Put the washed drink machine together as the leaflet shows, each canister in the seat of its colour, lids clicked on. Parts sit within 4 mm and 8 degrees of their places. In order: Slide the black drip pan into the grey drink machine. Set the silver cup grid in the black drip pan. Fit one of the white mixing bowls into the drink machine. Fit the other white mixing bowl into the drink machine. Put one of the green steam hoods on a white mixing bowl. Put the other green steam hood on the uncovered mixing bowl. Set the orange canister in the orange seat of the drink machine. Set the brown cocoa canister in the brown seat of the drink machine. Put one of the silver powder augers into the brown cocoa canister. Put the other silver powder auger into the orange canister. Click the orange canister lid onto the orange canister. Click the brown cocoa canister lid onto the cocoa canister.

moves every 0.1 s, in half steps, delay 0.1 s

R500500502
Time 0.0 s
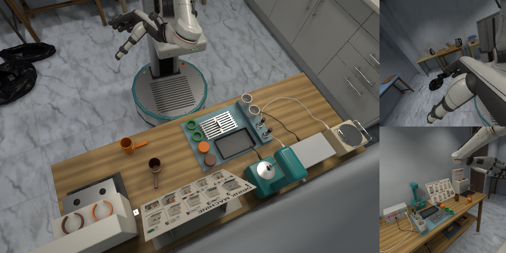C564 R440662423415549480476498597136t521485675i530648677m506649678r482650673l460647646e491612504

B501497500
B504490500
B509481500
B513471500
R496500498 B516462500
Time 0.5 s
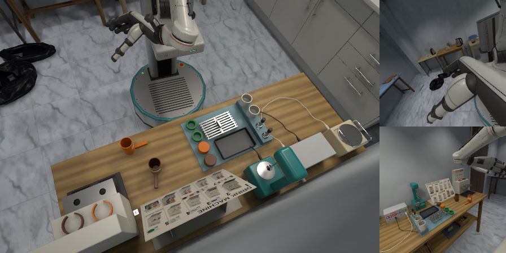C564 R434662418415549480476498597136t521485675i530648677m506649678r482650673l460647646e485612498

B519454500
B522449500
B525444500
B526441500
B526439500
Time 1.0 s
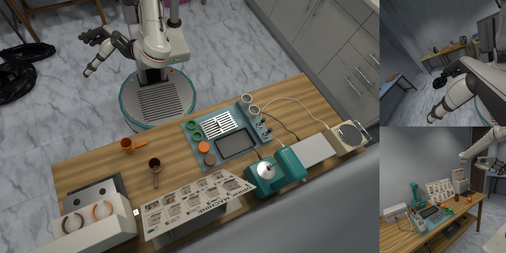C564 R410662397415549480476498597136t521485675i530648677m506649678r482650673l460647646e461612478

B527438500
B526440500
B524444500
B522450500
B519456500
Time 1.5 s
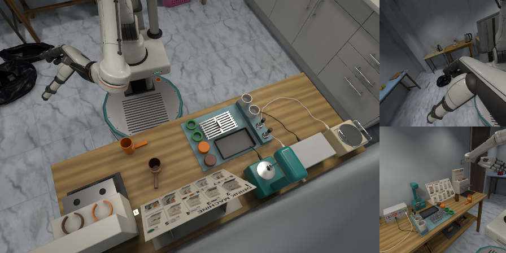C564 R383662374415549481476498597136t521485675i530648677m506649678r482650673l460647646e435612455

B516462500
B513469500
R500498502 B509479500
B505489500
hold
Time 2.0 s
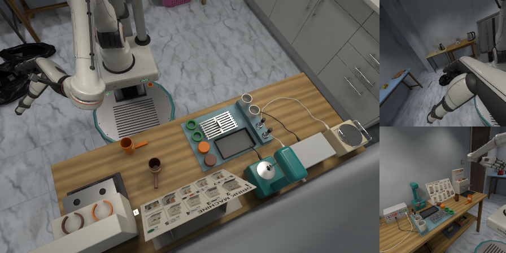C564 R371662363415549481476498597136t521485675i530648677m506649678r482650673l460647646e423612444

hold
hold
hold
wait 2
Ri501500500r500491501l500499501
Ri502500500m502500500r500454496l502475509
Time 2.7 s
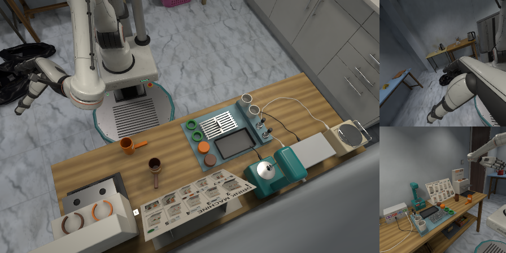C564 R371662364415549480476498597136t521485675i530648677m506649678r482648673l460647646e423612444

Ri503500500m503500500r502415462l507431500
Rr503425433l510413463
Rr503462431l507442435
Rr501492461l502481444
Rr501499487
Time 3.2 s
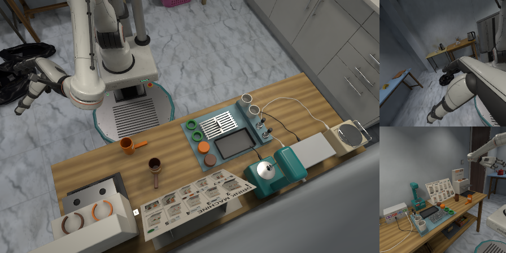C564 R371662364415549480476498597136t521484675i533648677m509649678r486557598l469554593e423612444

Ri501500500r500500497l501501493
R504500500500496500500t500505501i501492501m500495500r500501498l501500497
R512502495504490498500t500510501i500487501m500489500
R522504493506482498500t500512501i500487500m500488500r500500499
R529506488508472498500t500513500i500489500m500488500
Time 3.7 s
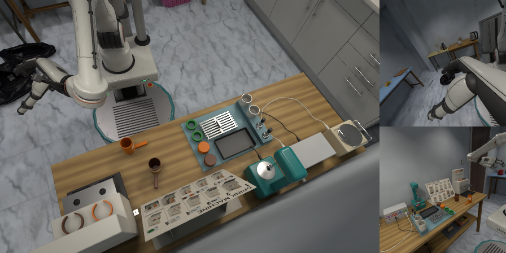C564 R374662362417550475469496595121t522494677i533635678m508639678r486557594l470555585e423611446

R537508486510466495500t500512500i500488500m500488500
R539508484510466493500t500512500i500487500m500488500
R537508484508466496500t500513500i500488500m501488500
R537508484510466495500t500512500i500488500m501488500
R537508484510466495500t500511500i500488500m500488500
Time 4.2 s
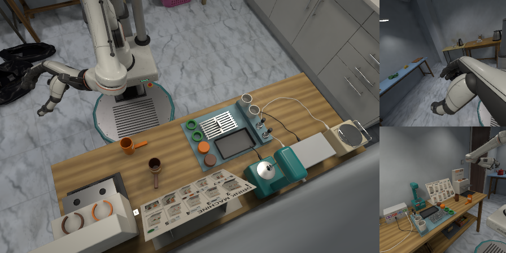C564 R385665356430556456440489580082t522514677i534616678m509620678r486557594l470555585e423610456

R537510484510466493500t500510500i500488500m500488500
R535510484510466493500t500510500i500488500m500488500
R535508482510466495500t500509500i500488500m500488500
R535508482510466495500t500509500i500488500m500488500
R537510482510464495500t500510500i500495500m500488500
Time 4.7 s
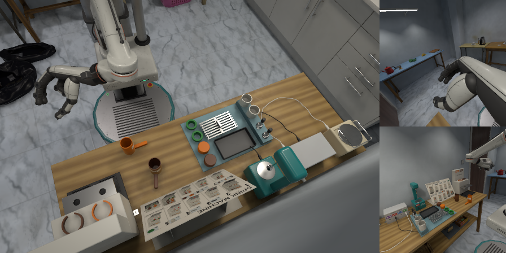C564 R397669350449564442418485555048t522529677i534596678m509600678r486557594l470555585e420609464

R535510480510464495500t500510500i500496500m500495500
R535508480510466493500t500501500i500498500
R537508478510466493500t501511497i499492498m500493497r500501498l500501498
R537510478510464495500t500503500i500499500m500498500r500501500l500500499
R537510478508464494500t500508499i500497499m500497499r500500499
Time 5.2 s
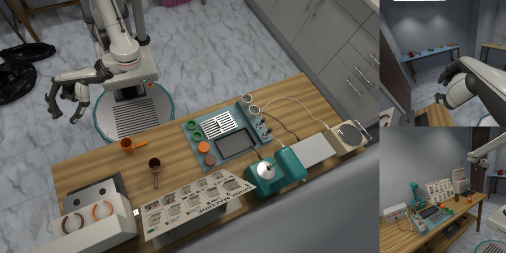C564 R408672343472571435404485524026t522542675i533588677m509590676r486558593l469556584e417609472

R537508480510464493500t501518496i499493498m499493498r500500497l501500497
R537508480510464495500t499498500i500502500m500501500r500500501l501500501
R537510480508466496500t499493502m500504502r500500502
R537510480508466496500t499489503i501507502l500500502
R537510482508464496500m500502501
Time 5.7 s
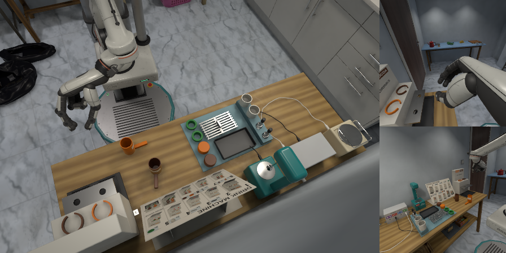C564 R421676337497577437401488491029t521541676i533591678m509592678r486557594l470555585e415610477

R539512482508464496500
R539512484508466496500
R539514486508464496500
R540516490506464498500
R540518490506464498500
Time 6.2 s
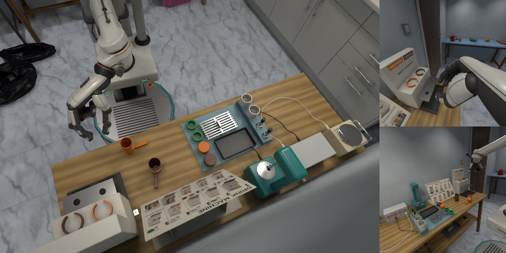C564 R433680333519582446410493458030t521541677i534592678m509592678r486557594l470555585e414610481

R542518492506464498500
R542518494504464498500
R542520496502464498500
R544522496500464498500
R546522498500466498500
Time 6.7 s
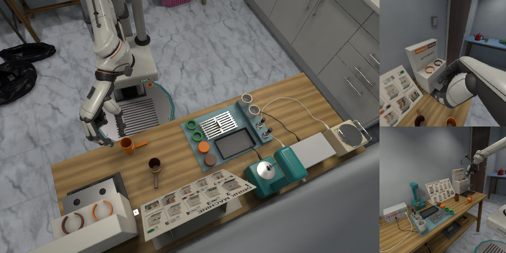C564 R447687332537583458430496429030t521541677i534592678m509592678r486557594l470555585e415610481

R550522501498466498500
R554522503496464500500
R558522503496464500500
R562524505494464500500
R562524507492468500500
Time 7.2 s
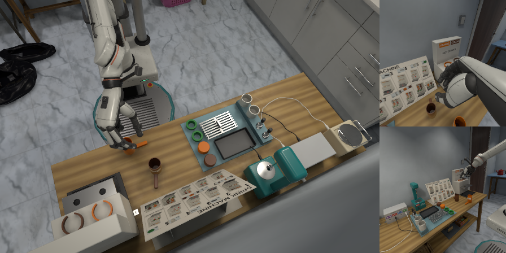C564 R464693334548583470457493410030t521541677i534592678m509592678r486557594l470555585e416610477

R563522511492472500500
R565522513494474500500
R565522515494476502500
R567522517492476504500
R571524518492478504500
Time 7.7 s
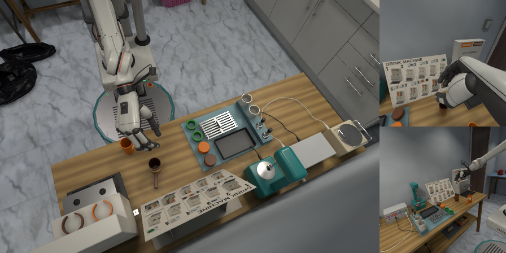C564 R482699337551583477480485403030t521541677i534592678m509592678r486557594l470555585e417609472

R567522517494482504500
R561520517496484504500
R555516517494486504500
R555518517494488506500
R561518519494490508500e513500477
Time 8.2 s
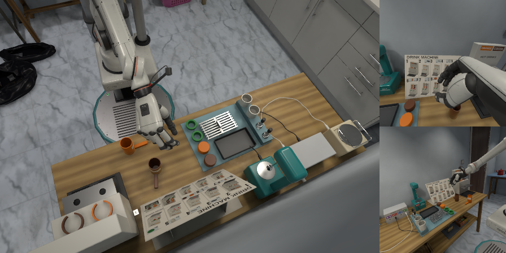C564 R498704341550584480497479402030t521541677i534592678m509592678r486557594l470555585e420607465

R567520521495490510500
R588518530493486512500
R608512534491482516500
R612526538491482520500
R610522536491484520500
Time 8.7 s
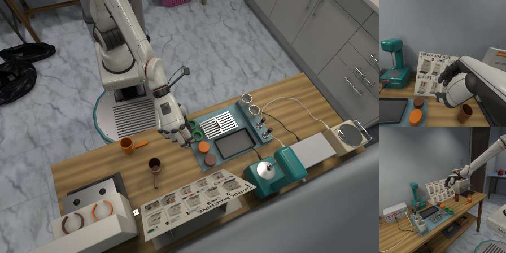C564 R518710347543588480510473404030t521541677i534592678m509592678r486557594l470555585e426610458

R600516535493488518500
R598510533493488516500
R600508535493488518500
R602506537495488518500
R602506539495490518500
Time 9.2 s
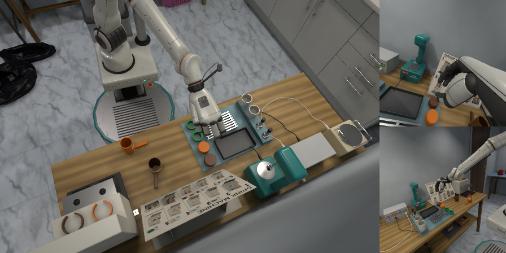C564 R545715356527594478526471408030t521541677i534592678m509592678r486557594l470555585e441613451

R600506539495490518500
R592504535497490518500
R578502530497490516500
R557500523499492512500
R537498514498496506500
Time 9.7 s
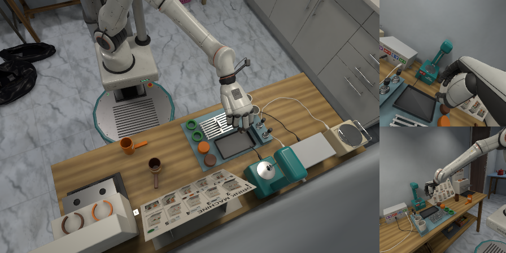C564 R568717365511597477539474411030t521541677i534592678m509592678r486557594l470555585e458620448

R518498507498498502500
R508498504500498500500
hold
hold
hold
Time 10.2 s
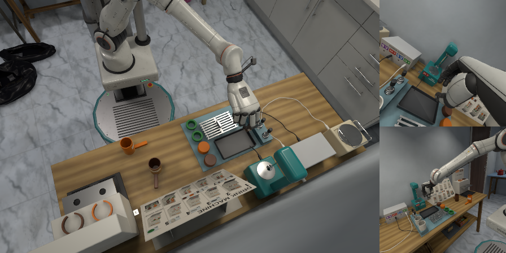C564 R571717366510597476540474412030t521541677i534592678m509592678r486557594l470555585e460621448

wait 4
R496496502
hold
hold
hold
R500510494
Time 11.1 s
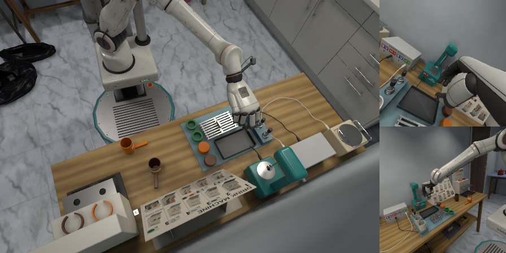C564 R571717366511597476540474412030t521541677i534592678m509592678r486557594l470555585e460621448

R503526486
R509548476
R512564467
R514574461
R514578459
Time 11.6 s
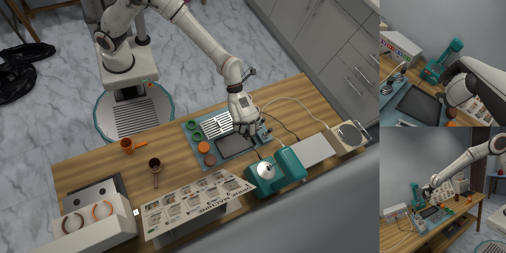C564 R574731358510597477540475412030t521541677i534592678m509592678r486557594l470555585e469628442

R514572463
R510564467
R509546476
R505528484
R501516490
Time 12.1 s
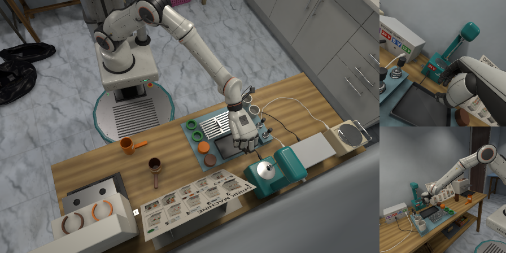C564 R577747350510597477540475412030t521541677i534592678m509592678r486557594l470555585e477637435

R500506496
hold
R498498500
hold
hold
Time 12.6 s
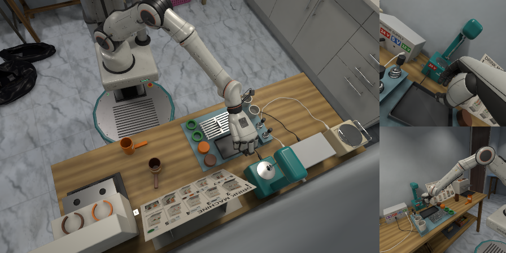C564 R578749349511597477540474412030t521541677i534592678m509592678r486557594l470555585e477638434

hold
R498514500t500504500i500497500m500497500
R498534498t500506500i500495500m500495500
R498546496i500495500m500495500
R498544496500502498500t500505499i500497499m500498499
R496534498t501514496i499493498m500493497r500500497l501501497
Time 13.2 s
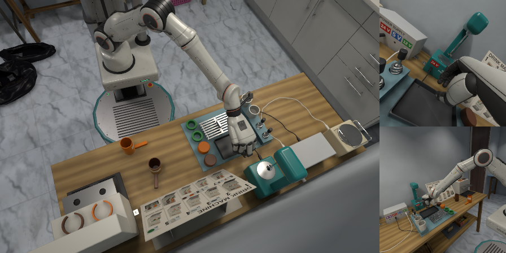C564 R578756349511597477540474412020t521546677i534587678m509587678r486557594l470555585e480642432

R496528500t500503499i500498499m500498499r500500499l501500500
R498518502t501508498i499495499m500495499r500500497l500500498
R498510502t501511496i499494498m500494498r500500496l500500496
Rt499492502i501503501m500503501r500500502l500500501
Ri501506502m500505502r500500503
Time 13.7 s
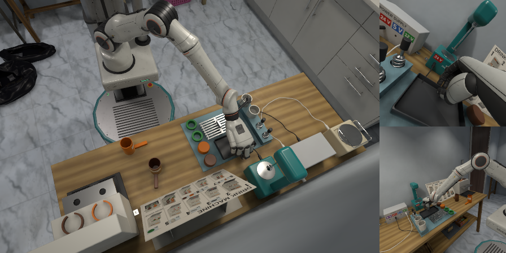C564 R578763348511597477539474412000t523559673i533580676m509580675r486557589l470556581e482645431

Rt499485504i501506502m500506502l500500503
Rt499497502i500497501m500497501r500500501l500500501
Rt500500501
Rt500501501i500494500m500495500
Rt500502501i500494500m500495500
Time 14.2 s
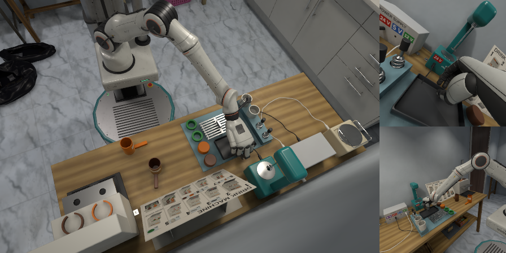C564 R578762348511597477539474412009t521552676i534582678m509582678r486557593l469555584e482645431

R498504500i500494500m500495500
Rt500502501i500498500m500495500
Rt500503500m500501499
Rt500504500
Rt500504498i499494498m500495498
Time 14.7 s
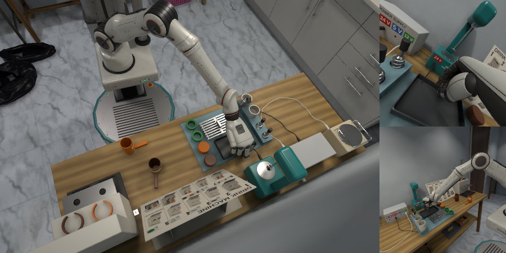C564 R578762348511597477539474412001t522557676i534579679m509579678r486557593l469555584e482645431

Rt502517493i497487495m499487495r500501497l501501497
Rt503530487i496481492m498481492r500500496l501501496
Rt504535484i495480492m498482491r500500496
R496494502r500500496l501501496
R496478502r500500496
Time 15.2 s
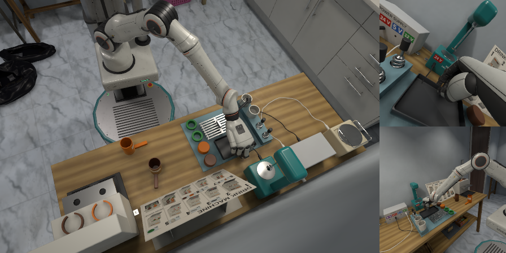C564 R578762348511597477539474412000t521558676i533576678m507577677r486557589l470556580e482645431

R496464502r500501496l501501497
R498460502r500501496l500501497
R498470502
R500478500i497482492r499501496l500501497
R498488500
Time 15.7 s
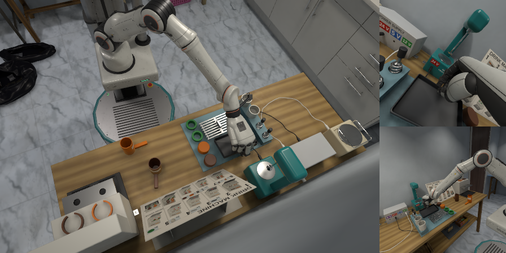C564 R578755348511597476539474412000t521558676i532576678m507575677r486558583l470558575e479641433

Rr499501497l500501497
hold
Rr500502498
hold
R492488504
R481476511
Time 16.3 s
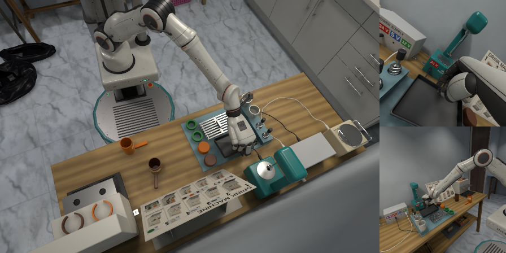C564 R577754349511597476539474412000t521558676i533575678m507576677r486560579l469559572e479640433

R463460518
R439448525
R419444522502498500500
R407454513502496500500
R396464505500496500500
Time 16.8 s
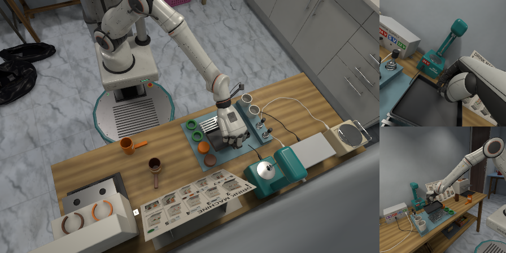C564 R560741353513596476540473412000t521558676i533575678m507576677r486560579l469559572e464625439

R394474501500496500500
R394480497500496500500m500485492
R389484492498498500500
R389486488498498500500
R391486486496498502500
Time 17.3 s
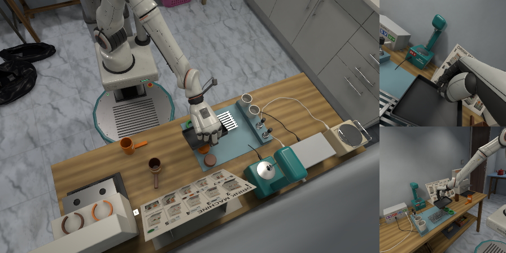C564 R532735352515595474543470415000t521558676i533575678m508576677r486560579l469559572e444615445

R397486483496498502500
R403488481496500500500
R407488479496500500500
R417486480496498502500
R421486482496498502500
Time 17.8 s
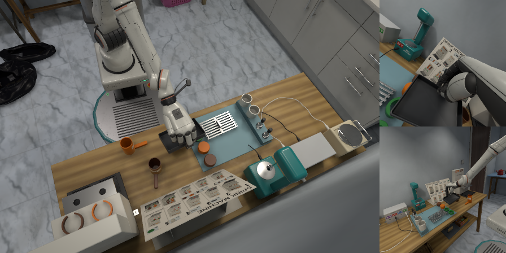C564 R507731347516594470545466417000t521558676i533575678m508576677r486560579l469559572e431611451

R425488482
R427488482498500500500
R433490483
R433490485
R433490485500500502500
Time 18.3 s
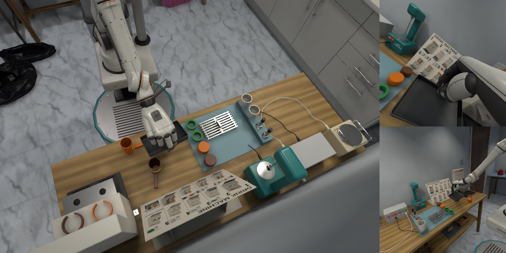C564 R488729342516594469545465418000t521558676i533575678m508576677r486560579l469559572e425610456

R431492486502500504500
R431494486
R431492486502502504500
R429494486504502504500
R429494486504504504500
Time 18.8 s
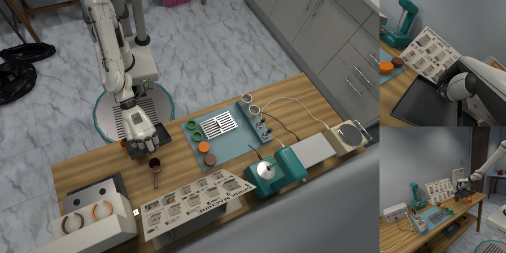C564 R469727339514595471546468417000t521558676i533575678m508576677r486560579l469559572e422609458

R429494486506504506500
R425494484506504506500
R419494480508506506500
R413498478510506505500
R411500477510506505500t504536483m500486493
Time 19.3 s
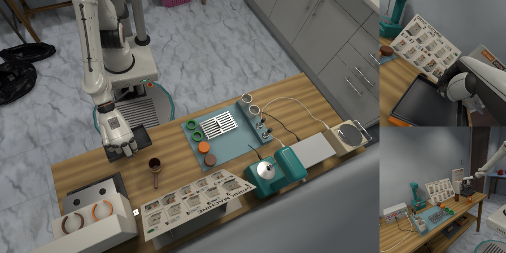C564 R447726334510597477543475413000t521558676i533575678m508576677r486560579l469559572e420609457

R404506473512506505500
R402512471512506505500
R404526471514504505500
R408538471514502503500
R412552470512500503500
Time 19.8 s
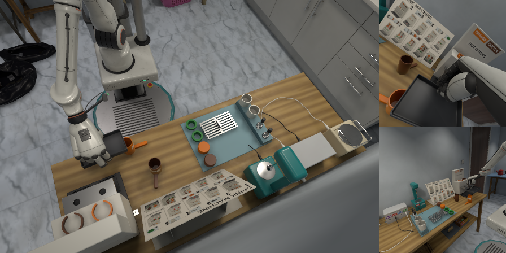C564 R420732327506599490540488409000t521558676i534575678m510576677r486560579l469559572e415612444

R421564474510500503500
R433576477508498504500
R445582481506498504500
R459580486504500504500
R476570493
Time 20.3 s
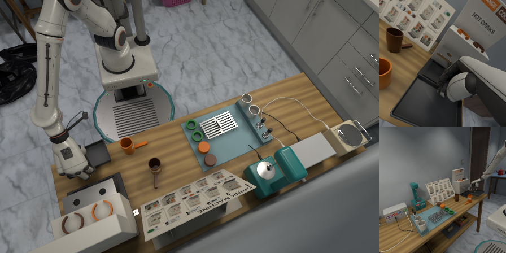C564 R402754321505600498542497409000t521558676i534575678m510576677r486560579l469559572e405621423

R488554499
R498538500498500504500
R502524500
R502512502
R502504502
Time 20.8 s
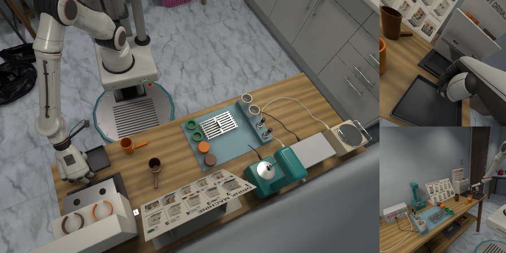C564 R401764321503600498542497409000t521558676i534575678m510576677r486560579l469559572e403626417

hold
hold
hold
R500502502t502519493i498491497m499493497
Rt501500500i500499500m500499500
Rt500499500i500501500m500501500
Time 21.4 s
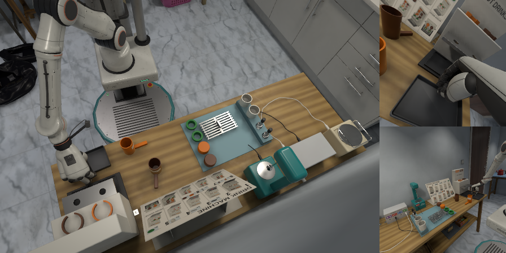C564 R401764321503600498542497409000t522557676i534576678m510576677r486560579l469559572e403626417

Rt500499500i500502500m500502500
Rt500499499i500502499m500502499
Rt500498500i500503500m500503500
R500498502t500495500i500506500m500505500r500500504l501498504
Ri500505500r500498505l500498505
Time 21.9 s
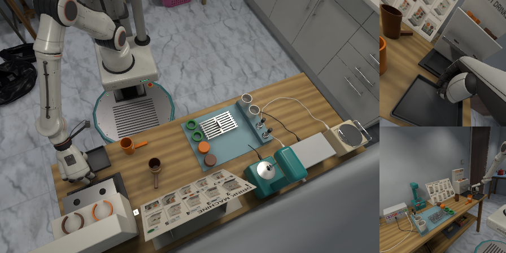C564 R401765321503600498542497409006t522553676i534580678m510581677r486560580l469559573e403626417

Rm499502500r500497510l501497508
Rl500499505
R500488502r500500505l500500504
R500472502r500500503l500500502
R496458508496500498500t500493500i500506500m500507500r500500503l501500502
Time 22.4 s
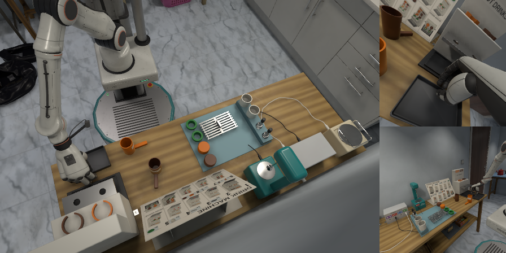C564 R401762321503600498542497409012t522550676i534583678m509583677r486558591l469557581e404625418

R489450523492500496500t500491500i500509500m500509500l501500502
R478452547488498495500r500500502l501500502
R464466574484496493500l500499502
R455482590482496491500
R455492592484498491500
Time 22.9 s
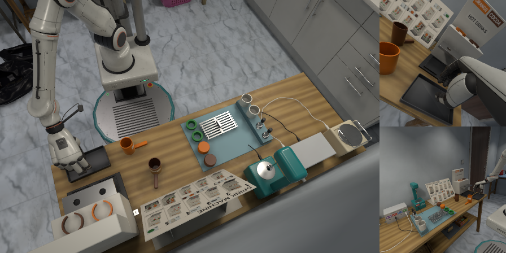C564 R394751335508598484543482411029t522541676i534592678m509592677r486557594l469555584e402617433

R464498576490500495500l501500500
R473500555494498496500
R484502535496498498500
R491502520
R497502510
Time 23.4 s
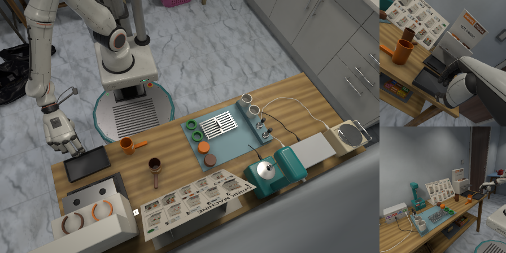C564 R387751348511596476543473414030t522541676i534592678m509592677r486557594l470556584e399616439

hold
hold
hold
R502498502500500498500
hold
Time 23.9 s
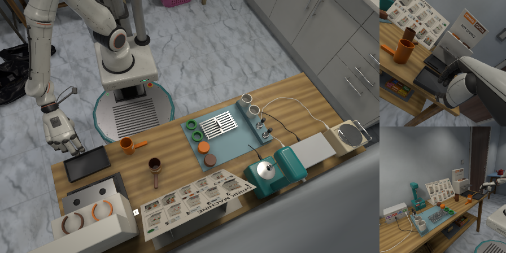C564 R387751348512597477543474413030t522541676i534592678m509592677r486557594l470556584e399616439

R500500500500500500500
R500500500
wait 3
R502500502
hold
R502500502
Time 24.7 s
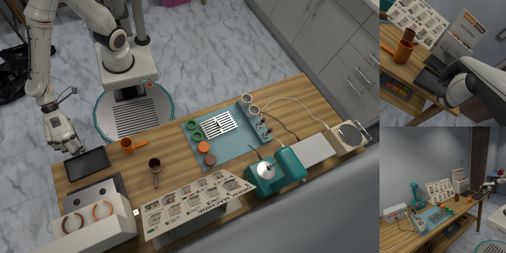C564 R387751348512597477543474413030t522541676i534592678m509592677r486557594l470556584e399616439

hold
hold
R504516496t500501500i500498500m500498500
R508534492t500504500i500496500m500496500
R508544492500500502500i500496500
R506544494i500496500m500496500
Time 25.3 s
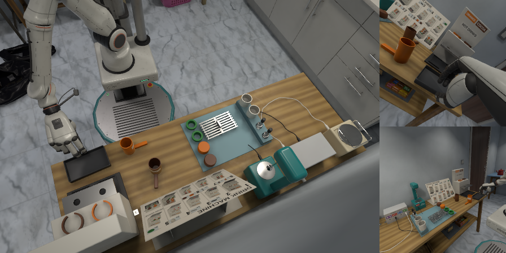C564 R388756347512597477543474413024t522543676i534589678m509589677r486557594l470556584e396618434

R504534498t500499500i500501500m500501500
R502526502t500507498i499497499m500497499r500500499l500500499
R500518502t500500501i500499500m500499500r500499500l500500501
R500510502t500504500i499498500m500498500l501500500
R500504500t501516495i499492498m499492497r500500497l500501497
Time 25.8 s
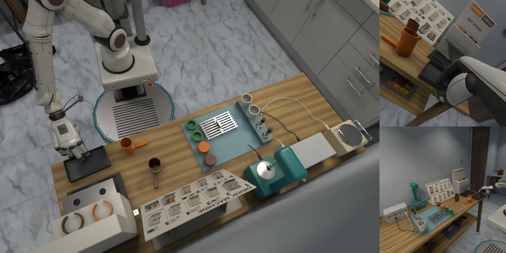C564 R389765346511597477543474413018t522547676i534586678m509586677r486557594l470555584e393621429

Rt500503499i500499500m500499500r499500500l500500499
Rt501510497i500495498m500496498r500501498l500500498
Rt499491504i501502502m500502503r500500502l500499502
Rt499496503i501499502m500499502
Rt499497503m500499502
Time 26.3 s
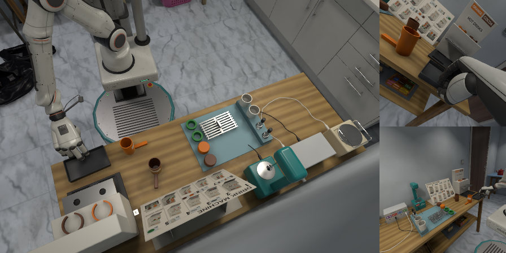C564 R389765346511597477543474413008t522553675i534582678m509582677r486557593l470555583e393622429

Rt500504500i500494500m500495500
Rt500506500i500493500m500495500
Rt500506500i500493500m500495500
R500496502t500502500m500495500
R500484502t501513495i498492497m500494497r500501498l501501499
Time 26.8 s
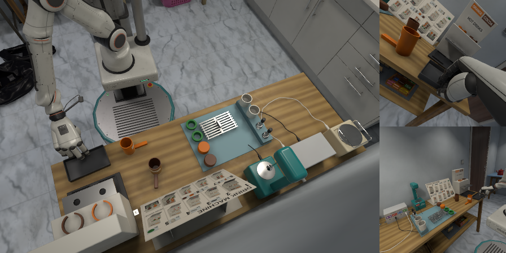C564 R389765346511597477543474413000t521555677i535577679m509577679r486557594l469555584e393621429

R500472502t503527489i496486494m499488493r500500496l501501496
R500464500t505538482i495482491m498484490r500500496
R502464500r500500496l501501496
R502474500t505537483i495481492m499482490r500500496l501501497
R500486502r500500496l501501497
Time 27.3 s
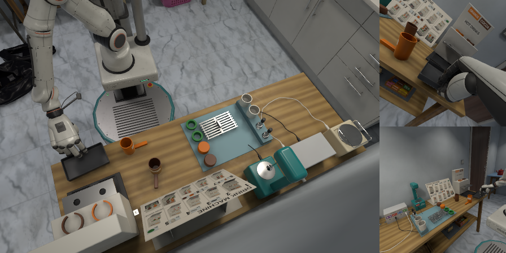C564 R389757346511597477543474413000t521558676i534575678m508576678r486557588l470557580e397618435

R500494502r500501496l500501497
Rr499501496l500501497
hold
Rr499501496l500501497
R502498498
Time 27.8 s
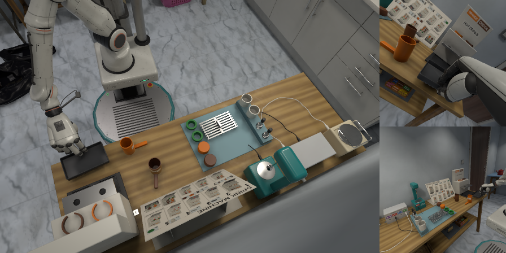C564 R389756346511597477543475413000t522557676i534575678m512576677r486558583l470558575e397618435

R507496488498502498500
R517496473496502496500r500502499l500501499
R528494453496502494500
R535492436494504492500
R538492426493506490500t505537483r500502499
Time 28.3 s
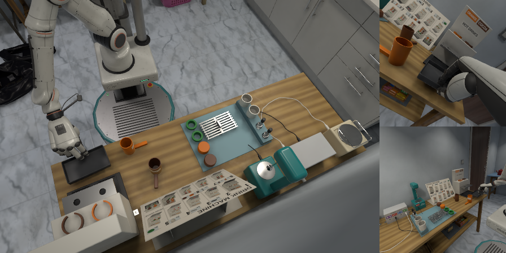C564 R393755338514596475541471413000t522557676i534575678m512576677r486560580l469560573e398619430

R540494420491506490500
R538500422491504490500
R533504434491504490500
R525502449492504492500
R516502469
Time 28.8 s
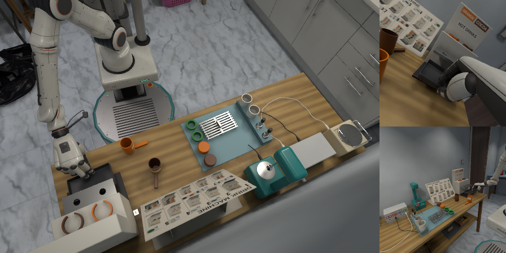C564 R404756318521593470534464413000t522557676i534575678m512576677r486561579l469560572e399625419

R509500484496502498500
R504498492
hold
R500498502498500498500
hold
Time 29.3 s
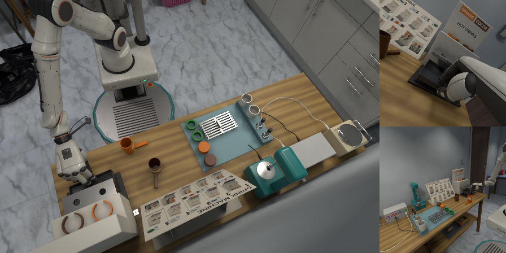C564 R405756314522592468533462414000t522557676i534575678m512576677r486561579l469560572e399626417

hold
hold
R507500488
R515504475500500500500
R513514479
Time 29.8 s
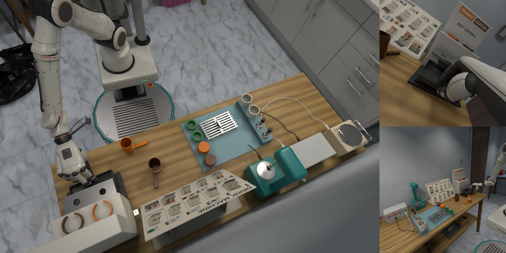C564 R406757312523592467532461414000t522557676i534575678m512576677r486561579l469560572e400628415

R503522490500500502500
R496516496
R492506496498500502500
R496504500496500508500
R502510506499500512500
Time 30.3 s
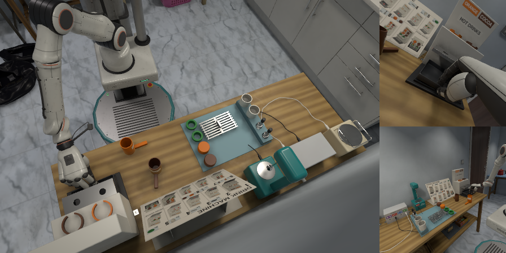C564 R406761309521592468533462414000t522557676i534575678m512576677r486561579l469560572e399630412

R504506508505500512500t506537483i495482492m496481490
R504500506512500509500
R504500504512500505500
R502500502508500504500m494480489
hold
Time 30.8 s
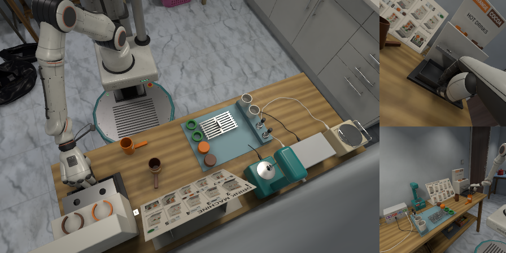C564 R407762309513596474536471412000t523558676i534575678m513576678r486561579l469560572e402628413

hold
Rm499482490
hold
hold
Rm496481489
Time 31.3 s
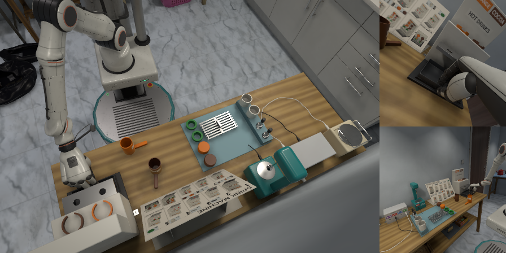C564 R407762309512596475537472411000t522558676i534575678m511576678r486561579l469560572e402628413

Rt504528488i497486494m496485492
Rt502510497i499495498m500495498
Rt501499500i500501500m504500500
Rt500499500i499501500m502501500
Rt500498500i499501500m501501499
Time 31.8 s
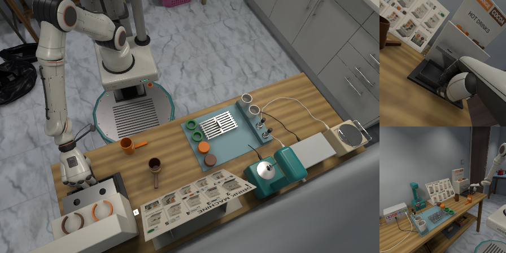C564 R407762309512596475537472411000t522557676i534577679m510578679r486561579l469560572e402628413

Rt500497500i499501499m501501499
Rt500493500i500507500m501505499r500499502l500499502
Rt499490500i500508499m499506499r500500505l500500504
Rt499489501i500505499r500499506l500498505
Rt499496501i500500499m498501500r500495506l501497508
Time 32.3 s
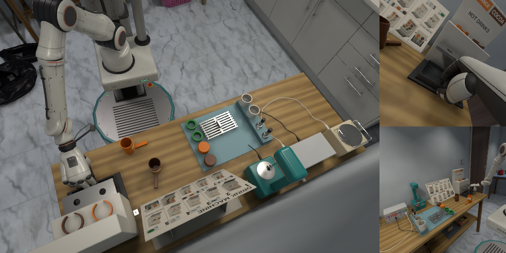C564 R407762310512596475537472411014t522549676i534585678m511584677r486561583l468559575e402628413

R500494502t500501501i500498500r500496506l502496505
R500482502r499501505l501499503
R498470504t500502500r500501505l501500503
R491464520r500500503
R484464539500502498500t500497500i500503500m500504501r500499502
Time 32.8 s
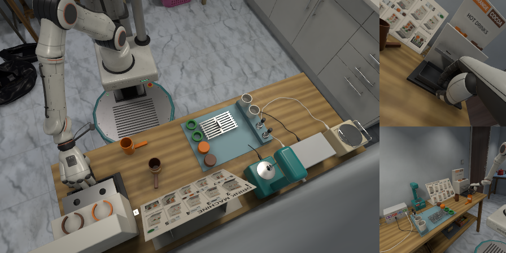C564 R406758310512596475536472411014t521549677i534584678m509584677r486558592l470556583e403625417

R479470549500510494500t500492500i500508500m500508501r500499501
R479478549499518488500i500508500
R484482539499522482500r500500501l500499501
R485484527501526480500
R489484521501528478500
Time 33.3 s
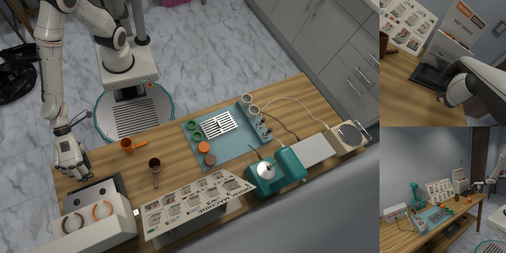C564 R401751322518594471520468407029t521541677i534592678m509592678r486557594l470555585e403619428

R491486520501528480500
R493486516501524484500
R495490512499518488500
R496494508500510492500
R500496506500506496500
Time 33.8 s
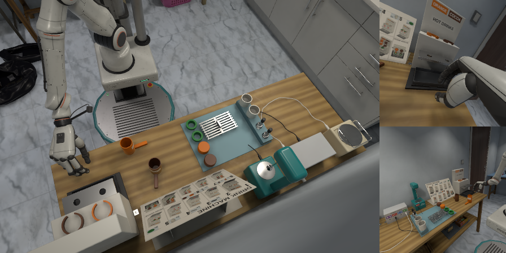C564 R400748325526590466494466406030t521541677i534592678m509592678r486557594l470555585e404617432

hold
hold
hold
Rt500498500i500503501m499499499
Rt500486503i499517504m498489492
Rt500467503i495536503m498473467
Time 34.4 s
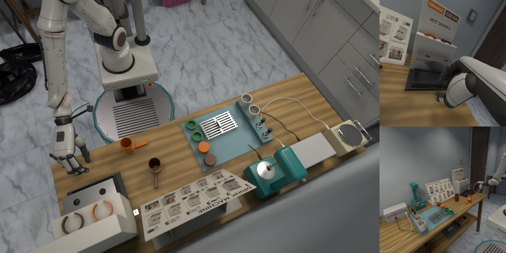C564 R400747326527590465492466406031t521540677i534594679m509591677r486557594l470555585e405617432

Rt500455500i494541500m500472445
Rt501462497i491536495m501485443
Rt500475495i492521494m502496468
Rm501499488
Rm500501494
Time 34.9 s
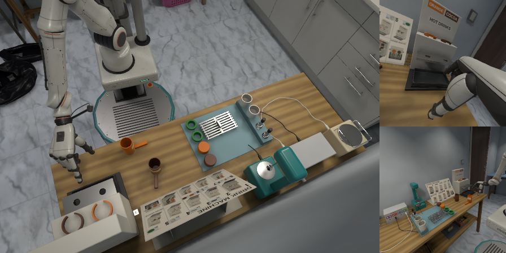C564 R400747326527590465492466406094t521487676i523644678m509561610r486557594l470555585e405617432

hold
Ri500505498
hold
hold
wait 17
R512490503500502498500t501508502i499500500
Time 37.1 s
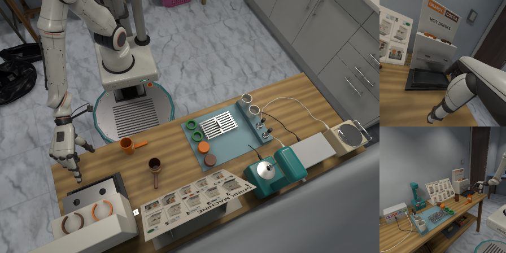C564 R400747326527590465492466406096t521484675i522642678m508562605r486557594l470555585e405617432

R528478503498506494500t501513502i500495500
R550464501496510492500t500516501i500491500
R568458500495512490500t499511500i500492499
R582460496495514488500t500510500i500496498
R594464493495516484500t500511500i500495499
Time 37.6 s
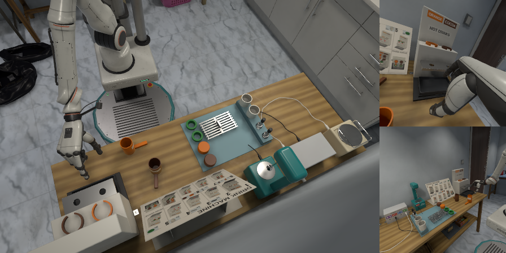C564 R415738325530586460480464409072t521503677i521631678m508562605r486557594l470555585e413613440

R598472493497514484500t500511500i500490500
R600482495499512484500t500510500i500489500
R598492499499512482500t500509500i500489500
R596498503499512482500t500509500i500489500
R595504509501512484500t500509500i500488500
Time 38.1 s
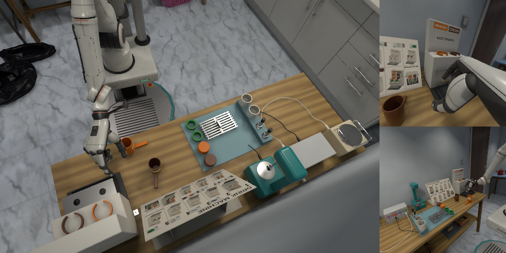C564 R442734323538580454463468413048t521519677i521615678m508562605r486557594l470555585e422612443

R597510515503512484500t500509500i500488500
R595512523503510486500t500509500i500495500
R592512529501510486500t500503500i500495500
R588514538501512486500t500503500
R586514542503512488500t500507498i500490498m500500499r500500498l501501499
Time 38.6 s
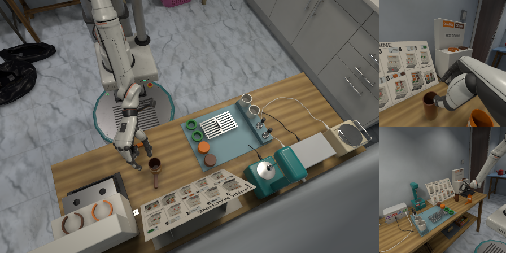C564 R469737330542576451449475418032t521529677i522604678m509562605r486557594l470555585e431613442

R585514550503514490500t500502500i500498500m500500501r500500499l501500500
R581514554501514490500m500500501r500500501
R579514556501514490500r500500501
R581516558503514490500t500499500
R583514560503514490500
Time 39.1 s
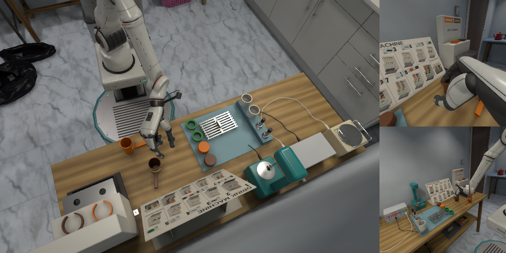C564 R492741344541573446435482426029t521531677i522602678m509562605r486557594l470555585e444616443

R583514562501514490500
R581514560501514490500
R581514558501516490500
R581514558502514492500
R583512562501514490500
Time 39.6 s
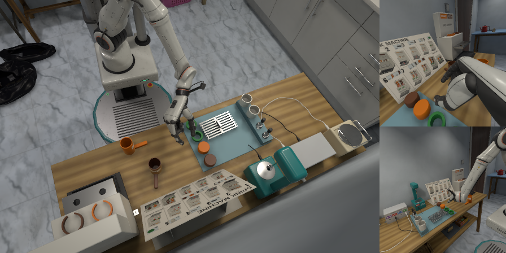C564 R515745362538570440424488437029t521531677i522602678m509562605r486557594l470555585e462622448

R579510560501514490500
R579510560503514490500
R583510562503514490500
R583510560501514490500
R577508556501514490500
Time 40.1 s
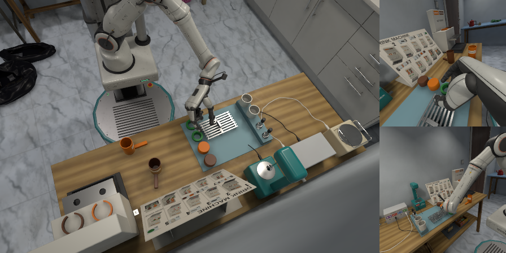C564 R538748379535568435414495449029t521531677i522602678m509562605r486557594l470555585e477631455

R571506550502512492500
R552504535502508494500
R535502522502506494500
R519500511
R508498504
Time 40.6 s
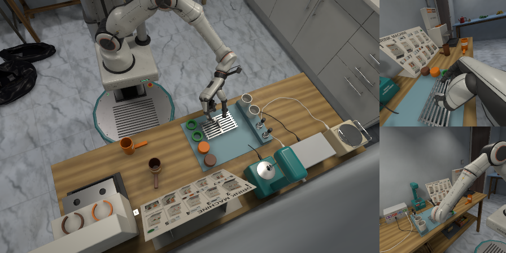C564 R551750389532567433410499456030t521531677i522602678m509562605r486557594l470555585e485638459

R502498500500500498500
hold
hold
hold
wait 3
R496498498
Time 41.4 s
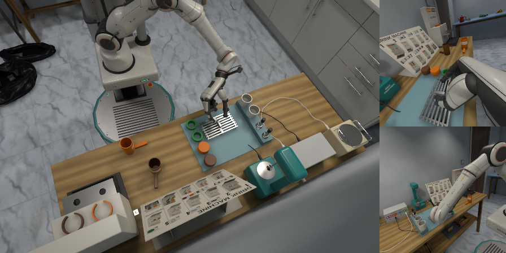C564 R551750389532567433410500456030t521531677i522602678m509562605r486557594l470555585e485638459

hold
hold
hold
R504508492t500506500i499494500
R507518484
R505526484t500505500i500494500
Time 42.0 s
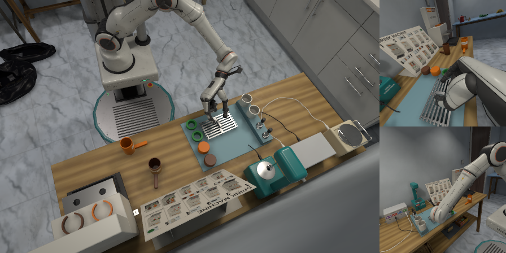C564 R552752387532567433410500456025t521534677i521599679m509562605r486557594l470555585e487640458

R501526488t500504500i500495500
R502524494t500503499i500495499m500500499r500500499l500500499
R500520500t500501500i500497500m500501500r499500500l500501500
R498514502t500502500i500496499m500501500r500500499
R496508502t500507499i501491498m500500497r500501497l500501498
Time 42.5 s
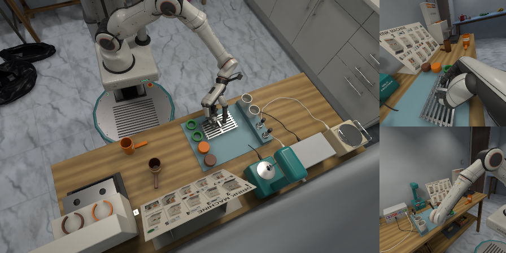C564 R553759385532567433410500457017t522539676i522593678m509562605r486557594l470556585e490644457

Rt500501500i500499500m500500501r501500500l500499500
R498498500i499504500r500500501l500499501
Ri499505501m500500502
Rt500503500i500497500
Rt500505500i500497500
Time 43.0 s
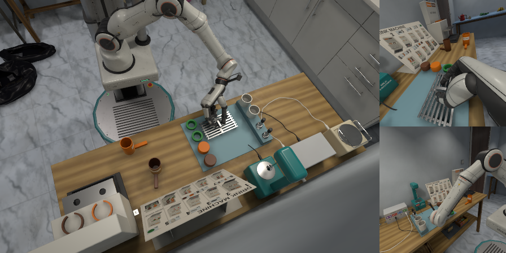C564 R552759385532567433410500456015t522541676i522592678m509562606r486557593l469555585e490644457

Ri500496500
Rt500504500i500496500
Rt500503500m499500500
Rt499503500i500495500m499500500
Rt499503500i500496500m500500501
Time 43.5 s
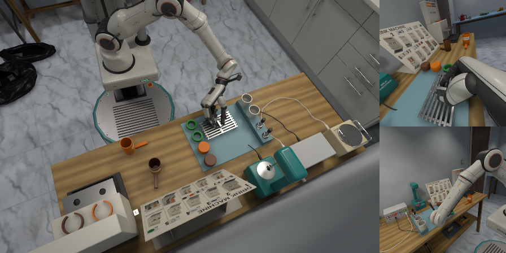C564 R552759385532567433410500456005t522547676i522586678m508562605r486557594l469555585e490644457

Rt500503500i501496500m500500501
Rt500504500i501495500m501500500
Rt500504500
Rt500501500i500499500m500500499
Rt500505498i500494498m500500498r500500499l501501498
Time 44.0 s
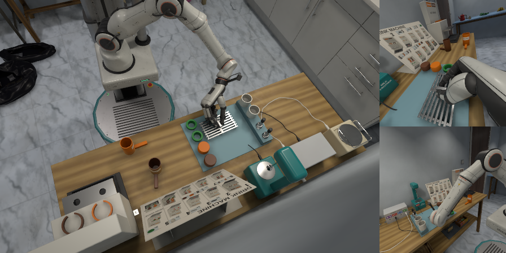C564 R552759385532567433410500456000t522550677i523581679m509562605r486557594l469555585e490644457

Rt501511496i502489496m500499495r500500496l501501496
Rt501512496i502488495
R498490500t500507498i501493497m500500495r500500496l501501496
R498476500t500505498i500495498m500500495r500500496l501501496
R498464500r500500496
R498462502t501505499m500500496r500501496l500501497
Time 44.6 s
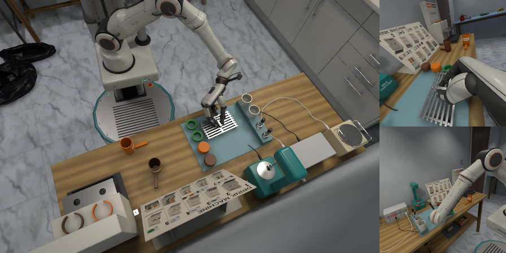C564 R552756385532567433410500456000t521551676i523580678m509562598r486557587l470557579e488642457

R498468502t501507498i501493498m500500496r500501496l500501497
R498480500t501509498i501492498m500500496r500501496l500501497
R500490500t502510497i502491497m500500496r499501497l500501497
R500494500t502511497i502489496m500501497r499501497l500501497
Rt502512496i502487495m500501497r499502498
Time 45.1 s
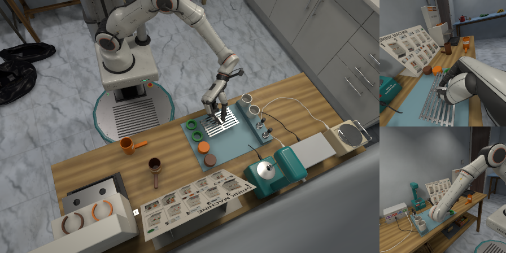C564 R553751385532567433410500456000t521552676i523580678m509562592r486558581l469559574e486640457

Rt502513496m500502498
Rr500502499
R490494495r500502499
R477488483
R460480470502500500500
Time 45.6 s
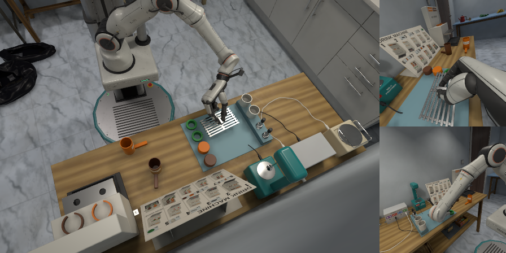C564 R551750384532567433410500456000t521552676i523579677m510564589r486561579l469559572e485638456

R444470455504502500500
R431464445
R423462440502502500500
R421462442
R417462442502502502500
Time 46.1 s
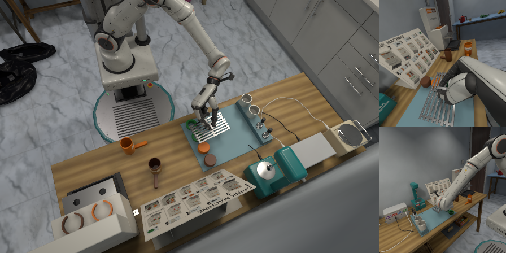C564 R534742371532568434410501457000t521552676i523579677m510564589r486561579l469559572e470626451

R417464446
R415464448502502502500
R411466450502502502500
R409468451502502500500
R412470454502502500500
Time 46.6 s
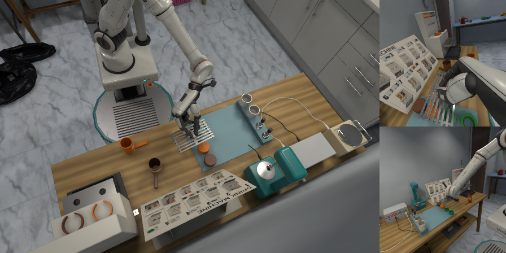C564 R511733356532570436410502457000t521552676i523580677m510564589r486561579l469559572e452617449

R410472457
R408474457502500500500
R406476457
R404480461502502498500
R402486465504502498500
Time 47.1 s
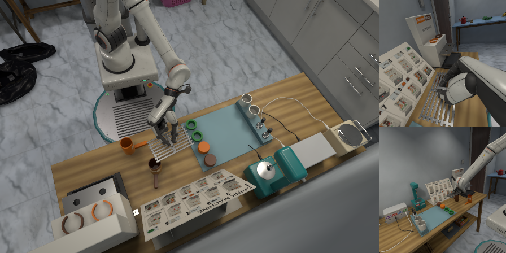C564 R486726344533572439410504456000t521552676i523579677m510564589r486561579l469559572e435611452

R400492471506502500500
R397498477506504502500
R397506483508506502500
R397512485510506501500
R397518483510506501500
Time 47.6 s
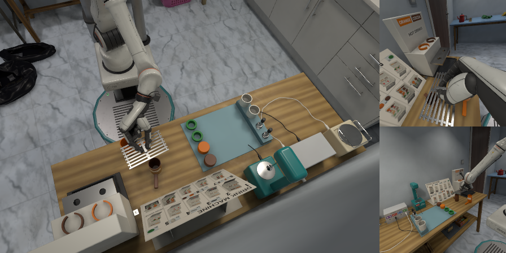C564 R459727337533576444410508458000t521552676i523579677m510564589r486561579l469559572e425610457

R401524479506508502500
R404528471502508504500
R410532461498508504500
R417534452494508504500
R423536444492508504500
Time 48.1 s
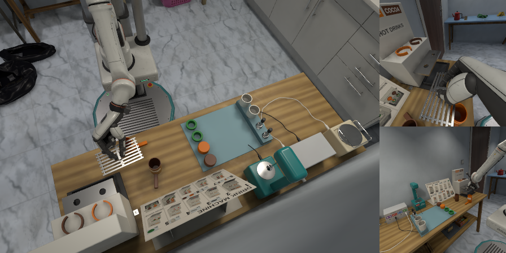C564 R432735329529578445408508463000t521552676i523579677m510564589r486561579l469559572e424611448

R433538437490506503500
R440540431488504501500
R444542429486502501500
R452538430486502499500
R463530438488502499500
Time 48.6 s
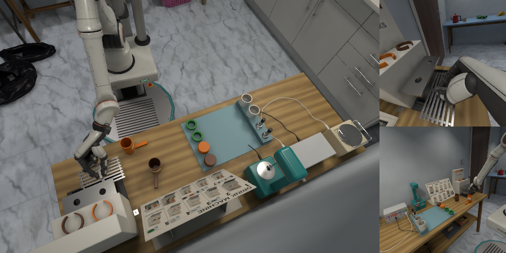C564 R415746311528573438407504464000t521552676i523579677m510564589r486561579l469559572e422619426

R476518453490502501500
R484510471492502500500
R491504484
R498500492
Rt503513496i502488496
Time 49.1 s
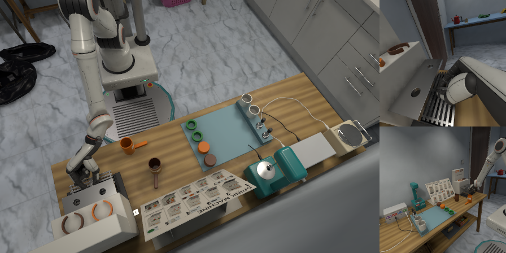C564 R409750301528569433407503464000t521552676i523579677m510564589r486561579l469559572e421623418

hold
hold
hold
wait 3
R500496502
hold
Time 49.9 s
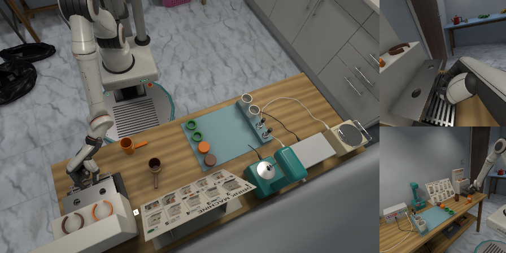C564 R409750301527569433407503465000t521552676i523580678m510564589r486561579l469559572e421623418

hold
hold
R504498492498498500500
R507498482
R507502482
R505508488498500500500
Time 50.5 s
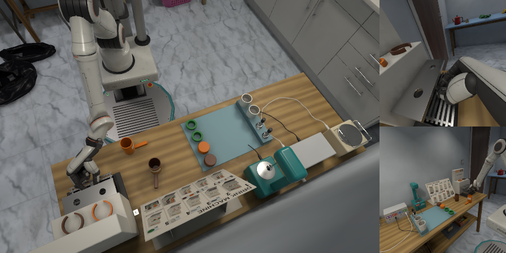C564 R411750298528568433407502464000t521552676i523580678m510564589r486561579l469559572e421625416

R502516494
R500518498
R500520502
R500518504
R500514502
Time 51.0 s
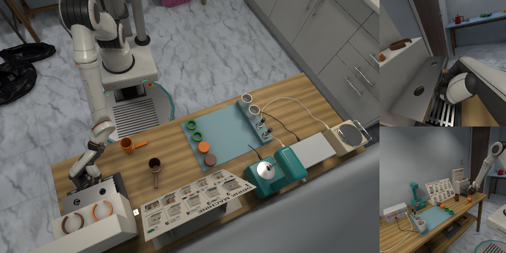C564 R411755296528568432407502464000t521552676i523580678m510564589r486561579l469559572e422628411

R498508502
R498502502
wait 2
Rt502510497i501491497
Rt501503499i501497499
Rt500499500i500501500
Rt500499500i500501500
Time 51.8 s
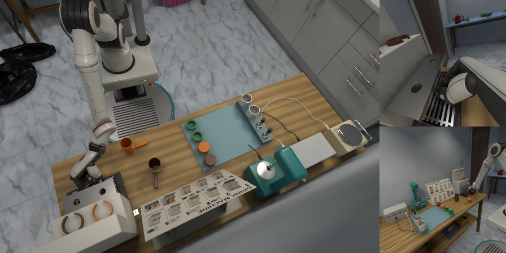C564 R411757296528568432407502464001t521550676i523581678m510564589r486561579l469559572e422629410

Rt500498500i499502500
Rt500498500i499502500
Rt500497500i499503500
Rt501498500i500503500m500499502r500499502l500499502
Ri500503500m500501505
Rt500499500m499498509r500497508l501497507
R500496502t500497500i499504500m499499505r500498505l501498505
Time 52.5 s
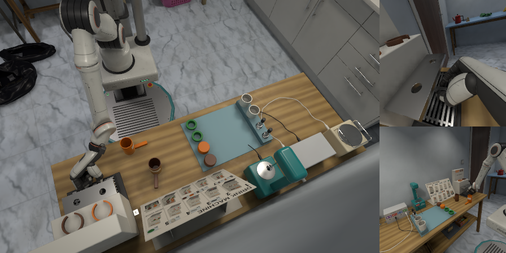C564 R411757296528568432407502464006t522547676i522586678m510564593r486560582l469558574e422629410

R496486508t500494500i499506500m500497507r500496506l501497505
R493472518t500497500i499503500m500498506r500498505l501498504
R484464535t500493500i499507500r500498504
R483464551t500497500i500503500m500500503r500500503l501500502
R501464562502496502500t500492500i500508500m500501502r500501502l501501502
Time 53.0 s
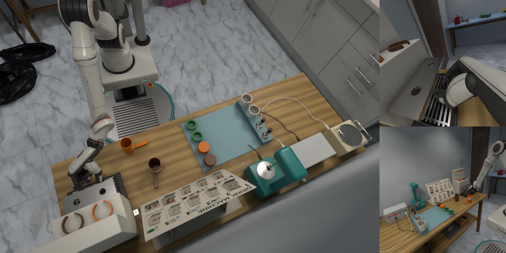C564 R408751302528568432407502464015t521540676i522593678m509560603r486556591l470554582e420623419

R527464567502494502500t500489500i500512500m500501502r500501502
R557466563502492502500t500484500i499516500r500501502l500501502
R581470554504490502500t500484500i499516500
R592474543504490502500i500510500
R598478543504490500500
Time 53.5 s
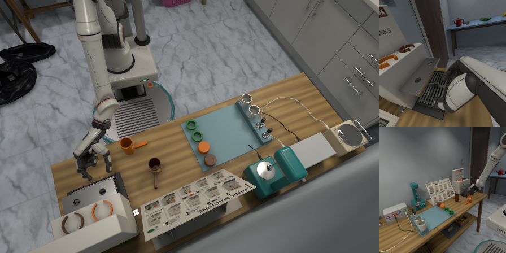C564 R422742318530570435409501459044t521521676i521612678m509562605r486557594l470555585e425615435

R596482541502490500500
R596486541502488500500
R598490543502486500500
R596492541502488498500
R596496541502488498500
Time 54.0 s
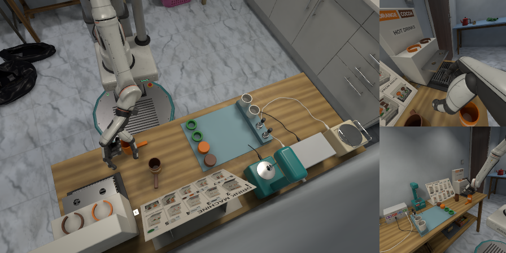C564 R448738330534572439413500451049t521518676i522615678m509562605r486557594l470555585e430612445

R598498545502486500500
R597498549502484500500
R591500549502484498500
R593500553502484498500
R591500553500484500500
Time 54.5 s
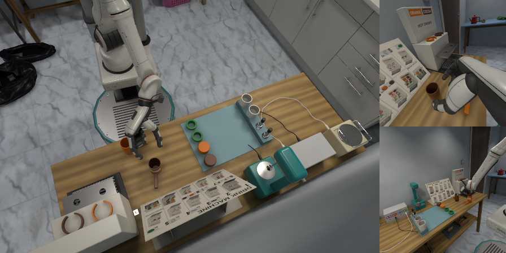C564 R474738343541572444419501442049t521518676i522615678m509562605r486557594l470555585e435612449

R591498557502484500500
R587500558502484500500
R585498560502484500500
R585498560502482500500
R587498562502482500500
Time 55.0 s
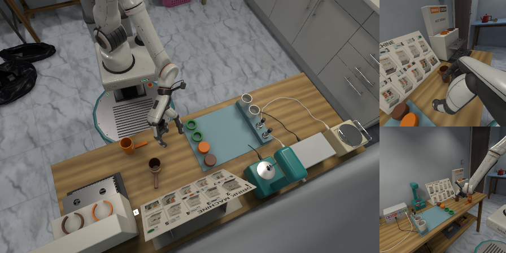C564 R498738358546573450427500432049t521518676i522615678m509562605r486557594l470555585e440612453

R587500564502482500500
R587500564502482500500
R585500562502484500500
R585502562504484500500
R585502562504484500500
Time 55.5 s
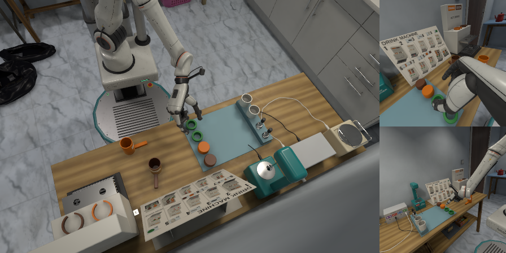C564 R522738376552574458437500422049t521518676i522615678m509562605r486557594l470555585e447614456

R583500560502484500500
R585502564502484500500
R583502562502484500500
R585502564500484500500
R581502562500484502500
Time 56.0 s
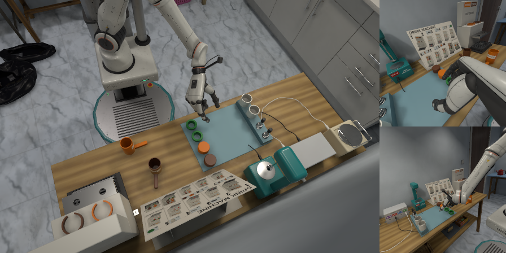C564 R546739393556575465448500415049t521518676i522615678m509562605r486557594l470555585e457618460

R581500564502484500500
R581500562502484500500
R581500562502484500500
R577500560502486500500
R571500554502486500500
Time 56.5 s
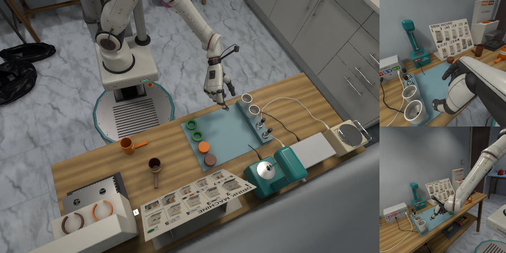C564 R569740410559577473459499409049t521518676i522615678m509562605r486557594l470555585e467623464

R554500543500490500500
R538500530500492498500
R519498517
R508498506
R502498502502498500500
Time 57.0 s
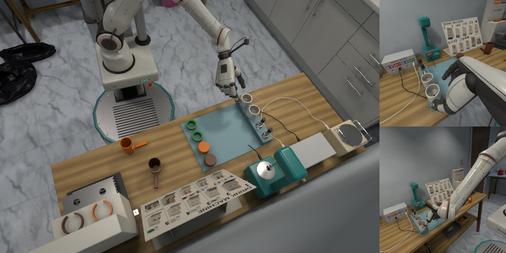C564 R580740420560577477465499406049t521518676i522615678m509562605r486557594l470555585e472626467

hold
hold
hold
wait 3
R496498498
hold
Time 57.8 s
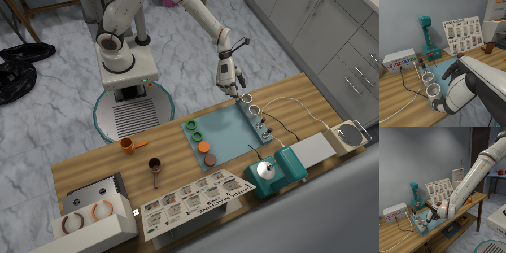C564 R581740420560577478466500406049t521518676i522615678m509562605r486557594l470555585e472626467

hold
hold
R508510496t500503500i500499500
R518520493t500508500i500495500m500500499r500500499l500500499
R528530491t500503500i500498500m499500500r499500500l501500500
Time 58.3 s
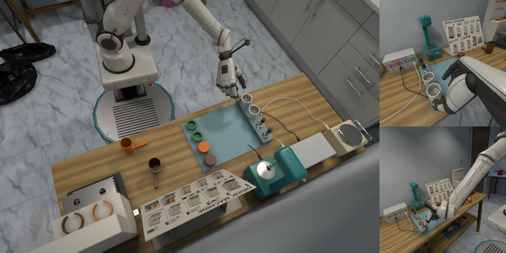C564 R582743419560577478466500406045t521521676i522613678m509562605r486557594l470555584e474628466

R529532488498500498500t500503500i500498500
R526528491t500506500i500493500m500500498r500500498l500500498
R516518495t500500501i500499500m501500500r501500500l500500501
R508508498t500506500i500493500m500500499r500500499l500500499
R504504498t500497500i500501500m500500502r500500502l500500501
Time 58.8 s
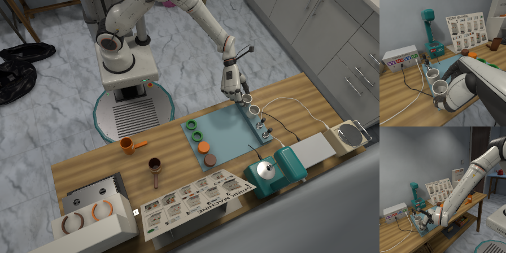C564 R589750417560576477466499406037t521526677i522608678m509561604r486557593l470555584e481634466

hold
Rr500500501
Rt500504500i500497500
Rt500510500i500490500l501500500
Rt500512500i500488500
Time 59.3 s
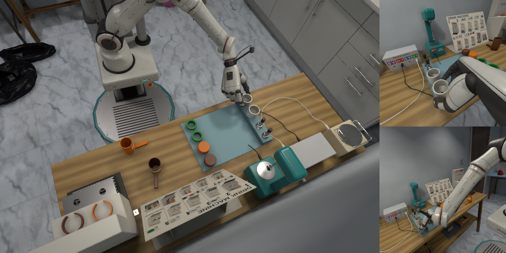C564 R589750416561576478466499406033t521529676i522605678m509561606r486557594l469555584e481634465

Rt500503500i500497500m500500499r500500499
Rt501507498i501493498m500500496r500501497l500501497
Rt501513497i501487497m500499495r500500496l501500496
R498496500t501514497i501487497m500500495r500500496l501501496
R498482500t501515497i501486497m500500495r500500496l501501496
R498464500i502485497m500500495r500500496
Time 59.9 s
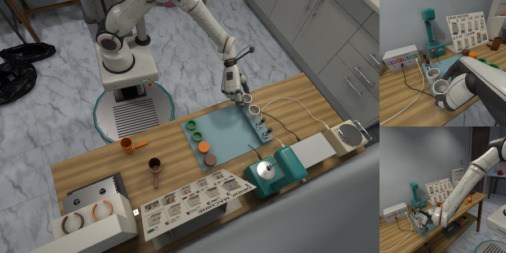C564 R589749417561576478466499406029t521531676i521602678m509561600r486557589l470556580e481633465

R498458500m500500496r500501496l500501497
R498460500m500500496r500501496l500501497
R498472500m500500496r500501496l500501497
R498484500t501515498m500500496r499501496l500501497
R498492500
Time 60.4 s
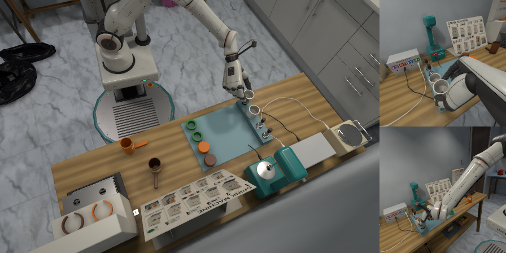C564 R589740417560576478466499406029t521531676i522602678m509561593r486558583l470558575e477630466

Rm500502498r499502498l500501498
hold
hold
R484494491500502500500m500501499r500502498
R465488480502506500500
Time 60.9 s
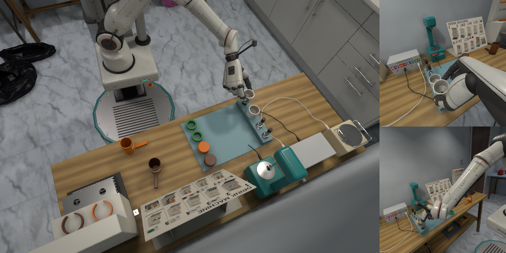C564 R588740416560576477465499406030t521531677i522602678m509563590r486560580l469559573e476629465

R442482465502508500500
R429480450500510500500
R425480436500512500500
R426482426500514502500
R428484420500512502500
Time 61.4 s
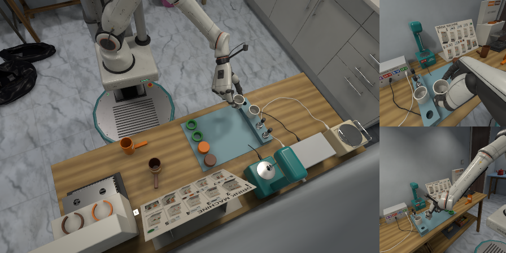C564 R570735401558577472456500410031t521531677i522602678m509564589r486561579l469559572e465622461

R432486419500512500500
R430484418500514500500
R430484420500512500500
R426482420498512502500
R426482424498512502500
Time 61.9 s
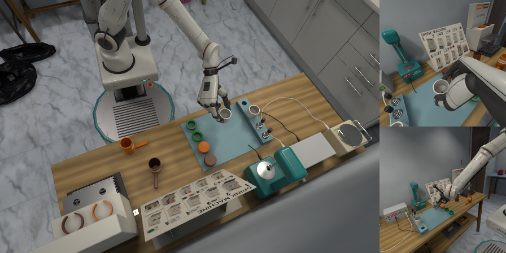C564 R550731379555577467448501415031t521531677i522602678m509564589r486561579l469559572e455617455

R426482426498512500500
R424482428500512500500
R422482428500512500500
R422484428500512502500
R422482428498512502500
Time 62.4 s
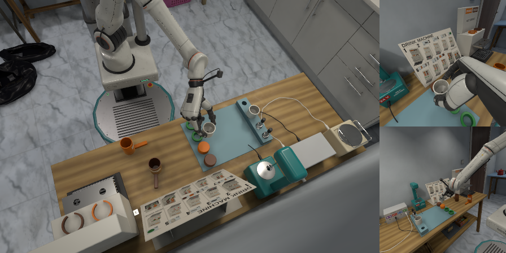C564 R529727358551577462439501420031t521531677i522602678m509564589r486561579l469559572e445614452

R422484428498512502500
R422486428500512500500
R422486426500512500500
R420484428500512500500
R420484432500512502500
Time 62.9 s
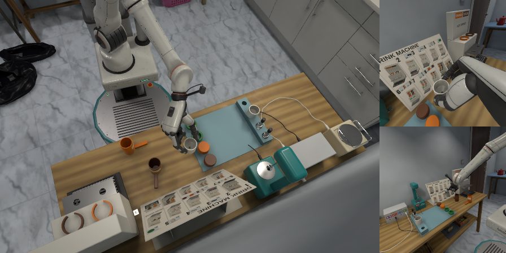C564 R508723337547578458432502427031t521531677i522602678m509564589r486561579l469559572e438613448

R418484432498512502500
R415486434498512500500
R413484438498512500500
R411482445498512500500
R407482451498512500500
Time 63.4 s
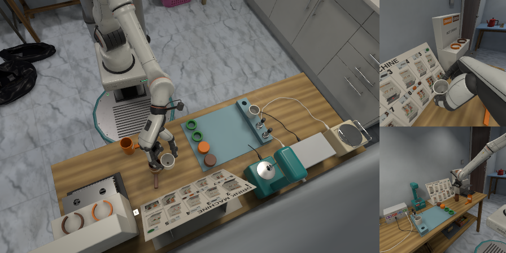C564 R484720320543578454425502434031t521531677i522602678m509564589r486561579l469559572e433612446

R402482455498512500500
R402482463498512500500
R402482467498514500500
R398482469498514502500
R400484469498516502500
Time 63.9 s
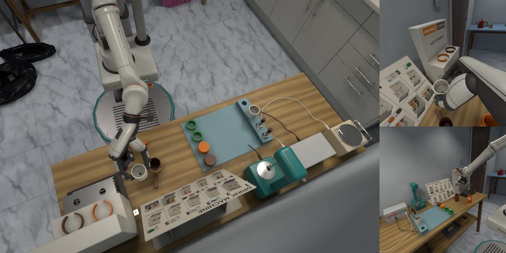C564 R457715309538577449419501442031t521531677i522602678m509564589r486561579l469559572e427612445

R400484469498516500500
R402486467498516502500
R402490465498518502500
R404494461498518502500
R406496459498518502500
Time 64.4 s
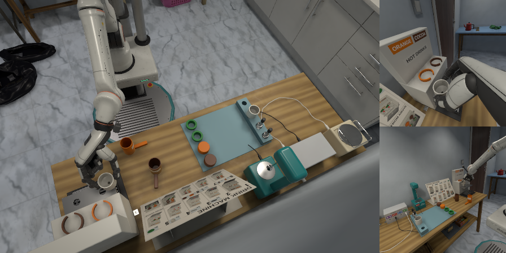C564 R429712298529577443411501455031t521531677i522602678m509564589r486561579l469559572e424613441

R408500459498518502500
R412506456498518502500
R422510460498516500500
R440512469498512500500
R459510478498508500500
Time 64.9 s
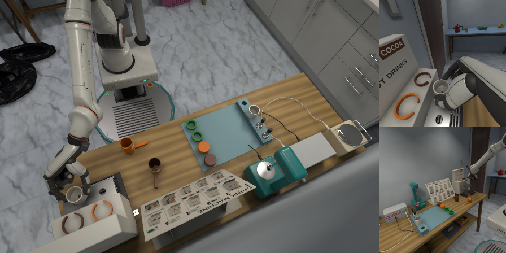C564 R406715287521577439406501467031t521531677i522602678m509564589r486561579l469559572e421616430

R477504487500506500500
R490500495
hold
R500500502498502502500
hold
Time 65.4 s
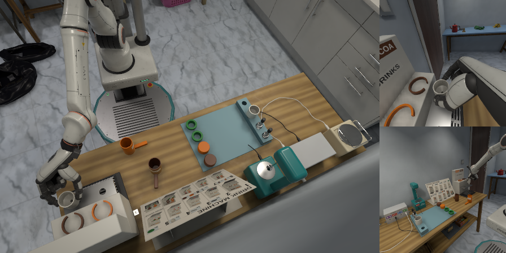C564 R402716285520577439405500470031t521531677i522602678m509564589r486561579l469559572e420618428

hold
hold
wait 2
R500498506
hold
R500496504
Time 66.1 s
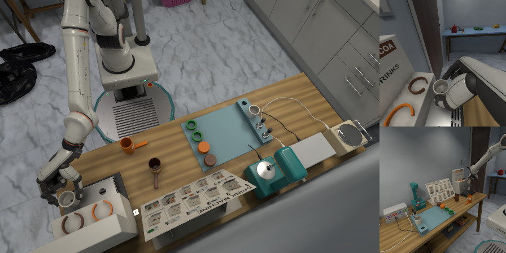C564 R402716286519576438405500470031t521531677i522602678m509564589r486561579l469559572e420617428

hold
hold
R500510502
R500522500500500498500
R500536500
R498538502
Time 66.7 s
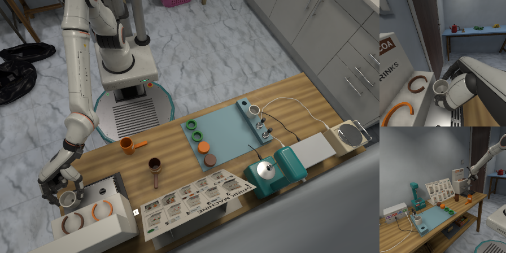C564 R402719285520576438405500470031t521531677i522602678m509564589r486561579l469559572e420619426

R500532504
R500520502
R500512502
R498508504
hold
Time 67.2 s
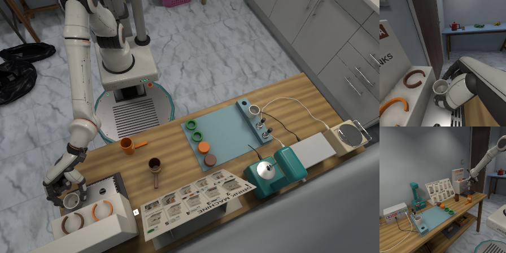C564 R403727285520576438405501470031t521531677i522602678m509564589r486561579l469559572e420620423

R500498502
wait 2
Rt500512498i501490499
Rt500504500i500496500
Rt500499500i500501500
Rt500498500
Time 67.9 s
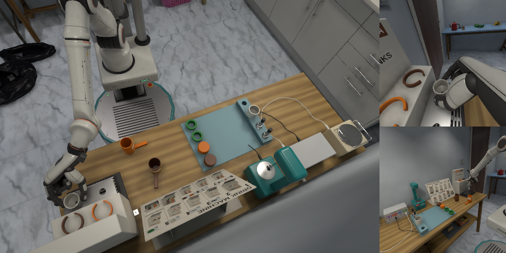C564 R402727286520576438405501470032t521530677i521603678m509564589r486561579l469559572e420620423

R500500502t500498500i500501500
Rt500498500i500502500
Rt500494500i500505500m500499502r500499502l500499502
Rt500495500m500499508l500500504
Rm500497510r500497508l501497507
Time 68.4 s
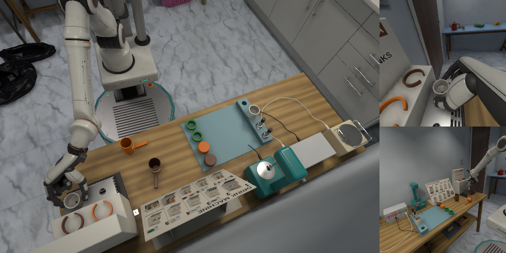C564 R403727286520576438405501470040t521524677i522608678m509563592r486560581l469559574e420620423

Rm500498510r500498505l501498504
R498496504t501499500i500502500m500500508r500496506l501498507
R497484512t500497500i500503500r500497505l501499506
R493468522t500498500i500502500m500501503r500498504l501498504
R496454532500498500500t500495500i500505500r500500503l501500502
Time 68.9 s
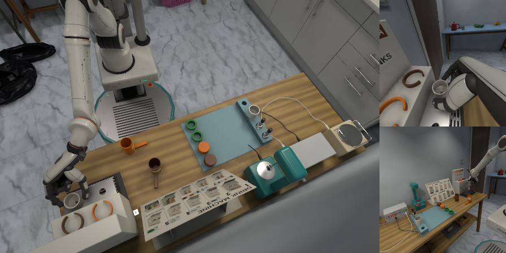C564 R402724288520576438405501470044t521521677i522611678m509562605r486555591l470555584e420618426

R504452540i500504500r500501502
R535462548500494502500
R567474555502490502500r500501502
R587490554502488502500
R597500551502488500500
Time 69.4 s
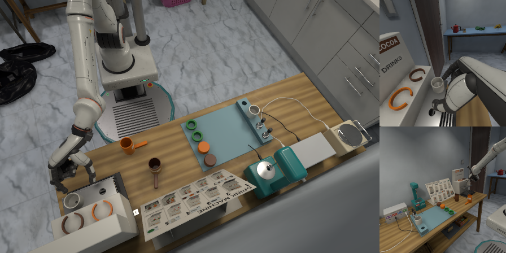C564 R414715301523577440407499464049t521518677i521615678m509562605r486556593l470556585e422613441

R597510549502488500500
R597512549502488500500
R597514549502488498500
R595514547502488498500
R597516549504488500500
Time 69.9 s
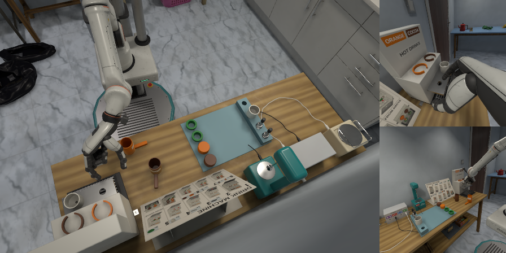C564 R441718314528577443410499456050t521518677i521615678m509562605r486557594l470556585e425611448

R597514549502488500500
R597512551502488498500
R595512551502486498500
R595514551502486498500
R593514549502488498500
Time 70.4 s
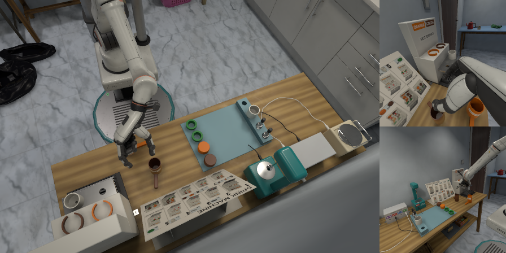C564 R467722327533578446415499447050t521518677i521615678m509562605r486557594l470556585e429611452

R595514551502486498500
R595514553502486498500
R595514553502486498500
R593512551502486498500
R593514555502486498500
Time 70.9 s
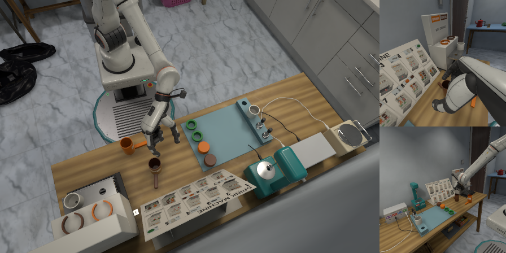C564 R494725342539578451422500438050t521518677i521615678m509562605r486557594l470556585e435611452

R591512553500488498500
R591514555500488498500
R589512555502486500500
R589512555502486500500
R591512555500486498500
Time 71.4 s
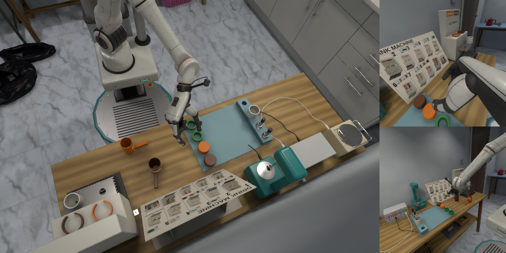C564 R519729357544578455429500430050t521518677i521615678m509562605r486557594l470556585e445614452

R591514557500488498500
R589514557502488498500
R587514558502486498500
R587512558500486498500
R585512560500488498500
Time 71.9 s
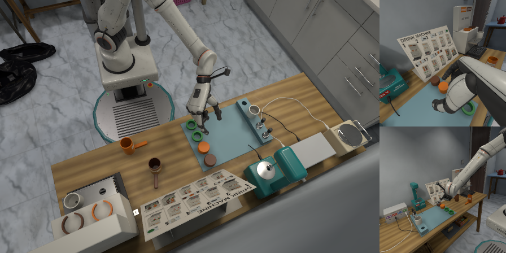C564 R544733373549578460437500423050t521518677i521615678m509562605r486557594l470556585e457618453

R587512560500488498500
R585512560500486498500
R583514560500486498500
R583514560500488498500
R585512560500488498500
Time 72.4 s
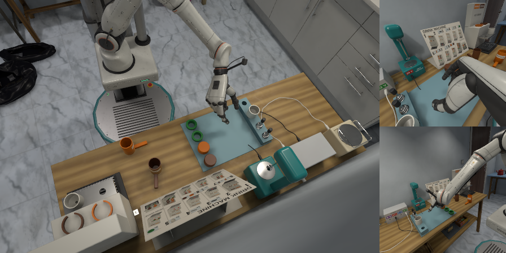C564 R569737389553577465445499416050t521518677i521615678m509562605r486557594l470556585e471626457

R581512558500488496500
R575512554500488496500
R558508543500490498500
R540504530500492498500
R521502515
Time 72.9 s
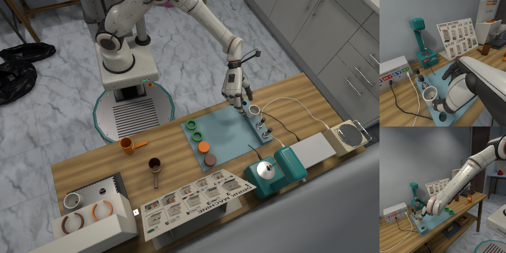C564 R587740403556577469453499412050t521518677i521615678m509562605r486557594l470556585e480633461

R510500507
hold
hold
hold
hold
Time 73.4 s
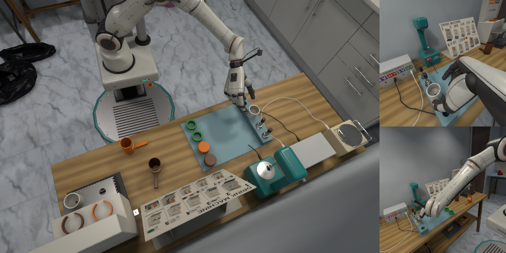C564 R589741404557576470453500411050t521518677i521615678m509562605r486557594l470556585e481634462

hold
hold
hold
R496498498
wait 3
R506508498t500501500i500499500
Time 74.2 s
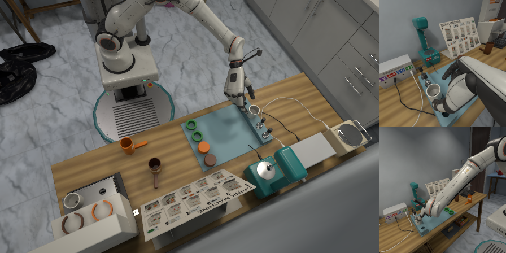C564 R589741403557576470453500411050t521518677i521615678m509562605r486557594l470556585e481633461

R516518491502498500500t500506500i500495500m500500499r500501499l500500499
R523530487t500503500i500498500m500500501r500501500l500499500
R527532485t500503500i500498500m499500500
R523526489t500507499i500493499m500500498r500500498l500500498
R514516491t500501500i500499500m500499500r499500500l501500500
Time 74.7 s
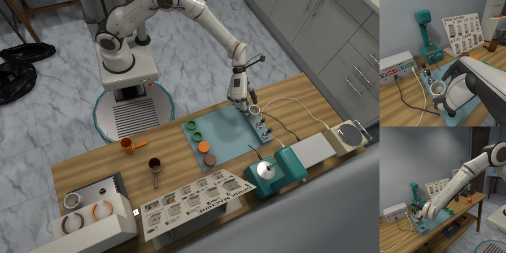C564 R595748400557577471454500411042t521523677i522610678m508562605r486557593l470555584e487640460

R506508496t500506500i500494500m500500499r500500499l500500499
R502504498t500499500i500501500m500500502r500500502l500500501
R502500500t500499500r500500501
Ri500502500m500500501
hold
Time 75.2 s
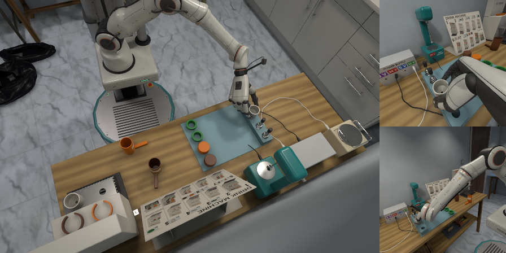C564 R597750399557577471454500411040t521524677i522609678m509562606r486557594l469555584e489642459

Rt500504500i500498500
Rt500509500i500492500
Rt500512500i500489500
Rt500505500i500490500
Ri500498499
Rt501508498i501493498m500500497r500500497l501501497
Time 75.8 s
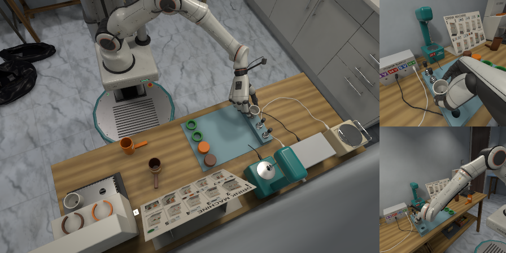C564 R597750400557577471454500411031t521530677i521603678m509561605r486557594l469555584e488642459

Rt501515497i501488498m500499495r500500496l501501496
Rt501515497i501487498m500500495r500500496
R498494500t501515497i502485497m500500495r500500496l501501496
R498480500i502484497m500500495r500500496
R498464500m500500496r500501496l501501497
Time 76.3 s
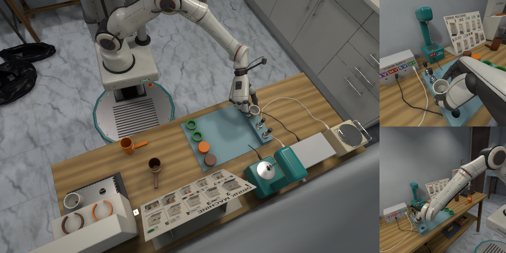C564 R597748399557577471454500411029t521532676i522603678m509561597r486557587l470557578e488641459

R498458500i501485497m500500496r500501496l500501497
R496462500m500500496r500501496l500501497
R498470500m500500496r500501496l500501497
R498482500m500501497r499501497l500501497
hold
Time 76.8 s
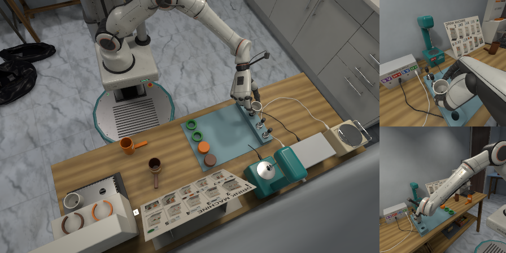C564 R596740400557577471454501411029t521532676i521603678m509562591r486559581l469559574e485638460

Rm500502498r499502498
hold
hold
R486492491500502500500
R469488480500506500500
R448482463500508500500
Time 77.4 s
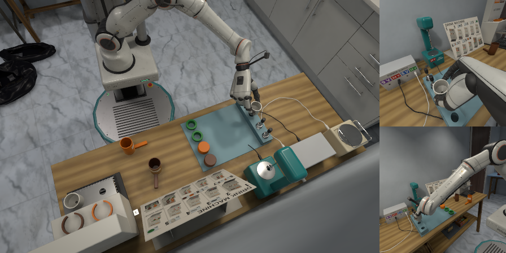C564 R594739397557577470452500412030t521532676i521603678m509564589r485560580l469559573e483636459

R431478451500510500500
R423476442500514500500
R419476440500514500500
R417478440500514502500
R415478440500516502500
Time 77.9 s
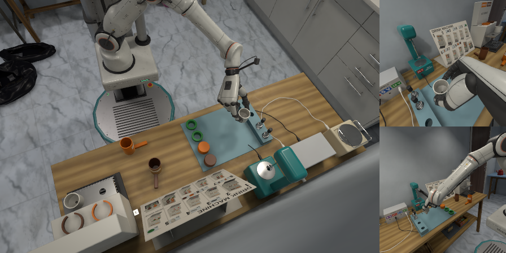C564 R573733382553576464443501418030t521532676i521603678m509564589r485560580l469559573e472627454

R419480442500516500500
R417480442498516500500
R417480442498514502500
R415482442500514502500
R417482444500516502500
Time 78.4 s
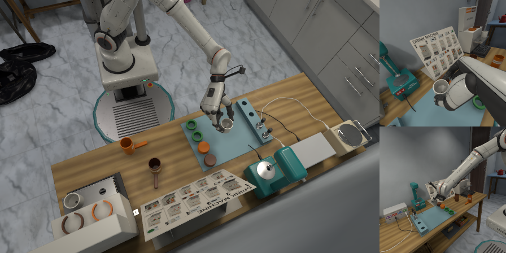C564 R550728365548576457433501426030t521532676i521603678m509564589r485560580l469559573e460620451

R415482444500516502500
R413482444500516502500
R413482446498514500500
R413482446498514500500
R413482446500516502500
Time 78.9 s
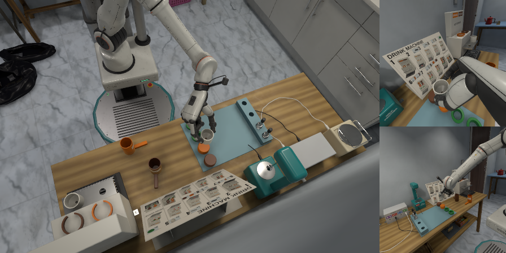C564 R526724350542576451424501435030t521532676i521603678m509564589r485560580l469559573e450616448

R413482446500516502500
R413482450498514500500
R411482448498514500500
R413482450498514502500
R409482451500516502500
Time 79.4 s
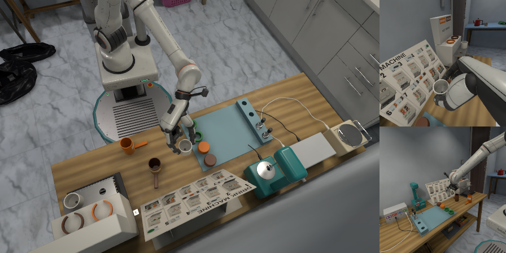C564 R502719335535577446416501446030t521532676i521603678m509564589r485560580l469559573e441614447

R411482452500516500500
R409482451498516500500
R407484451498514502500t500515497r500501499
R410484455498514502500
R410484457498516500500
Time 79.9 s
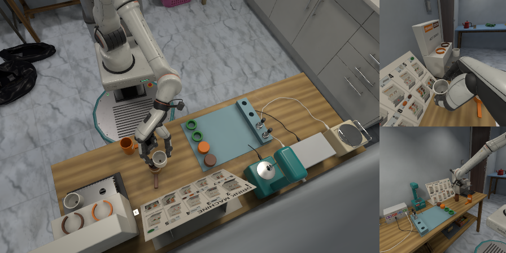C564 R477715321528577442410500457030t521532676i521603678m509564589r486561579l469559572e435613446

R410486455500516500500
R408486455500514502500
R410490459498514502500
R406494459498516502500
R408498457498516502500
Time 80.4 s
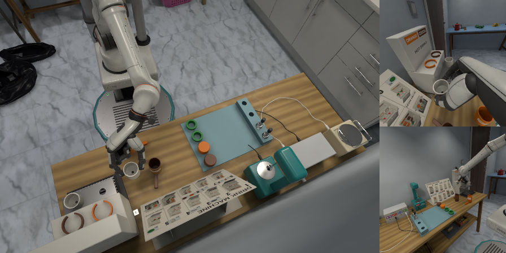C564 R451713309520577439405500469030t520532676i521603678m509564589r486561579l469559572e431613442

R410500457498516500500
R414506458498514500500
R422510462498514502500
R440512471498512502500
R461510480
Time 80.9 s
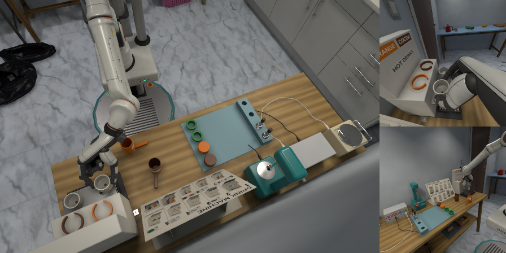C564 R428715298512577437402500481030t520532676i521603678m509564589r486561579l469559572e429615434

R479506489498504500500
R490500495
R496498500
hold
hold
hold
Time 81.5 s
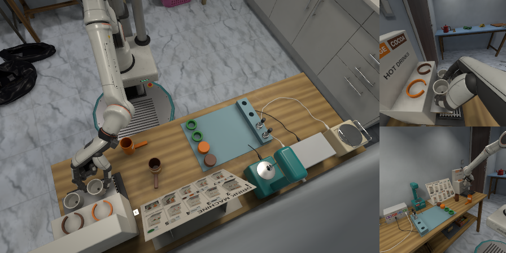C564 R425716296511576436402500483030t520532676i521603678m509564589r486561579l469559572e428616432

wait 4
R500498504
hold
hold
hold
R500510500
R500522498
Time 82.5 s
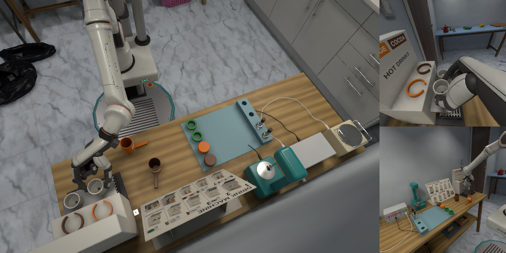C564 R425716296511576436402500483030t520532676i521603678m509564589r486561579l469559572e429616432

R500534498
R498538502
R498530504
R498518502
R500510502
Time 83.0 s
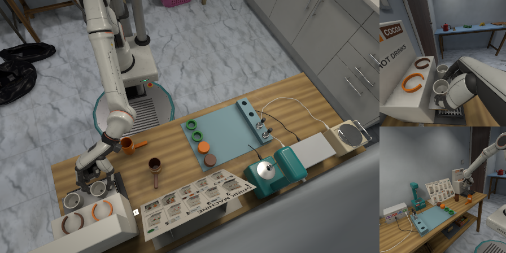C564 R425725296511576436402500482030t520532676i521603678m509564589r486561579l469559572e430618427

R500508502502500500500
hold
R498500502
hold
hold
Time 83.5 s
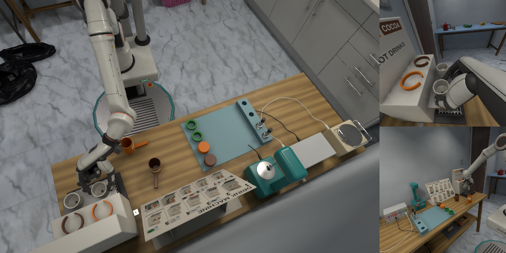C564 R425727296511577437402500482032t521531677i521604678m509564589r486561579l469559572e430619427

Rt501507499i501492499
Rt499500500i500499500
Rt500499500i500501500
Rt500499500i500502500
Rt500498500i500502500
Rt500498500i500502500
Rt500494500i500504500m500499506r500500504l501498503
Ri500503500m500498510r500498505l501496505
Rm500498511r500497510l500499506
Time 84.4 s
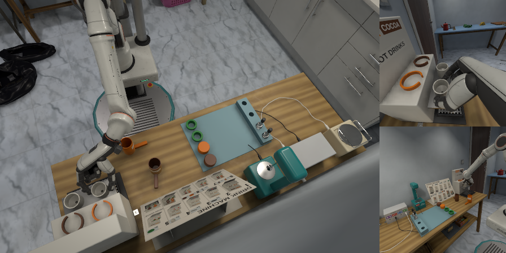C564 R426727296511577437402500482038t521526677i521608678m509563593r486560582l469558574e430619427

Rm500500508l500499504
R498490506t500497500i500503500m500500506r500500505
R497476516t500497500r500500503l501500502
R495464528t500496500i500504500m500500502r500500503l501500502
R498456536t500495500i500505500l501500502
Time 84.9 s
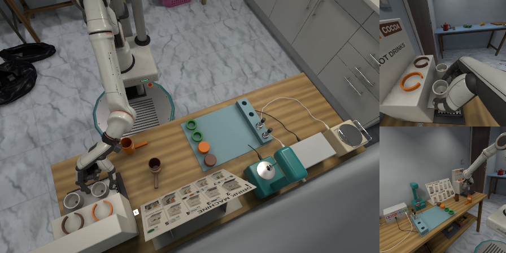C564 R425724298511577437402500482043t521522677i521611678m509561605r486558591l469556580e429617431

R513462549500496500500r500499502l500500502
R535482566500490500500l500500503
R554498575502488500500r500500501
R564512577502488502500
R568522575502488502500l501499501
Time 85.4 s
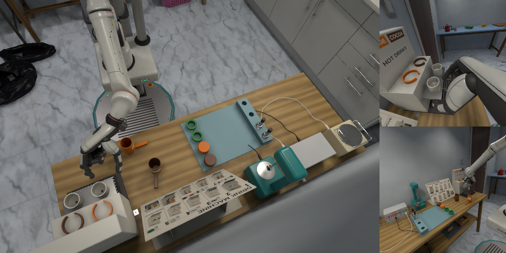C564 R434718314515577438403500476050t521517677i521616678m509562605r486557594l469556584e427612446

R572528572502488500500
R570530571502488498500
R570532571504488500500
R572532570504488500500
R572534570504486500500
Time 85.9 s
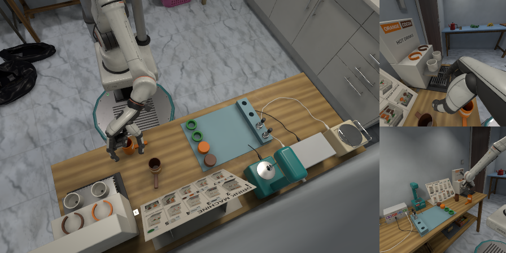C564 R454726334520577440406499466050t521517677i521616678m509562605r486557594l470555585e429611452

R570534569502486500500
R568534569502486498500
R568534569504488498500
R568534571504488500500
R570534569504486500500
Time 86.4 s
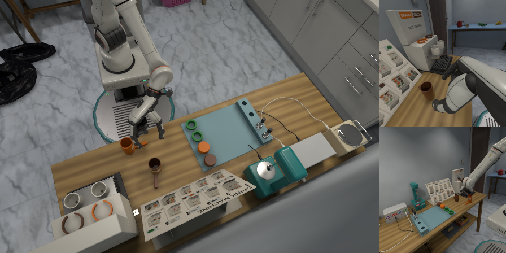C564 R473735353526578444410499456050t521517677i521616678m509562605r486557594l470555585e434611454

R568536569504486498500
R568536571502486498500
R566534569502486500500
R568534571504486500500
R566534571504486498500
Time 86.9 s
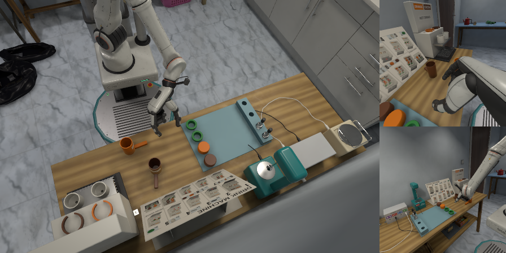C564 R493744372532579447416499446050t521517677i521616678m509562605r486557594l470555585e445613454

R566534571502486498500
R561532565502486498500
R551526553502488498500
R536518538502490500500
R523512525
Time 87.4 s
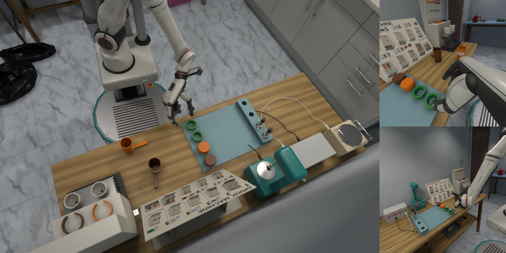C564 R509752389538579451422499438050t521517677i521616678m509562605r486557594l470555585e456617458

R513506513
R504502506502498498500
hold
hold
hold
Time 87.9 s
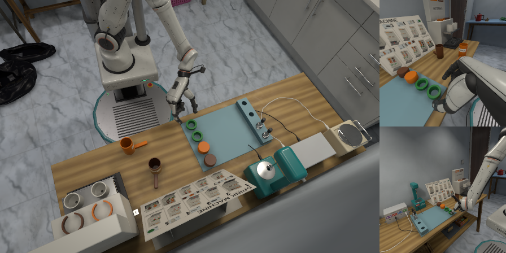C564 R512754392539579453423500436050t521517677i521616678m509562605r486557594l470555585e457618458

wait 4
R498500498
hold
hold
hold
R504510494t500501500i500499500
R509520486t501505500i501495500m500500499r500500499l500500499
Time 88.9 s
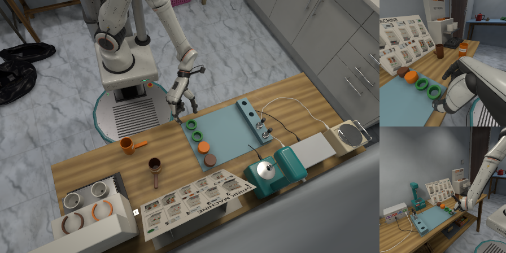C564 R512754391539579453423500436050t521517677i521616678m509562605r486557594l470555585e459618458

R517530479t500502500i500498500m500500501r499500500l500501500
R519534477502500500500t500503500i500497500m500500501r500500499
R515530481t500507500i500493500m500500498r500500498l500500498
R509520486t500501500i500499500m500501500r501500500l500499500
R506510492t501506499i501494499m500500499r500500499l501500499
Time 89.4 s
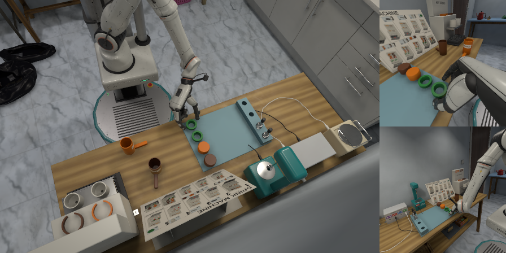C564 R516763386539580454423500436040t521524677i521609678m509562604r486557593l469556583e467624453

R502504496t500499500i500501500m500500501r500500501l501500501
hold
Rm500500501
Rt500503500i500498500
Rt500509500i500491500
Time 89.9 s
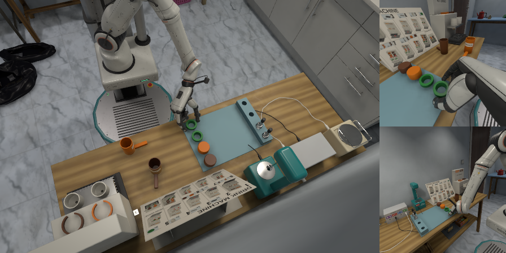C564 R517764385539579454423501436040t522524677i521609678m509562605r486557593l470555584e468624453

Rt500512500i500488500
Rt500504500i500497500
Rt500508498i501493498m500500496r500501497l500501497
Rt501514497i502487497r500500496l501500496
R500496500m500500495r500500496l501501496
R500486500t501515498i501486498m500500495r500500496l501501496
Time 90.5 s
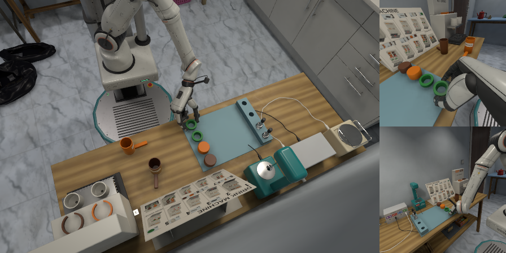C564 R517764385539579454423501436031t522530676i522604678m509562602r486557590l470556581e468624453

R498472500r500500496
R498468500m500500496r499501496l500501497
R498472500t501514497i502485497m500500496r499501496l500501497
R498480500
R498488500m500500496r500501496l500501497
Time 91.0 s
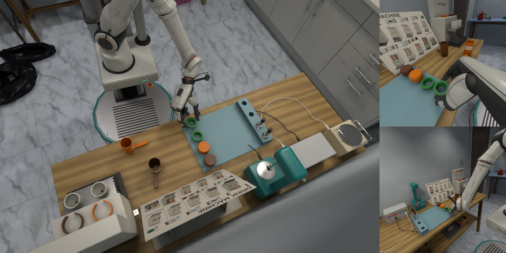C564 R517757385539580454423501436031t522531677i522604678m509562595r486558584l470558576e462621455

Rm500500496l500501497
hold
Rm500502498r500502498
hold
R496496498
R486490491
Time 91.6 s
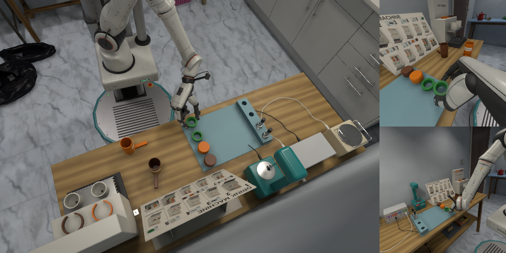C564 R517756385539579454423501436032t521531676i522603678m509564590r486560580l469559573e462621455

R473482477500502500500
R454472462500506500500
R439464451500508500500
R429458442500508500500
R427458438498508502500
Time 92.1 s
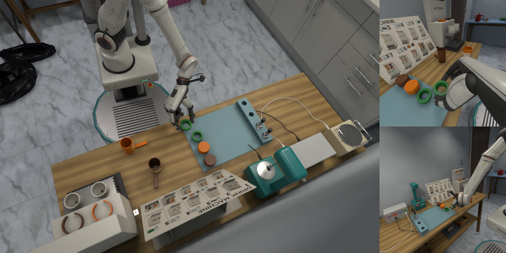C564 R506750376537580453421501439032t521531676i522603678m509564590r486560580l469559573e450615453

R427458436498510500500
R427460438498510500500
R427460438498510502500
R425458436498510502500
R427460438498510500500
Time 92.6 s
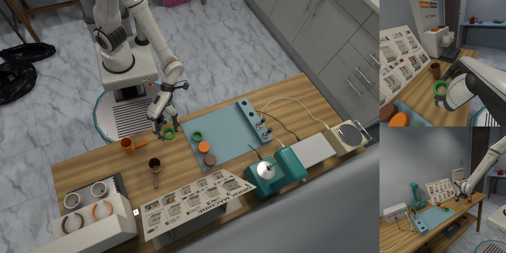C564 R485739358533580450416501445032t521531676i522603678m509564590r486560580l469559573e435611453

R425460438498510500500
R427460438498510500500
R424460434498510502500
R425462438498510502500
R425462438498510500500
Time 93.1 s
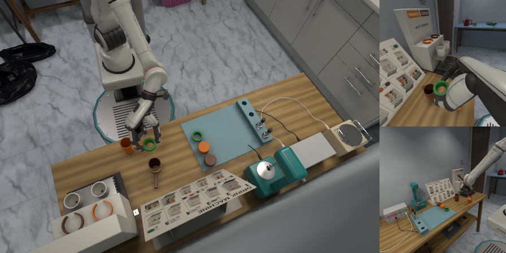C564 R465728340530580448412501452032t521531676i522603678m509564590r486560580l469559573e427610455

R423462436498508500500
R425462436498508502500t503515498i501486498m500500499r499501499
R425464438498510502500
R423466436498510502500
R423470436498508500500
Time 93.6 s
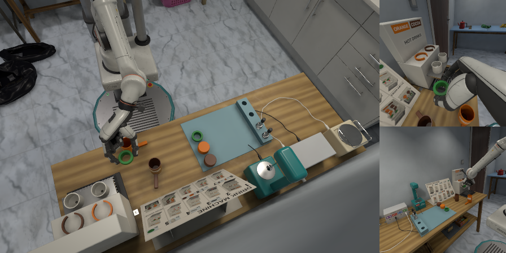C564 R443718323526580446409501458032t523531677i522604678m509564589r486561579l469559573e424610453

R421472434498508500500t500514497
R422478434498508502500
R424482432498508502500
R424490430498508500500
R424498430498508500500
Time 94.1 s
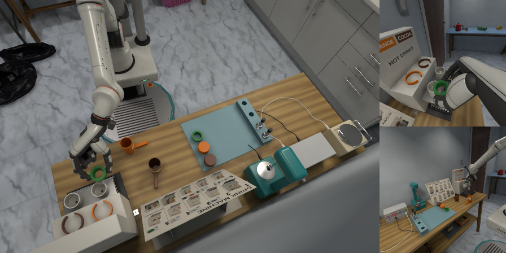C564 R422713304523580444407501463031t522531677i521604678m509564589r485561579l469559573e423612443

R426506430498508500500
R435512437498508502500
R451512452498506502500
R468508468498504500500
R483504481498504500500
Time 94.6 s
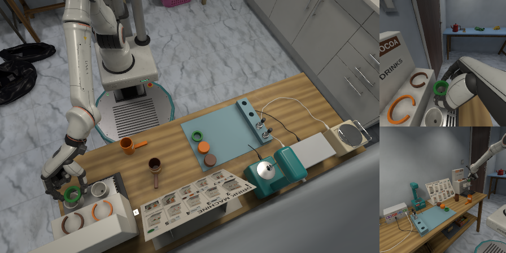C564 R404715288520580443405501468031t522531677i521604678m509564589r485561579l469559573e420617429

R493502490
R498500498
hold
hold
hold
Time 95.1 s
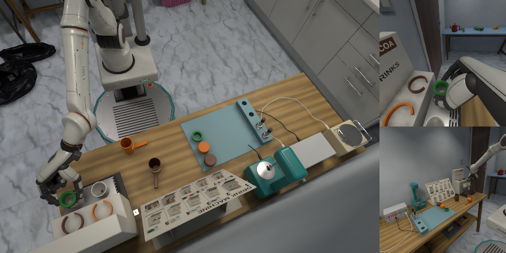C564 R402716286519580443405501469031t522531677i521604678m509564589r485561579l469559573e420618428

hold
hold
hold
R502498504
hold
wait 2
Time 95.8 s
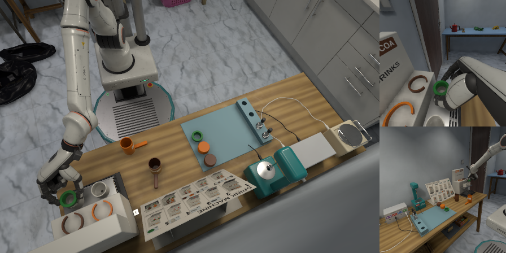C564 R403716286519580442405500470031t522531677i521604678m509564589r485561579l469559573e420618428

R500506502
R500514502498500502500
R500518502
R500516502
R500514502
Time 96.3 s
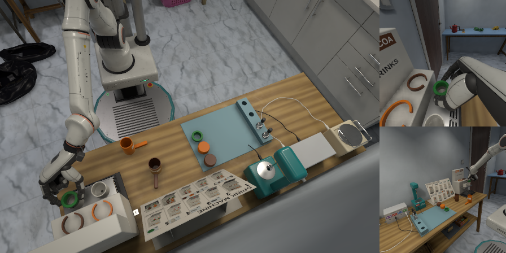C564 R403720286518579442405499470031t522531677i521604678m509564589r485561579l469559573e421619426

R500510502
Rt500514497i502485497
hold
hold
Rt500508499i500492499
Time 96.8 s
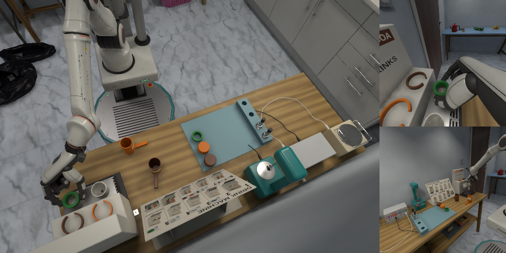C564 R403721286518579442405499470032t522531676i522604678m509564589r485561579l469559573e421619425

Rt501501500i500499500
Rt501499500i500501500
Ri500502500
Rt500498500i500502500
Rt500498500i500502500
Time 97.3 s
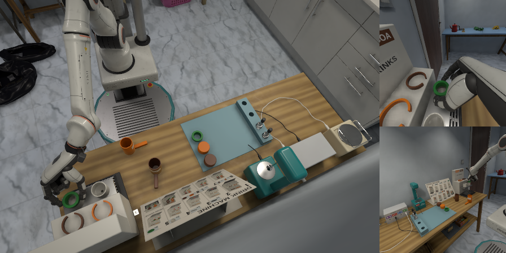C564 R403721286518579442405499470035t522529677i521607678m509564589r485561579l469559573e421619425

Rt500494500i500505500m500499505r500498503l500499502
Ri500503500m500499508r500497509l500499505
Rt499496500m500499508r500499507l500498504
Rm500500509r500499504l501498507
R498492508t500496500i500503500m500500508r500500503
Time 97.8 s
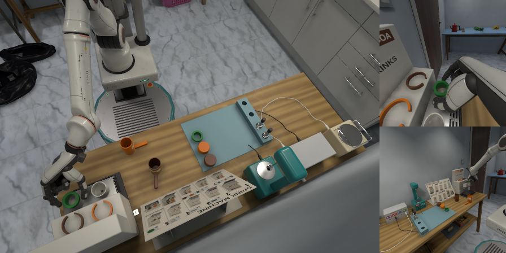C564 R403721286518579442405499470042t521523677i521610678m509563599r486558587l469557578e421619425

R495478516t500497500m500499506l500501504
R495464526t500496500i500504500m500499503r500500503l501500502
R498454536t500496500i500504500r500500503l501500502
R514460547500496500500m500500501r500500503
R545478560500492500500l501499501
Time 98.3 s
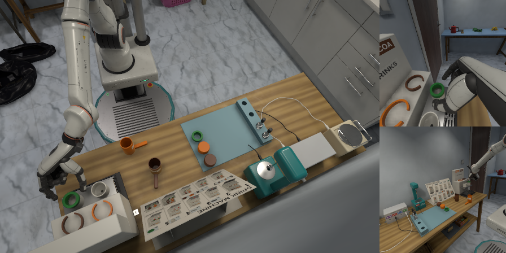C564 R403712294519579442405499469050t522517677i521616678m509562605r486558592l470556584e420614436

R572500566502490502500r500499502l500499501
R583516566502488502500
R585524562502488500500
R587528562502490498500l501500500
R585530558502490498500
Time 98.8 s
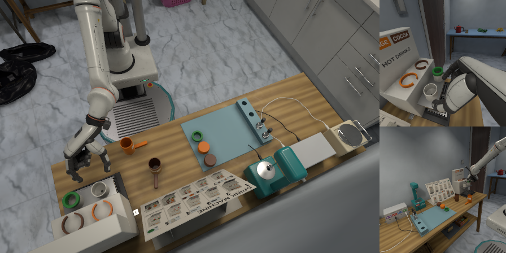C564 R426716311523579444408498460051t521517677i521616678m509562605r486557594l469555585e423611448

R585532558502488498500
R587532560502488500500
R585532558502488500500
R583534556502488498500
R583534556502488498500
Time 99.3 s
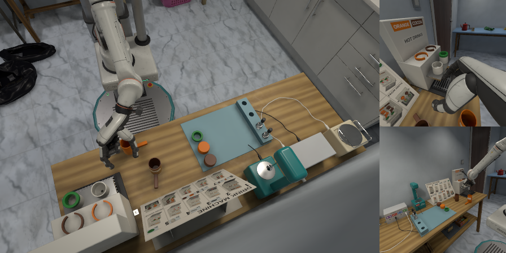C564 R449725327528580447413498451051t522517677i521616678m509562605r486557594l470555585e426610452

R583534558502488498500
R583536558502488498500
R583536558502488498500
R585536560502486498500
R585534558502486498500
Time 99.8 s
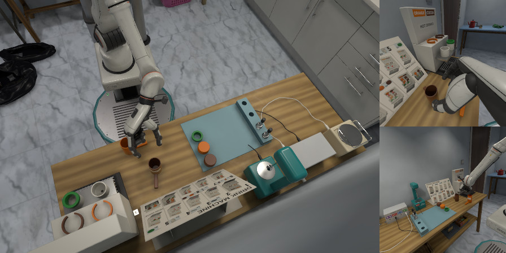C564 R473734343534580450418499443051t522517677i521616678m509562605r486557594l470555585e432611452

R583536558502488498500
R581538560502488498500
R581536560502486498500
R581534560502486498500
R581536560502486498500
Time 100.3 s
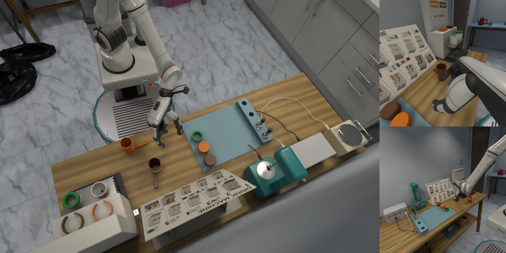C564 R496744359539580454425499434051t522517677i521616678m509562605r486557594l470555585e443614450

R579536558500488498500
R577534556500488498500
R567530551502488498500
R550522537502490496500
R531514524
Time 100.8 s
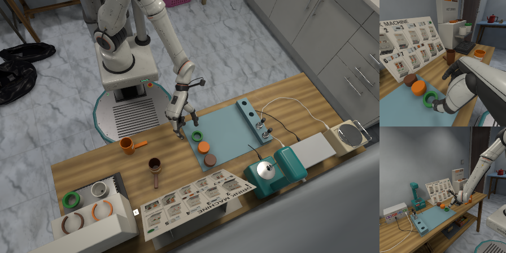C564 R515753373544579457431499428051t522517677i521616678m509562605r486557594l470555585e456618450

R517506513500496498500
R506502506
hold
hold
hold
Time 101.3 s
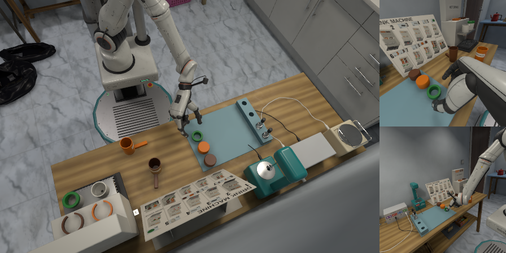C564 R518754375545579458432500427051t522517677i521616678m509562605r486557594l470555585e458619451

hold
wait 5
R504510494t500504500i500496500
R511520487m500500499r500500499
R519530481502500500500t500502500i500498500m499500500r500501500
R521534479t500502500i500498500m499500500r500501500
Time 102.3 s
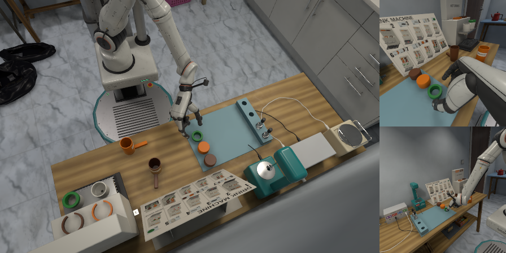C564 R520757373545579458432500426046t522520677i521613678m509562605r486557593l470555584e462622448

R517530483t500507499i500493499m500500498r500500498l500500498
R511518489t499500500i500499500m501500500r500499500l500500501
R506508494t500505500i500494500m501500499r500500499l500500499
R502504496t500499500i500501500m500500502r500500501l500500501
Ri500501500
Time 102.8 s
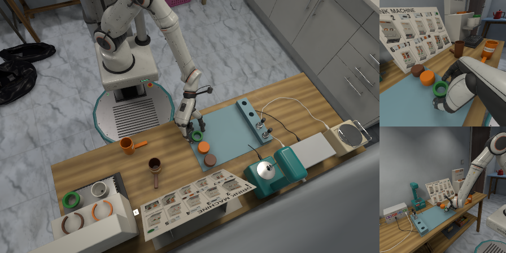C564 R524763369545579459432500426039t521524676i521608678m509562604r486557593l470555584e468626445

Rt500498500r500500501
Rt500503500i500497500
Rt500509500i500491500
Rt500512500i500488500
Rt500503500i500498500m500500499
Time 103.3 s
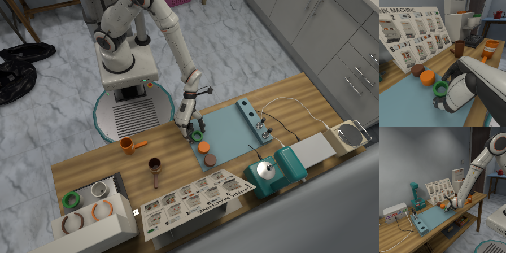C564 R524763369545579459432500426034t522528676i522605678m509562606r486557594l469555585e468626445

Rt500506499i500494499m500500497r500500498l501500498
Rt501512498i502488498m500499495r500500496l501501496
Rt501514497i502486497m500500495r500500496
R498486500t501516497i501484497m500500495r500500496l501501496
R498472500i501485497m500500495r500500496l501501497
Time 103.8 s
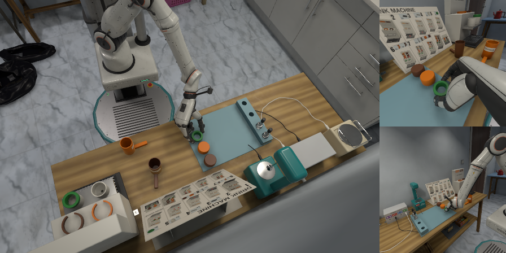C564 R524763369545579459432500426031t521530676i522603678m509562599r486557589l470557580e467626445

R498466500m500500496r500501496l501501497
R498470502m500500496r500501496l500501497
R498480502m500500496r500501496l500501497
R500488500m500500496r500501496l500501497
Rm500501496r499501497l500501497
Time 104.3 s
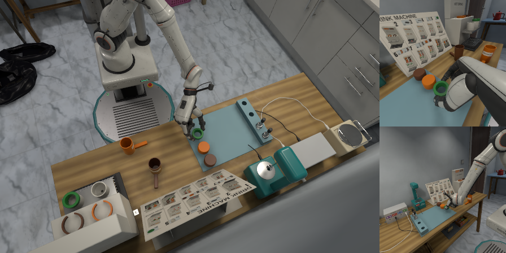C564 R524756369545579459432500426031t521530676i521603678m509562592r486558583l470558575e462622447

hold
Rm500502498r499502498l500501498
hold
R494496500
R484488497500502500500
R470478492500504500500
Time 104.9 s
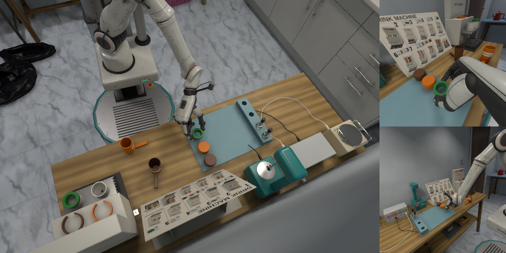C564 R523755369545579459432500427032t521530676i521603678m509564589r485560580l469560572e461622447

R451466480500508500500
R432456469500512500500
R424452462500516500500
R424450454500516500500
R427452448500516500500
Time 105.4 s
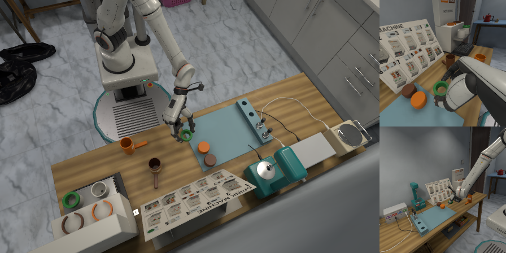C564 R506744360541579454424501435032t521530676i521603678m509564589r485560580l469560572e447615449

R425454444498516502500
R425456444498516502500
R427456444498518500500
R429456444498518500500
R427458442500516502500
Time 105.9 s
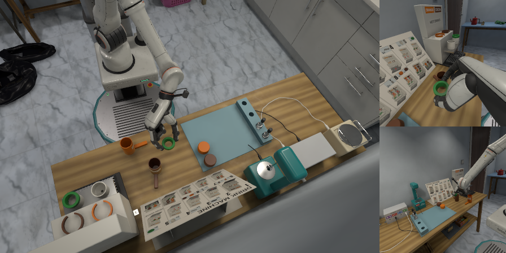C564 R485732344533579449416501446032t521530676i521603678m509564589r485560580l469560572e436612450

R427458440498516502500
R429460440498516500500
R427458440498516500500
R425458440498516502500
R427462442498516502500
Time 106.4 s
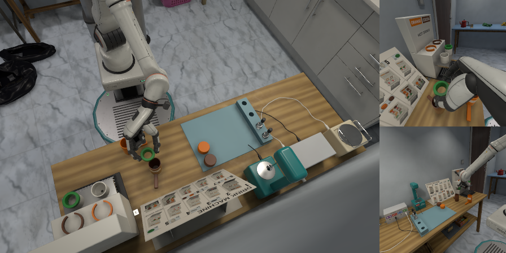C564 R464721327526579445409501458032t521530676i521603678m509564589r485560580l469560572e431611450

R427464440498516500500
R423468438498516500500
R421472438498516502500
R423482440498516502500
R423490438498516502500
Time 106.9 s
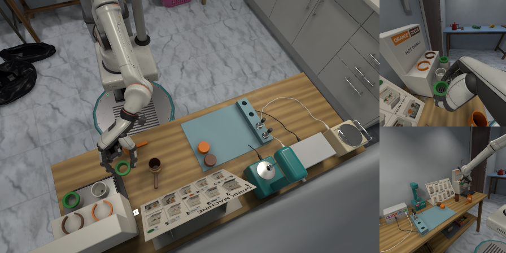C564 R443713310518579442404501471032t521530676i521603678m509564589r485560580l469560572e429612444

R425500440498514500500
R433508447498512500500
R448512461498510502500
R467512472498508502500
R483506485498506500500
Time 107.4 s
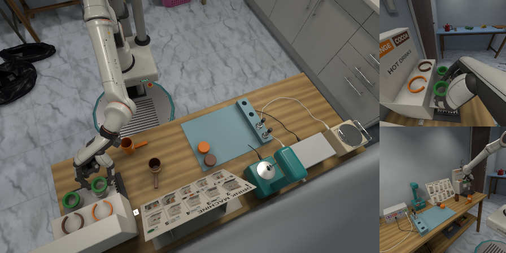C564 R426715297512579440402500481032t521530676i521603678m509564589r485560580l469560572e429616433

R492502494
hold
R498500502
hold
hold
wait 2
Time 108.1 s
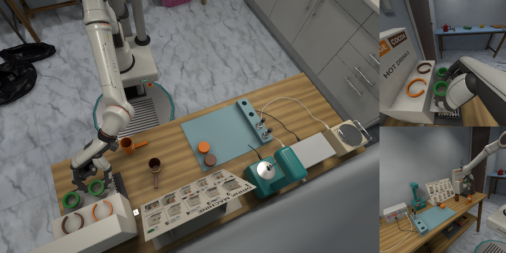C564 R425716296511579440402500482032t521530676i521603678m509564589r485560580l469560572e429616432

hold
R500498504
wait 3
R500506500
R500514500
R500518500
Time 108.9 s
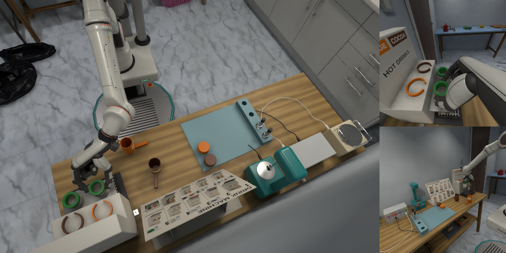C564 R426718296511579440402500482032t521530676i521603678m509564589r485560580l469560572e429617431

R498516502
R498512502
R498506502
R500502502
hold
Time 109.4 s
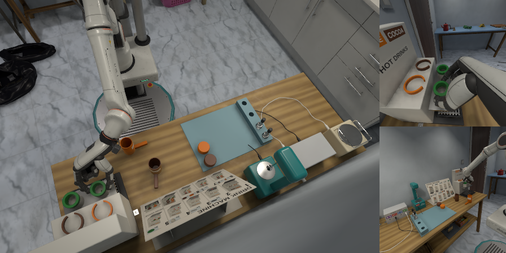C564 R425721296511579440402500482032t521530676i521603678m509564589r485560580l469560572e429618429

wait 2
Rt501508499i501493499
Rt500501500i500499500
Rt500499500i500501500
Rt500498500i500501500
Rt500498500i500502500
Rt500498500i500502500
Rt500496500i500504500m500499506r500500504l501497503
Rt500496500m500499508r500498505l500498504
Rm500500508r501496506l501497508
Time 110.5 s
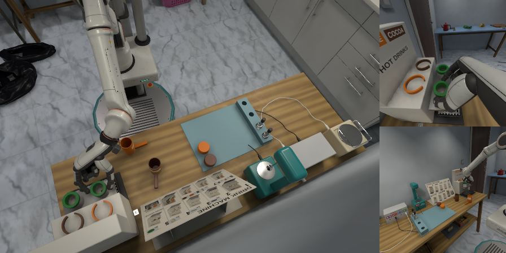C564 R426721296511579440402500482039t521525676i521608678m509563593r486560582l469558574e429618429

Ri500501500m500500508r500498508l500499505
R498490508t500496500i500504500m500499507
R497478516m500499506r500501505l501500502
R495464526t500496500i500504500r500500503l501500502
R494456532502502500500t500497500i500503500l501500502
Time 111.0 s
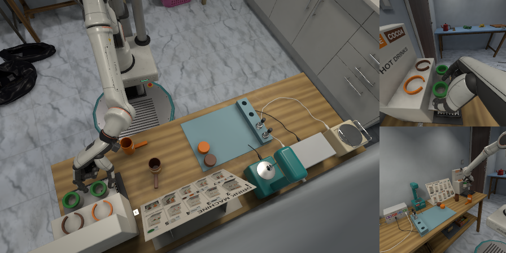C564 R425718298511579439402500482046t521520676i521613678m509562604r486557592l469556581e428615434

R500462548500508502500i500502500m500500501l500500502
R514478569498518506500r500500501l500500502
R525500587496524508500
R533518592497526510500l501499501
R535530594499524510500
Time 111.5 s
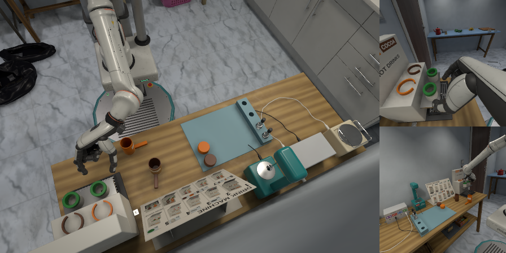C564 R428712316499578437400496496049t521518676i521615678m509562606r486557594l469556584e430612443

R535538592498522508500
R533542592498522506500
R533542590498520506500
R535544590500520508500
R533544590500520508500
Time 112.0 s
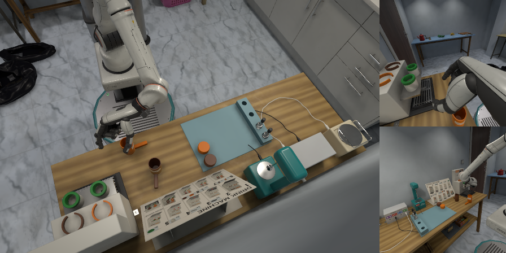C564 R437722341480574436402489517049t521518676i521615678m509562606r486557594l470555584e438614443

R532544586498518506500
R528540581498516506500
R524534569500514504500
R517524549502510504500
R508516530502506502500
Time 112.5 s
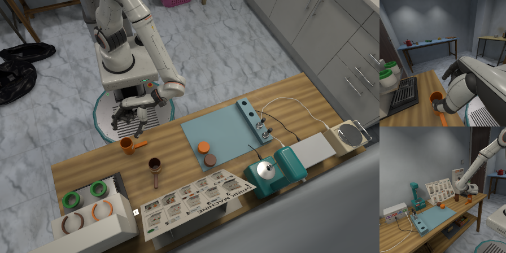C564 R444732362467571438406484531049t521518676i521615678m509562606r486557594l470555584e448617441

R505510516502504500500
R500504508
hold
hold
hold
hold
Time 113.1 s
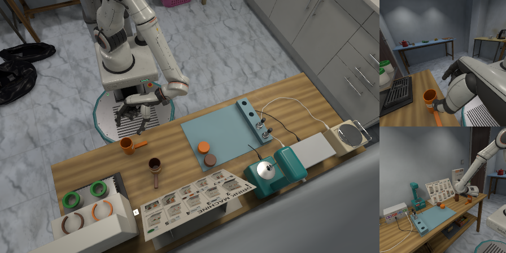C564 R445734365465572440407483533049t521518676i521615678m509562606r486557594l470555584e449618441

hold
hold
hold
R498500498
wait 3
R496510492t500501500i500499500
R491524480498500500500t500506500i500494500m500500499r500500499l500500499
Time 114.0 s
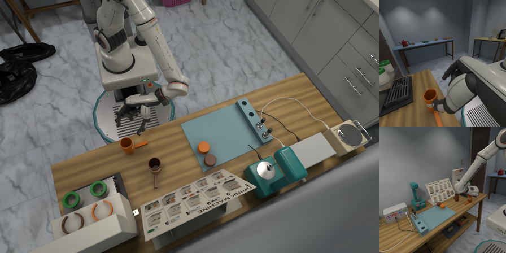C564 R445735364465572440407483533049t521518676i521615678m509562606r486557594l470555584e450618440

R488538471t500503500i500498500m499500500r500501500l500500501
R488546465t500503500i500497500m500500499l500501500
R488544465500500500500t501509499i501491499m500500497r500501497l500501498
R488540469t500501500i500499500m501500500r500499500l501500500
R491532476t500508499i500492499m500500499r500500499l501500499
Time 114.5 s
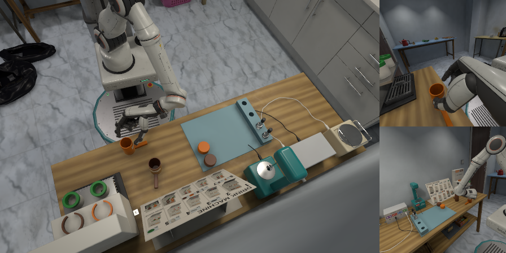C564 R442746355464571440408482534036t522526676i522606678m509562603r486557592l470556583e456625429

R493522482t499497501i499503501m500500502r500500502l500499502
R495512490l500500501
R498506494
R498502498i500501500
hold
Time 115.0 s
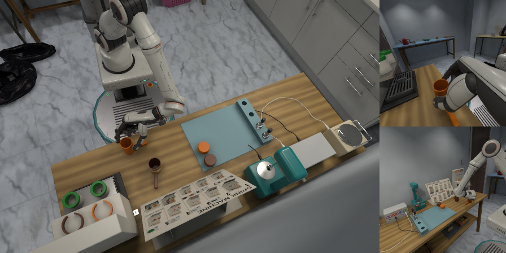C564 R441750352464571440408483534040t521524677i521609678m509562605r486557594l470556585e457628426

hold
Rt500505500i500496500
Rt500511500i500490500
Rt500503499i500498499
R498500502t501508499i501493499m500500499r500500498l500500499
Rt501514497i501486497m500500496r500500496l501500496
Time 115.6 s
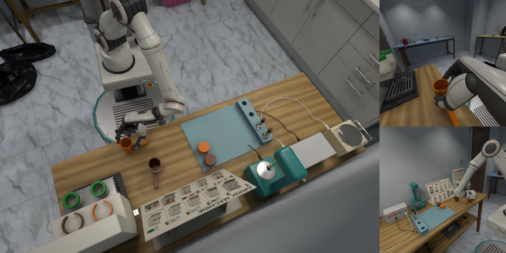C564 R441750352465571440408483534032t521529677i521604678m509562605r486557594l470556584e457628426

Rt502521496i502479496m500500495r500500496
R498496500m500500495r500500496l501501496
R498482500t502520496m500500495r500500496l501501496
R498468502m500500496r500500496
R498464502m500500496r499501496l500501497
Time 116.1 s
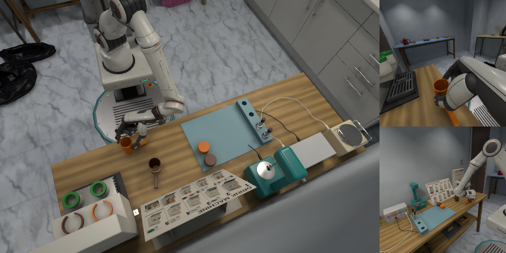C564 R441747352465571440407483534030t521531677i521602678m509562597r486557587l470557578e455626428

R498466500m500500496r499501496l500501497
R498476500m500500496r500501496l500501497
R498486502m500500496r500501496l500501497
R498494502
Rm500502498r499502498l500501498
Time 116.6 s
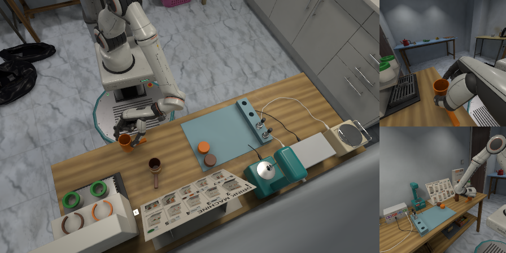C564 R441742352465571440407483534030t521531677i521602678m509562591r486558581l469559573e453623430

R498498500
hold
R498498500m500501499r500502499
R496492494498494500500
R493486486498484500500
R491478476500474500500
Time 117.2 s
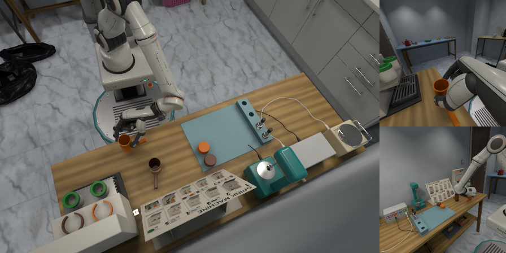C564 R441740350468571437406483529031t521531677i521602678m509565589r486561579l469559572e451622432

R490472470500468500500
R490468468500466498500
R490468468500466498500
R490468466500466500500
R488468465498464500500
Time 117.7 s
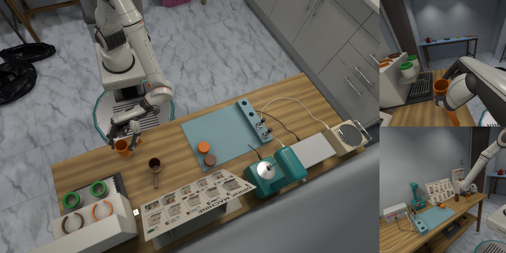C564 R440733340489571431401483498031t521531677i521602678m509565589r486561579l469559572e440615440

R488468465498464498500
R490468466498466498500
R490468466498466498500
R490466466496464498500
R492464466496464498500
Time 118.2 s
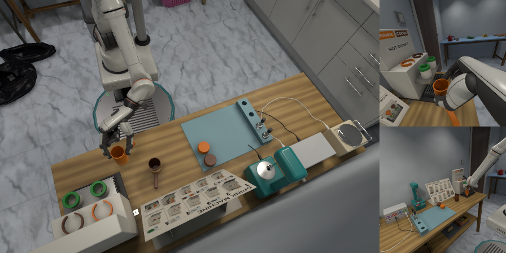C564 R439724330514570430408484465031t521531677i521602678m509565589r486561579l469559572e428611450

R494464468496468500500
R496460468494468500500
R497460472494470498500
R497462474494474498500
R499462474494476500500
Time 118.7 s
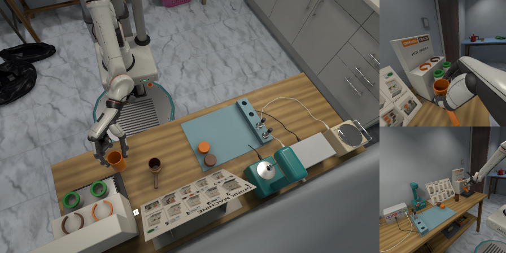C564 R439715322534568435422482440031t521531677i521602678m509565589r486561579l469559572e422609458

R501462474494478500500
R499464476494480498500
R497466476496482498500
R497464476496482500500
R499464476496484500500
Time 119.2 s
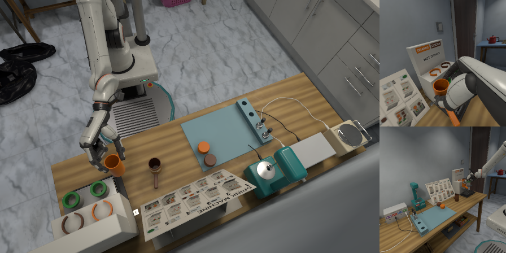C564 R440706315546566440435480427031t521531676i521602678m509565589r486561579l469559572e420609459

R497466474496486500500
R497468474496488500500
R497470474498488500500
R497470474498488500500
R495470474498488500500
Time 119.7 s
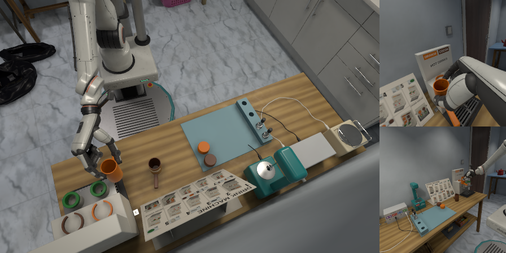C564 R440697308553565445445478420031t521531676i521602678m509565589r486561579l469559572e420609457

R495472472498490502500
R494474470500490502500
R494474468500490502500
R492474466500490502500
R490478464502492502500
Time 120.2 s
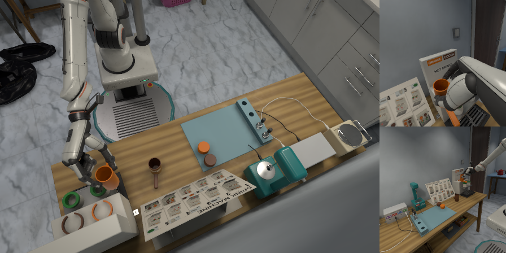C564 R439691299557566451453477414031t521531676i521602678m509565589r486561579l469559572e419610450

R490482458502492502500
R490486452502492502500
R487488447504490502500
R487494441506490504500
R485502437506492504500
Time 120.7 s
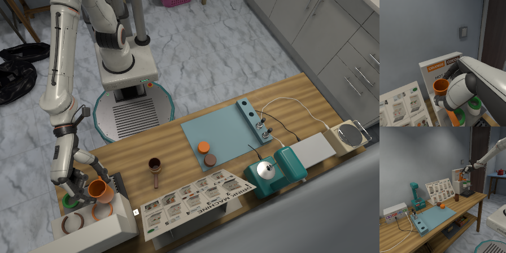C564 R436689285560570460462481409031t521531676i521602678m509565589r486561579l469559572e417614437

R489506444506494502500
R492506458504496502500
R495502478
R498498492
R500496498
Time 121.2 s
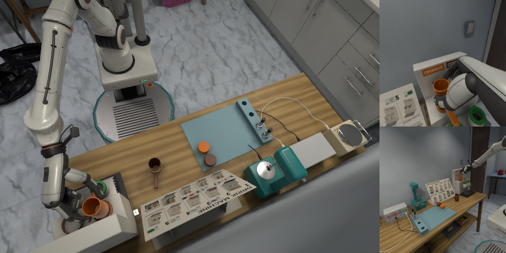C564 R434691276560572465466484407031t521531676i521602678m509565589r486561579l469559572e415619426

R502498500500500500500
hold
hold
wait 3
R500496504
hold
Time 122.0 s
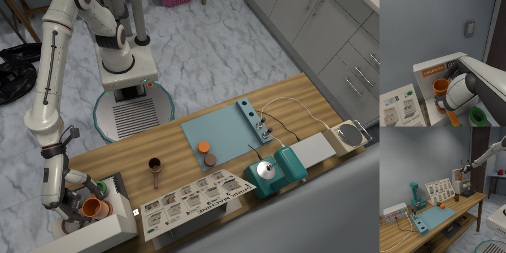C564 R434691275560572465466484407031t521531676i521602678m509565589r486561579l469559572e415619426

hold
hold
R502504504500500502500
R504512504
R502514504
R500516502
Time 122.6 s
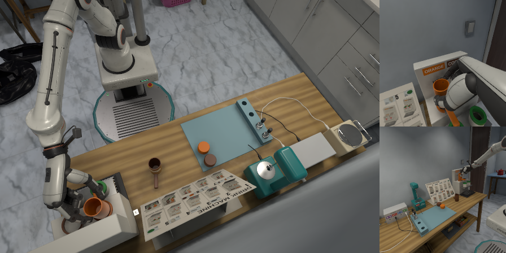C564 R434693276560573466466484407031t521531676i521602678m509565589r486561579l469559572e415619426

R500516502
R500514502
R500510504
R500506504
R500500502
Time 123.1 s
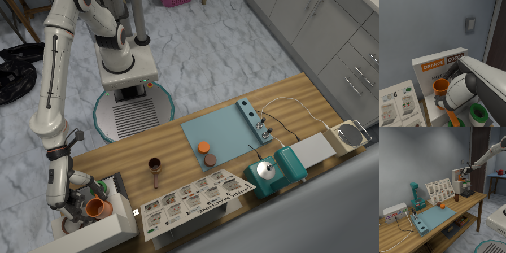C564 R434697276560572465466484407031t521531676i521602678m509565589r486561579l469559572e415619425

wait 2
Rt500510498i501490498
Rt500499500i500499500
Ri500501500
Rt500499500i500502500
Rt500499500i500502500
Rt500498500i500502500
Rt500494500i500504500m500498506r500497504l501498505
Rt500495500m500497510r500496505l500498505
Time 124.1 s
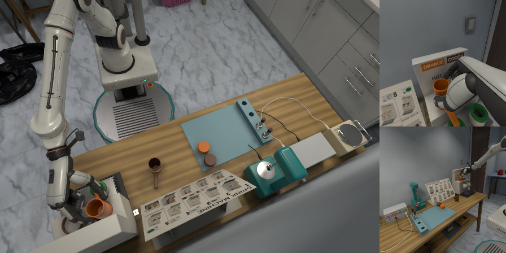C564 R434697276560573466466484407037t521527677i521607678m509564590r486560581l469558573e415619425

Ri500502500m500497511r500498508l501498508
Rm500500509r500499505l501499506
R494492504t500497500i500503500m500501506l500500504
R485478511r500500503l500500502
R477462517500498500500t500496500i500505500m500500502r500500503l500500502
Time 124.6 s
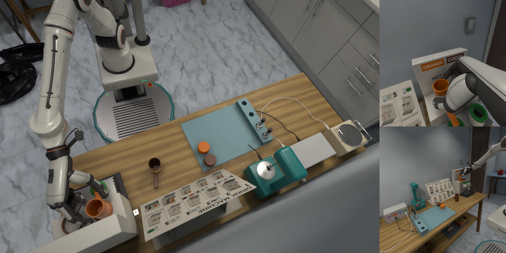C564 R433695277560573466466484407044t521522677i521611678m509562604r486557589l469556582e415619426

R473454523500496502500t500496500i500504500r500500503
R486458533498488502500r500500503l501500502
R510464548498476502500r500500503l501499501
R531480558498468502500l501499501
R548496568496464504500
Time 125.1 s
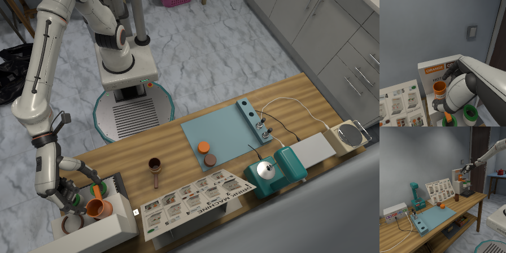C564 R433685287563573474482481403049t521518677i521615678m509562605r486557594l470556584e414616433

R554512571498464504500
R554528569500462502500
R549548562500462502500
R541566554500462500500
R535578548502462500500
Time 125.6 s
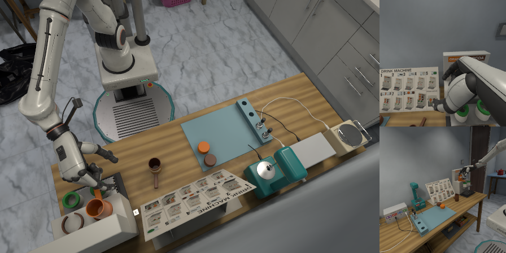C564 R447695306565575494515480403049t521518677i521615678m509562605r486557594l470555585e414615433

R528588543502464500500
R530586541502464502500
R534582542500464504500
R540574544496464504500
R546566546494464506500
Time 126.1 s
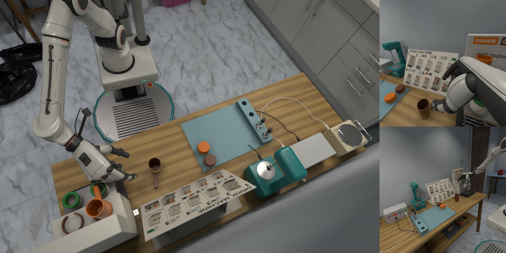C564 R456718318561578516548480414049t521518677i521615678m509562605r486557594l470555585e412622420

R548556540496466508500
R546552530496466508500
R539552514496466506500
R530554498498468504500
R517548487500474502500
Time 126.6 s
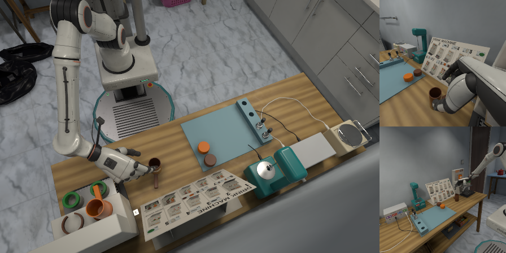C564 R466734325547582531574482435049t521518677i521615678m509562605r486557594l470555585e416631407

R509534484502480500500
R501520486502488500500
R500512492500494500500
R500504496
R500500500500500500500
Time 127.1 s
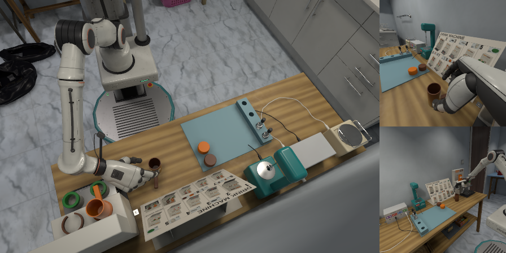C564 R467741322543582537581483444049t521518677i521615678m509562605r486557594l470555585e416640399

hold
hold
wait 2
R506508508t500501500i500499500
R513522513t501507500i501494500m500500499r500500499l500500499
R521534521t500503500i500498500m500500501r499500500l501500500
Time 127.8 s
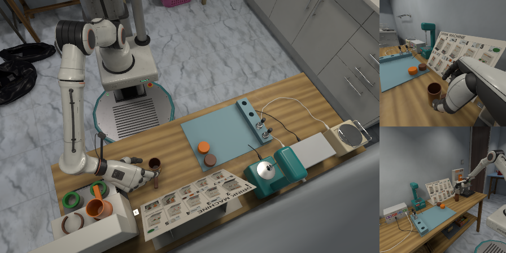C564 R469743323543582538581483444047t521520677i521613678m509562605r486557594l470555584e417640399

R523536525500500498500t500503500i500497500m499500500l501500500
R519530519t500509499i500491499m500500497r500500497l500501498
R513522515t500501500i500498500m500500499r501500500l499500500
R508510508t501509499i501491499m500500498r500500498l500500499
R504506506t500497501i500503501m500500502r500500502l501500502
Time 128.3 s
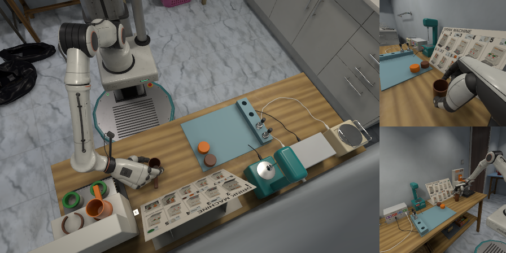C564 R474750327544582538581483444036t522527676i522606677m509562604r486557593l469556584e419641398

Rt500497500m500500502l501500501
hold
hold
Rt500508500i500493500
Rt500513500i500487499
Rt500504500i500496499r500500499
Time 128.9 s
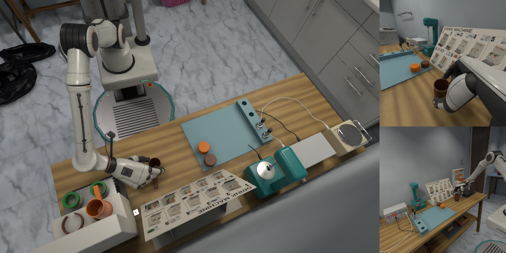C564 R474751327544582538581482444034t522528676i522605678m509562605r486557594l470556585e419641398

Rt501508498i501491498m500500497r500500497l500500497
Rt501516497i502484497m500499495r500500496l501500496
Rt501520496i502481496r500500496
R500490502m500500495r500500496l501501496
R500474502t501520496i502481496m500500495r500500496
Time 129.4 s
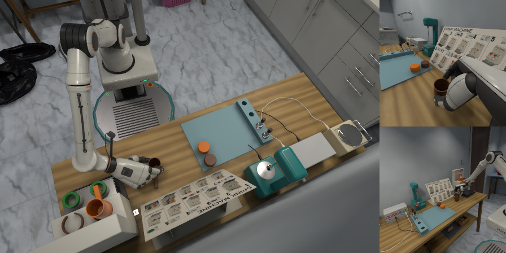C564 R474751327544582538581483444029t521531676i522602678m509561600r486557589l470556581e419641398

R500464502r500501496l501501497
R500462502m500500496r500501496l500501497
R500470502m500500496r500501496l500501497
R498480502m500500496r499501496l500501497
R498490502m500501497r499501497l500501497
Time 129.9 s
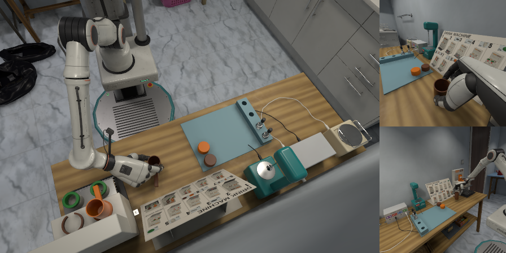C564 R474743327544582537581482444029t521531676i522602678m509561593r486558583l470558575e419637401

hold
Rm500502498r500502498l500501498
hold
hold
R498496502498510498500
R494496504498520496500
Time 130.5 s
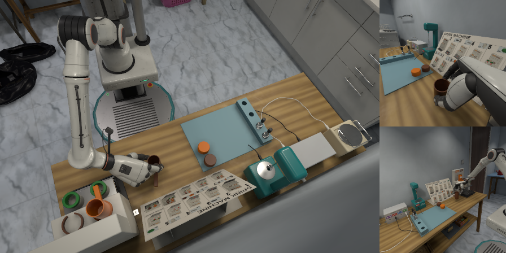C564 R474742327544582537580482443031t521531676i522602678m509563590r486560580l469559572e419636402

R492496508496526496500
R492498508496532494500m500501499r499501499
R492496506494534494500
R490496507494536494500
R492496506496534494500
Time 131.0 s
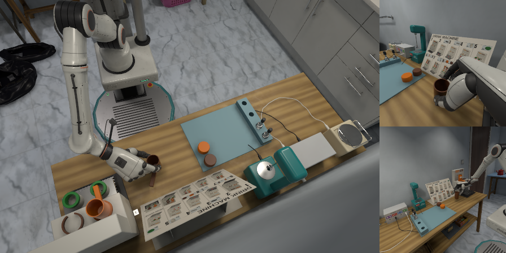C564 R473741327557580519560476424031t521531676i522602678m509564589r485561579l469559572e417627412

R492498506496534494500
R492498504496534494500
R492498506498534494500
R492498504498534496500
R492500504500534496500
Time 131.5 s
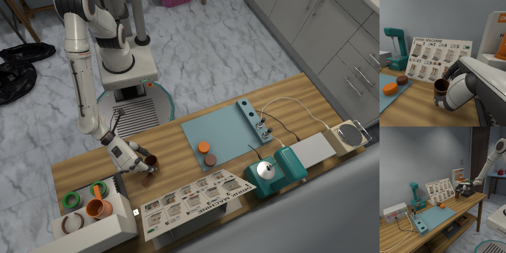C564 R471741327564577496530471409031t521531676i522602678m509564589r485561579l469559572e419621421

R494498504500534496500
R496498502500534494500
R496496502500534494500
R496496500500536496500
R496492500498536496500
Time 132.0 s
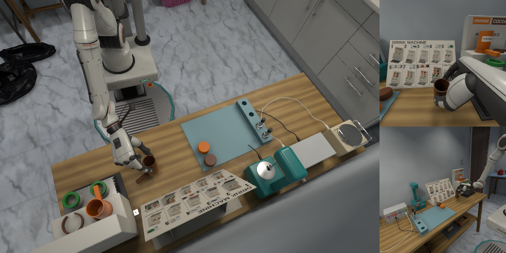C564 R469741326563574475497470405031t521531676i522602678m509564589r485561579l469559572e423618427

R498486498498534494500
R498482496498532494500
R496478496496530496500
R496472498494532496500
R496468498494532496500
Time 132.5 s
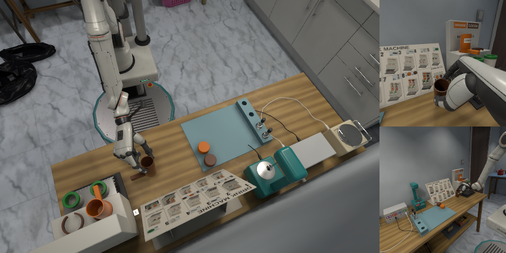C564 R467737324555570455466469411031t521531676i522602678m509564589r485561579l469559572e428615434

R494462498494530496500t503521496
R492460498492530498500
R492458500492530498500
R490454501494532496500
R486450499494532496500
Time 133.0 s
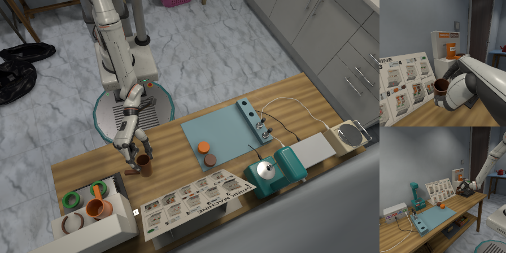C564 R464727324540566436441465427031t522531677i522602678m509564589r485561579l469559572e431613443

R484448497496532498500
R482448495498532498500
R478444491498534496500
R471442485498536498500
R467440482500534498500
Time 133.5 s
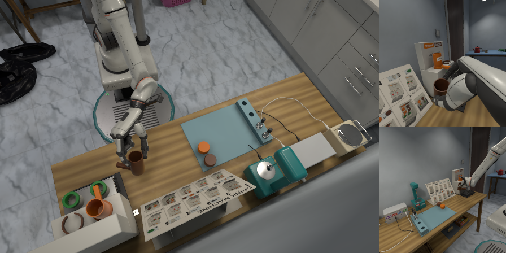C564 R457713322521563425420466450031t522531677i522602678m509564589r485561579l469559572e431611449

R463436472502536498500
R456434466504536498500
R452434458506536498500
R445432451506534496500
R441432445506534496500t501521496
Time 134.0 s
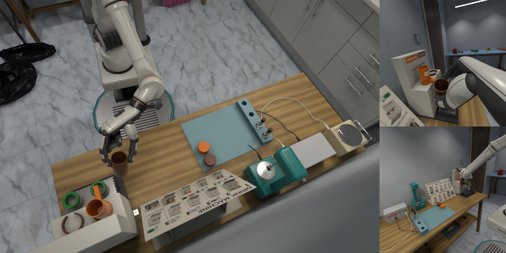C564 R444697314498567426407471477031t522531677i522602678m509564589r485561579l469559572e431612447

R435432437508534496500
R434442433510530495500
R434450427510528495500
R434464421512528493500
R438480415512526491500
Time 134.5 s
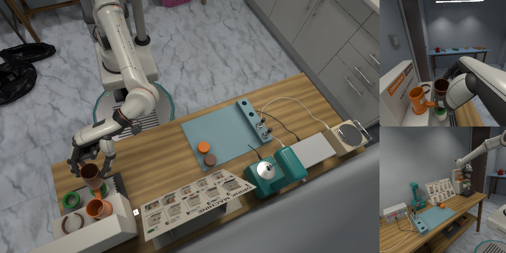C564 R426683296481575436403477502031t522531677i522602678m509564589r485561579l469559572e434618430

R448496417510522493500
R458506420508518496500
R470514425506514496500
R480522429504512496500
R489526442502510498500
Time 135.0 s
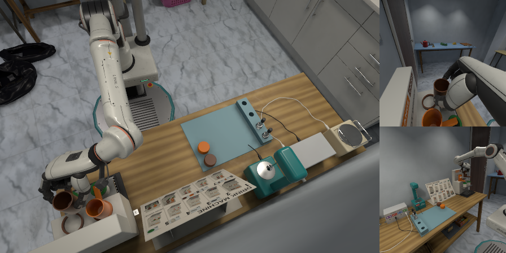C564 R414685275476583450403483518031t522531677i522602678m509564589r485561579l469559572e436637403

R496522458500508498500
R499512474498504498500
R499506486498502500500
hold
hold
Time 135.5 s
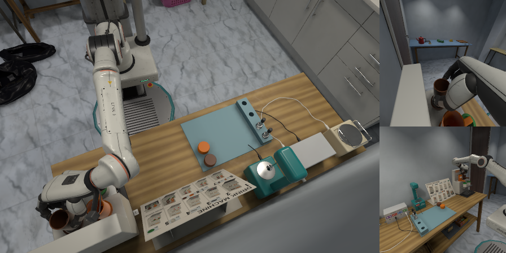C564 R413691266474584453404484524031t522531677i522602678m509564589r485561579l469559572e438649394

R500496502
hold
hold
hold
R496502500498500498500
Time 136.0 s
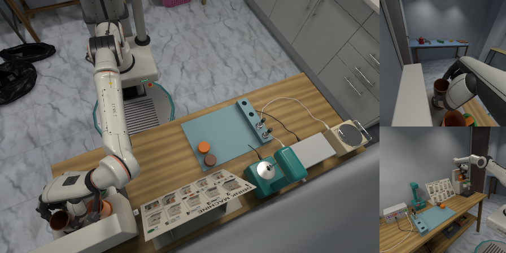C564 R413691266474584452404484524031t522531677i522602678m509564589r485561579l469559572e438649394

R492510496
R492514496500500498500
R496516500500500498500
R500516504t500521495i502482497
R500516504
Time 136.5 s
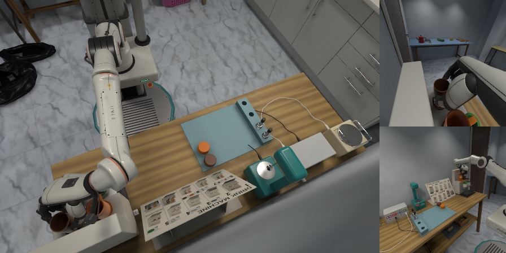C564 R412695265475584452404486524031t522531677i522602678m509564589r485561579l469559572e437649394

R500512502
R498508502
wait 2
Rt501510498i501490498
Rt501500500i500499500
Rt500499500i500501500
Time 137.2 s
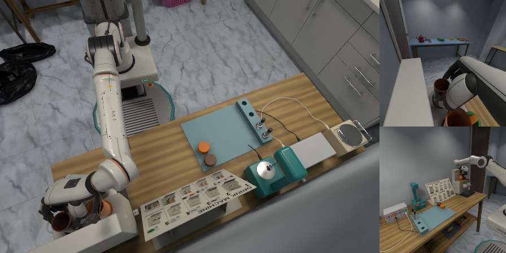C564 R412697265475584451404486524031t521531676i521603678m509564589r485561579l469559572e437649394

R500500502t500499500i500502500
Rt499499500i500502500
Rt499498500i500502500
Rt500494500i500505500m500498506r500500504l501498505
Ri500504500m500497510r500498505l500498505
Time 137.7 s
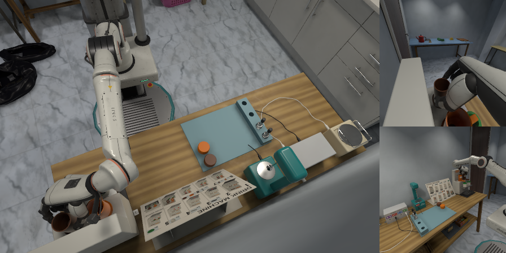C564 R412697265476584452404486524037t520527676i521608678m509564590r485560580l469559573e437649394

Ri500502500m500497511r500497510l501497508
Rm500500509
R500490506t501497500i500502500m500501506r500500505l501500504
R505474514m500501504r500500503l501500502
R509458522t500506500i500495500r500499504l501500504
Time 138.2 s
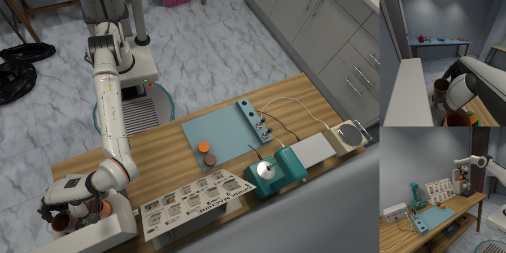C564 R412695266476584451404486524043t521522676i521611678m509562604r486558591l469556582e437647395

R515450527t500506500i500495500r500499503
R530448535500494498500t500506500i500495500
R550450541498486496500t500501500i500499500
R569460549498482496500t500505499i500494499m500500499r500500499l500500499
R581484550500484496500t500501500i500497500m500500501r501500500l500499500
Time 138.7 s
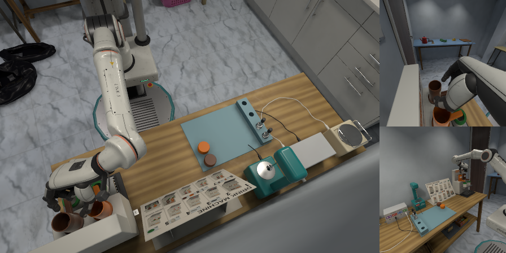C564 R424682276482583448402488516033t521529676i521605678m509562605r486557594l470556585e438634407

R589502552500484498500t500503500i500496500m500500501r500500499
R589512553500482498500t501510499i501490499m500500497r500501497l501500497
R587516554500482498500t500502500i500497500m500501500r499500500l501500500
R583518554500484498500t500498500i500502500m500500501l500500501
R585522554500484498500r500500502
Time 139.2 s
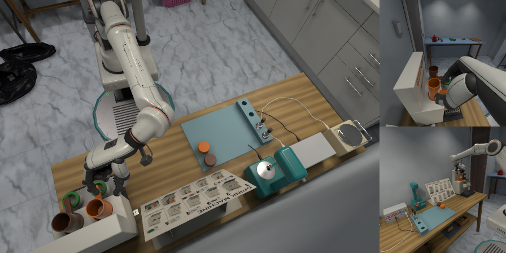C564 R449686289491583445401489500026t522534676i522600678m509562604r486557593l470555584e442624422

R585524554500482496500
R583524554500482496500i499501500
R585524556500482496500
R583522554500482498500
R583524554500482496500
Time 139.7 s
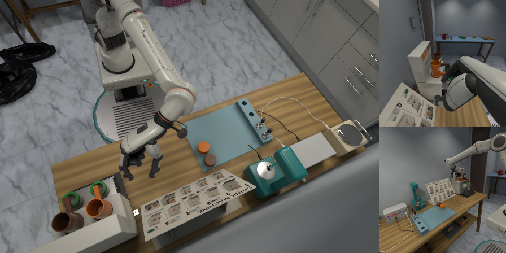C564 R474692304502582442402491483029t521531676i521602678m509562605r486557593l469555585e445620432

R581526554500482496500
R581526556500482496500
R579524554498482496500
R579524556498482496500
R581526556500482496500
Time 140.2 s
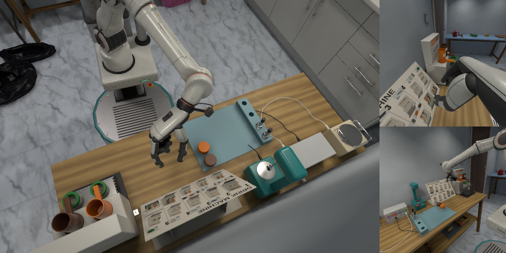C564 R498700319514580442406493467029t521531676i521602678m509562605r486557593l469555585e448618439

R579524556500482496500
R579526556500482496500
R577526556500482496500
R579526556500480496500
R577526556500480496500
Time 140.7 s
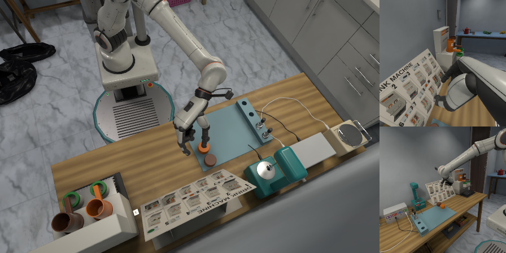C564 R521708334526579445413495452029t521531676i521602678m509562605r486557593l469555585e454619443

R575524556500482496500
R577526556500482496500
R577526556500480496500
R577524556500480496500
R575524556500480496500
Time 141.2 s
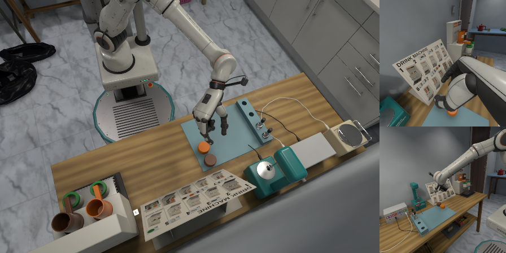C564 R544715350537578449422496437029t521531676i521602678m509562605r486557593l469555585e461622446

R577526556500480494500
R577526556500482494500
R577526556500480496500
R577526558500480496500
R575524558500480496500
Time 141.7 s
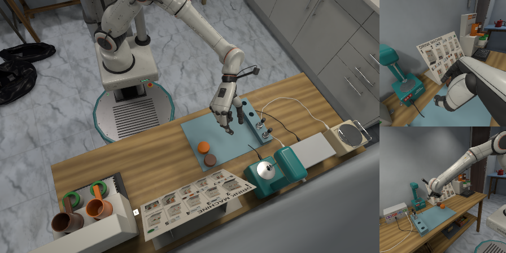C564 R567723365547576456434498425029t521531676i521602678m509562605r486557593l469555585e470626450

R575526558500480494500
R577526558500480494500
R573524556500480496500
R571522552500482496500
R556518543500486496500
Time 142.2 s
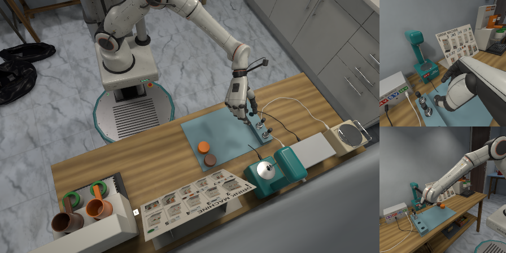C564 R589731382556575465448499415029t521531676i521602678m509562605r486557593l469555585e479633454

R540512532500488496500
R523506519500492496500
R510502507
R504500504
R500496502500498500500
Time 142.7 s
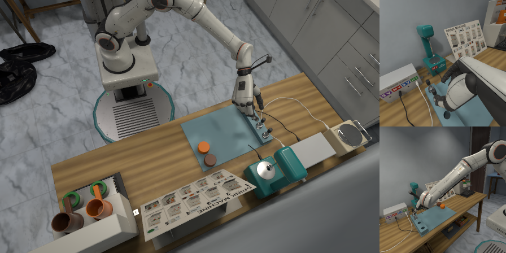C564 R596733387560574468453500412029t521531676i521602678m509562605r486557593l469555585e483636455

hold
hold
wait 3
R496498500
R496498498
R496498498
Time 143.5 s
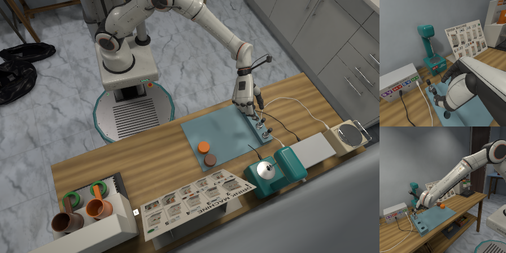C564 R596733387560574468454500411029t521531676i521602678m509562605r486557593l469555585e482636455

hold
hold
hold
R506508496t500504500i500495500
R518518491500500498500t500509500i500490500
R525528487t500503500i500497500m500500499l501500499
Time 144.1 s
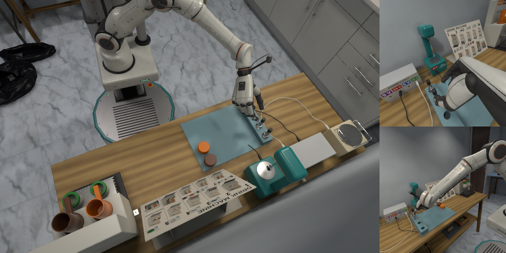C564 R597734386560574468454500411026t522533676i521600678m509562605r486557593l469555585e484638454

R529532484t500499501i500499500m500500501l501500500
R523526487t500502501i500496500m500500501
R516518491t500503500i500495500
R508508496t500506500i500495500
R504502498t500503499
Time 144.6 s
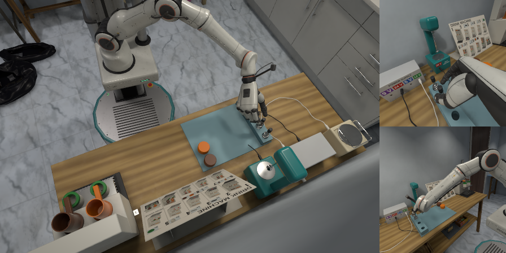C564 R604742382560574468454500411017t522539677i522593678m509561606r486557593l470555585e490645452

R500498500t500506499i500494499m500500498r500500498l500501498
Rt500499500i500499500m500501500r500500501l500501500
Rt500503500i500496499m500500499r500500499l500500499
Rt500499500i500499500m500500501r500500501l500500501
Rt500504500i500496500
hold
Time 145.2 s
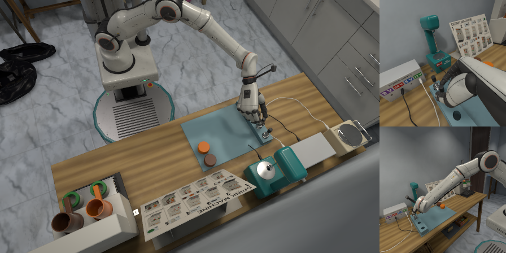C564 R604742382560573468454500411010t522543676i522587678m509561605r486557593l469556584e490645452

Ri500496500
Rt499503500i500496500
Rt499503500i500496500
Rt500504500i501496500
Rt500502499i500498499
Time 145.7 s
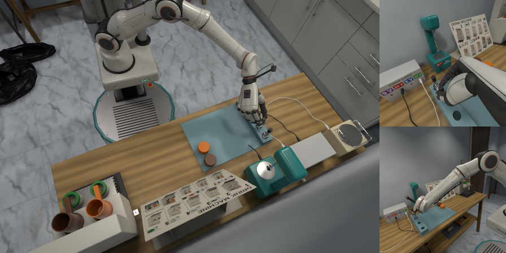C564 R604742382560573468454500411004t521547677i522583678m509562605r486557594l469556585e490645452

Rt501506498i501493497m500500497r500500497l501500497
Rt501511497i502489496m500499495r500500496l501501496
Rt501511497r500500496
R498494500t501511497m500500495r500500496l501501496
R498478500i501489497m500500495r500500496
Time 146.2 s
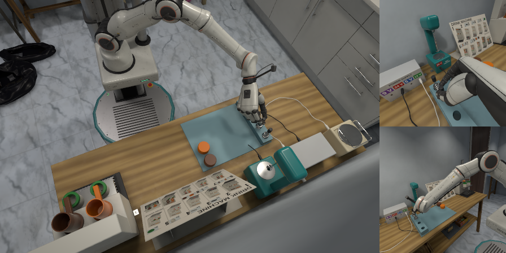C564 R604742382560573468454500411002t521548676i523582678m509561600r486557589l470557580e490645452

R498460500r500501496l501501497
R498452502m500500496r500501496l500501497
R498452502m500500496r500501496l500501497
R498466500
R498478500t502511497m500500496r499501497l500501497
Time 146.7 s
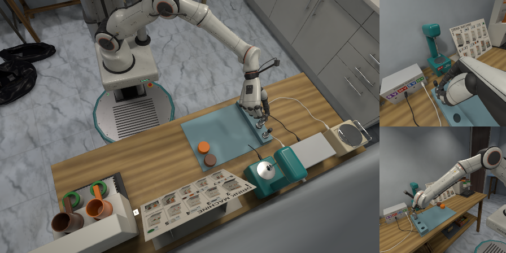C564 R604731382560573469454500411002t521548676i523582678m510561593r486558583l470558575e487641453

hold
Rm500501497r499502498
hold
Rm500502498r500502499l500500499
R496496498
R486490491500502500500
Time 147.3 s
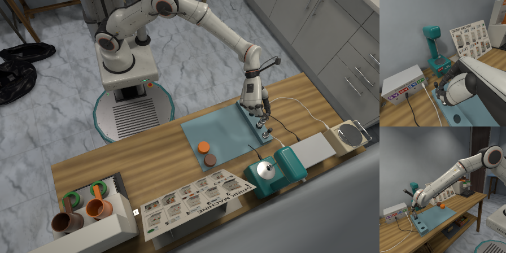C564 R604731382560573468454500411003t521548676i523582678m510564589r486561580l469559572e487641453

R471482479500504500500
R452470464502508500500
R436464453502510500500
R427458444500512500500
R425458444500512500500
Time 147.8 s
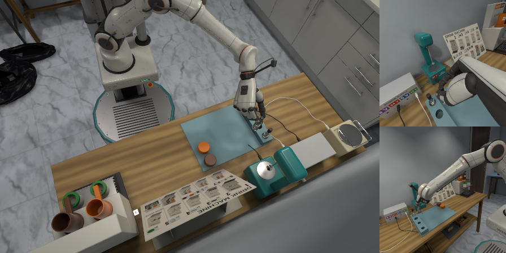C564 R590723371558573465447501415003t521548676i523582678m510564589r486561580l469559572e478633450

R423456442500512500500
R423456442500512502500
R423458444500514502500
R423458444500514502500
R423456444498512500500
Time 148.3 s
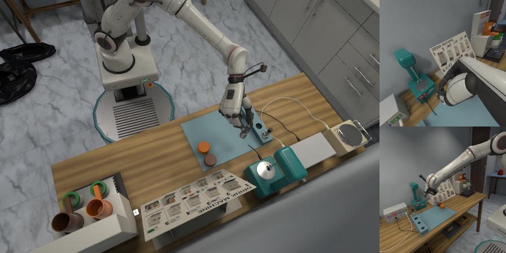C564 R569712355554574459438501422003t521548676i523582678m510564589r486561580l469559572e466624447

R421458444498512500500
R419458444500514502500
R421458446500514502500
R421458446500514500500
R421460448500512500500
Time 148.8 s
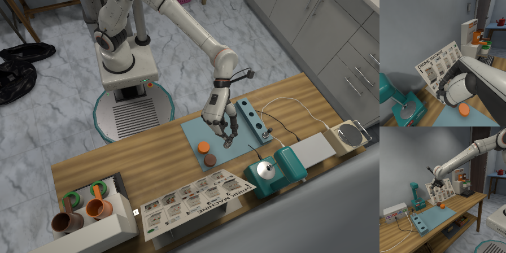C564 R548701339549574453429501429003t521548676i523582678m510564589r486561580l469559572e454619446

R419456446500512500500
R421458448500512502500
R417458446498514502500
R417460448498514500500
R417462452498512500500
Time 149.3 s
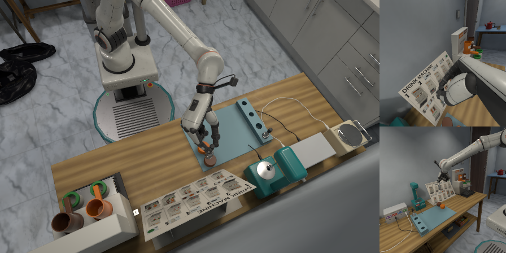C564 R525690324543574448422501437003t521548676i523582678m510564589r486561580l469559572e445615445

R415460450500512500500
R415460450500514500500
R415460450498514500500
R415460450498514502500
R415460452500512502500
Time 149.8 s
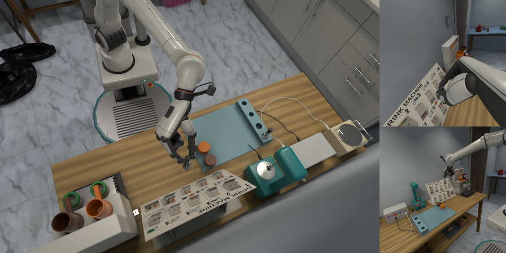C564 R502680310537574443415501447003t521548676i523582678m510564589r486561580l469559572e439614444

R414460454500512500500
R414460454498512500500
R414460454498512500500
R412462455500512500500
R412464456500512500500
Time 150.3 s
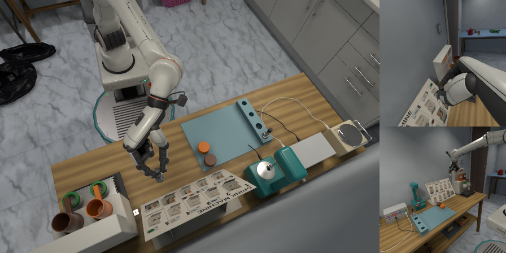C564 R478670297531574440410501456003t521548676i523582678m510564589r486561580l469559572e434613442

R410464457498514500500
R410466457498514500500
R410470459498512500500
R408474459498512502500
R408478459498512502500
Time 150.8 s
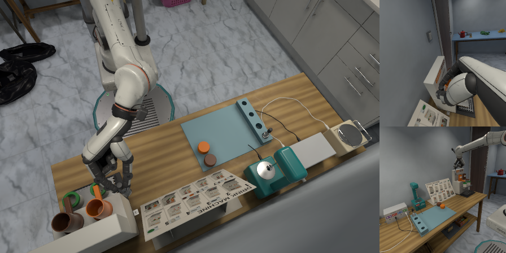C564 R453662284524574437406501466003t521548676i523582678m510564589r486561580l469559572e431615437

R408482461498512500500
R402486461498514500500
R404494461498514500500
R404500459498512502500
R410508463498510502500
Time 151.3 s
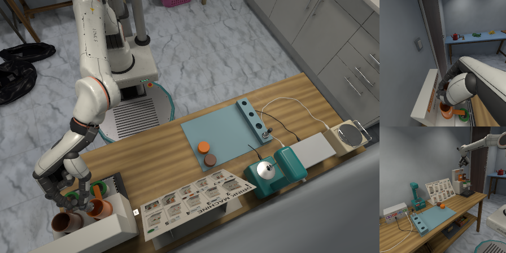C564 R427660273517574435403501476003t521548676i523582678m510564589r486561580l469559572e427618428

R416512468498510500500
R435510475496508500500
R459508486496506500500
R478504493
R488502497
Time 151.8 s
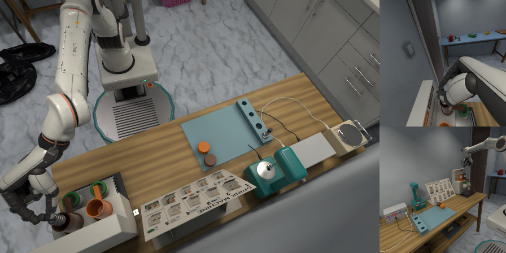C564 R411663266513573433402501482003t521548676i523582678m510564589r486561580l469559572e424621422

hold
R500498504500502502500
hold
hold
hold
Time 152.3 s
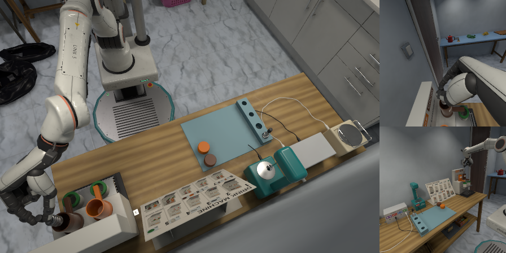C564 R410663266512573433401500483003t521548676i523582678m510564589r486561580l469559572e425621422

hold
hold
R502498504
hold
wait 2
R502512502
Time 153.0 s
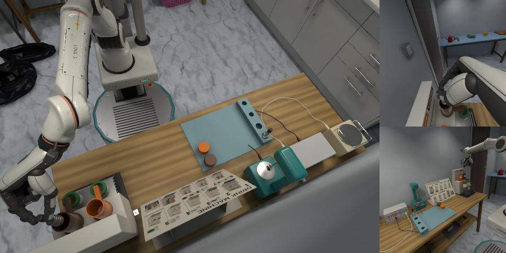C564 R411663266512573433401500483003t521548676i523582678m510564589r486561580l469559572e425621422

R504528504
R502544504
R500550502t503511497
R498556502
R500556502
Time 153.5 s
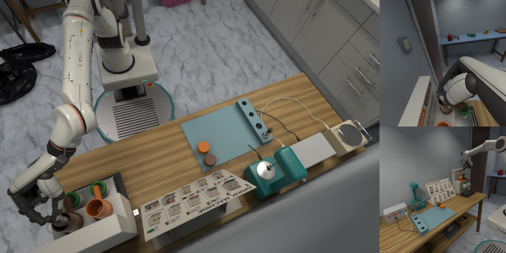C564 R411675266512573433401500483003t522548676i523582678m510564589r486561580l469559572e425621422

R500554504
R500550504
R498538502
R498524502
R500512502
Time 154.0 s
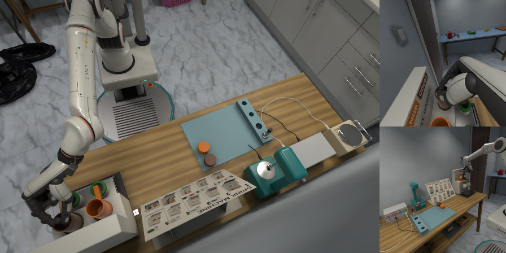C564 R411687266512573433402500483003t522548676i523582678m510564589r486561580l469559572e425622420

R500506502
R500502502
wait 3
Rt501505498i501495498
Rt501500500i500499500
Rt500499500i500501500
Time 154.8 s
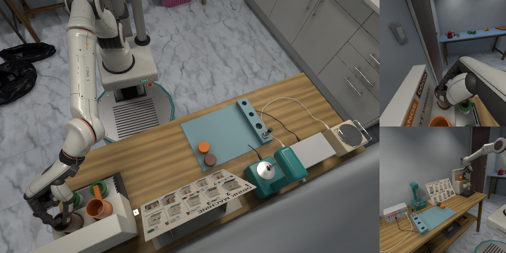C564 R411689266512573433401500483004t522548676i523582678m510564589r486561580l469559572e425622420

Rt500499500i500502500
Rt500498500i500502500
Rt500497500i499503500
Rt500496500i499504500m500500501r500500501l500500501
Rt500498500i499505500m500498504r500498503l501498503
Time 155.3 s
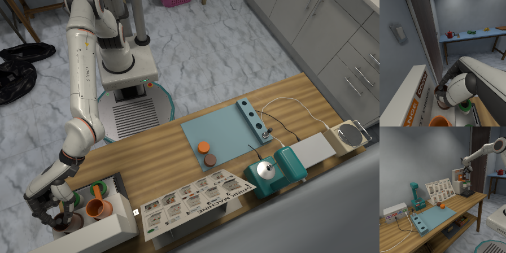C564 R411688266512573433401500483009t522544676i522585678m510564589r486561580l469559572e425622420

Rm500496506r500499505l501496505
Rm499499509r500496506l501499504
R498492508t500497500i500504500m499500506r500498508l501499507
R497478518m499500504l501499506
R498464530t500495500i500505500m500500503r500501505l501499506
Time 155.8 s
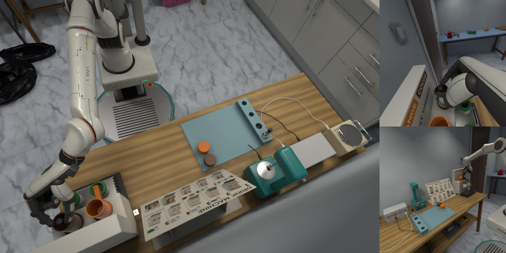C564 R411688267512573433401500483014t522541676i522592678m509561598r486557589l470556580e425621421

R500458540502498500500t499491500i499509500m500500503r500500503
R520464545502494500500i499509500m500500503
R551480551500490500500t500494500m500500503r500500501
R575498554500488500500i500502500m500500503
R587508552502488500500m500501503
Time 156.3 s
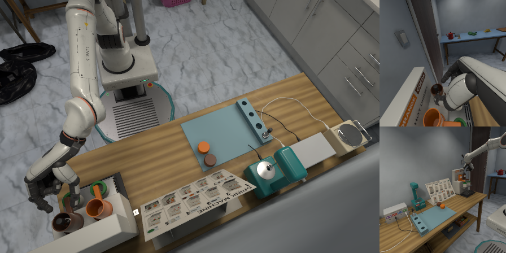C564 R419680279515573433403500478029t521532676i521602678m509561603r486557593l470556584e425615434

R591514547502488500500
R590520545502486500500
R590522545502486500500
R590522545502488500500
R592522543502488500500
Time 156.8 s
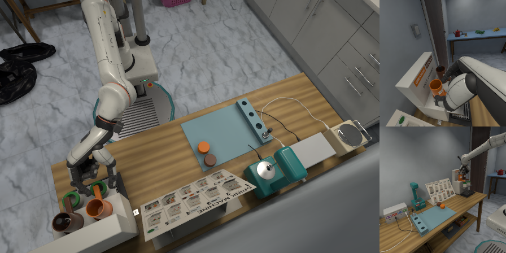C564 R444685291522573436406499467030t521531676i521602678m509562605r486557593l470556584e428613442

R590524541502486498500
R588524544502486498500
R588524544502486498500
R588524544502486500500
R586524544502488500500
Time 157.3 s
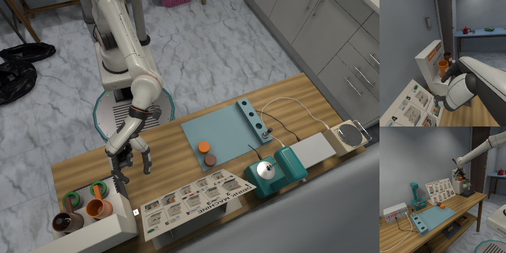C564 R469691303530574439410500456030t521531676i521602678m509562605r486557593l470556584e432612445

R588524544502488498500
R586526542502486498500
R588526544502486498500
R586524546502486500500
R584524544500486500500
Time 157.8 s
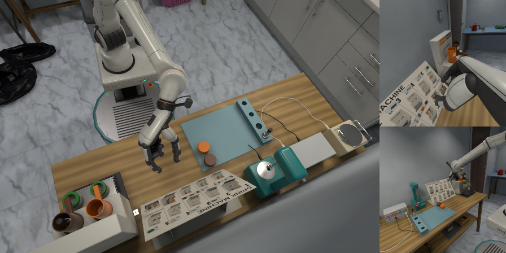C564 R495699315536574444416500446030t521531676i521602678m509562605r486557593l470556584e438613446

R586526544500486498500
R586526546502488498500
R587524548502488498500
R584524546500486498500
R584524544500486498500
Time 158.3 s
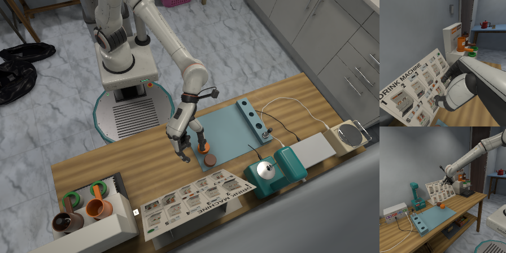C564 R520706328542575448422500437030t521531676i521602678m509562605r486557593l470556584e446616445

R582524544500486498500
R584526546500486500500
R582524546500488500500
R585524548502486498500
R583526550502486498500
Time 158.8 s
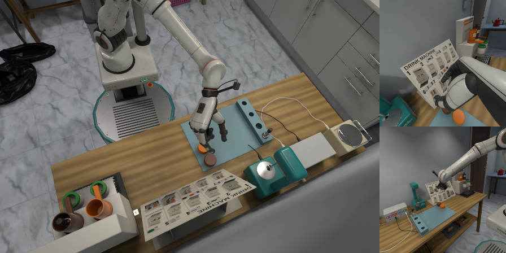C564 R545714340548575454430500428030t521531676i521602678m509562605r486557593l470556584e457620444

R581526548500486498500
R583526548500486498500
R585526548500486498500
R583524548500488498500
R581524548500488498500
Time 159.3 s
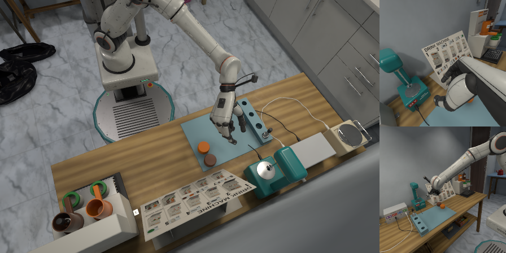C564 R569722354553575460439500420030t521531676i521602678m509562605r486557593l470556584e470628445

R583526550500486498500
R581526548500486498500
R581524548498486498500
R576524546498486496500
R562520539500490496500
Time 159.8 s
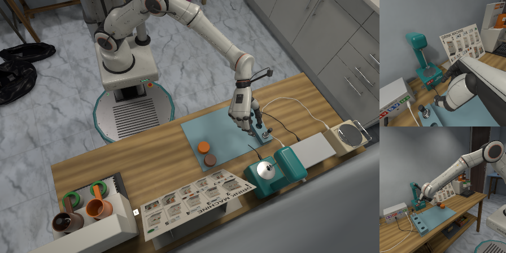C564 R592729367558574466449500414030t521531676i521602678m509562605r486557593l470556584e482638448

R546514530500492498500
R527506517500494498500
R512502509
R504498504
R500498502
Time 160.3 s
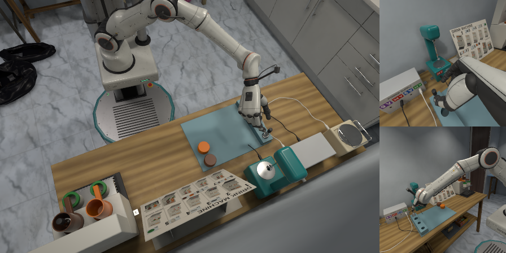C564 R602733373560574469453500412030t521531676i521602678m509562605r486557593l470556584e487642449

hold
hold
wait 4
R494496498
hold
hold
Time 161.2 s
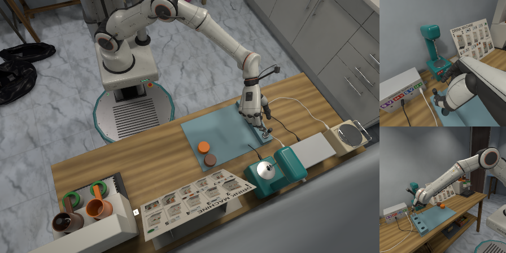C564 R602733373560573469454500411030t521531676i521602678m509562605r486557593l470556584e486641449

hold
R508508498t500505500i500494500
R516520491t500510500
R523530487t500505500i500494500
R527532485498498500500t500503500i500494500
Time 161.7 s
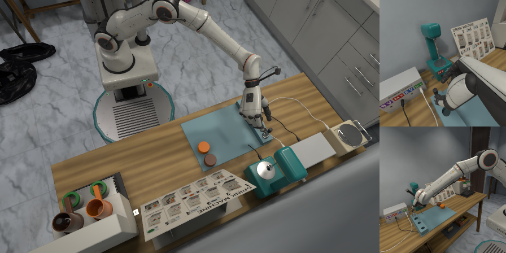C564 R605736371560574469454500411021t521538676i522597678m509562605r486557593l470556584e490646447

R523526487t500502501i500494500
R514518491t500503500i500495499
R506508498500500498500t500504500i500497500
R504502500t500503499i500496499
Rt500506499i500493499m500500497r500500497l500500498
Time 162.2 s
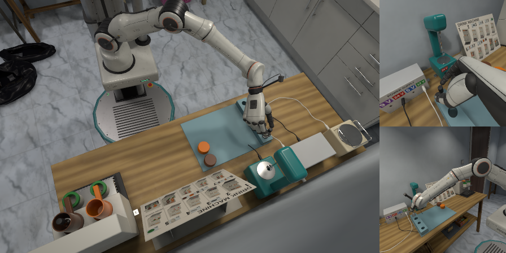C564 R610742368560573469454500411014t522541677i522591678m509562605r486557593l470556584e493653446

R498500500t499500500i500499500m499500500r500500501l500500501
Rt500503499i500497499m500500499r500500499l500500499
Rt500499501i500501501m500500502r500500502l500500501
Rt500503501i500498501
Ri500498501
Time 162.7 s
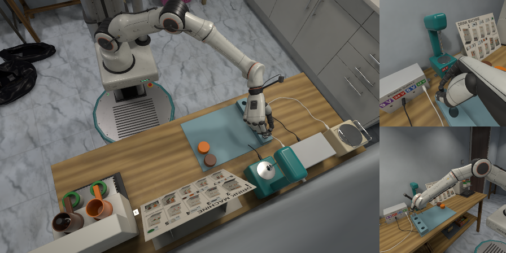C564 R610742368560573469454500411009t521544677i522587678m509562605r486557594l470555584e494653446

Rt500505500i500495500
Rt500506500i501494500
Rt500503500i501494500
Rt500505498i501495498m500500499r500500499
Rt501509496i501491496m500500496r500500496l501501497
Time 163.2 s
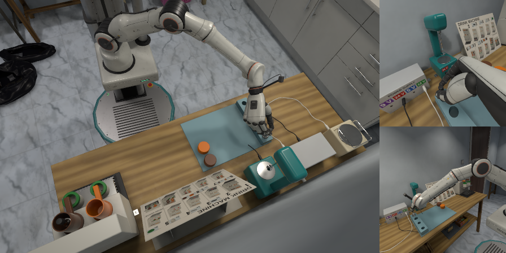C564 R610742368560573469454500411003t521547677i523582679m509562605r486557594l470556585e494653446

Rt501514495i501488495m500499495l501501496
R498492502i502488496m500500495r500500496
R498476502m500500495r500500496l501501496
R498460500t502512497m500500496r500500496
R496452500m500500496r500501496l500501497
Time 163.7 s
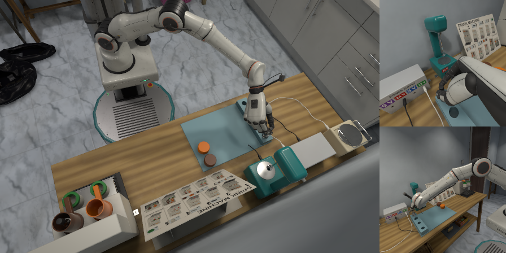C564 R610738368560573469454500411002t521549676i523582678m509562598r486557587l470557578e493651446

R496452500m500500496r499501496l500501497
R498466502
R500480502m500500496r500501496l500501497
R498490502
Rm500501496r500501497l500501497
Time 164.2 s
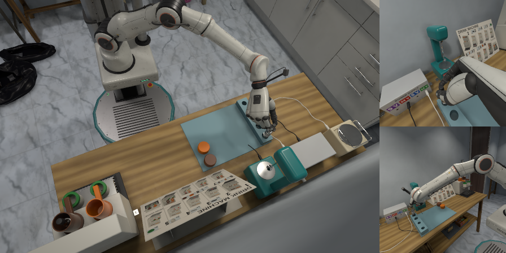C564 R610731368560573469454500411002t521549676i523582678m509562592r486559581l469559574e491648447

Rr499502498
R498498500
R496496498
R484490493500502500500
R469482484500504500500
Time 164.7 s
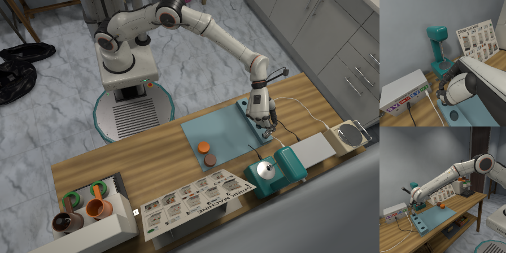C564 R609730368560573469454500411002t521549676i523582678m509563590r486560580l469560572e490647446

R448470471500508500500
R434460461500510500500
R424454454500510500500
R419452452500512500500
R417454452500512502500
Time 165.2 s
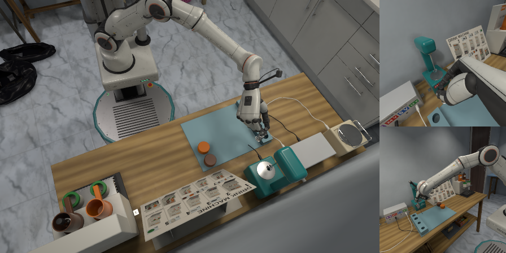C564 R591720357558573463446500416002t521549676i523582678m509563590r486560580l469560572e480636444

R420454454500512502500
R420454454500512502500
R418454454500512500500
R417456452500514500500
R420456454500512502500
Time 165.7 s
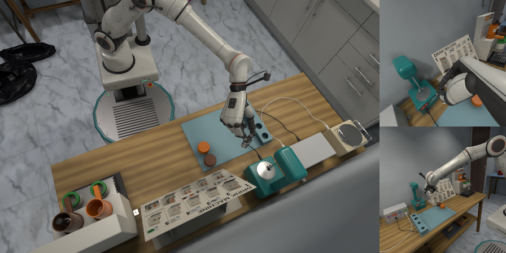C564 R569709343553573457437500422002t521549676i523582678m509563590r486560580l469560572e467626443

R420456456500512502500
R414454454500514500500
R416456456500512500500
R416456456500512502500
R416454456500512502500
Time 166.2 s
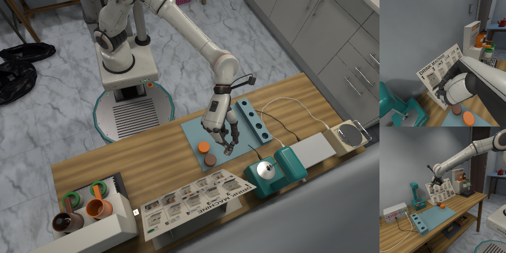C564 R546697330548573452429500429002t521549676i523582678m509563590r486560580l469560572e455620443

R418456458500512500500
R418458458500512500500t503512497m500501499r500501499
R416458458498512500500
R414458458498512502500
R414456458500512502500
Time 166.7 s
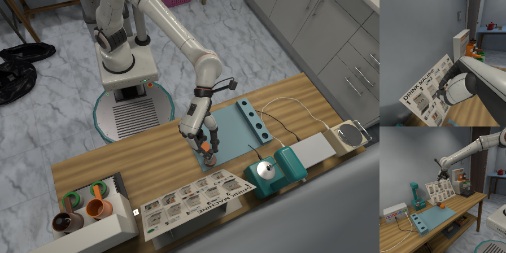C564 R523686318543573447423500437003t523549676i523582678m509564589r486561579l469560572e445616444

R414456458500512500500
R414458460500512500500
R412458460498512500500
R414458460498512500500
R412458460500512502500
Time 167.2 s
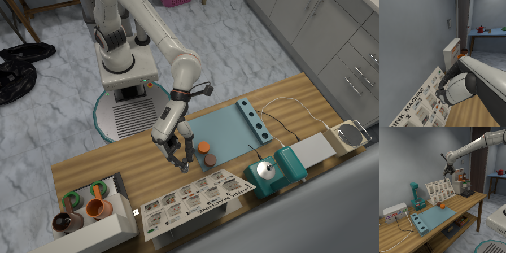C564 R499675306538573443416500445003t523549676i523582678m509564589r486561579l469560572e437613444

R412460460500512502500
R414462460498512500500
R412462460498512500500
R410462461498512500500
R410468463498512500500
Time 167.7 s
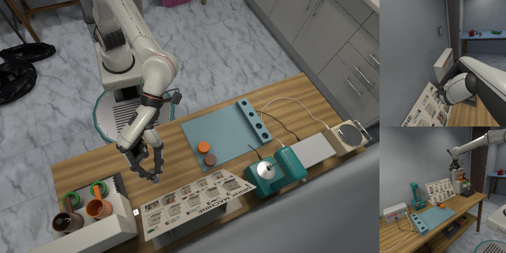C564 R475665295532573440411501454003t523549677i523582678m509564589r486561579l469560572e433613443

R408472461498512500500
R410476461498512500500
R408482459498512502500
R408492459500512502500
R412502462500512500500
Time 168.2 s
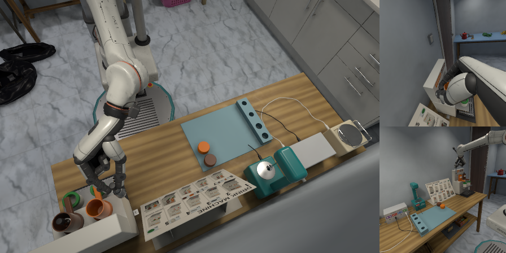C564 R449660283525574437407500463003t523549677i523582678m509564589r486561579l469560572e430614438

R420508466498512500500
R439510475
R459510484498506500500
R478506493
R488502499
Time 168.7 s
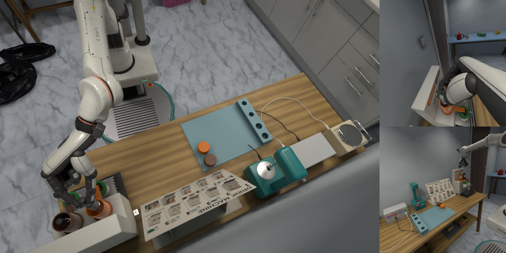C564 R434663276521573435405501469003t523549677i523582678m509564589r486561579l469560572e428616433

hold
R500498502
hold
hold
R498498502
hold
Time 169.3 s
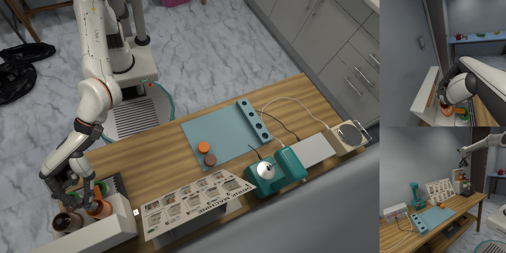C564 R434663276521573435405500470003t523549677i523582678m509564589r486561579l469560572e428616433

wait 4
R500498504
hold
hold
R500498502
hold
R498500502
R498512502
R496528502502500502500
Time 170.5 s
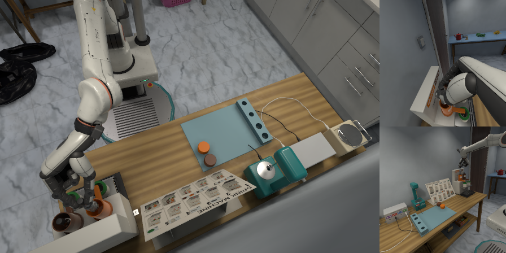C564 R434663276521573435405500470003t523549677i523582678m509564589r486561579l469560572e428616433

R498544500
R498550500t500512496
R498556504
R498554504
R500554504
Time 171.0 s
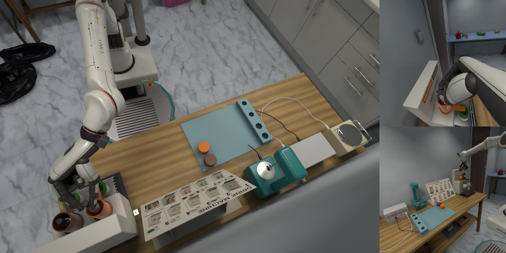C564 R434677276520574436405500470003t522549676i523582678m509564589r486561579l469560572e428617431

R500548502
R500536502
R498520502
R498512504
R498508502
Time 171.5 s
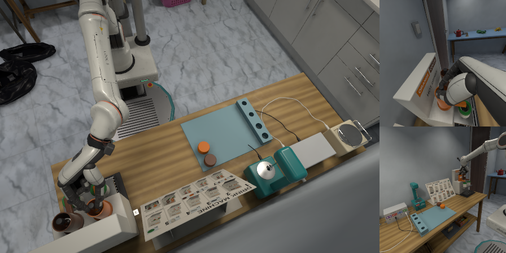C564 R434687276520574436405500470003t522549676i523582678m509564589r486561579l469560572e429617429

hold
hold
hold
hold
Rt502509498i501491497
Rt500503499i500497499
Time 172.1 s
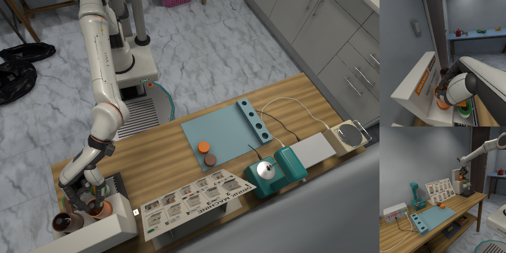C564 R434688276520574436405500470003t522549676i523582678m509564589r486561579l469560572e429618429

Rt500499500i500501500
Rt500499500i500501500
Rt500499500i500502500
Rt500498500i500502500
Rt500495500i499506500m500499502r500499502l500499502
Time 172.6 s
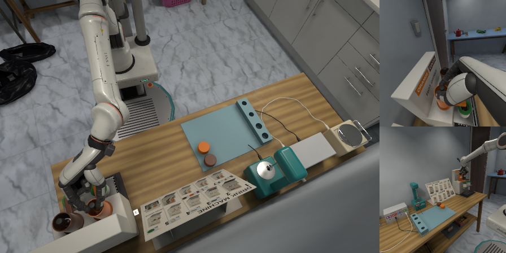C564 R434688276520574436405500470006t522547676i523584678m509564589r486561579l469560572e429618429

Rt500496500m500500503r500496504
Rt500498500i499504500m500498510r500499507l501497507
Rm500499506r500499505l501498504
R498496504t500498500i499502500m499499509r500499509l501498507
R497486512t500497500i500503500m499500508r500499507l501499506
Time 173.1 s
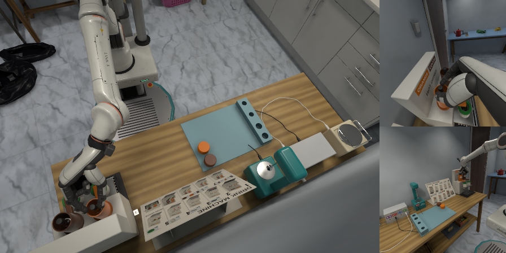C564 R434688276520574436405500470012t521543676i522590678m510562597r486558586l469557578e429618429

R493472522i500502500r500500506
R494462534t500493500i500506500
R500464542500498500500t500488500i499511500m500500502l500500501
R527488551500494500500t500484500i499515500m500500501
R551518555500490500500t500483500i499517500
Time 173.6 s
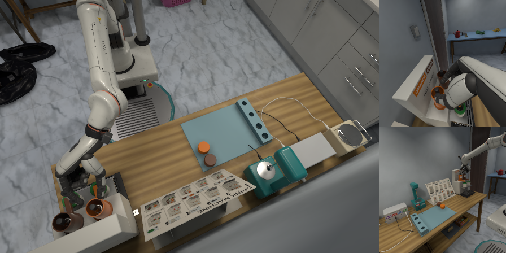C564 R434681284521573435405499469028t521532676i522601678m509562605r486557593l470556584e427613439

R567538557502488502500t500487500i500513500
R569546555502488502500
R571552556502490500500
R569552555502490500500
R567552555502488500500
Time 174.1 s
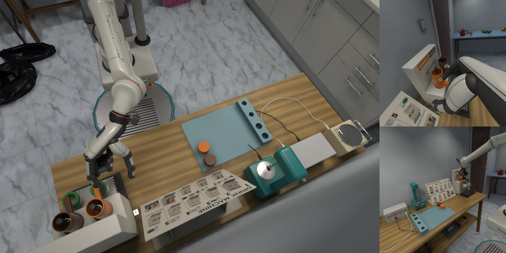C564 R453693299526574438409499460051t521517677i521617678m509562605r486557594l469556584e428612446

R565552555504488500500
R567554557504488500500
R567552555502490498500
R567554555502490498500
R565554553502488500500
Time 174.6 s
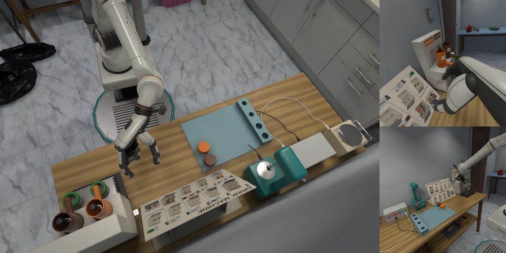C564 R472707314532575442413499451051t521517677i521617678m509562605r486557594l469556584e432612448

R563554553502488500500
R561552555504488500500
R563554557504488500500
R563554555502488500500
R563554553502488500500
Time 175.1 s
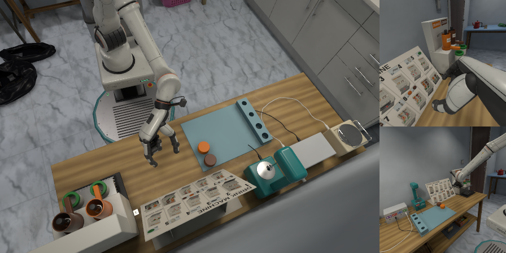C564 R490723329537576446418499442051t521517677i521617678m509562605r486557594l469556584e439613446

R563554555502488498500
R561552553502488498500
R561556555502488500500
R563556557502488500500
R561554557502488498500
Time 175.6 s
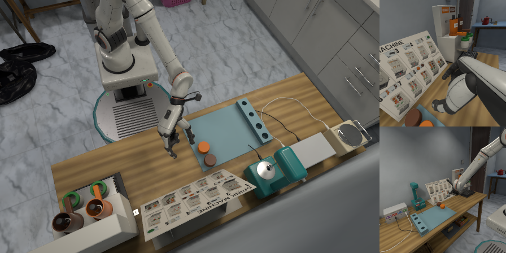C564 R509739345542576451425499434051t521517677i521617678m509562605r486557594l469556584e450617444

R557550551502488498500
R551546547500488500500
R540534538500490500500
R527522527
R513512513502496498500
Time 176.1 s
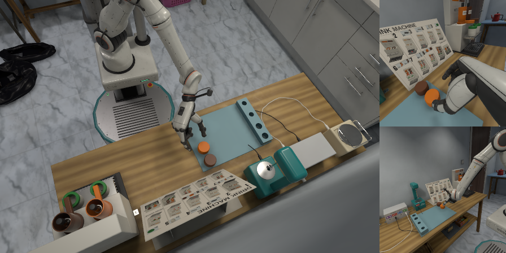C564 R524751357546576455431499428051t521517677i521617678m509562605r486557594l469556584e461623444

R504506506
R500502502
hold
hold
hold
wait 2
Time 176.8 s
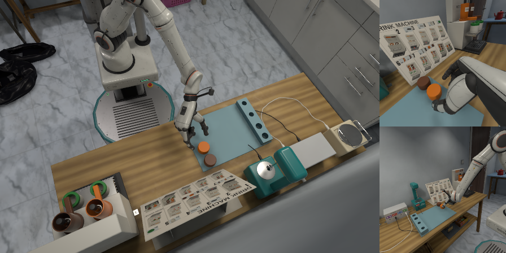C564 R525753359547576456432500427051t521517677i521617678m509562605r486557594l469556584e462623443

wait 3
R504508494t500504500i500496500
R511518487t500508500m500500499
R519528481t500503500i500499499m500499500
R521532479500498500500t500502500i500498500m500499500
R517526483t501507499i501492499m500500498r500500498l501500498
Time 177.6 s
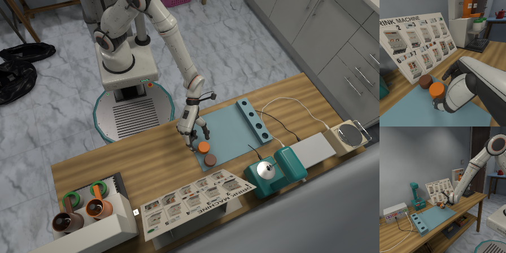C564 R529759355547577457432500426044t521522677i521614678m509561605r486557594l469556584e467628439

R511518489500500500500t500501500i500498500m500501500r500499500l501500500
R506508496t500507499i500492499m500500498r500500498l501500499
R502504498t499496500i499502500m500500502r500500501l500500501
Rm500500501l500500501
hold
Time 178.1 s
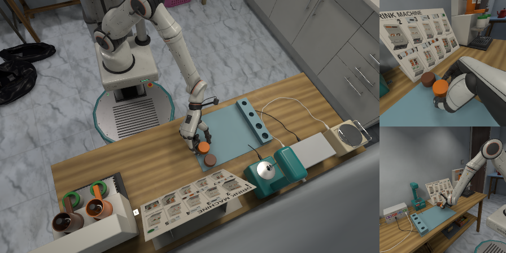C564 R531762353547577457432500426040t521524676i521609678m509562605r486557593l470555584e470630437

hold
Rt500507501i500494501
Rt500513501i500489501
Rt500507500i500493500
Rt501505499i501495499m500500499r500500499
Rt501511497i502488497m500500496r500500496l500501497
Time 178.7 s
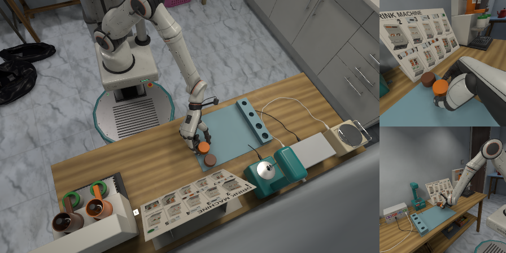C564 R531762353547577457432500426034t521528677i521605678m509562605r486557593l470555584e470630437

Rt502518496i502483496m500500495l501500496
R498490500m500500495r500500496l501501496
R498476500t501518497i501483497m500500495r500500496l501501496
R498468502i502483497m500500496r500500496
R498468502m500500496r500501496l500501497
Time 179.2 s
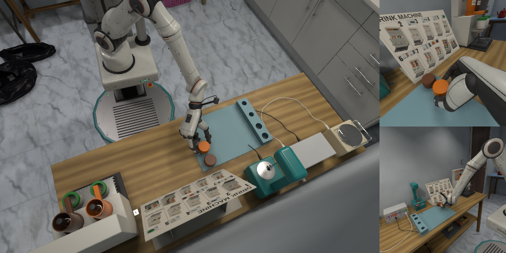C564 R531758353547577457432500426032t521530676i521604678m509562597r486557587l470557578e468628439

R498476500m500500496r500501496l500501497
R498484500m500500496r499501496l500501497
R498492500m500500496r499501496l500501497
hold
Rm500501497r500502498l500501498
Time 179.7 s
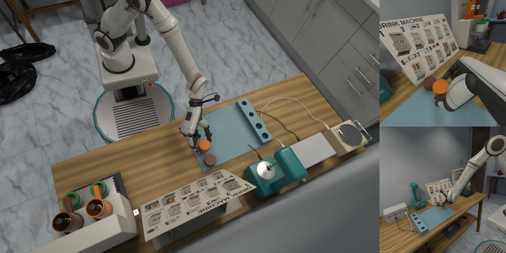C564 R531754353547577457432500426032t521530676i522604678m509562590r486559581l469559573e466627440

hold
hold
R486484497m500501500r499502499
R472468491500504500500
R455448480500506500500
R442438471500506500500
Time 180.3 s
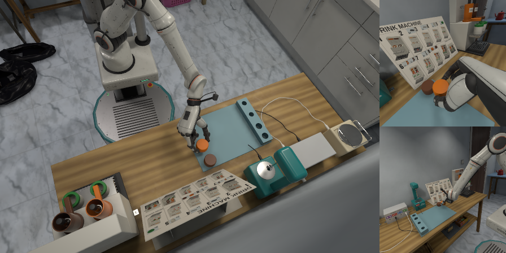C564 R526748350546577455431500428033t521530676i522604678m509564589r485561579l469559572e460623441

R436430463502508500500
R436430455500510500500
R435430451500510500500
R435432447500510502500
R437434447500508502500
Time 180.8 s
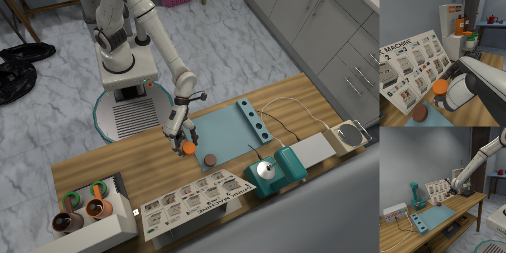C564 R508730338543577453425501434033t521530676i522604678m509564589r485561579l469559572e444615445

R437434445498508500500
R435434445498510500500
R435434443498510500500
R437436445498510500500
R435436443498510500500
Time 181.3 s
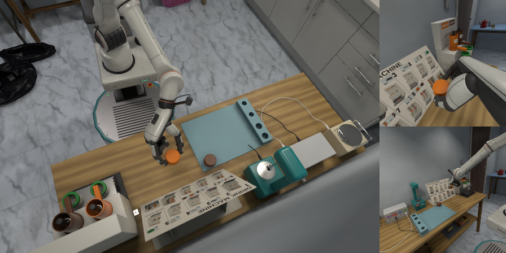C564 R490712322539577450420501439033t521530676i522604678m509564589r485561579l469559572e434612448

R433434443498510500500
R435436445500508502500
R435438445498508502500
R433438443498508500500
R433440443498508500500
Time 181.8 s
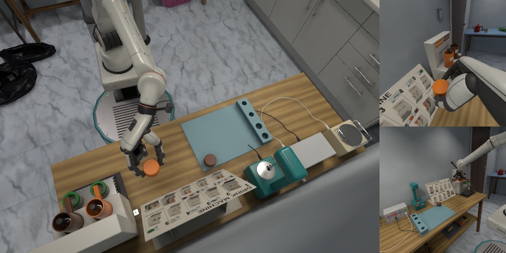C564 R472695306535577447416500445033t521530676i522604678m509564589r485561579l469559572e430612447

R431438443498510500500
R431442443498510500500
R429442442498508500500
R427448442498508502500
R425454442498508502500
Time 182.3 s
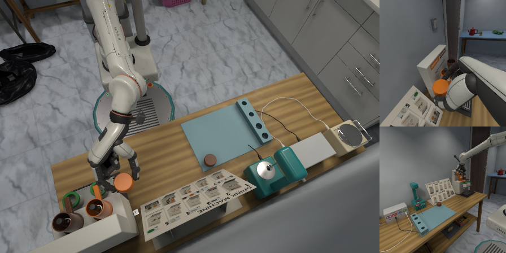C564 R453680290531577444413500451033t521530676i522604678m509564589r485561579l469559572e428613442

R423468442498508500500
R429484448498508500500
R442500459498508500500
R461510474498506500500
R477510487498504500500
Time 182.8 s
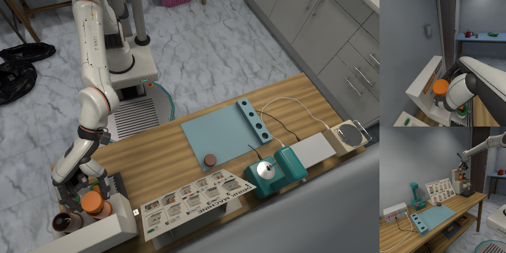C564 R435677277528577443410501457033t521530676i522604678m509564589r485561579l469559572e426616432

R490504495
hold
hold
R500500504
hold
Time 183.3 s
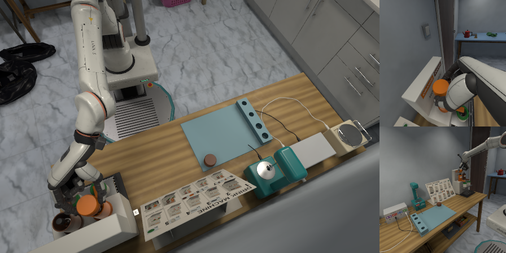C564 R434678276527577442409500457033t521530676i522604678m509564589r485561579l469559572e426616431

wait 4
R500498502
hold
hold
hold
R500510504500500498500t503528494i503473494m500500501
R500522504t504538490i504464490
R498532502t504538489i505463489
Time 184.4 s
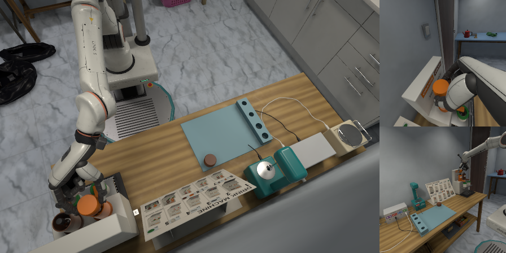C564 R434680276528577442409501458032t522530676i522604678m509564590r485561579l469559572e426616431

R498536502t504539489i505462489m500500499
R498532502
R498522502
R498518502
R500520502
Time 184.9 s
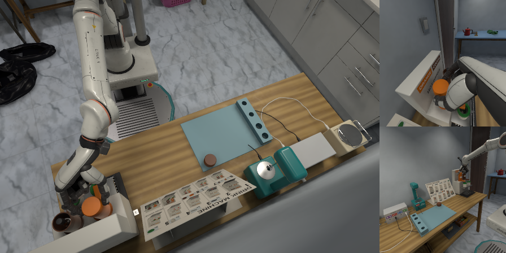C564 R434688276528577442410501457032t522531676i522603678m509564589r485561579l469559572e427617430

R500524502502500500500
R500532502
R500534502
R500536500
hold
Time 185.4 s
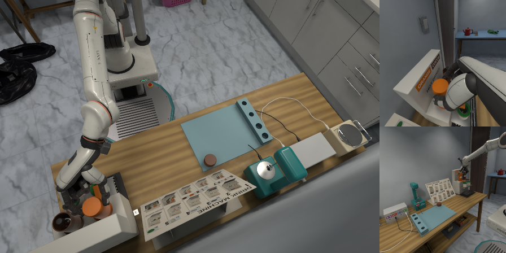C564 R434689276528576441410500457031t525531676i523603678m509564589r485561579l469559572e427617430

hold
R502520500506502500500
R502508500508502500500
R502498500
R500490502506500500500
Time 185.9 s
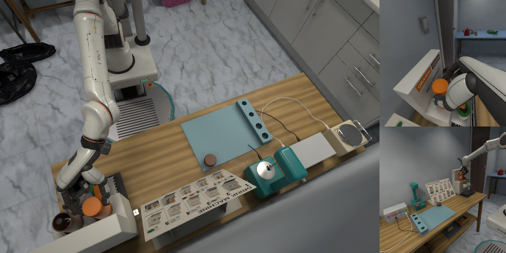C564 R434689276527577443409501458031t524531676i523603678m509564589r485561579l469559572e427617429

R500488504
R500486502
R500488502
hold
hold
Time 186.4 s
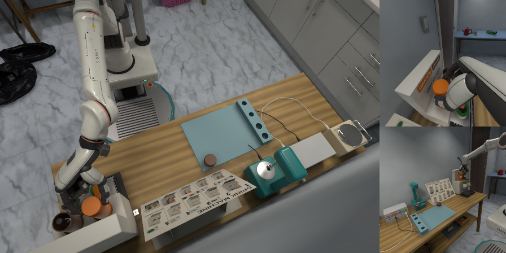C564 R434687276527578444409501458031t522531676i522603678m509564589r485561579l469559572e427617429

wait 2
R500500504
R500504504498500498500t505539488
R500506502496500498500
Rt504530493i503471493
Rt501510498i501490498
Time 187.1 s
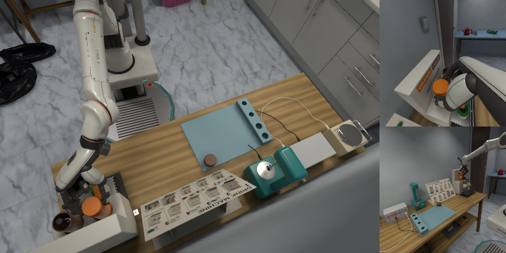C564 R434688276527577443409501458031t522531676i522604678m509564589r485561579l469559572e427617430

Rt499499500i500501500
R498498504t500499500i500501500
Rt500498500i500501500
Rt500498500i500501500
Rt500494500i500505500m500499503r500499502l500499502
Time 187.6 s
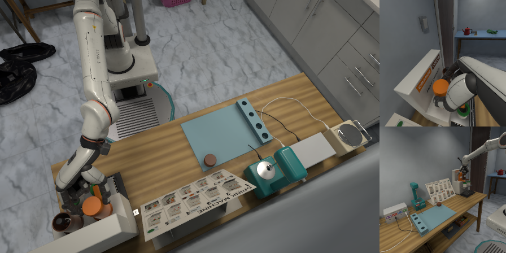C564 R434688276528577443409501458036t522528677i522607678m509564589r485561579l469559572e427617430

Rt500493500i500507500m500499508r500500505l500500504
Rt500495500i500504500m500497510r500499506l500499505
Rt500499500i499500500m500499510r501495506l501497508
R498496502t500498500i500501500m500500508r501496506
R497484510r500499506l501499503
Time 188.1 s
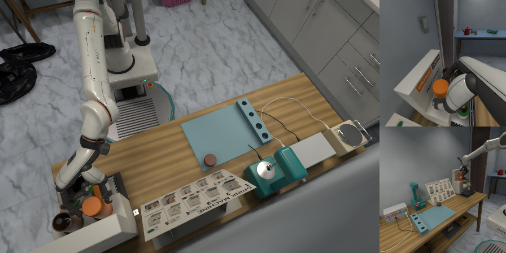C564 R434688276528577443409501458044t521522677i521612678m509561602r486556588l469556581e427617430

R491470520r499501505l501500502
R490458531t500496500i500504500m500500501r500500503l501500502
R492458538t500496500r500500502
R515470559500498502500m500500501l500499501
R540490576
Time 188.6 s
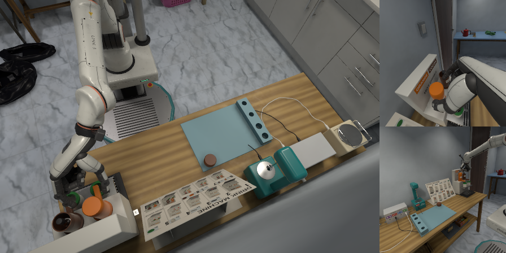C564 R434679286528577443410501457051t521517677i522616678m509562605r486557594l470556584e425613440

R560514577500496502500
R568532569502494502500
R575544558502494500500
R575550550502492500500
R576558546502490500500
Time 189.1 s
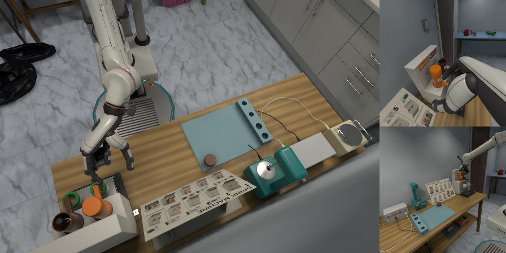C564 R453687303529577444412499453051t521516677i521617678m509562606r486557594l469555584e426610451

R574558540502490498500
R576560540502490498500
R576560538502490498500
R572558536500490498500
R572560536500490498500
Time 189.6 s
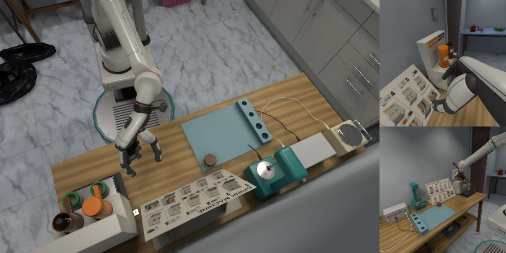C564 R474704314534577446416500446051t521516677i522617678m509562606r486557594l469555584e430611449

R574562538500490498500
R574562538502490498500
R572560536502490498500
R572562538500490498500
R572560538500490500500
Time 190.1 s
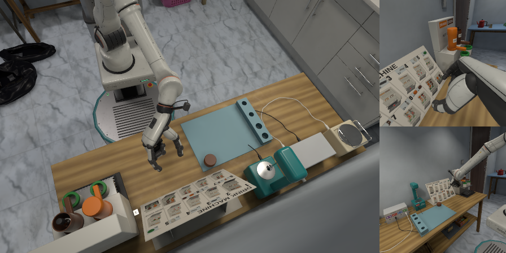C564 R495721324539577449420500439051t521516677i522617678m509562606r486557594l469555584e439614443

R572562538500490498500
R572560536500490498500
R570562538500488498500
R570560538498488498500
R568560539498490498500
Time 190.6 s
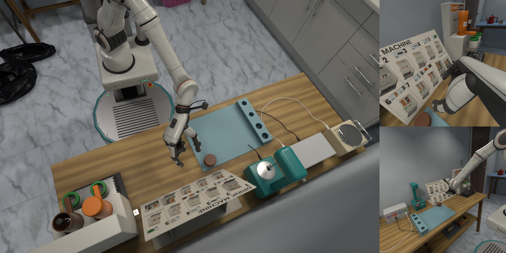C564 R516739334544576452426500432051t521516677i522617678m509562606r486557594l469555584e453620438

R566558537500490498500
R558552533500490496500
R543540526500492498500
R529526519500494498500
R516512509
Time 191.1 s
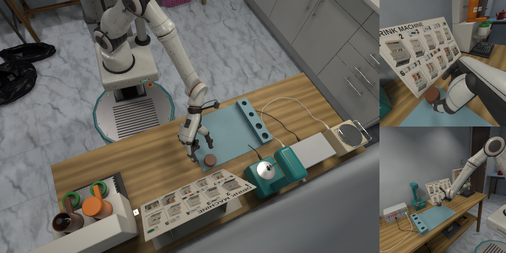C564 R531752342548575455432500427051t521516677i522617678m509562606r486557594l469555584e465628436

R506506506
hold
hold
hold
hold
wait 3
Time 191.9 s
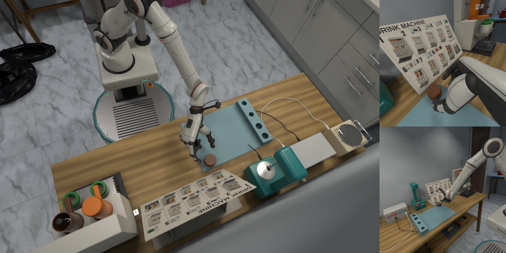C564 R532753343549575455432501427051t521516677i522617678m509562606r486557594l469555584e466628436

R496498500
hold
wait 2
R506508494t500502500i500499500l501500500
R513518487t500507500i500495500m500500499r500500499l501500499
R519528483498498500500t500503500i500498500m499500500r500500501l501500500
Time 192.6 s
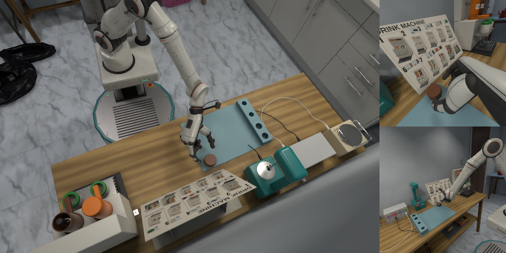C564 R533754341549575455432501427050t521517677i522616678m509562606r486557594l470555584e468630434

R521532481t500503500i500497500m500500499r499500500
R517528483t500508499i500492499m500500497r500500498l500501498
R511518487500500500500t500501500i500498500m501500500r500501500l500500501
R506508494t500508499i500492499m500500499r500500498l500500499
R502502496t500497500i500502500m500500502r500500501l500500501
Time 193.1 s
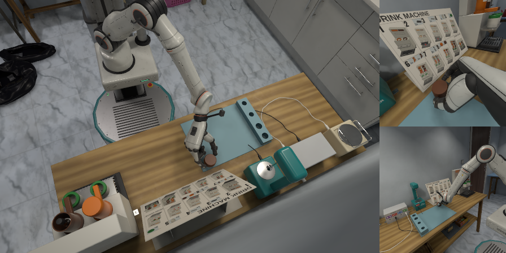C564 R538762337549575455433500426039t521525676i521609678m509562604r486557593l470555584e473637430

R500500500
Ri500504501l501500501
Rt500503501i500498501
Rt500510500i500491500
Rt500512500i500488500
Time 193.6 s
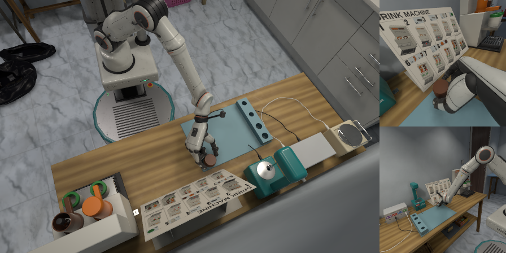C564 R539762337549575455433500426039t521525677i522608678m509562605r486557593l470555584e473637430

Rt500505499i500495499m500500499
Rt501510498i501490498m500500496r500501496l500501497
Rt502517497i502484497m500500495r500500496l501500496
R498494500i502484497m500500495r500500496l501501496
R498484500t501518497i502483497m500500495r500500496l501501496
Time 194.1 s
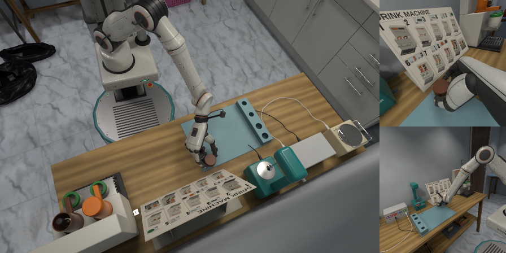C564 R539762337549575455433500426032t522530676i522604678m509562601r486557590l470556581e473637430

R498472502i502482497m500500496r500500496
R498466502m500500496r500501496l500501497
R498470500m500500496r500501496l500501497
R498480500m500500496r500501496l500501497
R498486500m500500496r499501496l500501497
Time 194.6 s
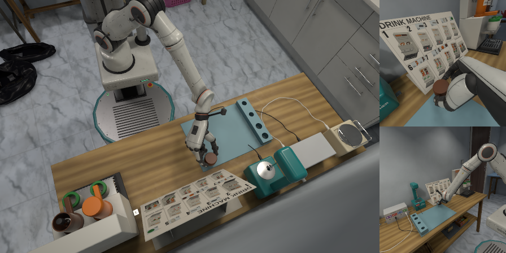C564 R539756336549575455433500426031t521530676i522604678m509562594r486558584l470558576e470633432

hold
Rm500501497r499502498l500501498
hold
hold
R482490495500502500500m500501500r500502499
R461480488500504500500
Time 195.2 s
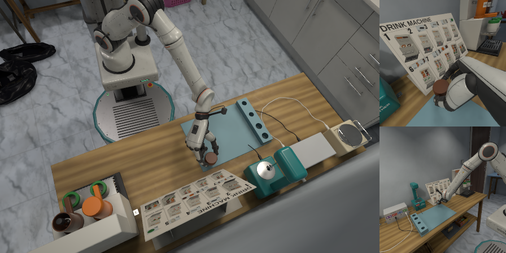C564 R538755336549575455433500426032t521530676i522604678m509563589r485560580l469559573e469632432

R439470477500506498500
R422462470498506500500
R410456465498508500500
R408456467500510500500
R408454467498510500500
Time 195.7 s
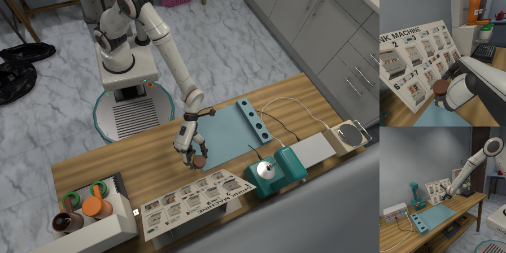C564 R519745329546575452428500431032t521530676i522604678m509564589r486561580l469559572e456624433

R408454469496508500500
R406450469496510500500
R406448469498510498500
R410446473498510498500
R412444472496510500500
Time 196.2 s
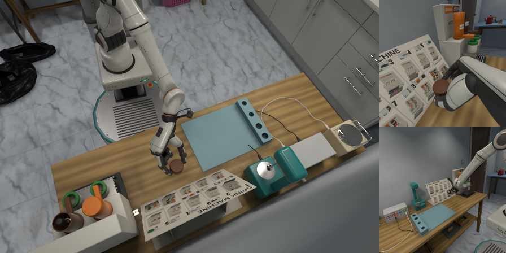C564 R493732319543573447423500436032t521530676i522604678m509564589r486561580l469559572e442617437

R415442474496510502500
R417440474498510500500
R417434474498508500500
R419430476498508500500
R421430478498510502500
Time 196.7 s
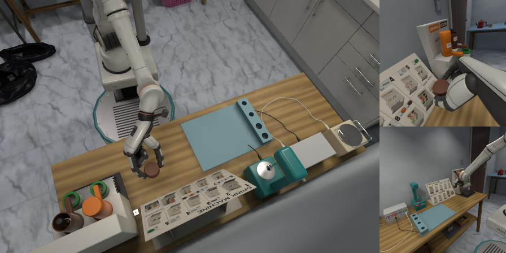C564 R470715312539572442418498442032t521530676i522604678m509564589r486561580l469559572e430612446

R423428476498510502500
R425426476498508500500
R427422476496508502500
R427422476496510502500
R428424472498510502500
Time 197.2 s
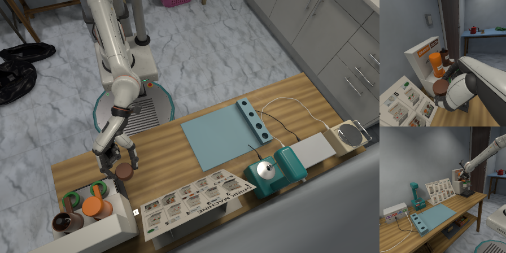C564 R448695305534571438414497449032t521530676i522604678m509564589r486561580l469559572e424610454

R430426466500508502500
R432430459500508502500
R431436449500508502500
R431444437502508500500
R434462425504506500500
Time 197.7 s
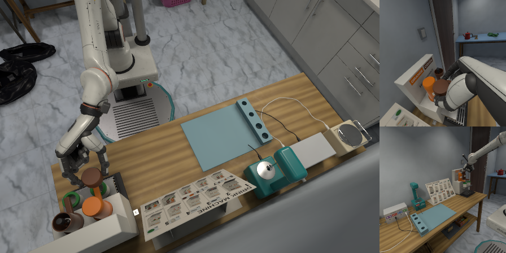C564 R429677293529572437411496455032t521530676i522604678m509564589r486561580l469559572e422611450

R438478415504504500500
R443498413504504500500
R452512418502504500500
R465520436502502500500
R478518459
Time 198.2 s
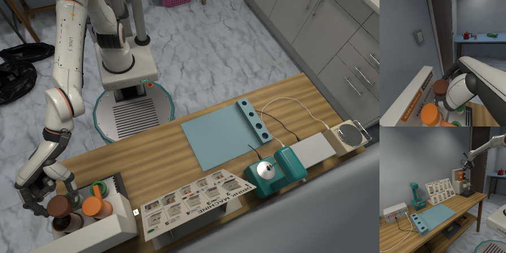C564 R414675271528575440410500457032t521530676i522604678m509564589r486561580l469559572e421617428

R487510479
R493506490498502500500
hold
hold
hold
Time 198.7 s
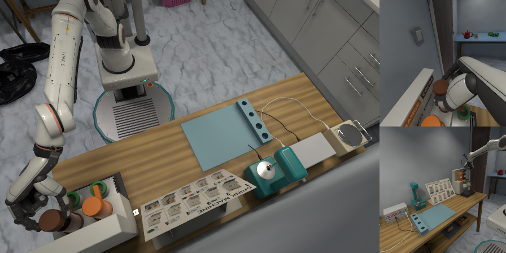C564 R411678266528575440409500458032t521530676i522604678m509564589r486561580l469559572e420619425

hold
hold
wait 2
R502498504
hold
hold
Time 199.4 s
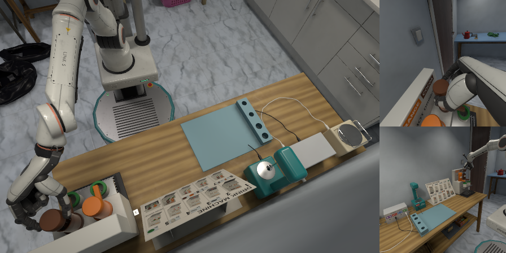C564 R411678266528575440409500458032t521530676i522604678m509564589r486561580l469559572e421619425

R500498502
hold
R500500502t503522495i502479495
R500510502t504534491i504467491m500500501r500499500l501500501
R498522502t504538489i504463489
R498532502t503539489i504462489m500501500
R500536502m500500499r500501499l500500499
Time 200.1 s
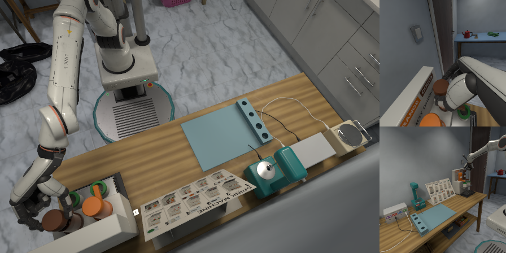C564 R411683266528575440409500458031t522531676i521603678m509564590r486561580l469559573e421620424

R500530502
R500520502
R498520504
R500522504
R500526502
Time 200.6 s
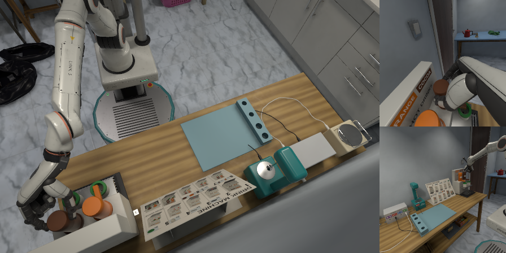C564 R411688266528574439409500458031t523531676i520603678m509564589r486561579l469559572e421620423

R500532502
R500536502
R500536502
hold
R500534500
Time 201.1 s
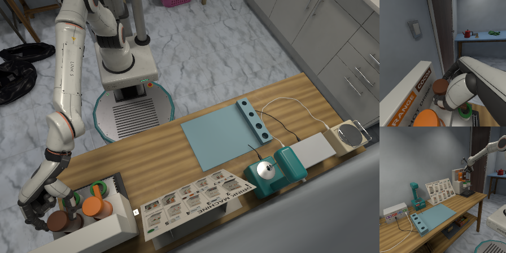C564 R411689266528574438409499458031t525531676i521603678m509564589r486561579l469559572e421620423

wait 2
R502522500
R502508500508502498500
R500498500508502498500
R500492502506500498500
R500488504
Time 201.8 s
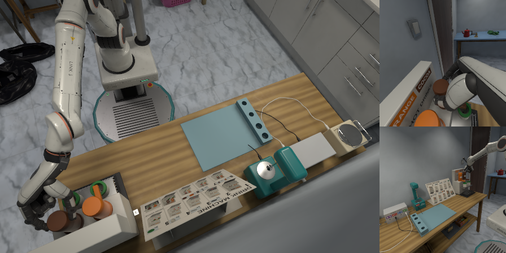C564 R411688266528576441409500458031t523531676i520603678m509564589r486561579l469559572e421620423

R500488504502500498500
hold
R500492502
Rt505539489
hold
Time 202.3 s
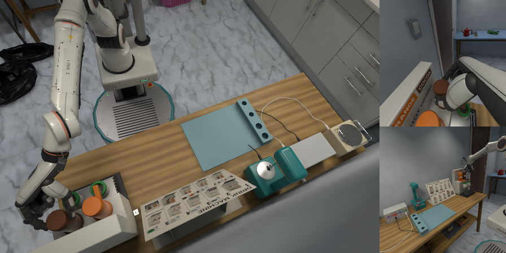C564 R411687266528576442409502458031t521531676i520603678m509564589r486561579l469559572e421620423

hold
R502502504
R502504504498498500500
R502504504
R500502504498500500500t504529493i505471493
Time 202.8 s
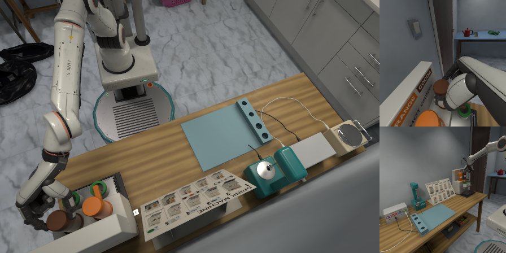C564 R411688266528576441409501458031t522531676i520604678m509564589r486561579l469559572e421620423

Rt501510498i501490498
Rt499500500i500501500
Rt499499500i499501500
Rt500498500i500501500
Rt500498500i500501500
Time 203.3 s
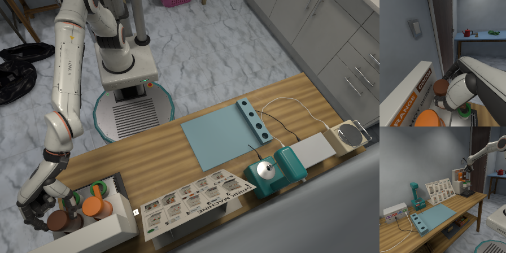C564 R412688266528575441409500458035t521529677i520606678m509564589r486561579l469559572e421620423

Rt500494500i500505500m500499503r500499502l500499502
Rt500493500i501507500m500499508
Rt500495500i501504500m500497510r500497508l501497507
Ri501500500m500499510r500498505l501499504
R498496504t500498500i501500500m500500508r500496506l501498508
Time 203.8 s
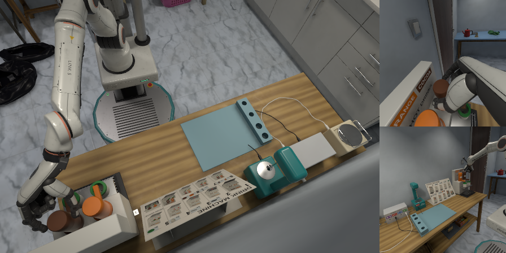C564 R411688266528576441409501458043t522522677i521612678m509561600r486558586l469557578e421620423

R495486510t500497500i501502500r500497505l501499506
R491474520t500498500i500502500l501499505
R486462533t500493500i500506500m500500501r500500503l501500502
R480458545t500489500i500511500m500500501r500501502
R473466561502500500500t500487500i500512500r500501502l500500501
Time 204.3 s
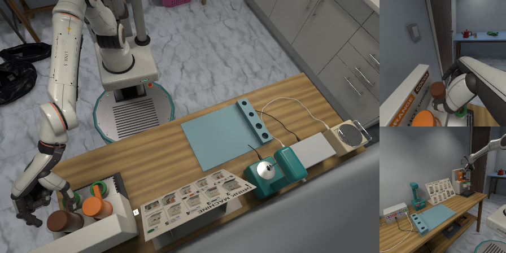C564 R408681273528575440409500458055t522514677i522619678m509562605r486556592l470556584e420616430

R468476574
R466484578t500496500r500501501
R466488576504500500500i500501500
R473492557
R482496541
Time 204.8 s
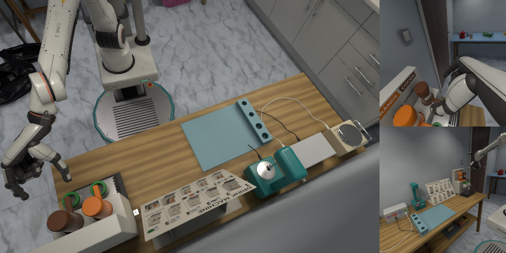C564 R400676292528576441409501458067t521506677i521627678m509562605r486557593l469556585e418611448

R491500524
R497498512
hold
R498498502
hold
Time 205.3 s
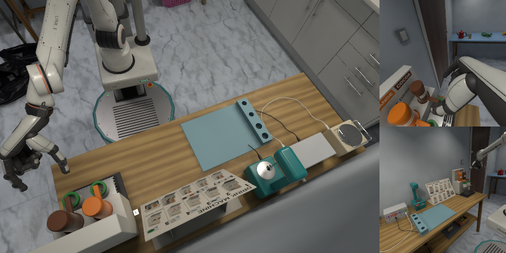C564 R399677295528577442409501458067t521506677i521627678m509562605r486557593l469556585e418610451

hold
hold
hold
hold
hold
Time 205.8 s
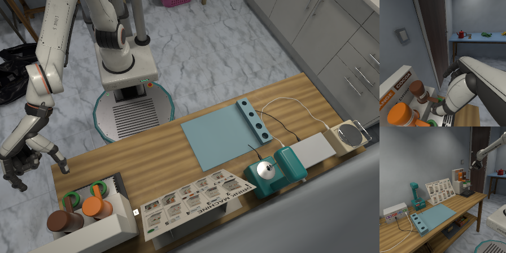C564 R398677295528577442409501458067t521506677i521627678m509562605r486557593l469556585e418610451

hold
hold
hold
hold
hold
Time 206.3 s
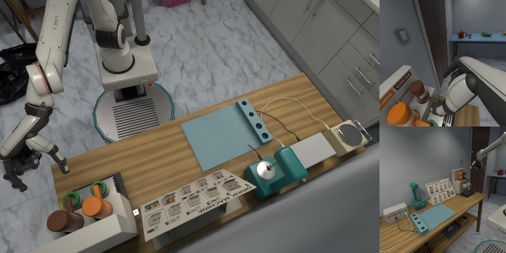C564 R398677295528577442409501458067t521506677i521627678m509562605r486557593l469556585e418610451

done
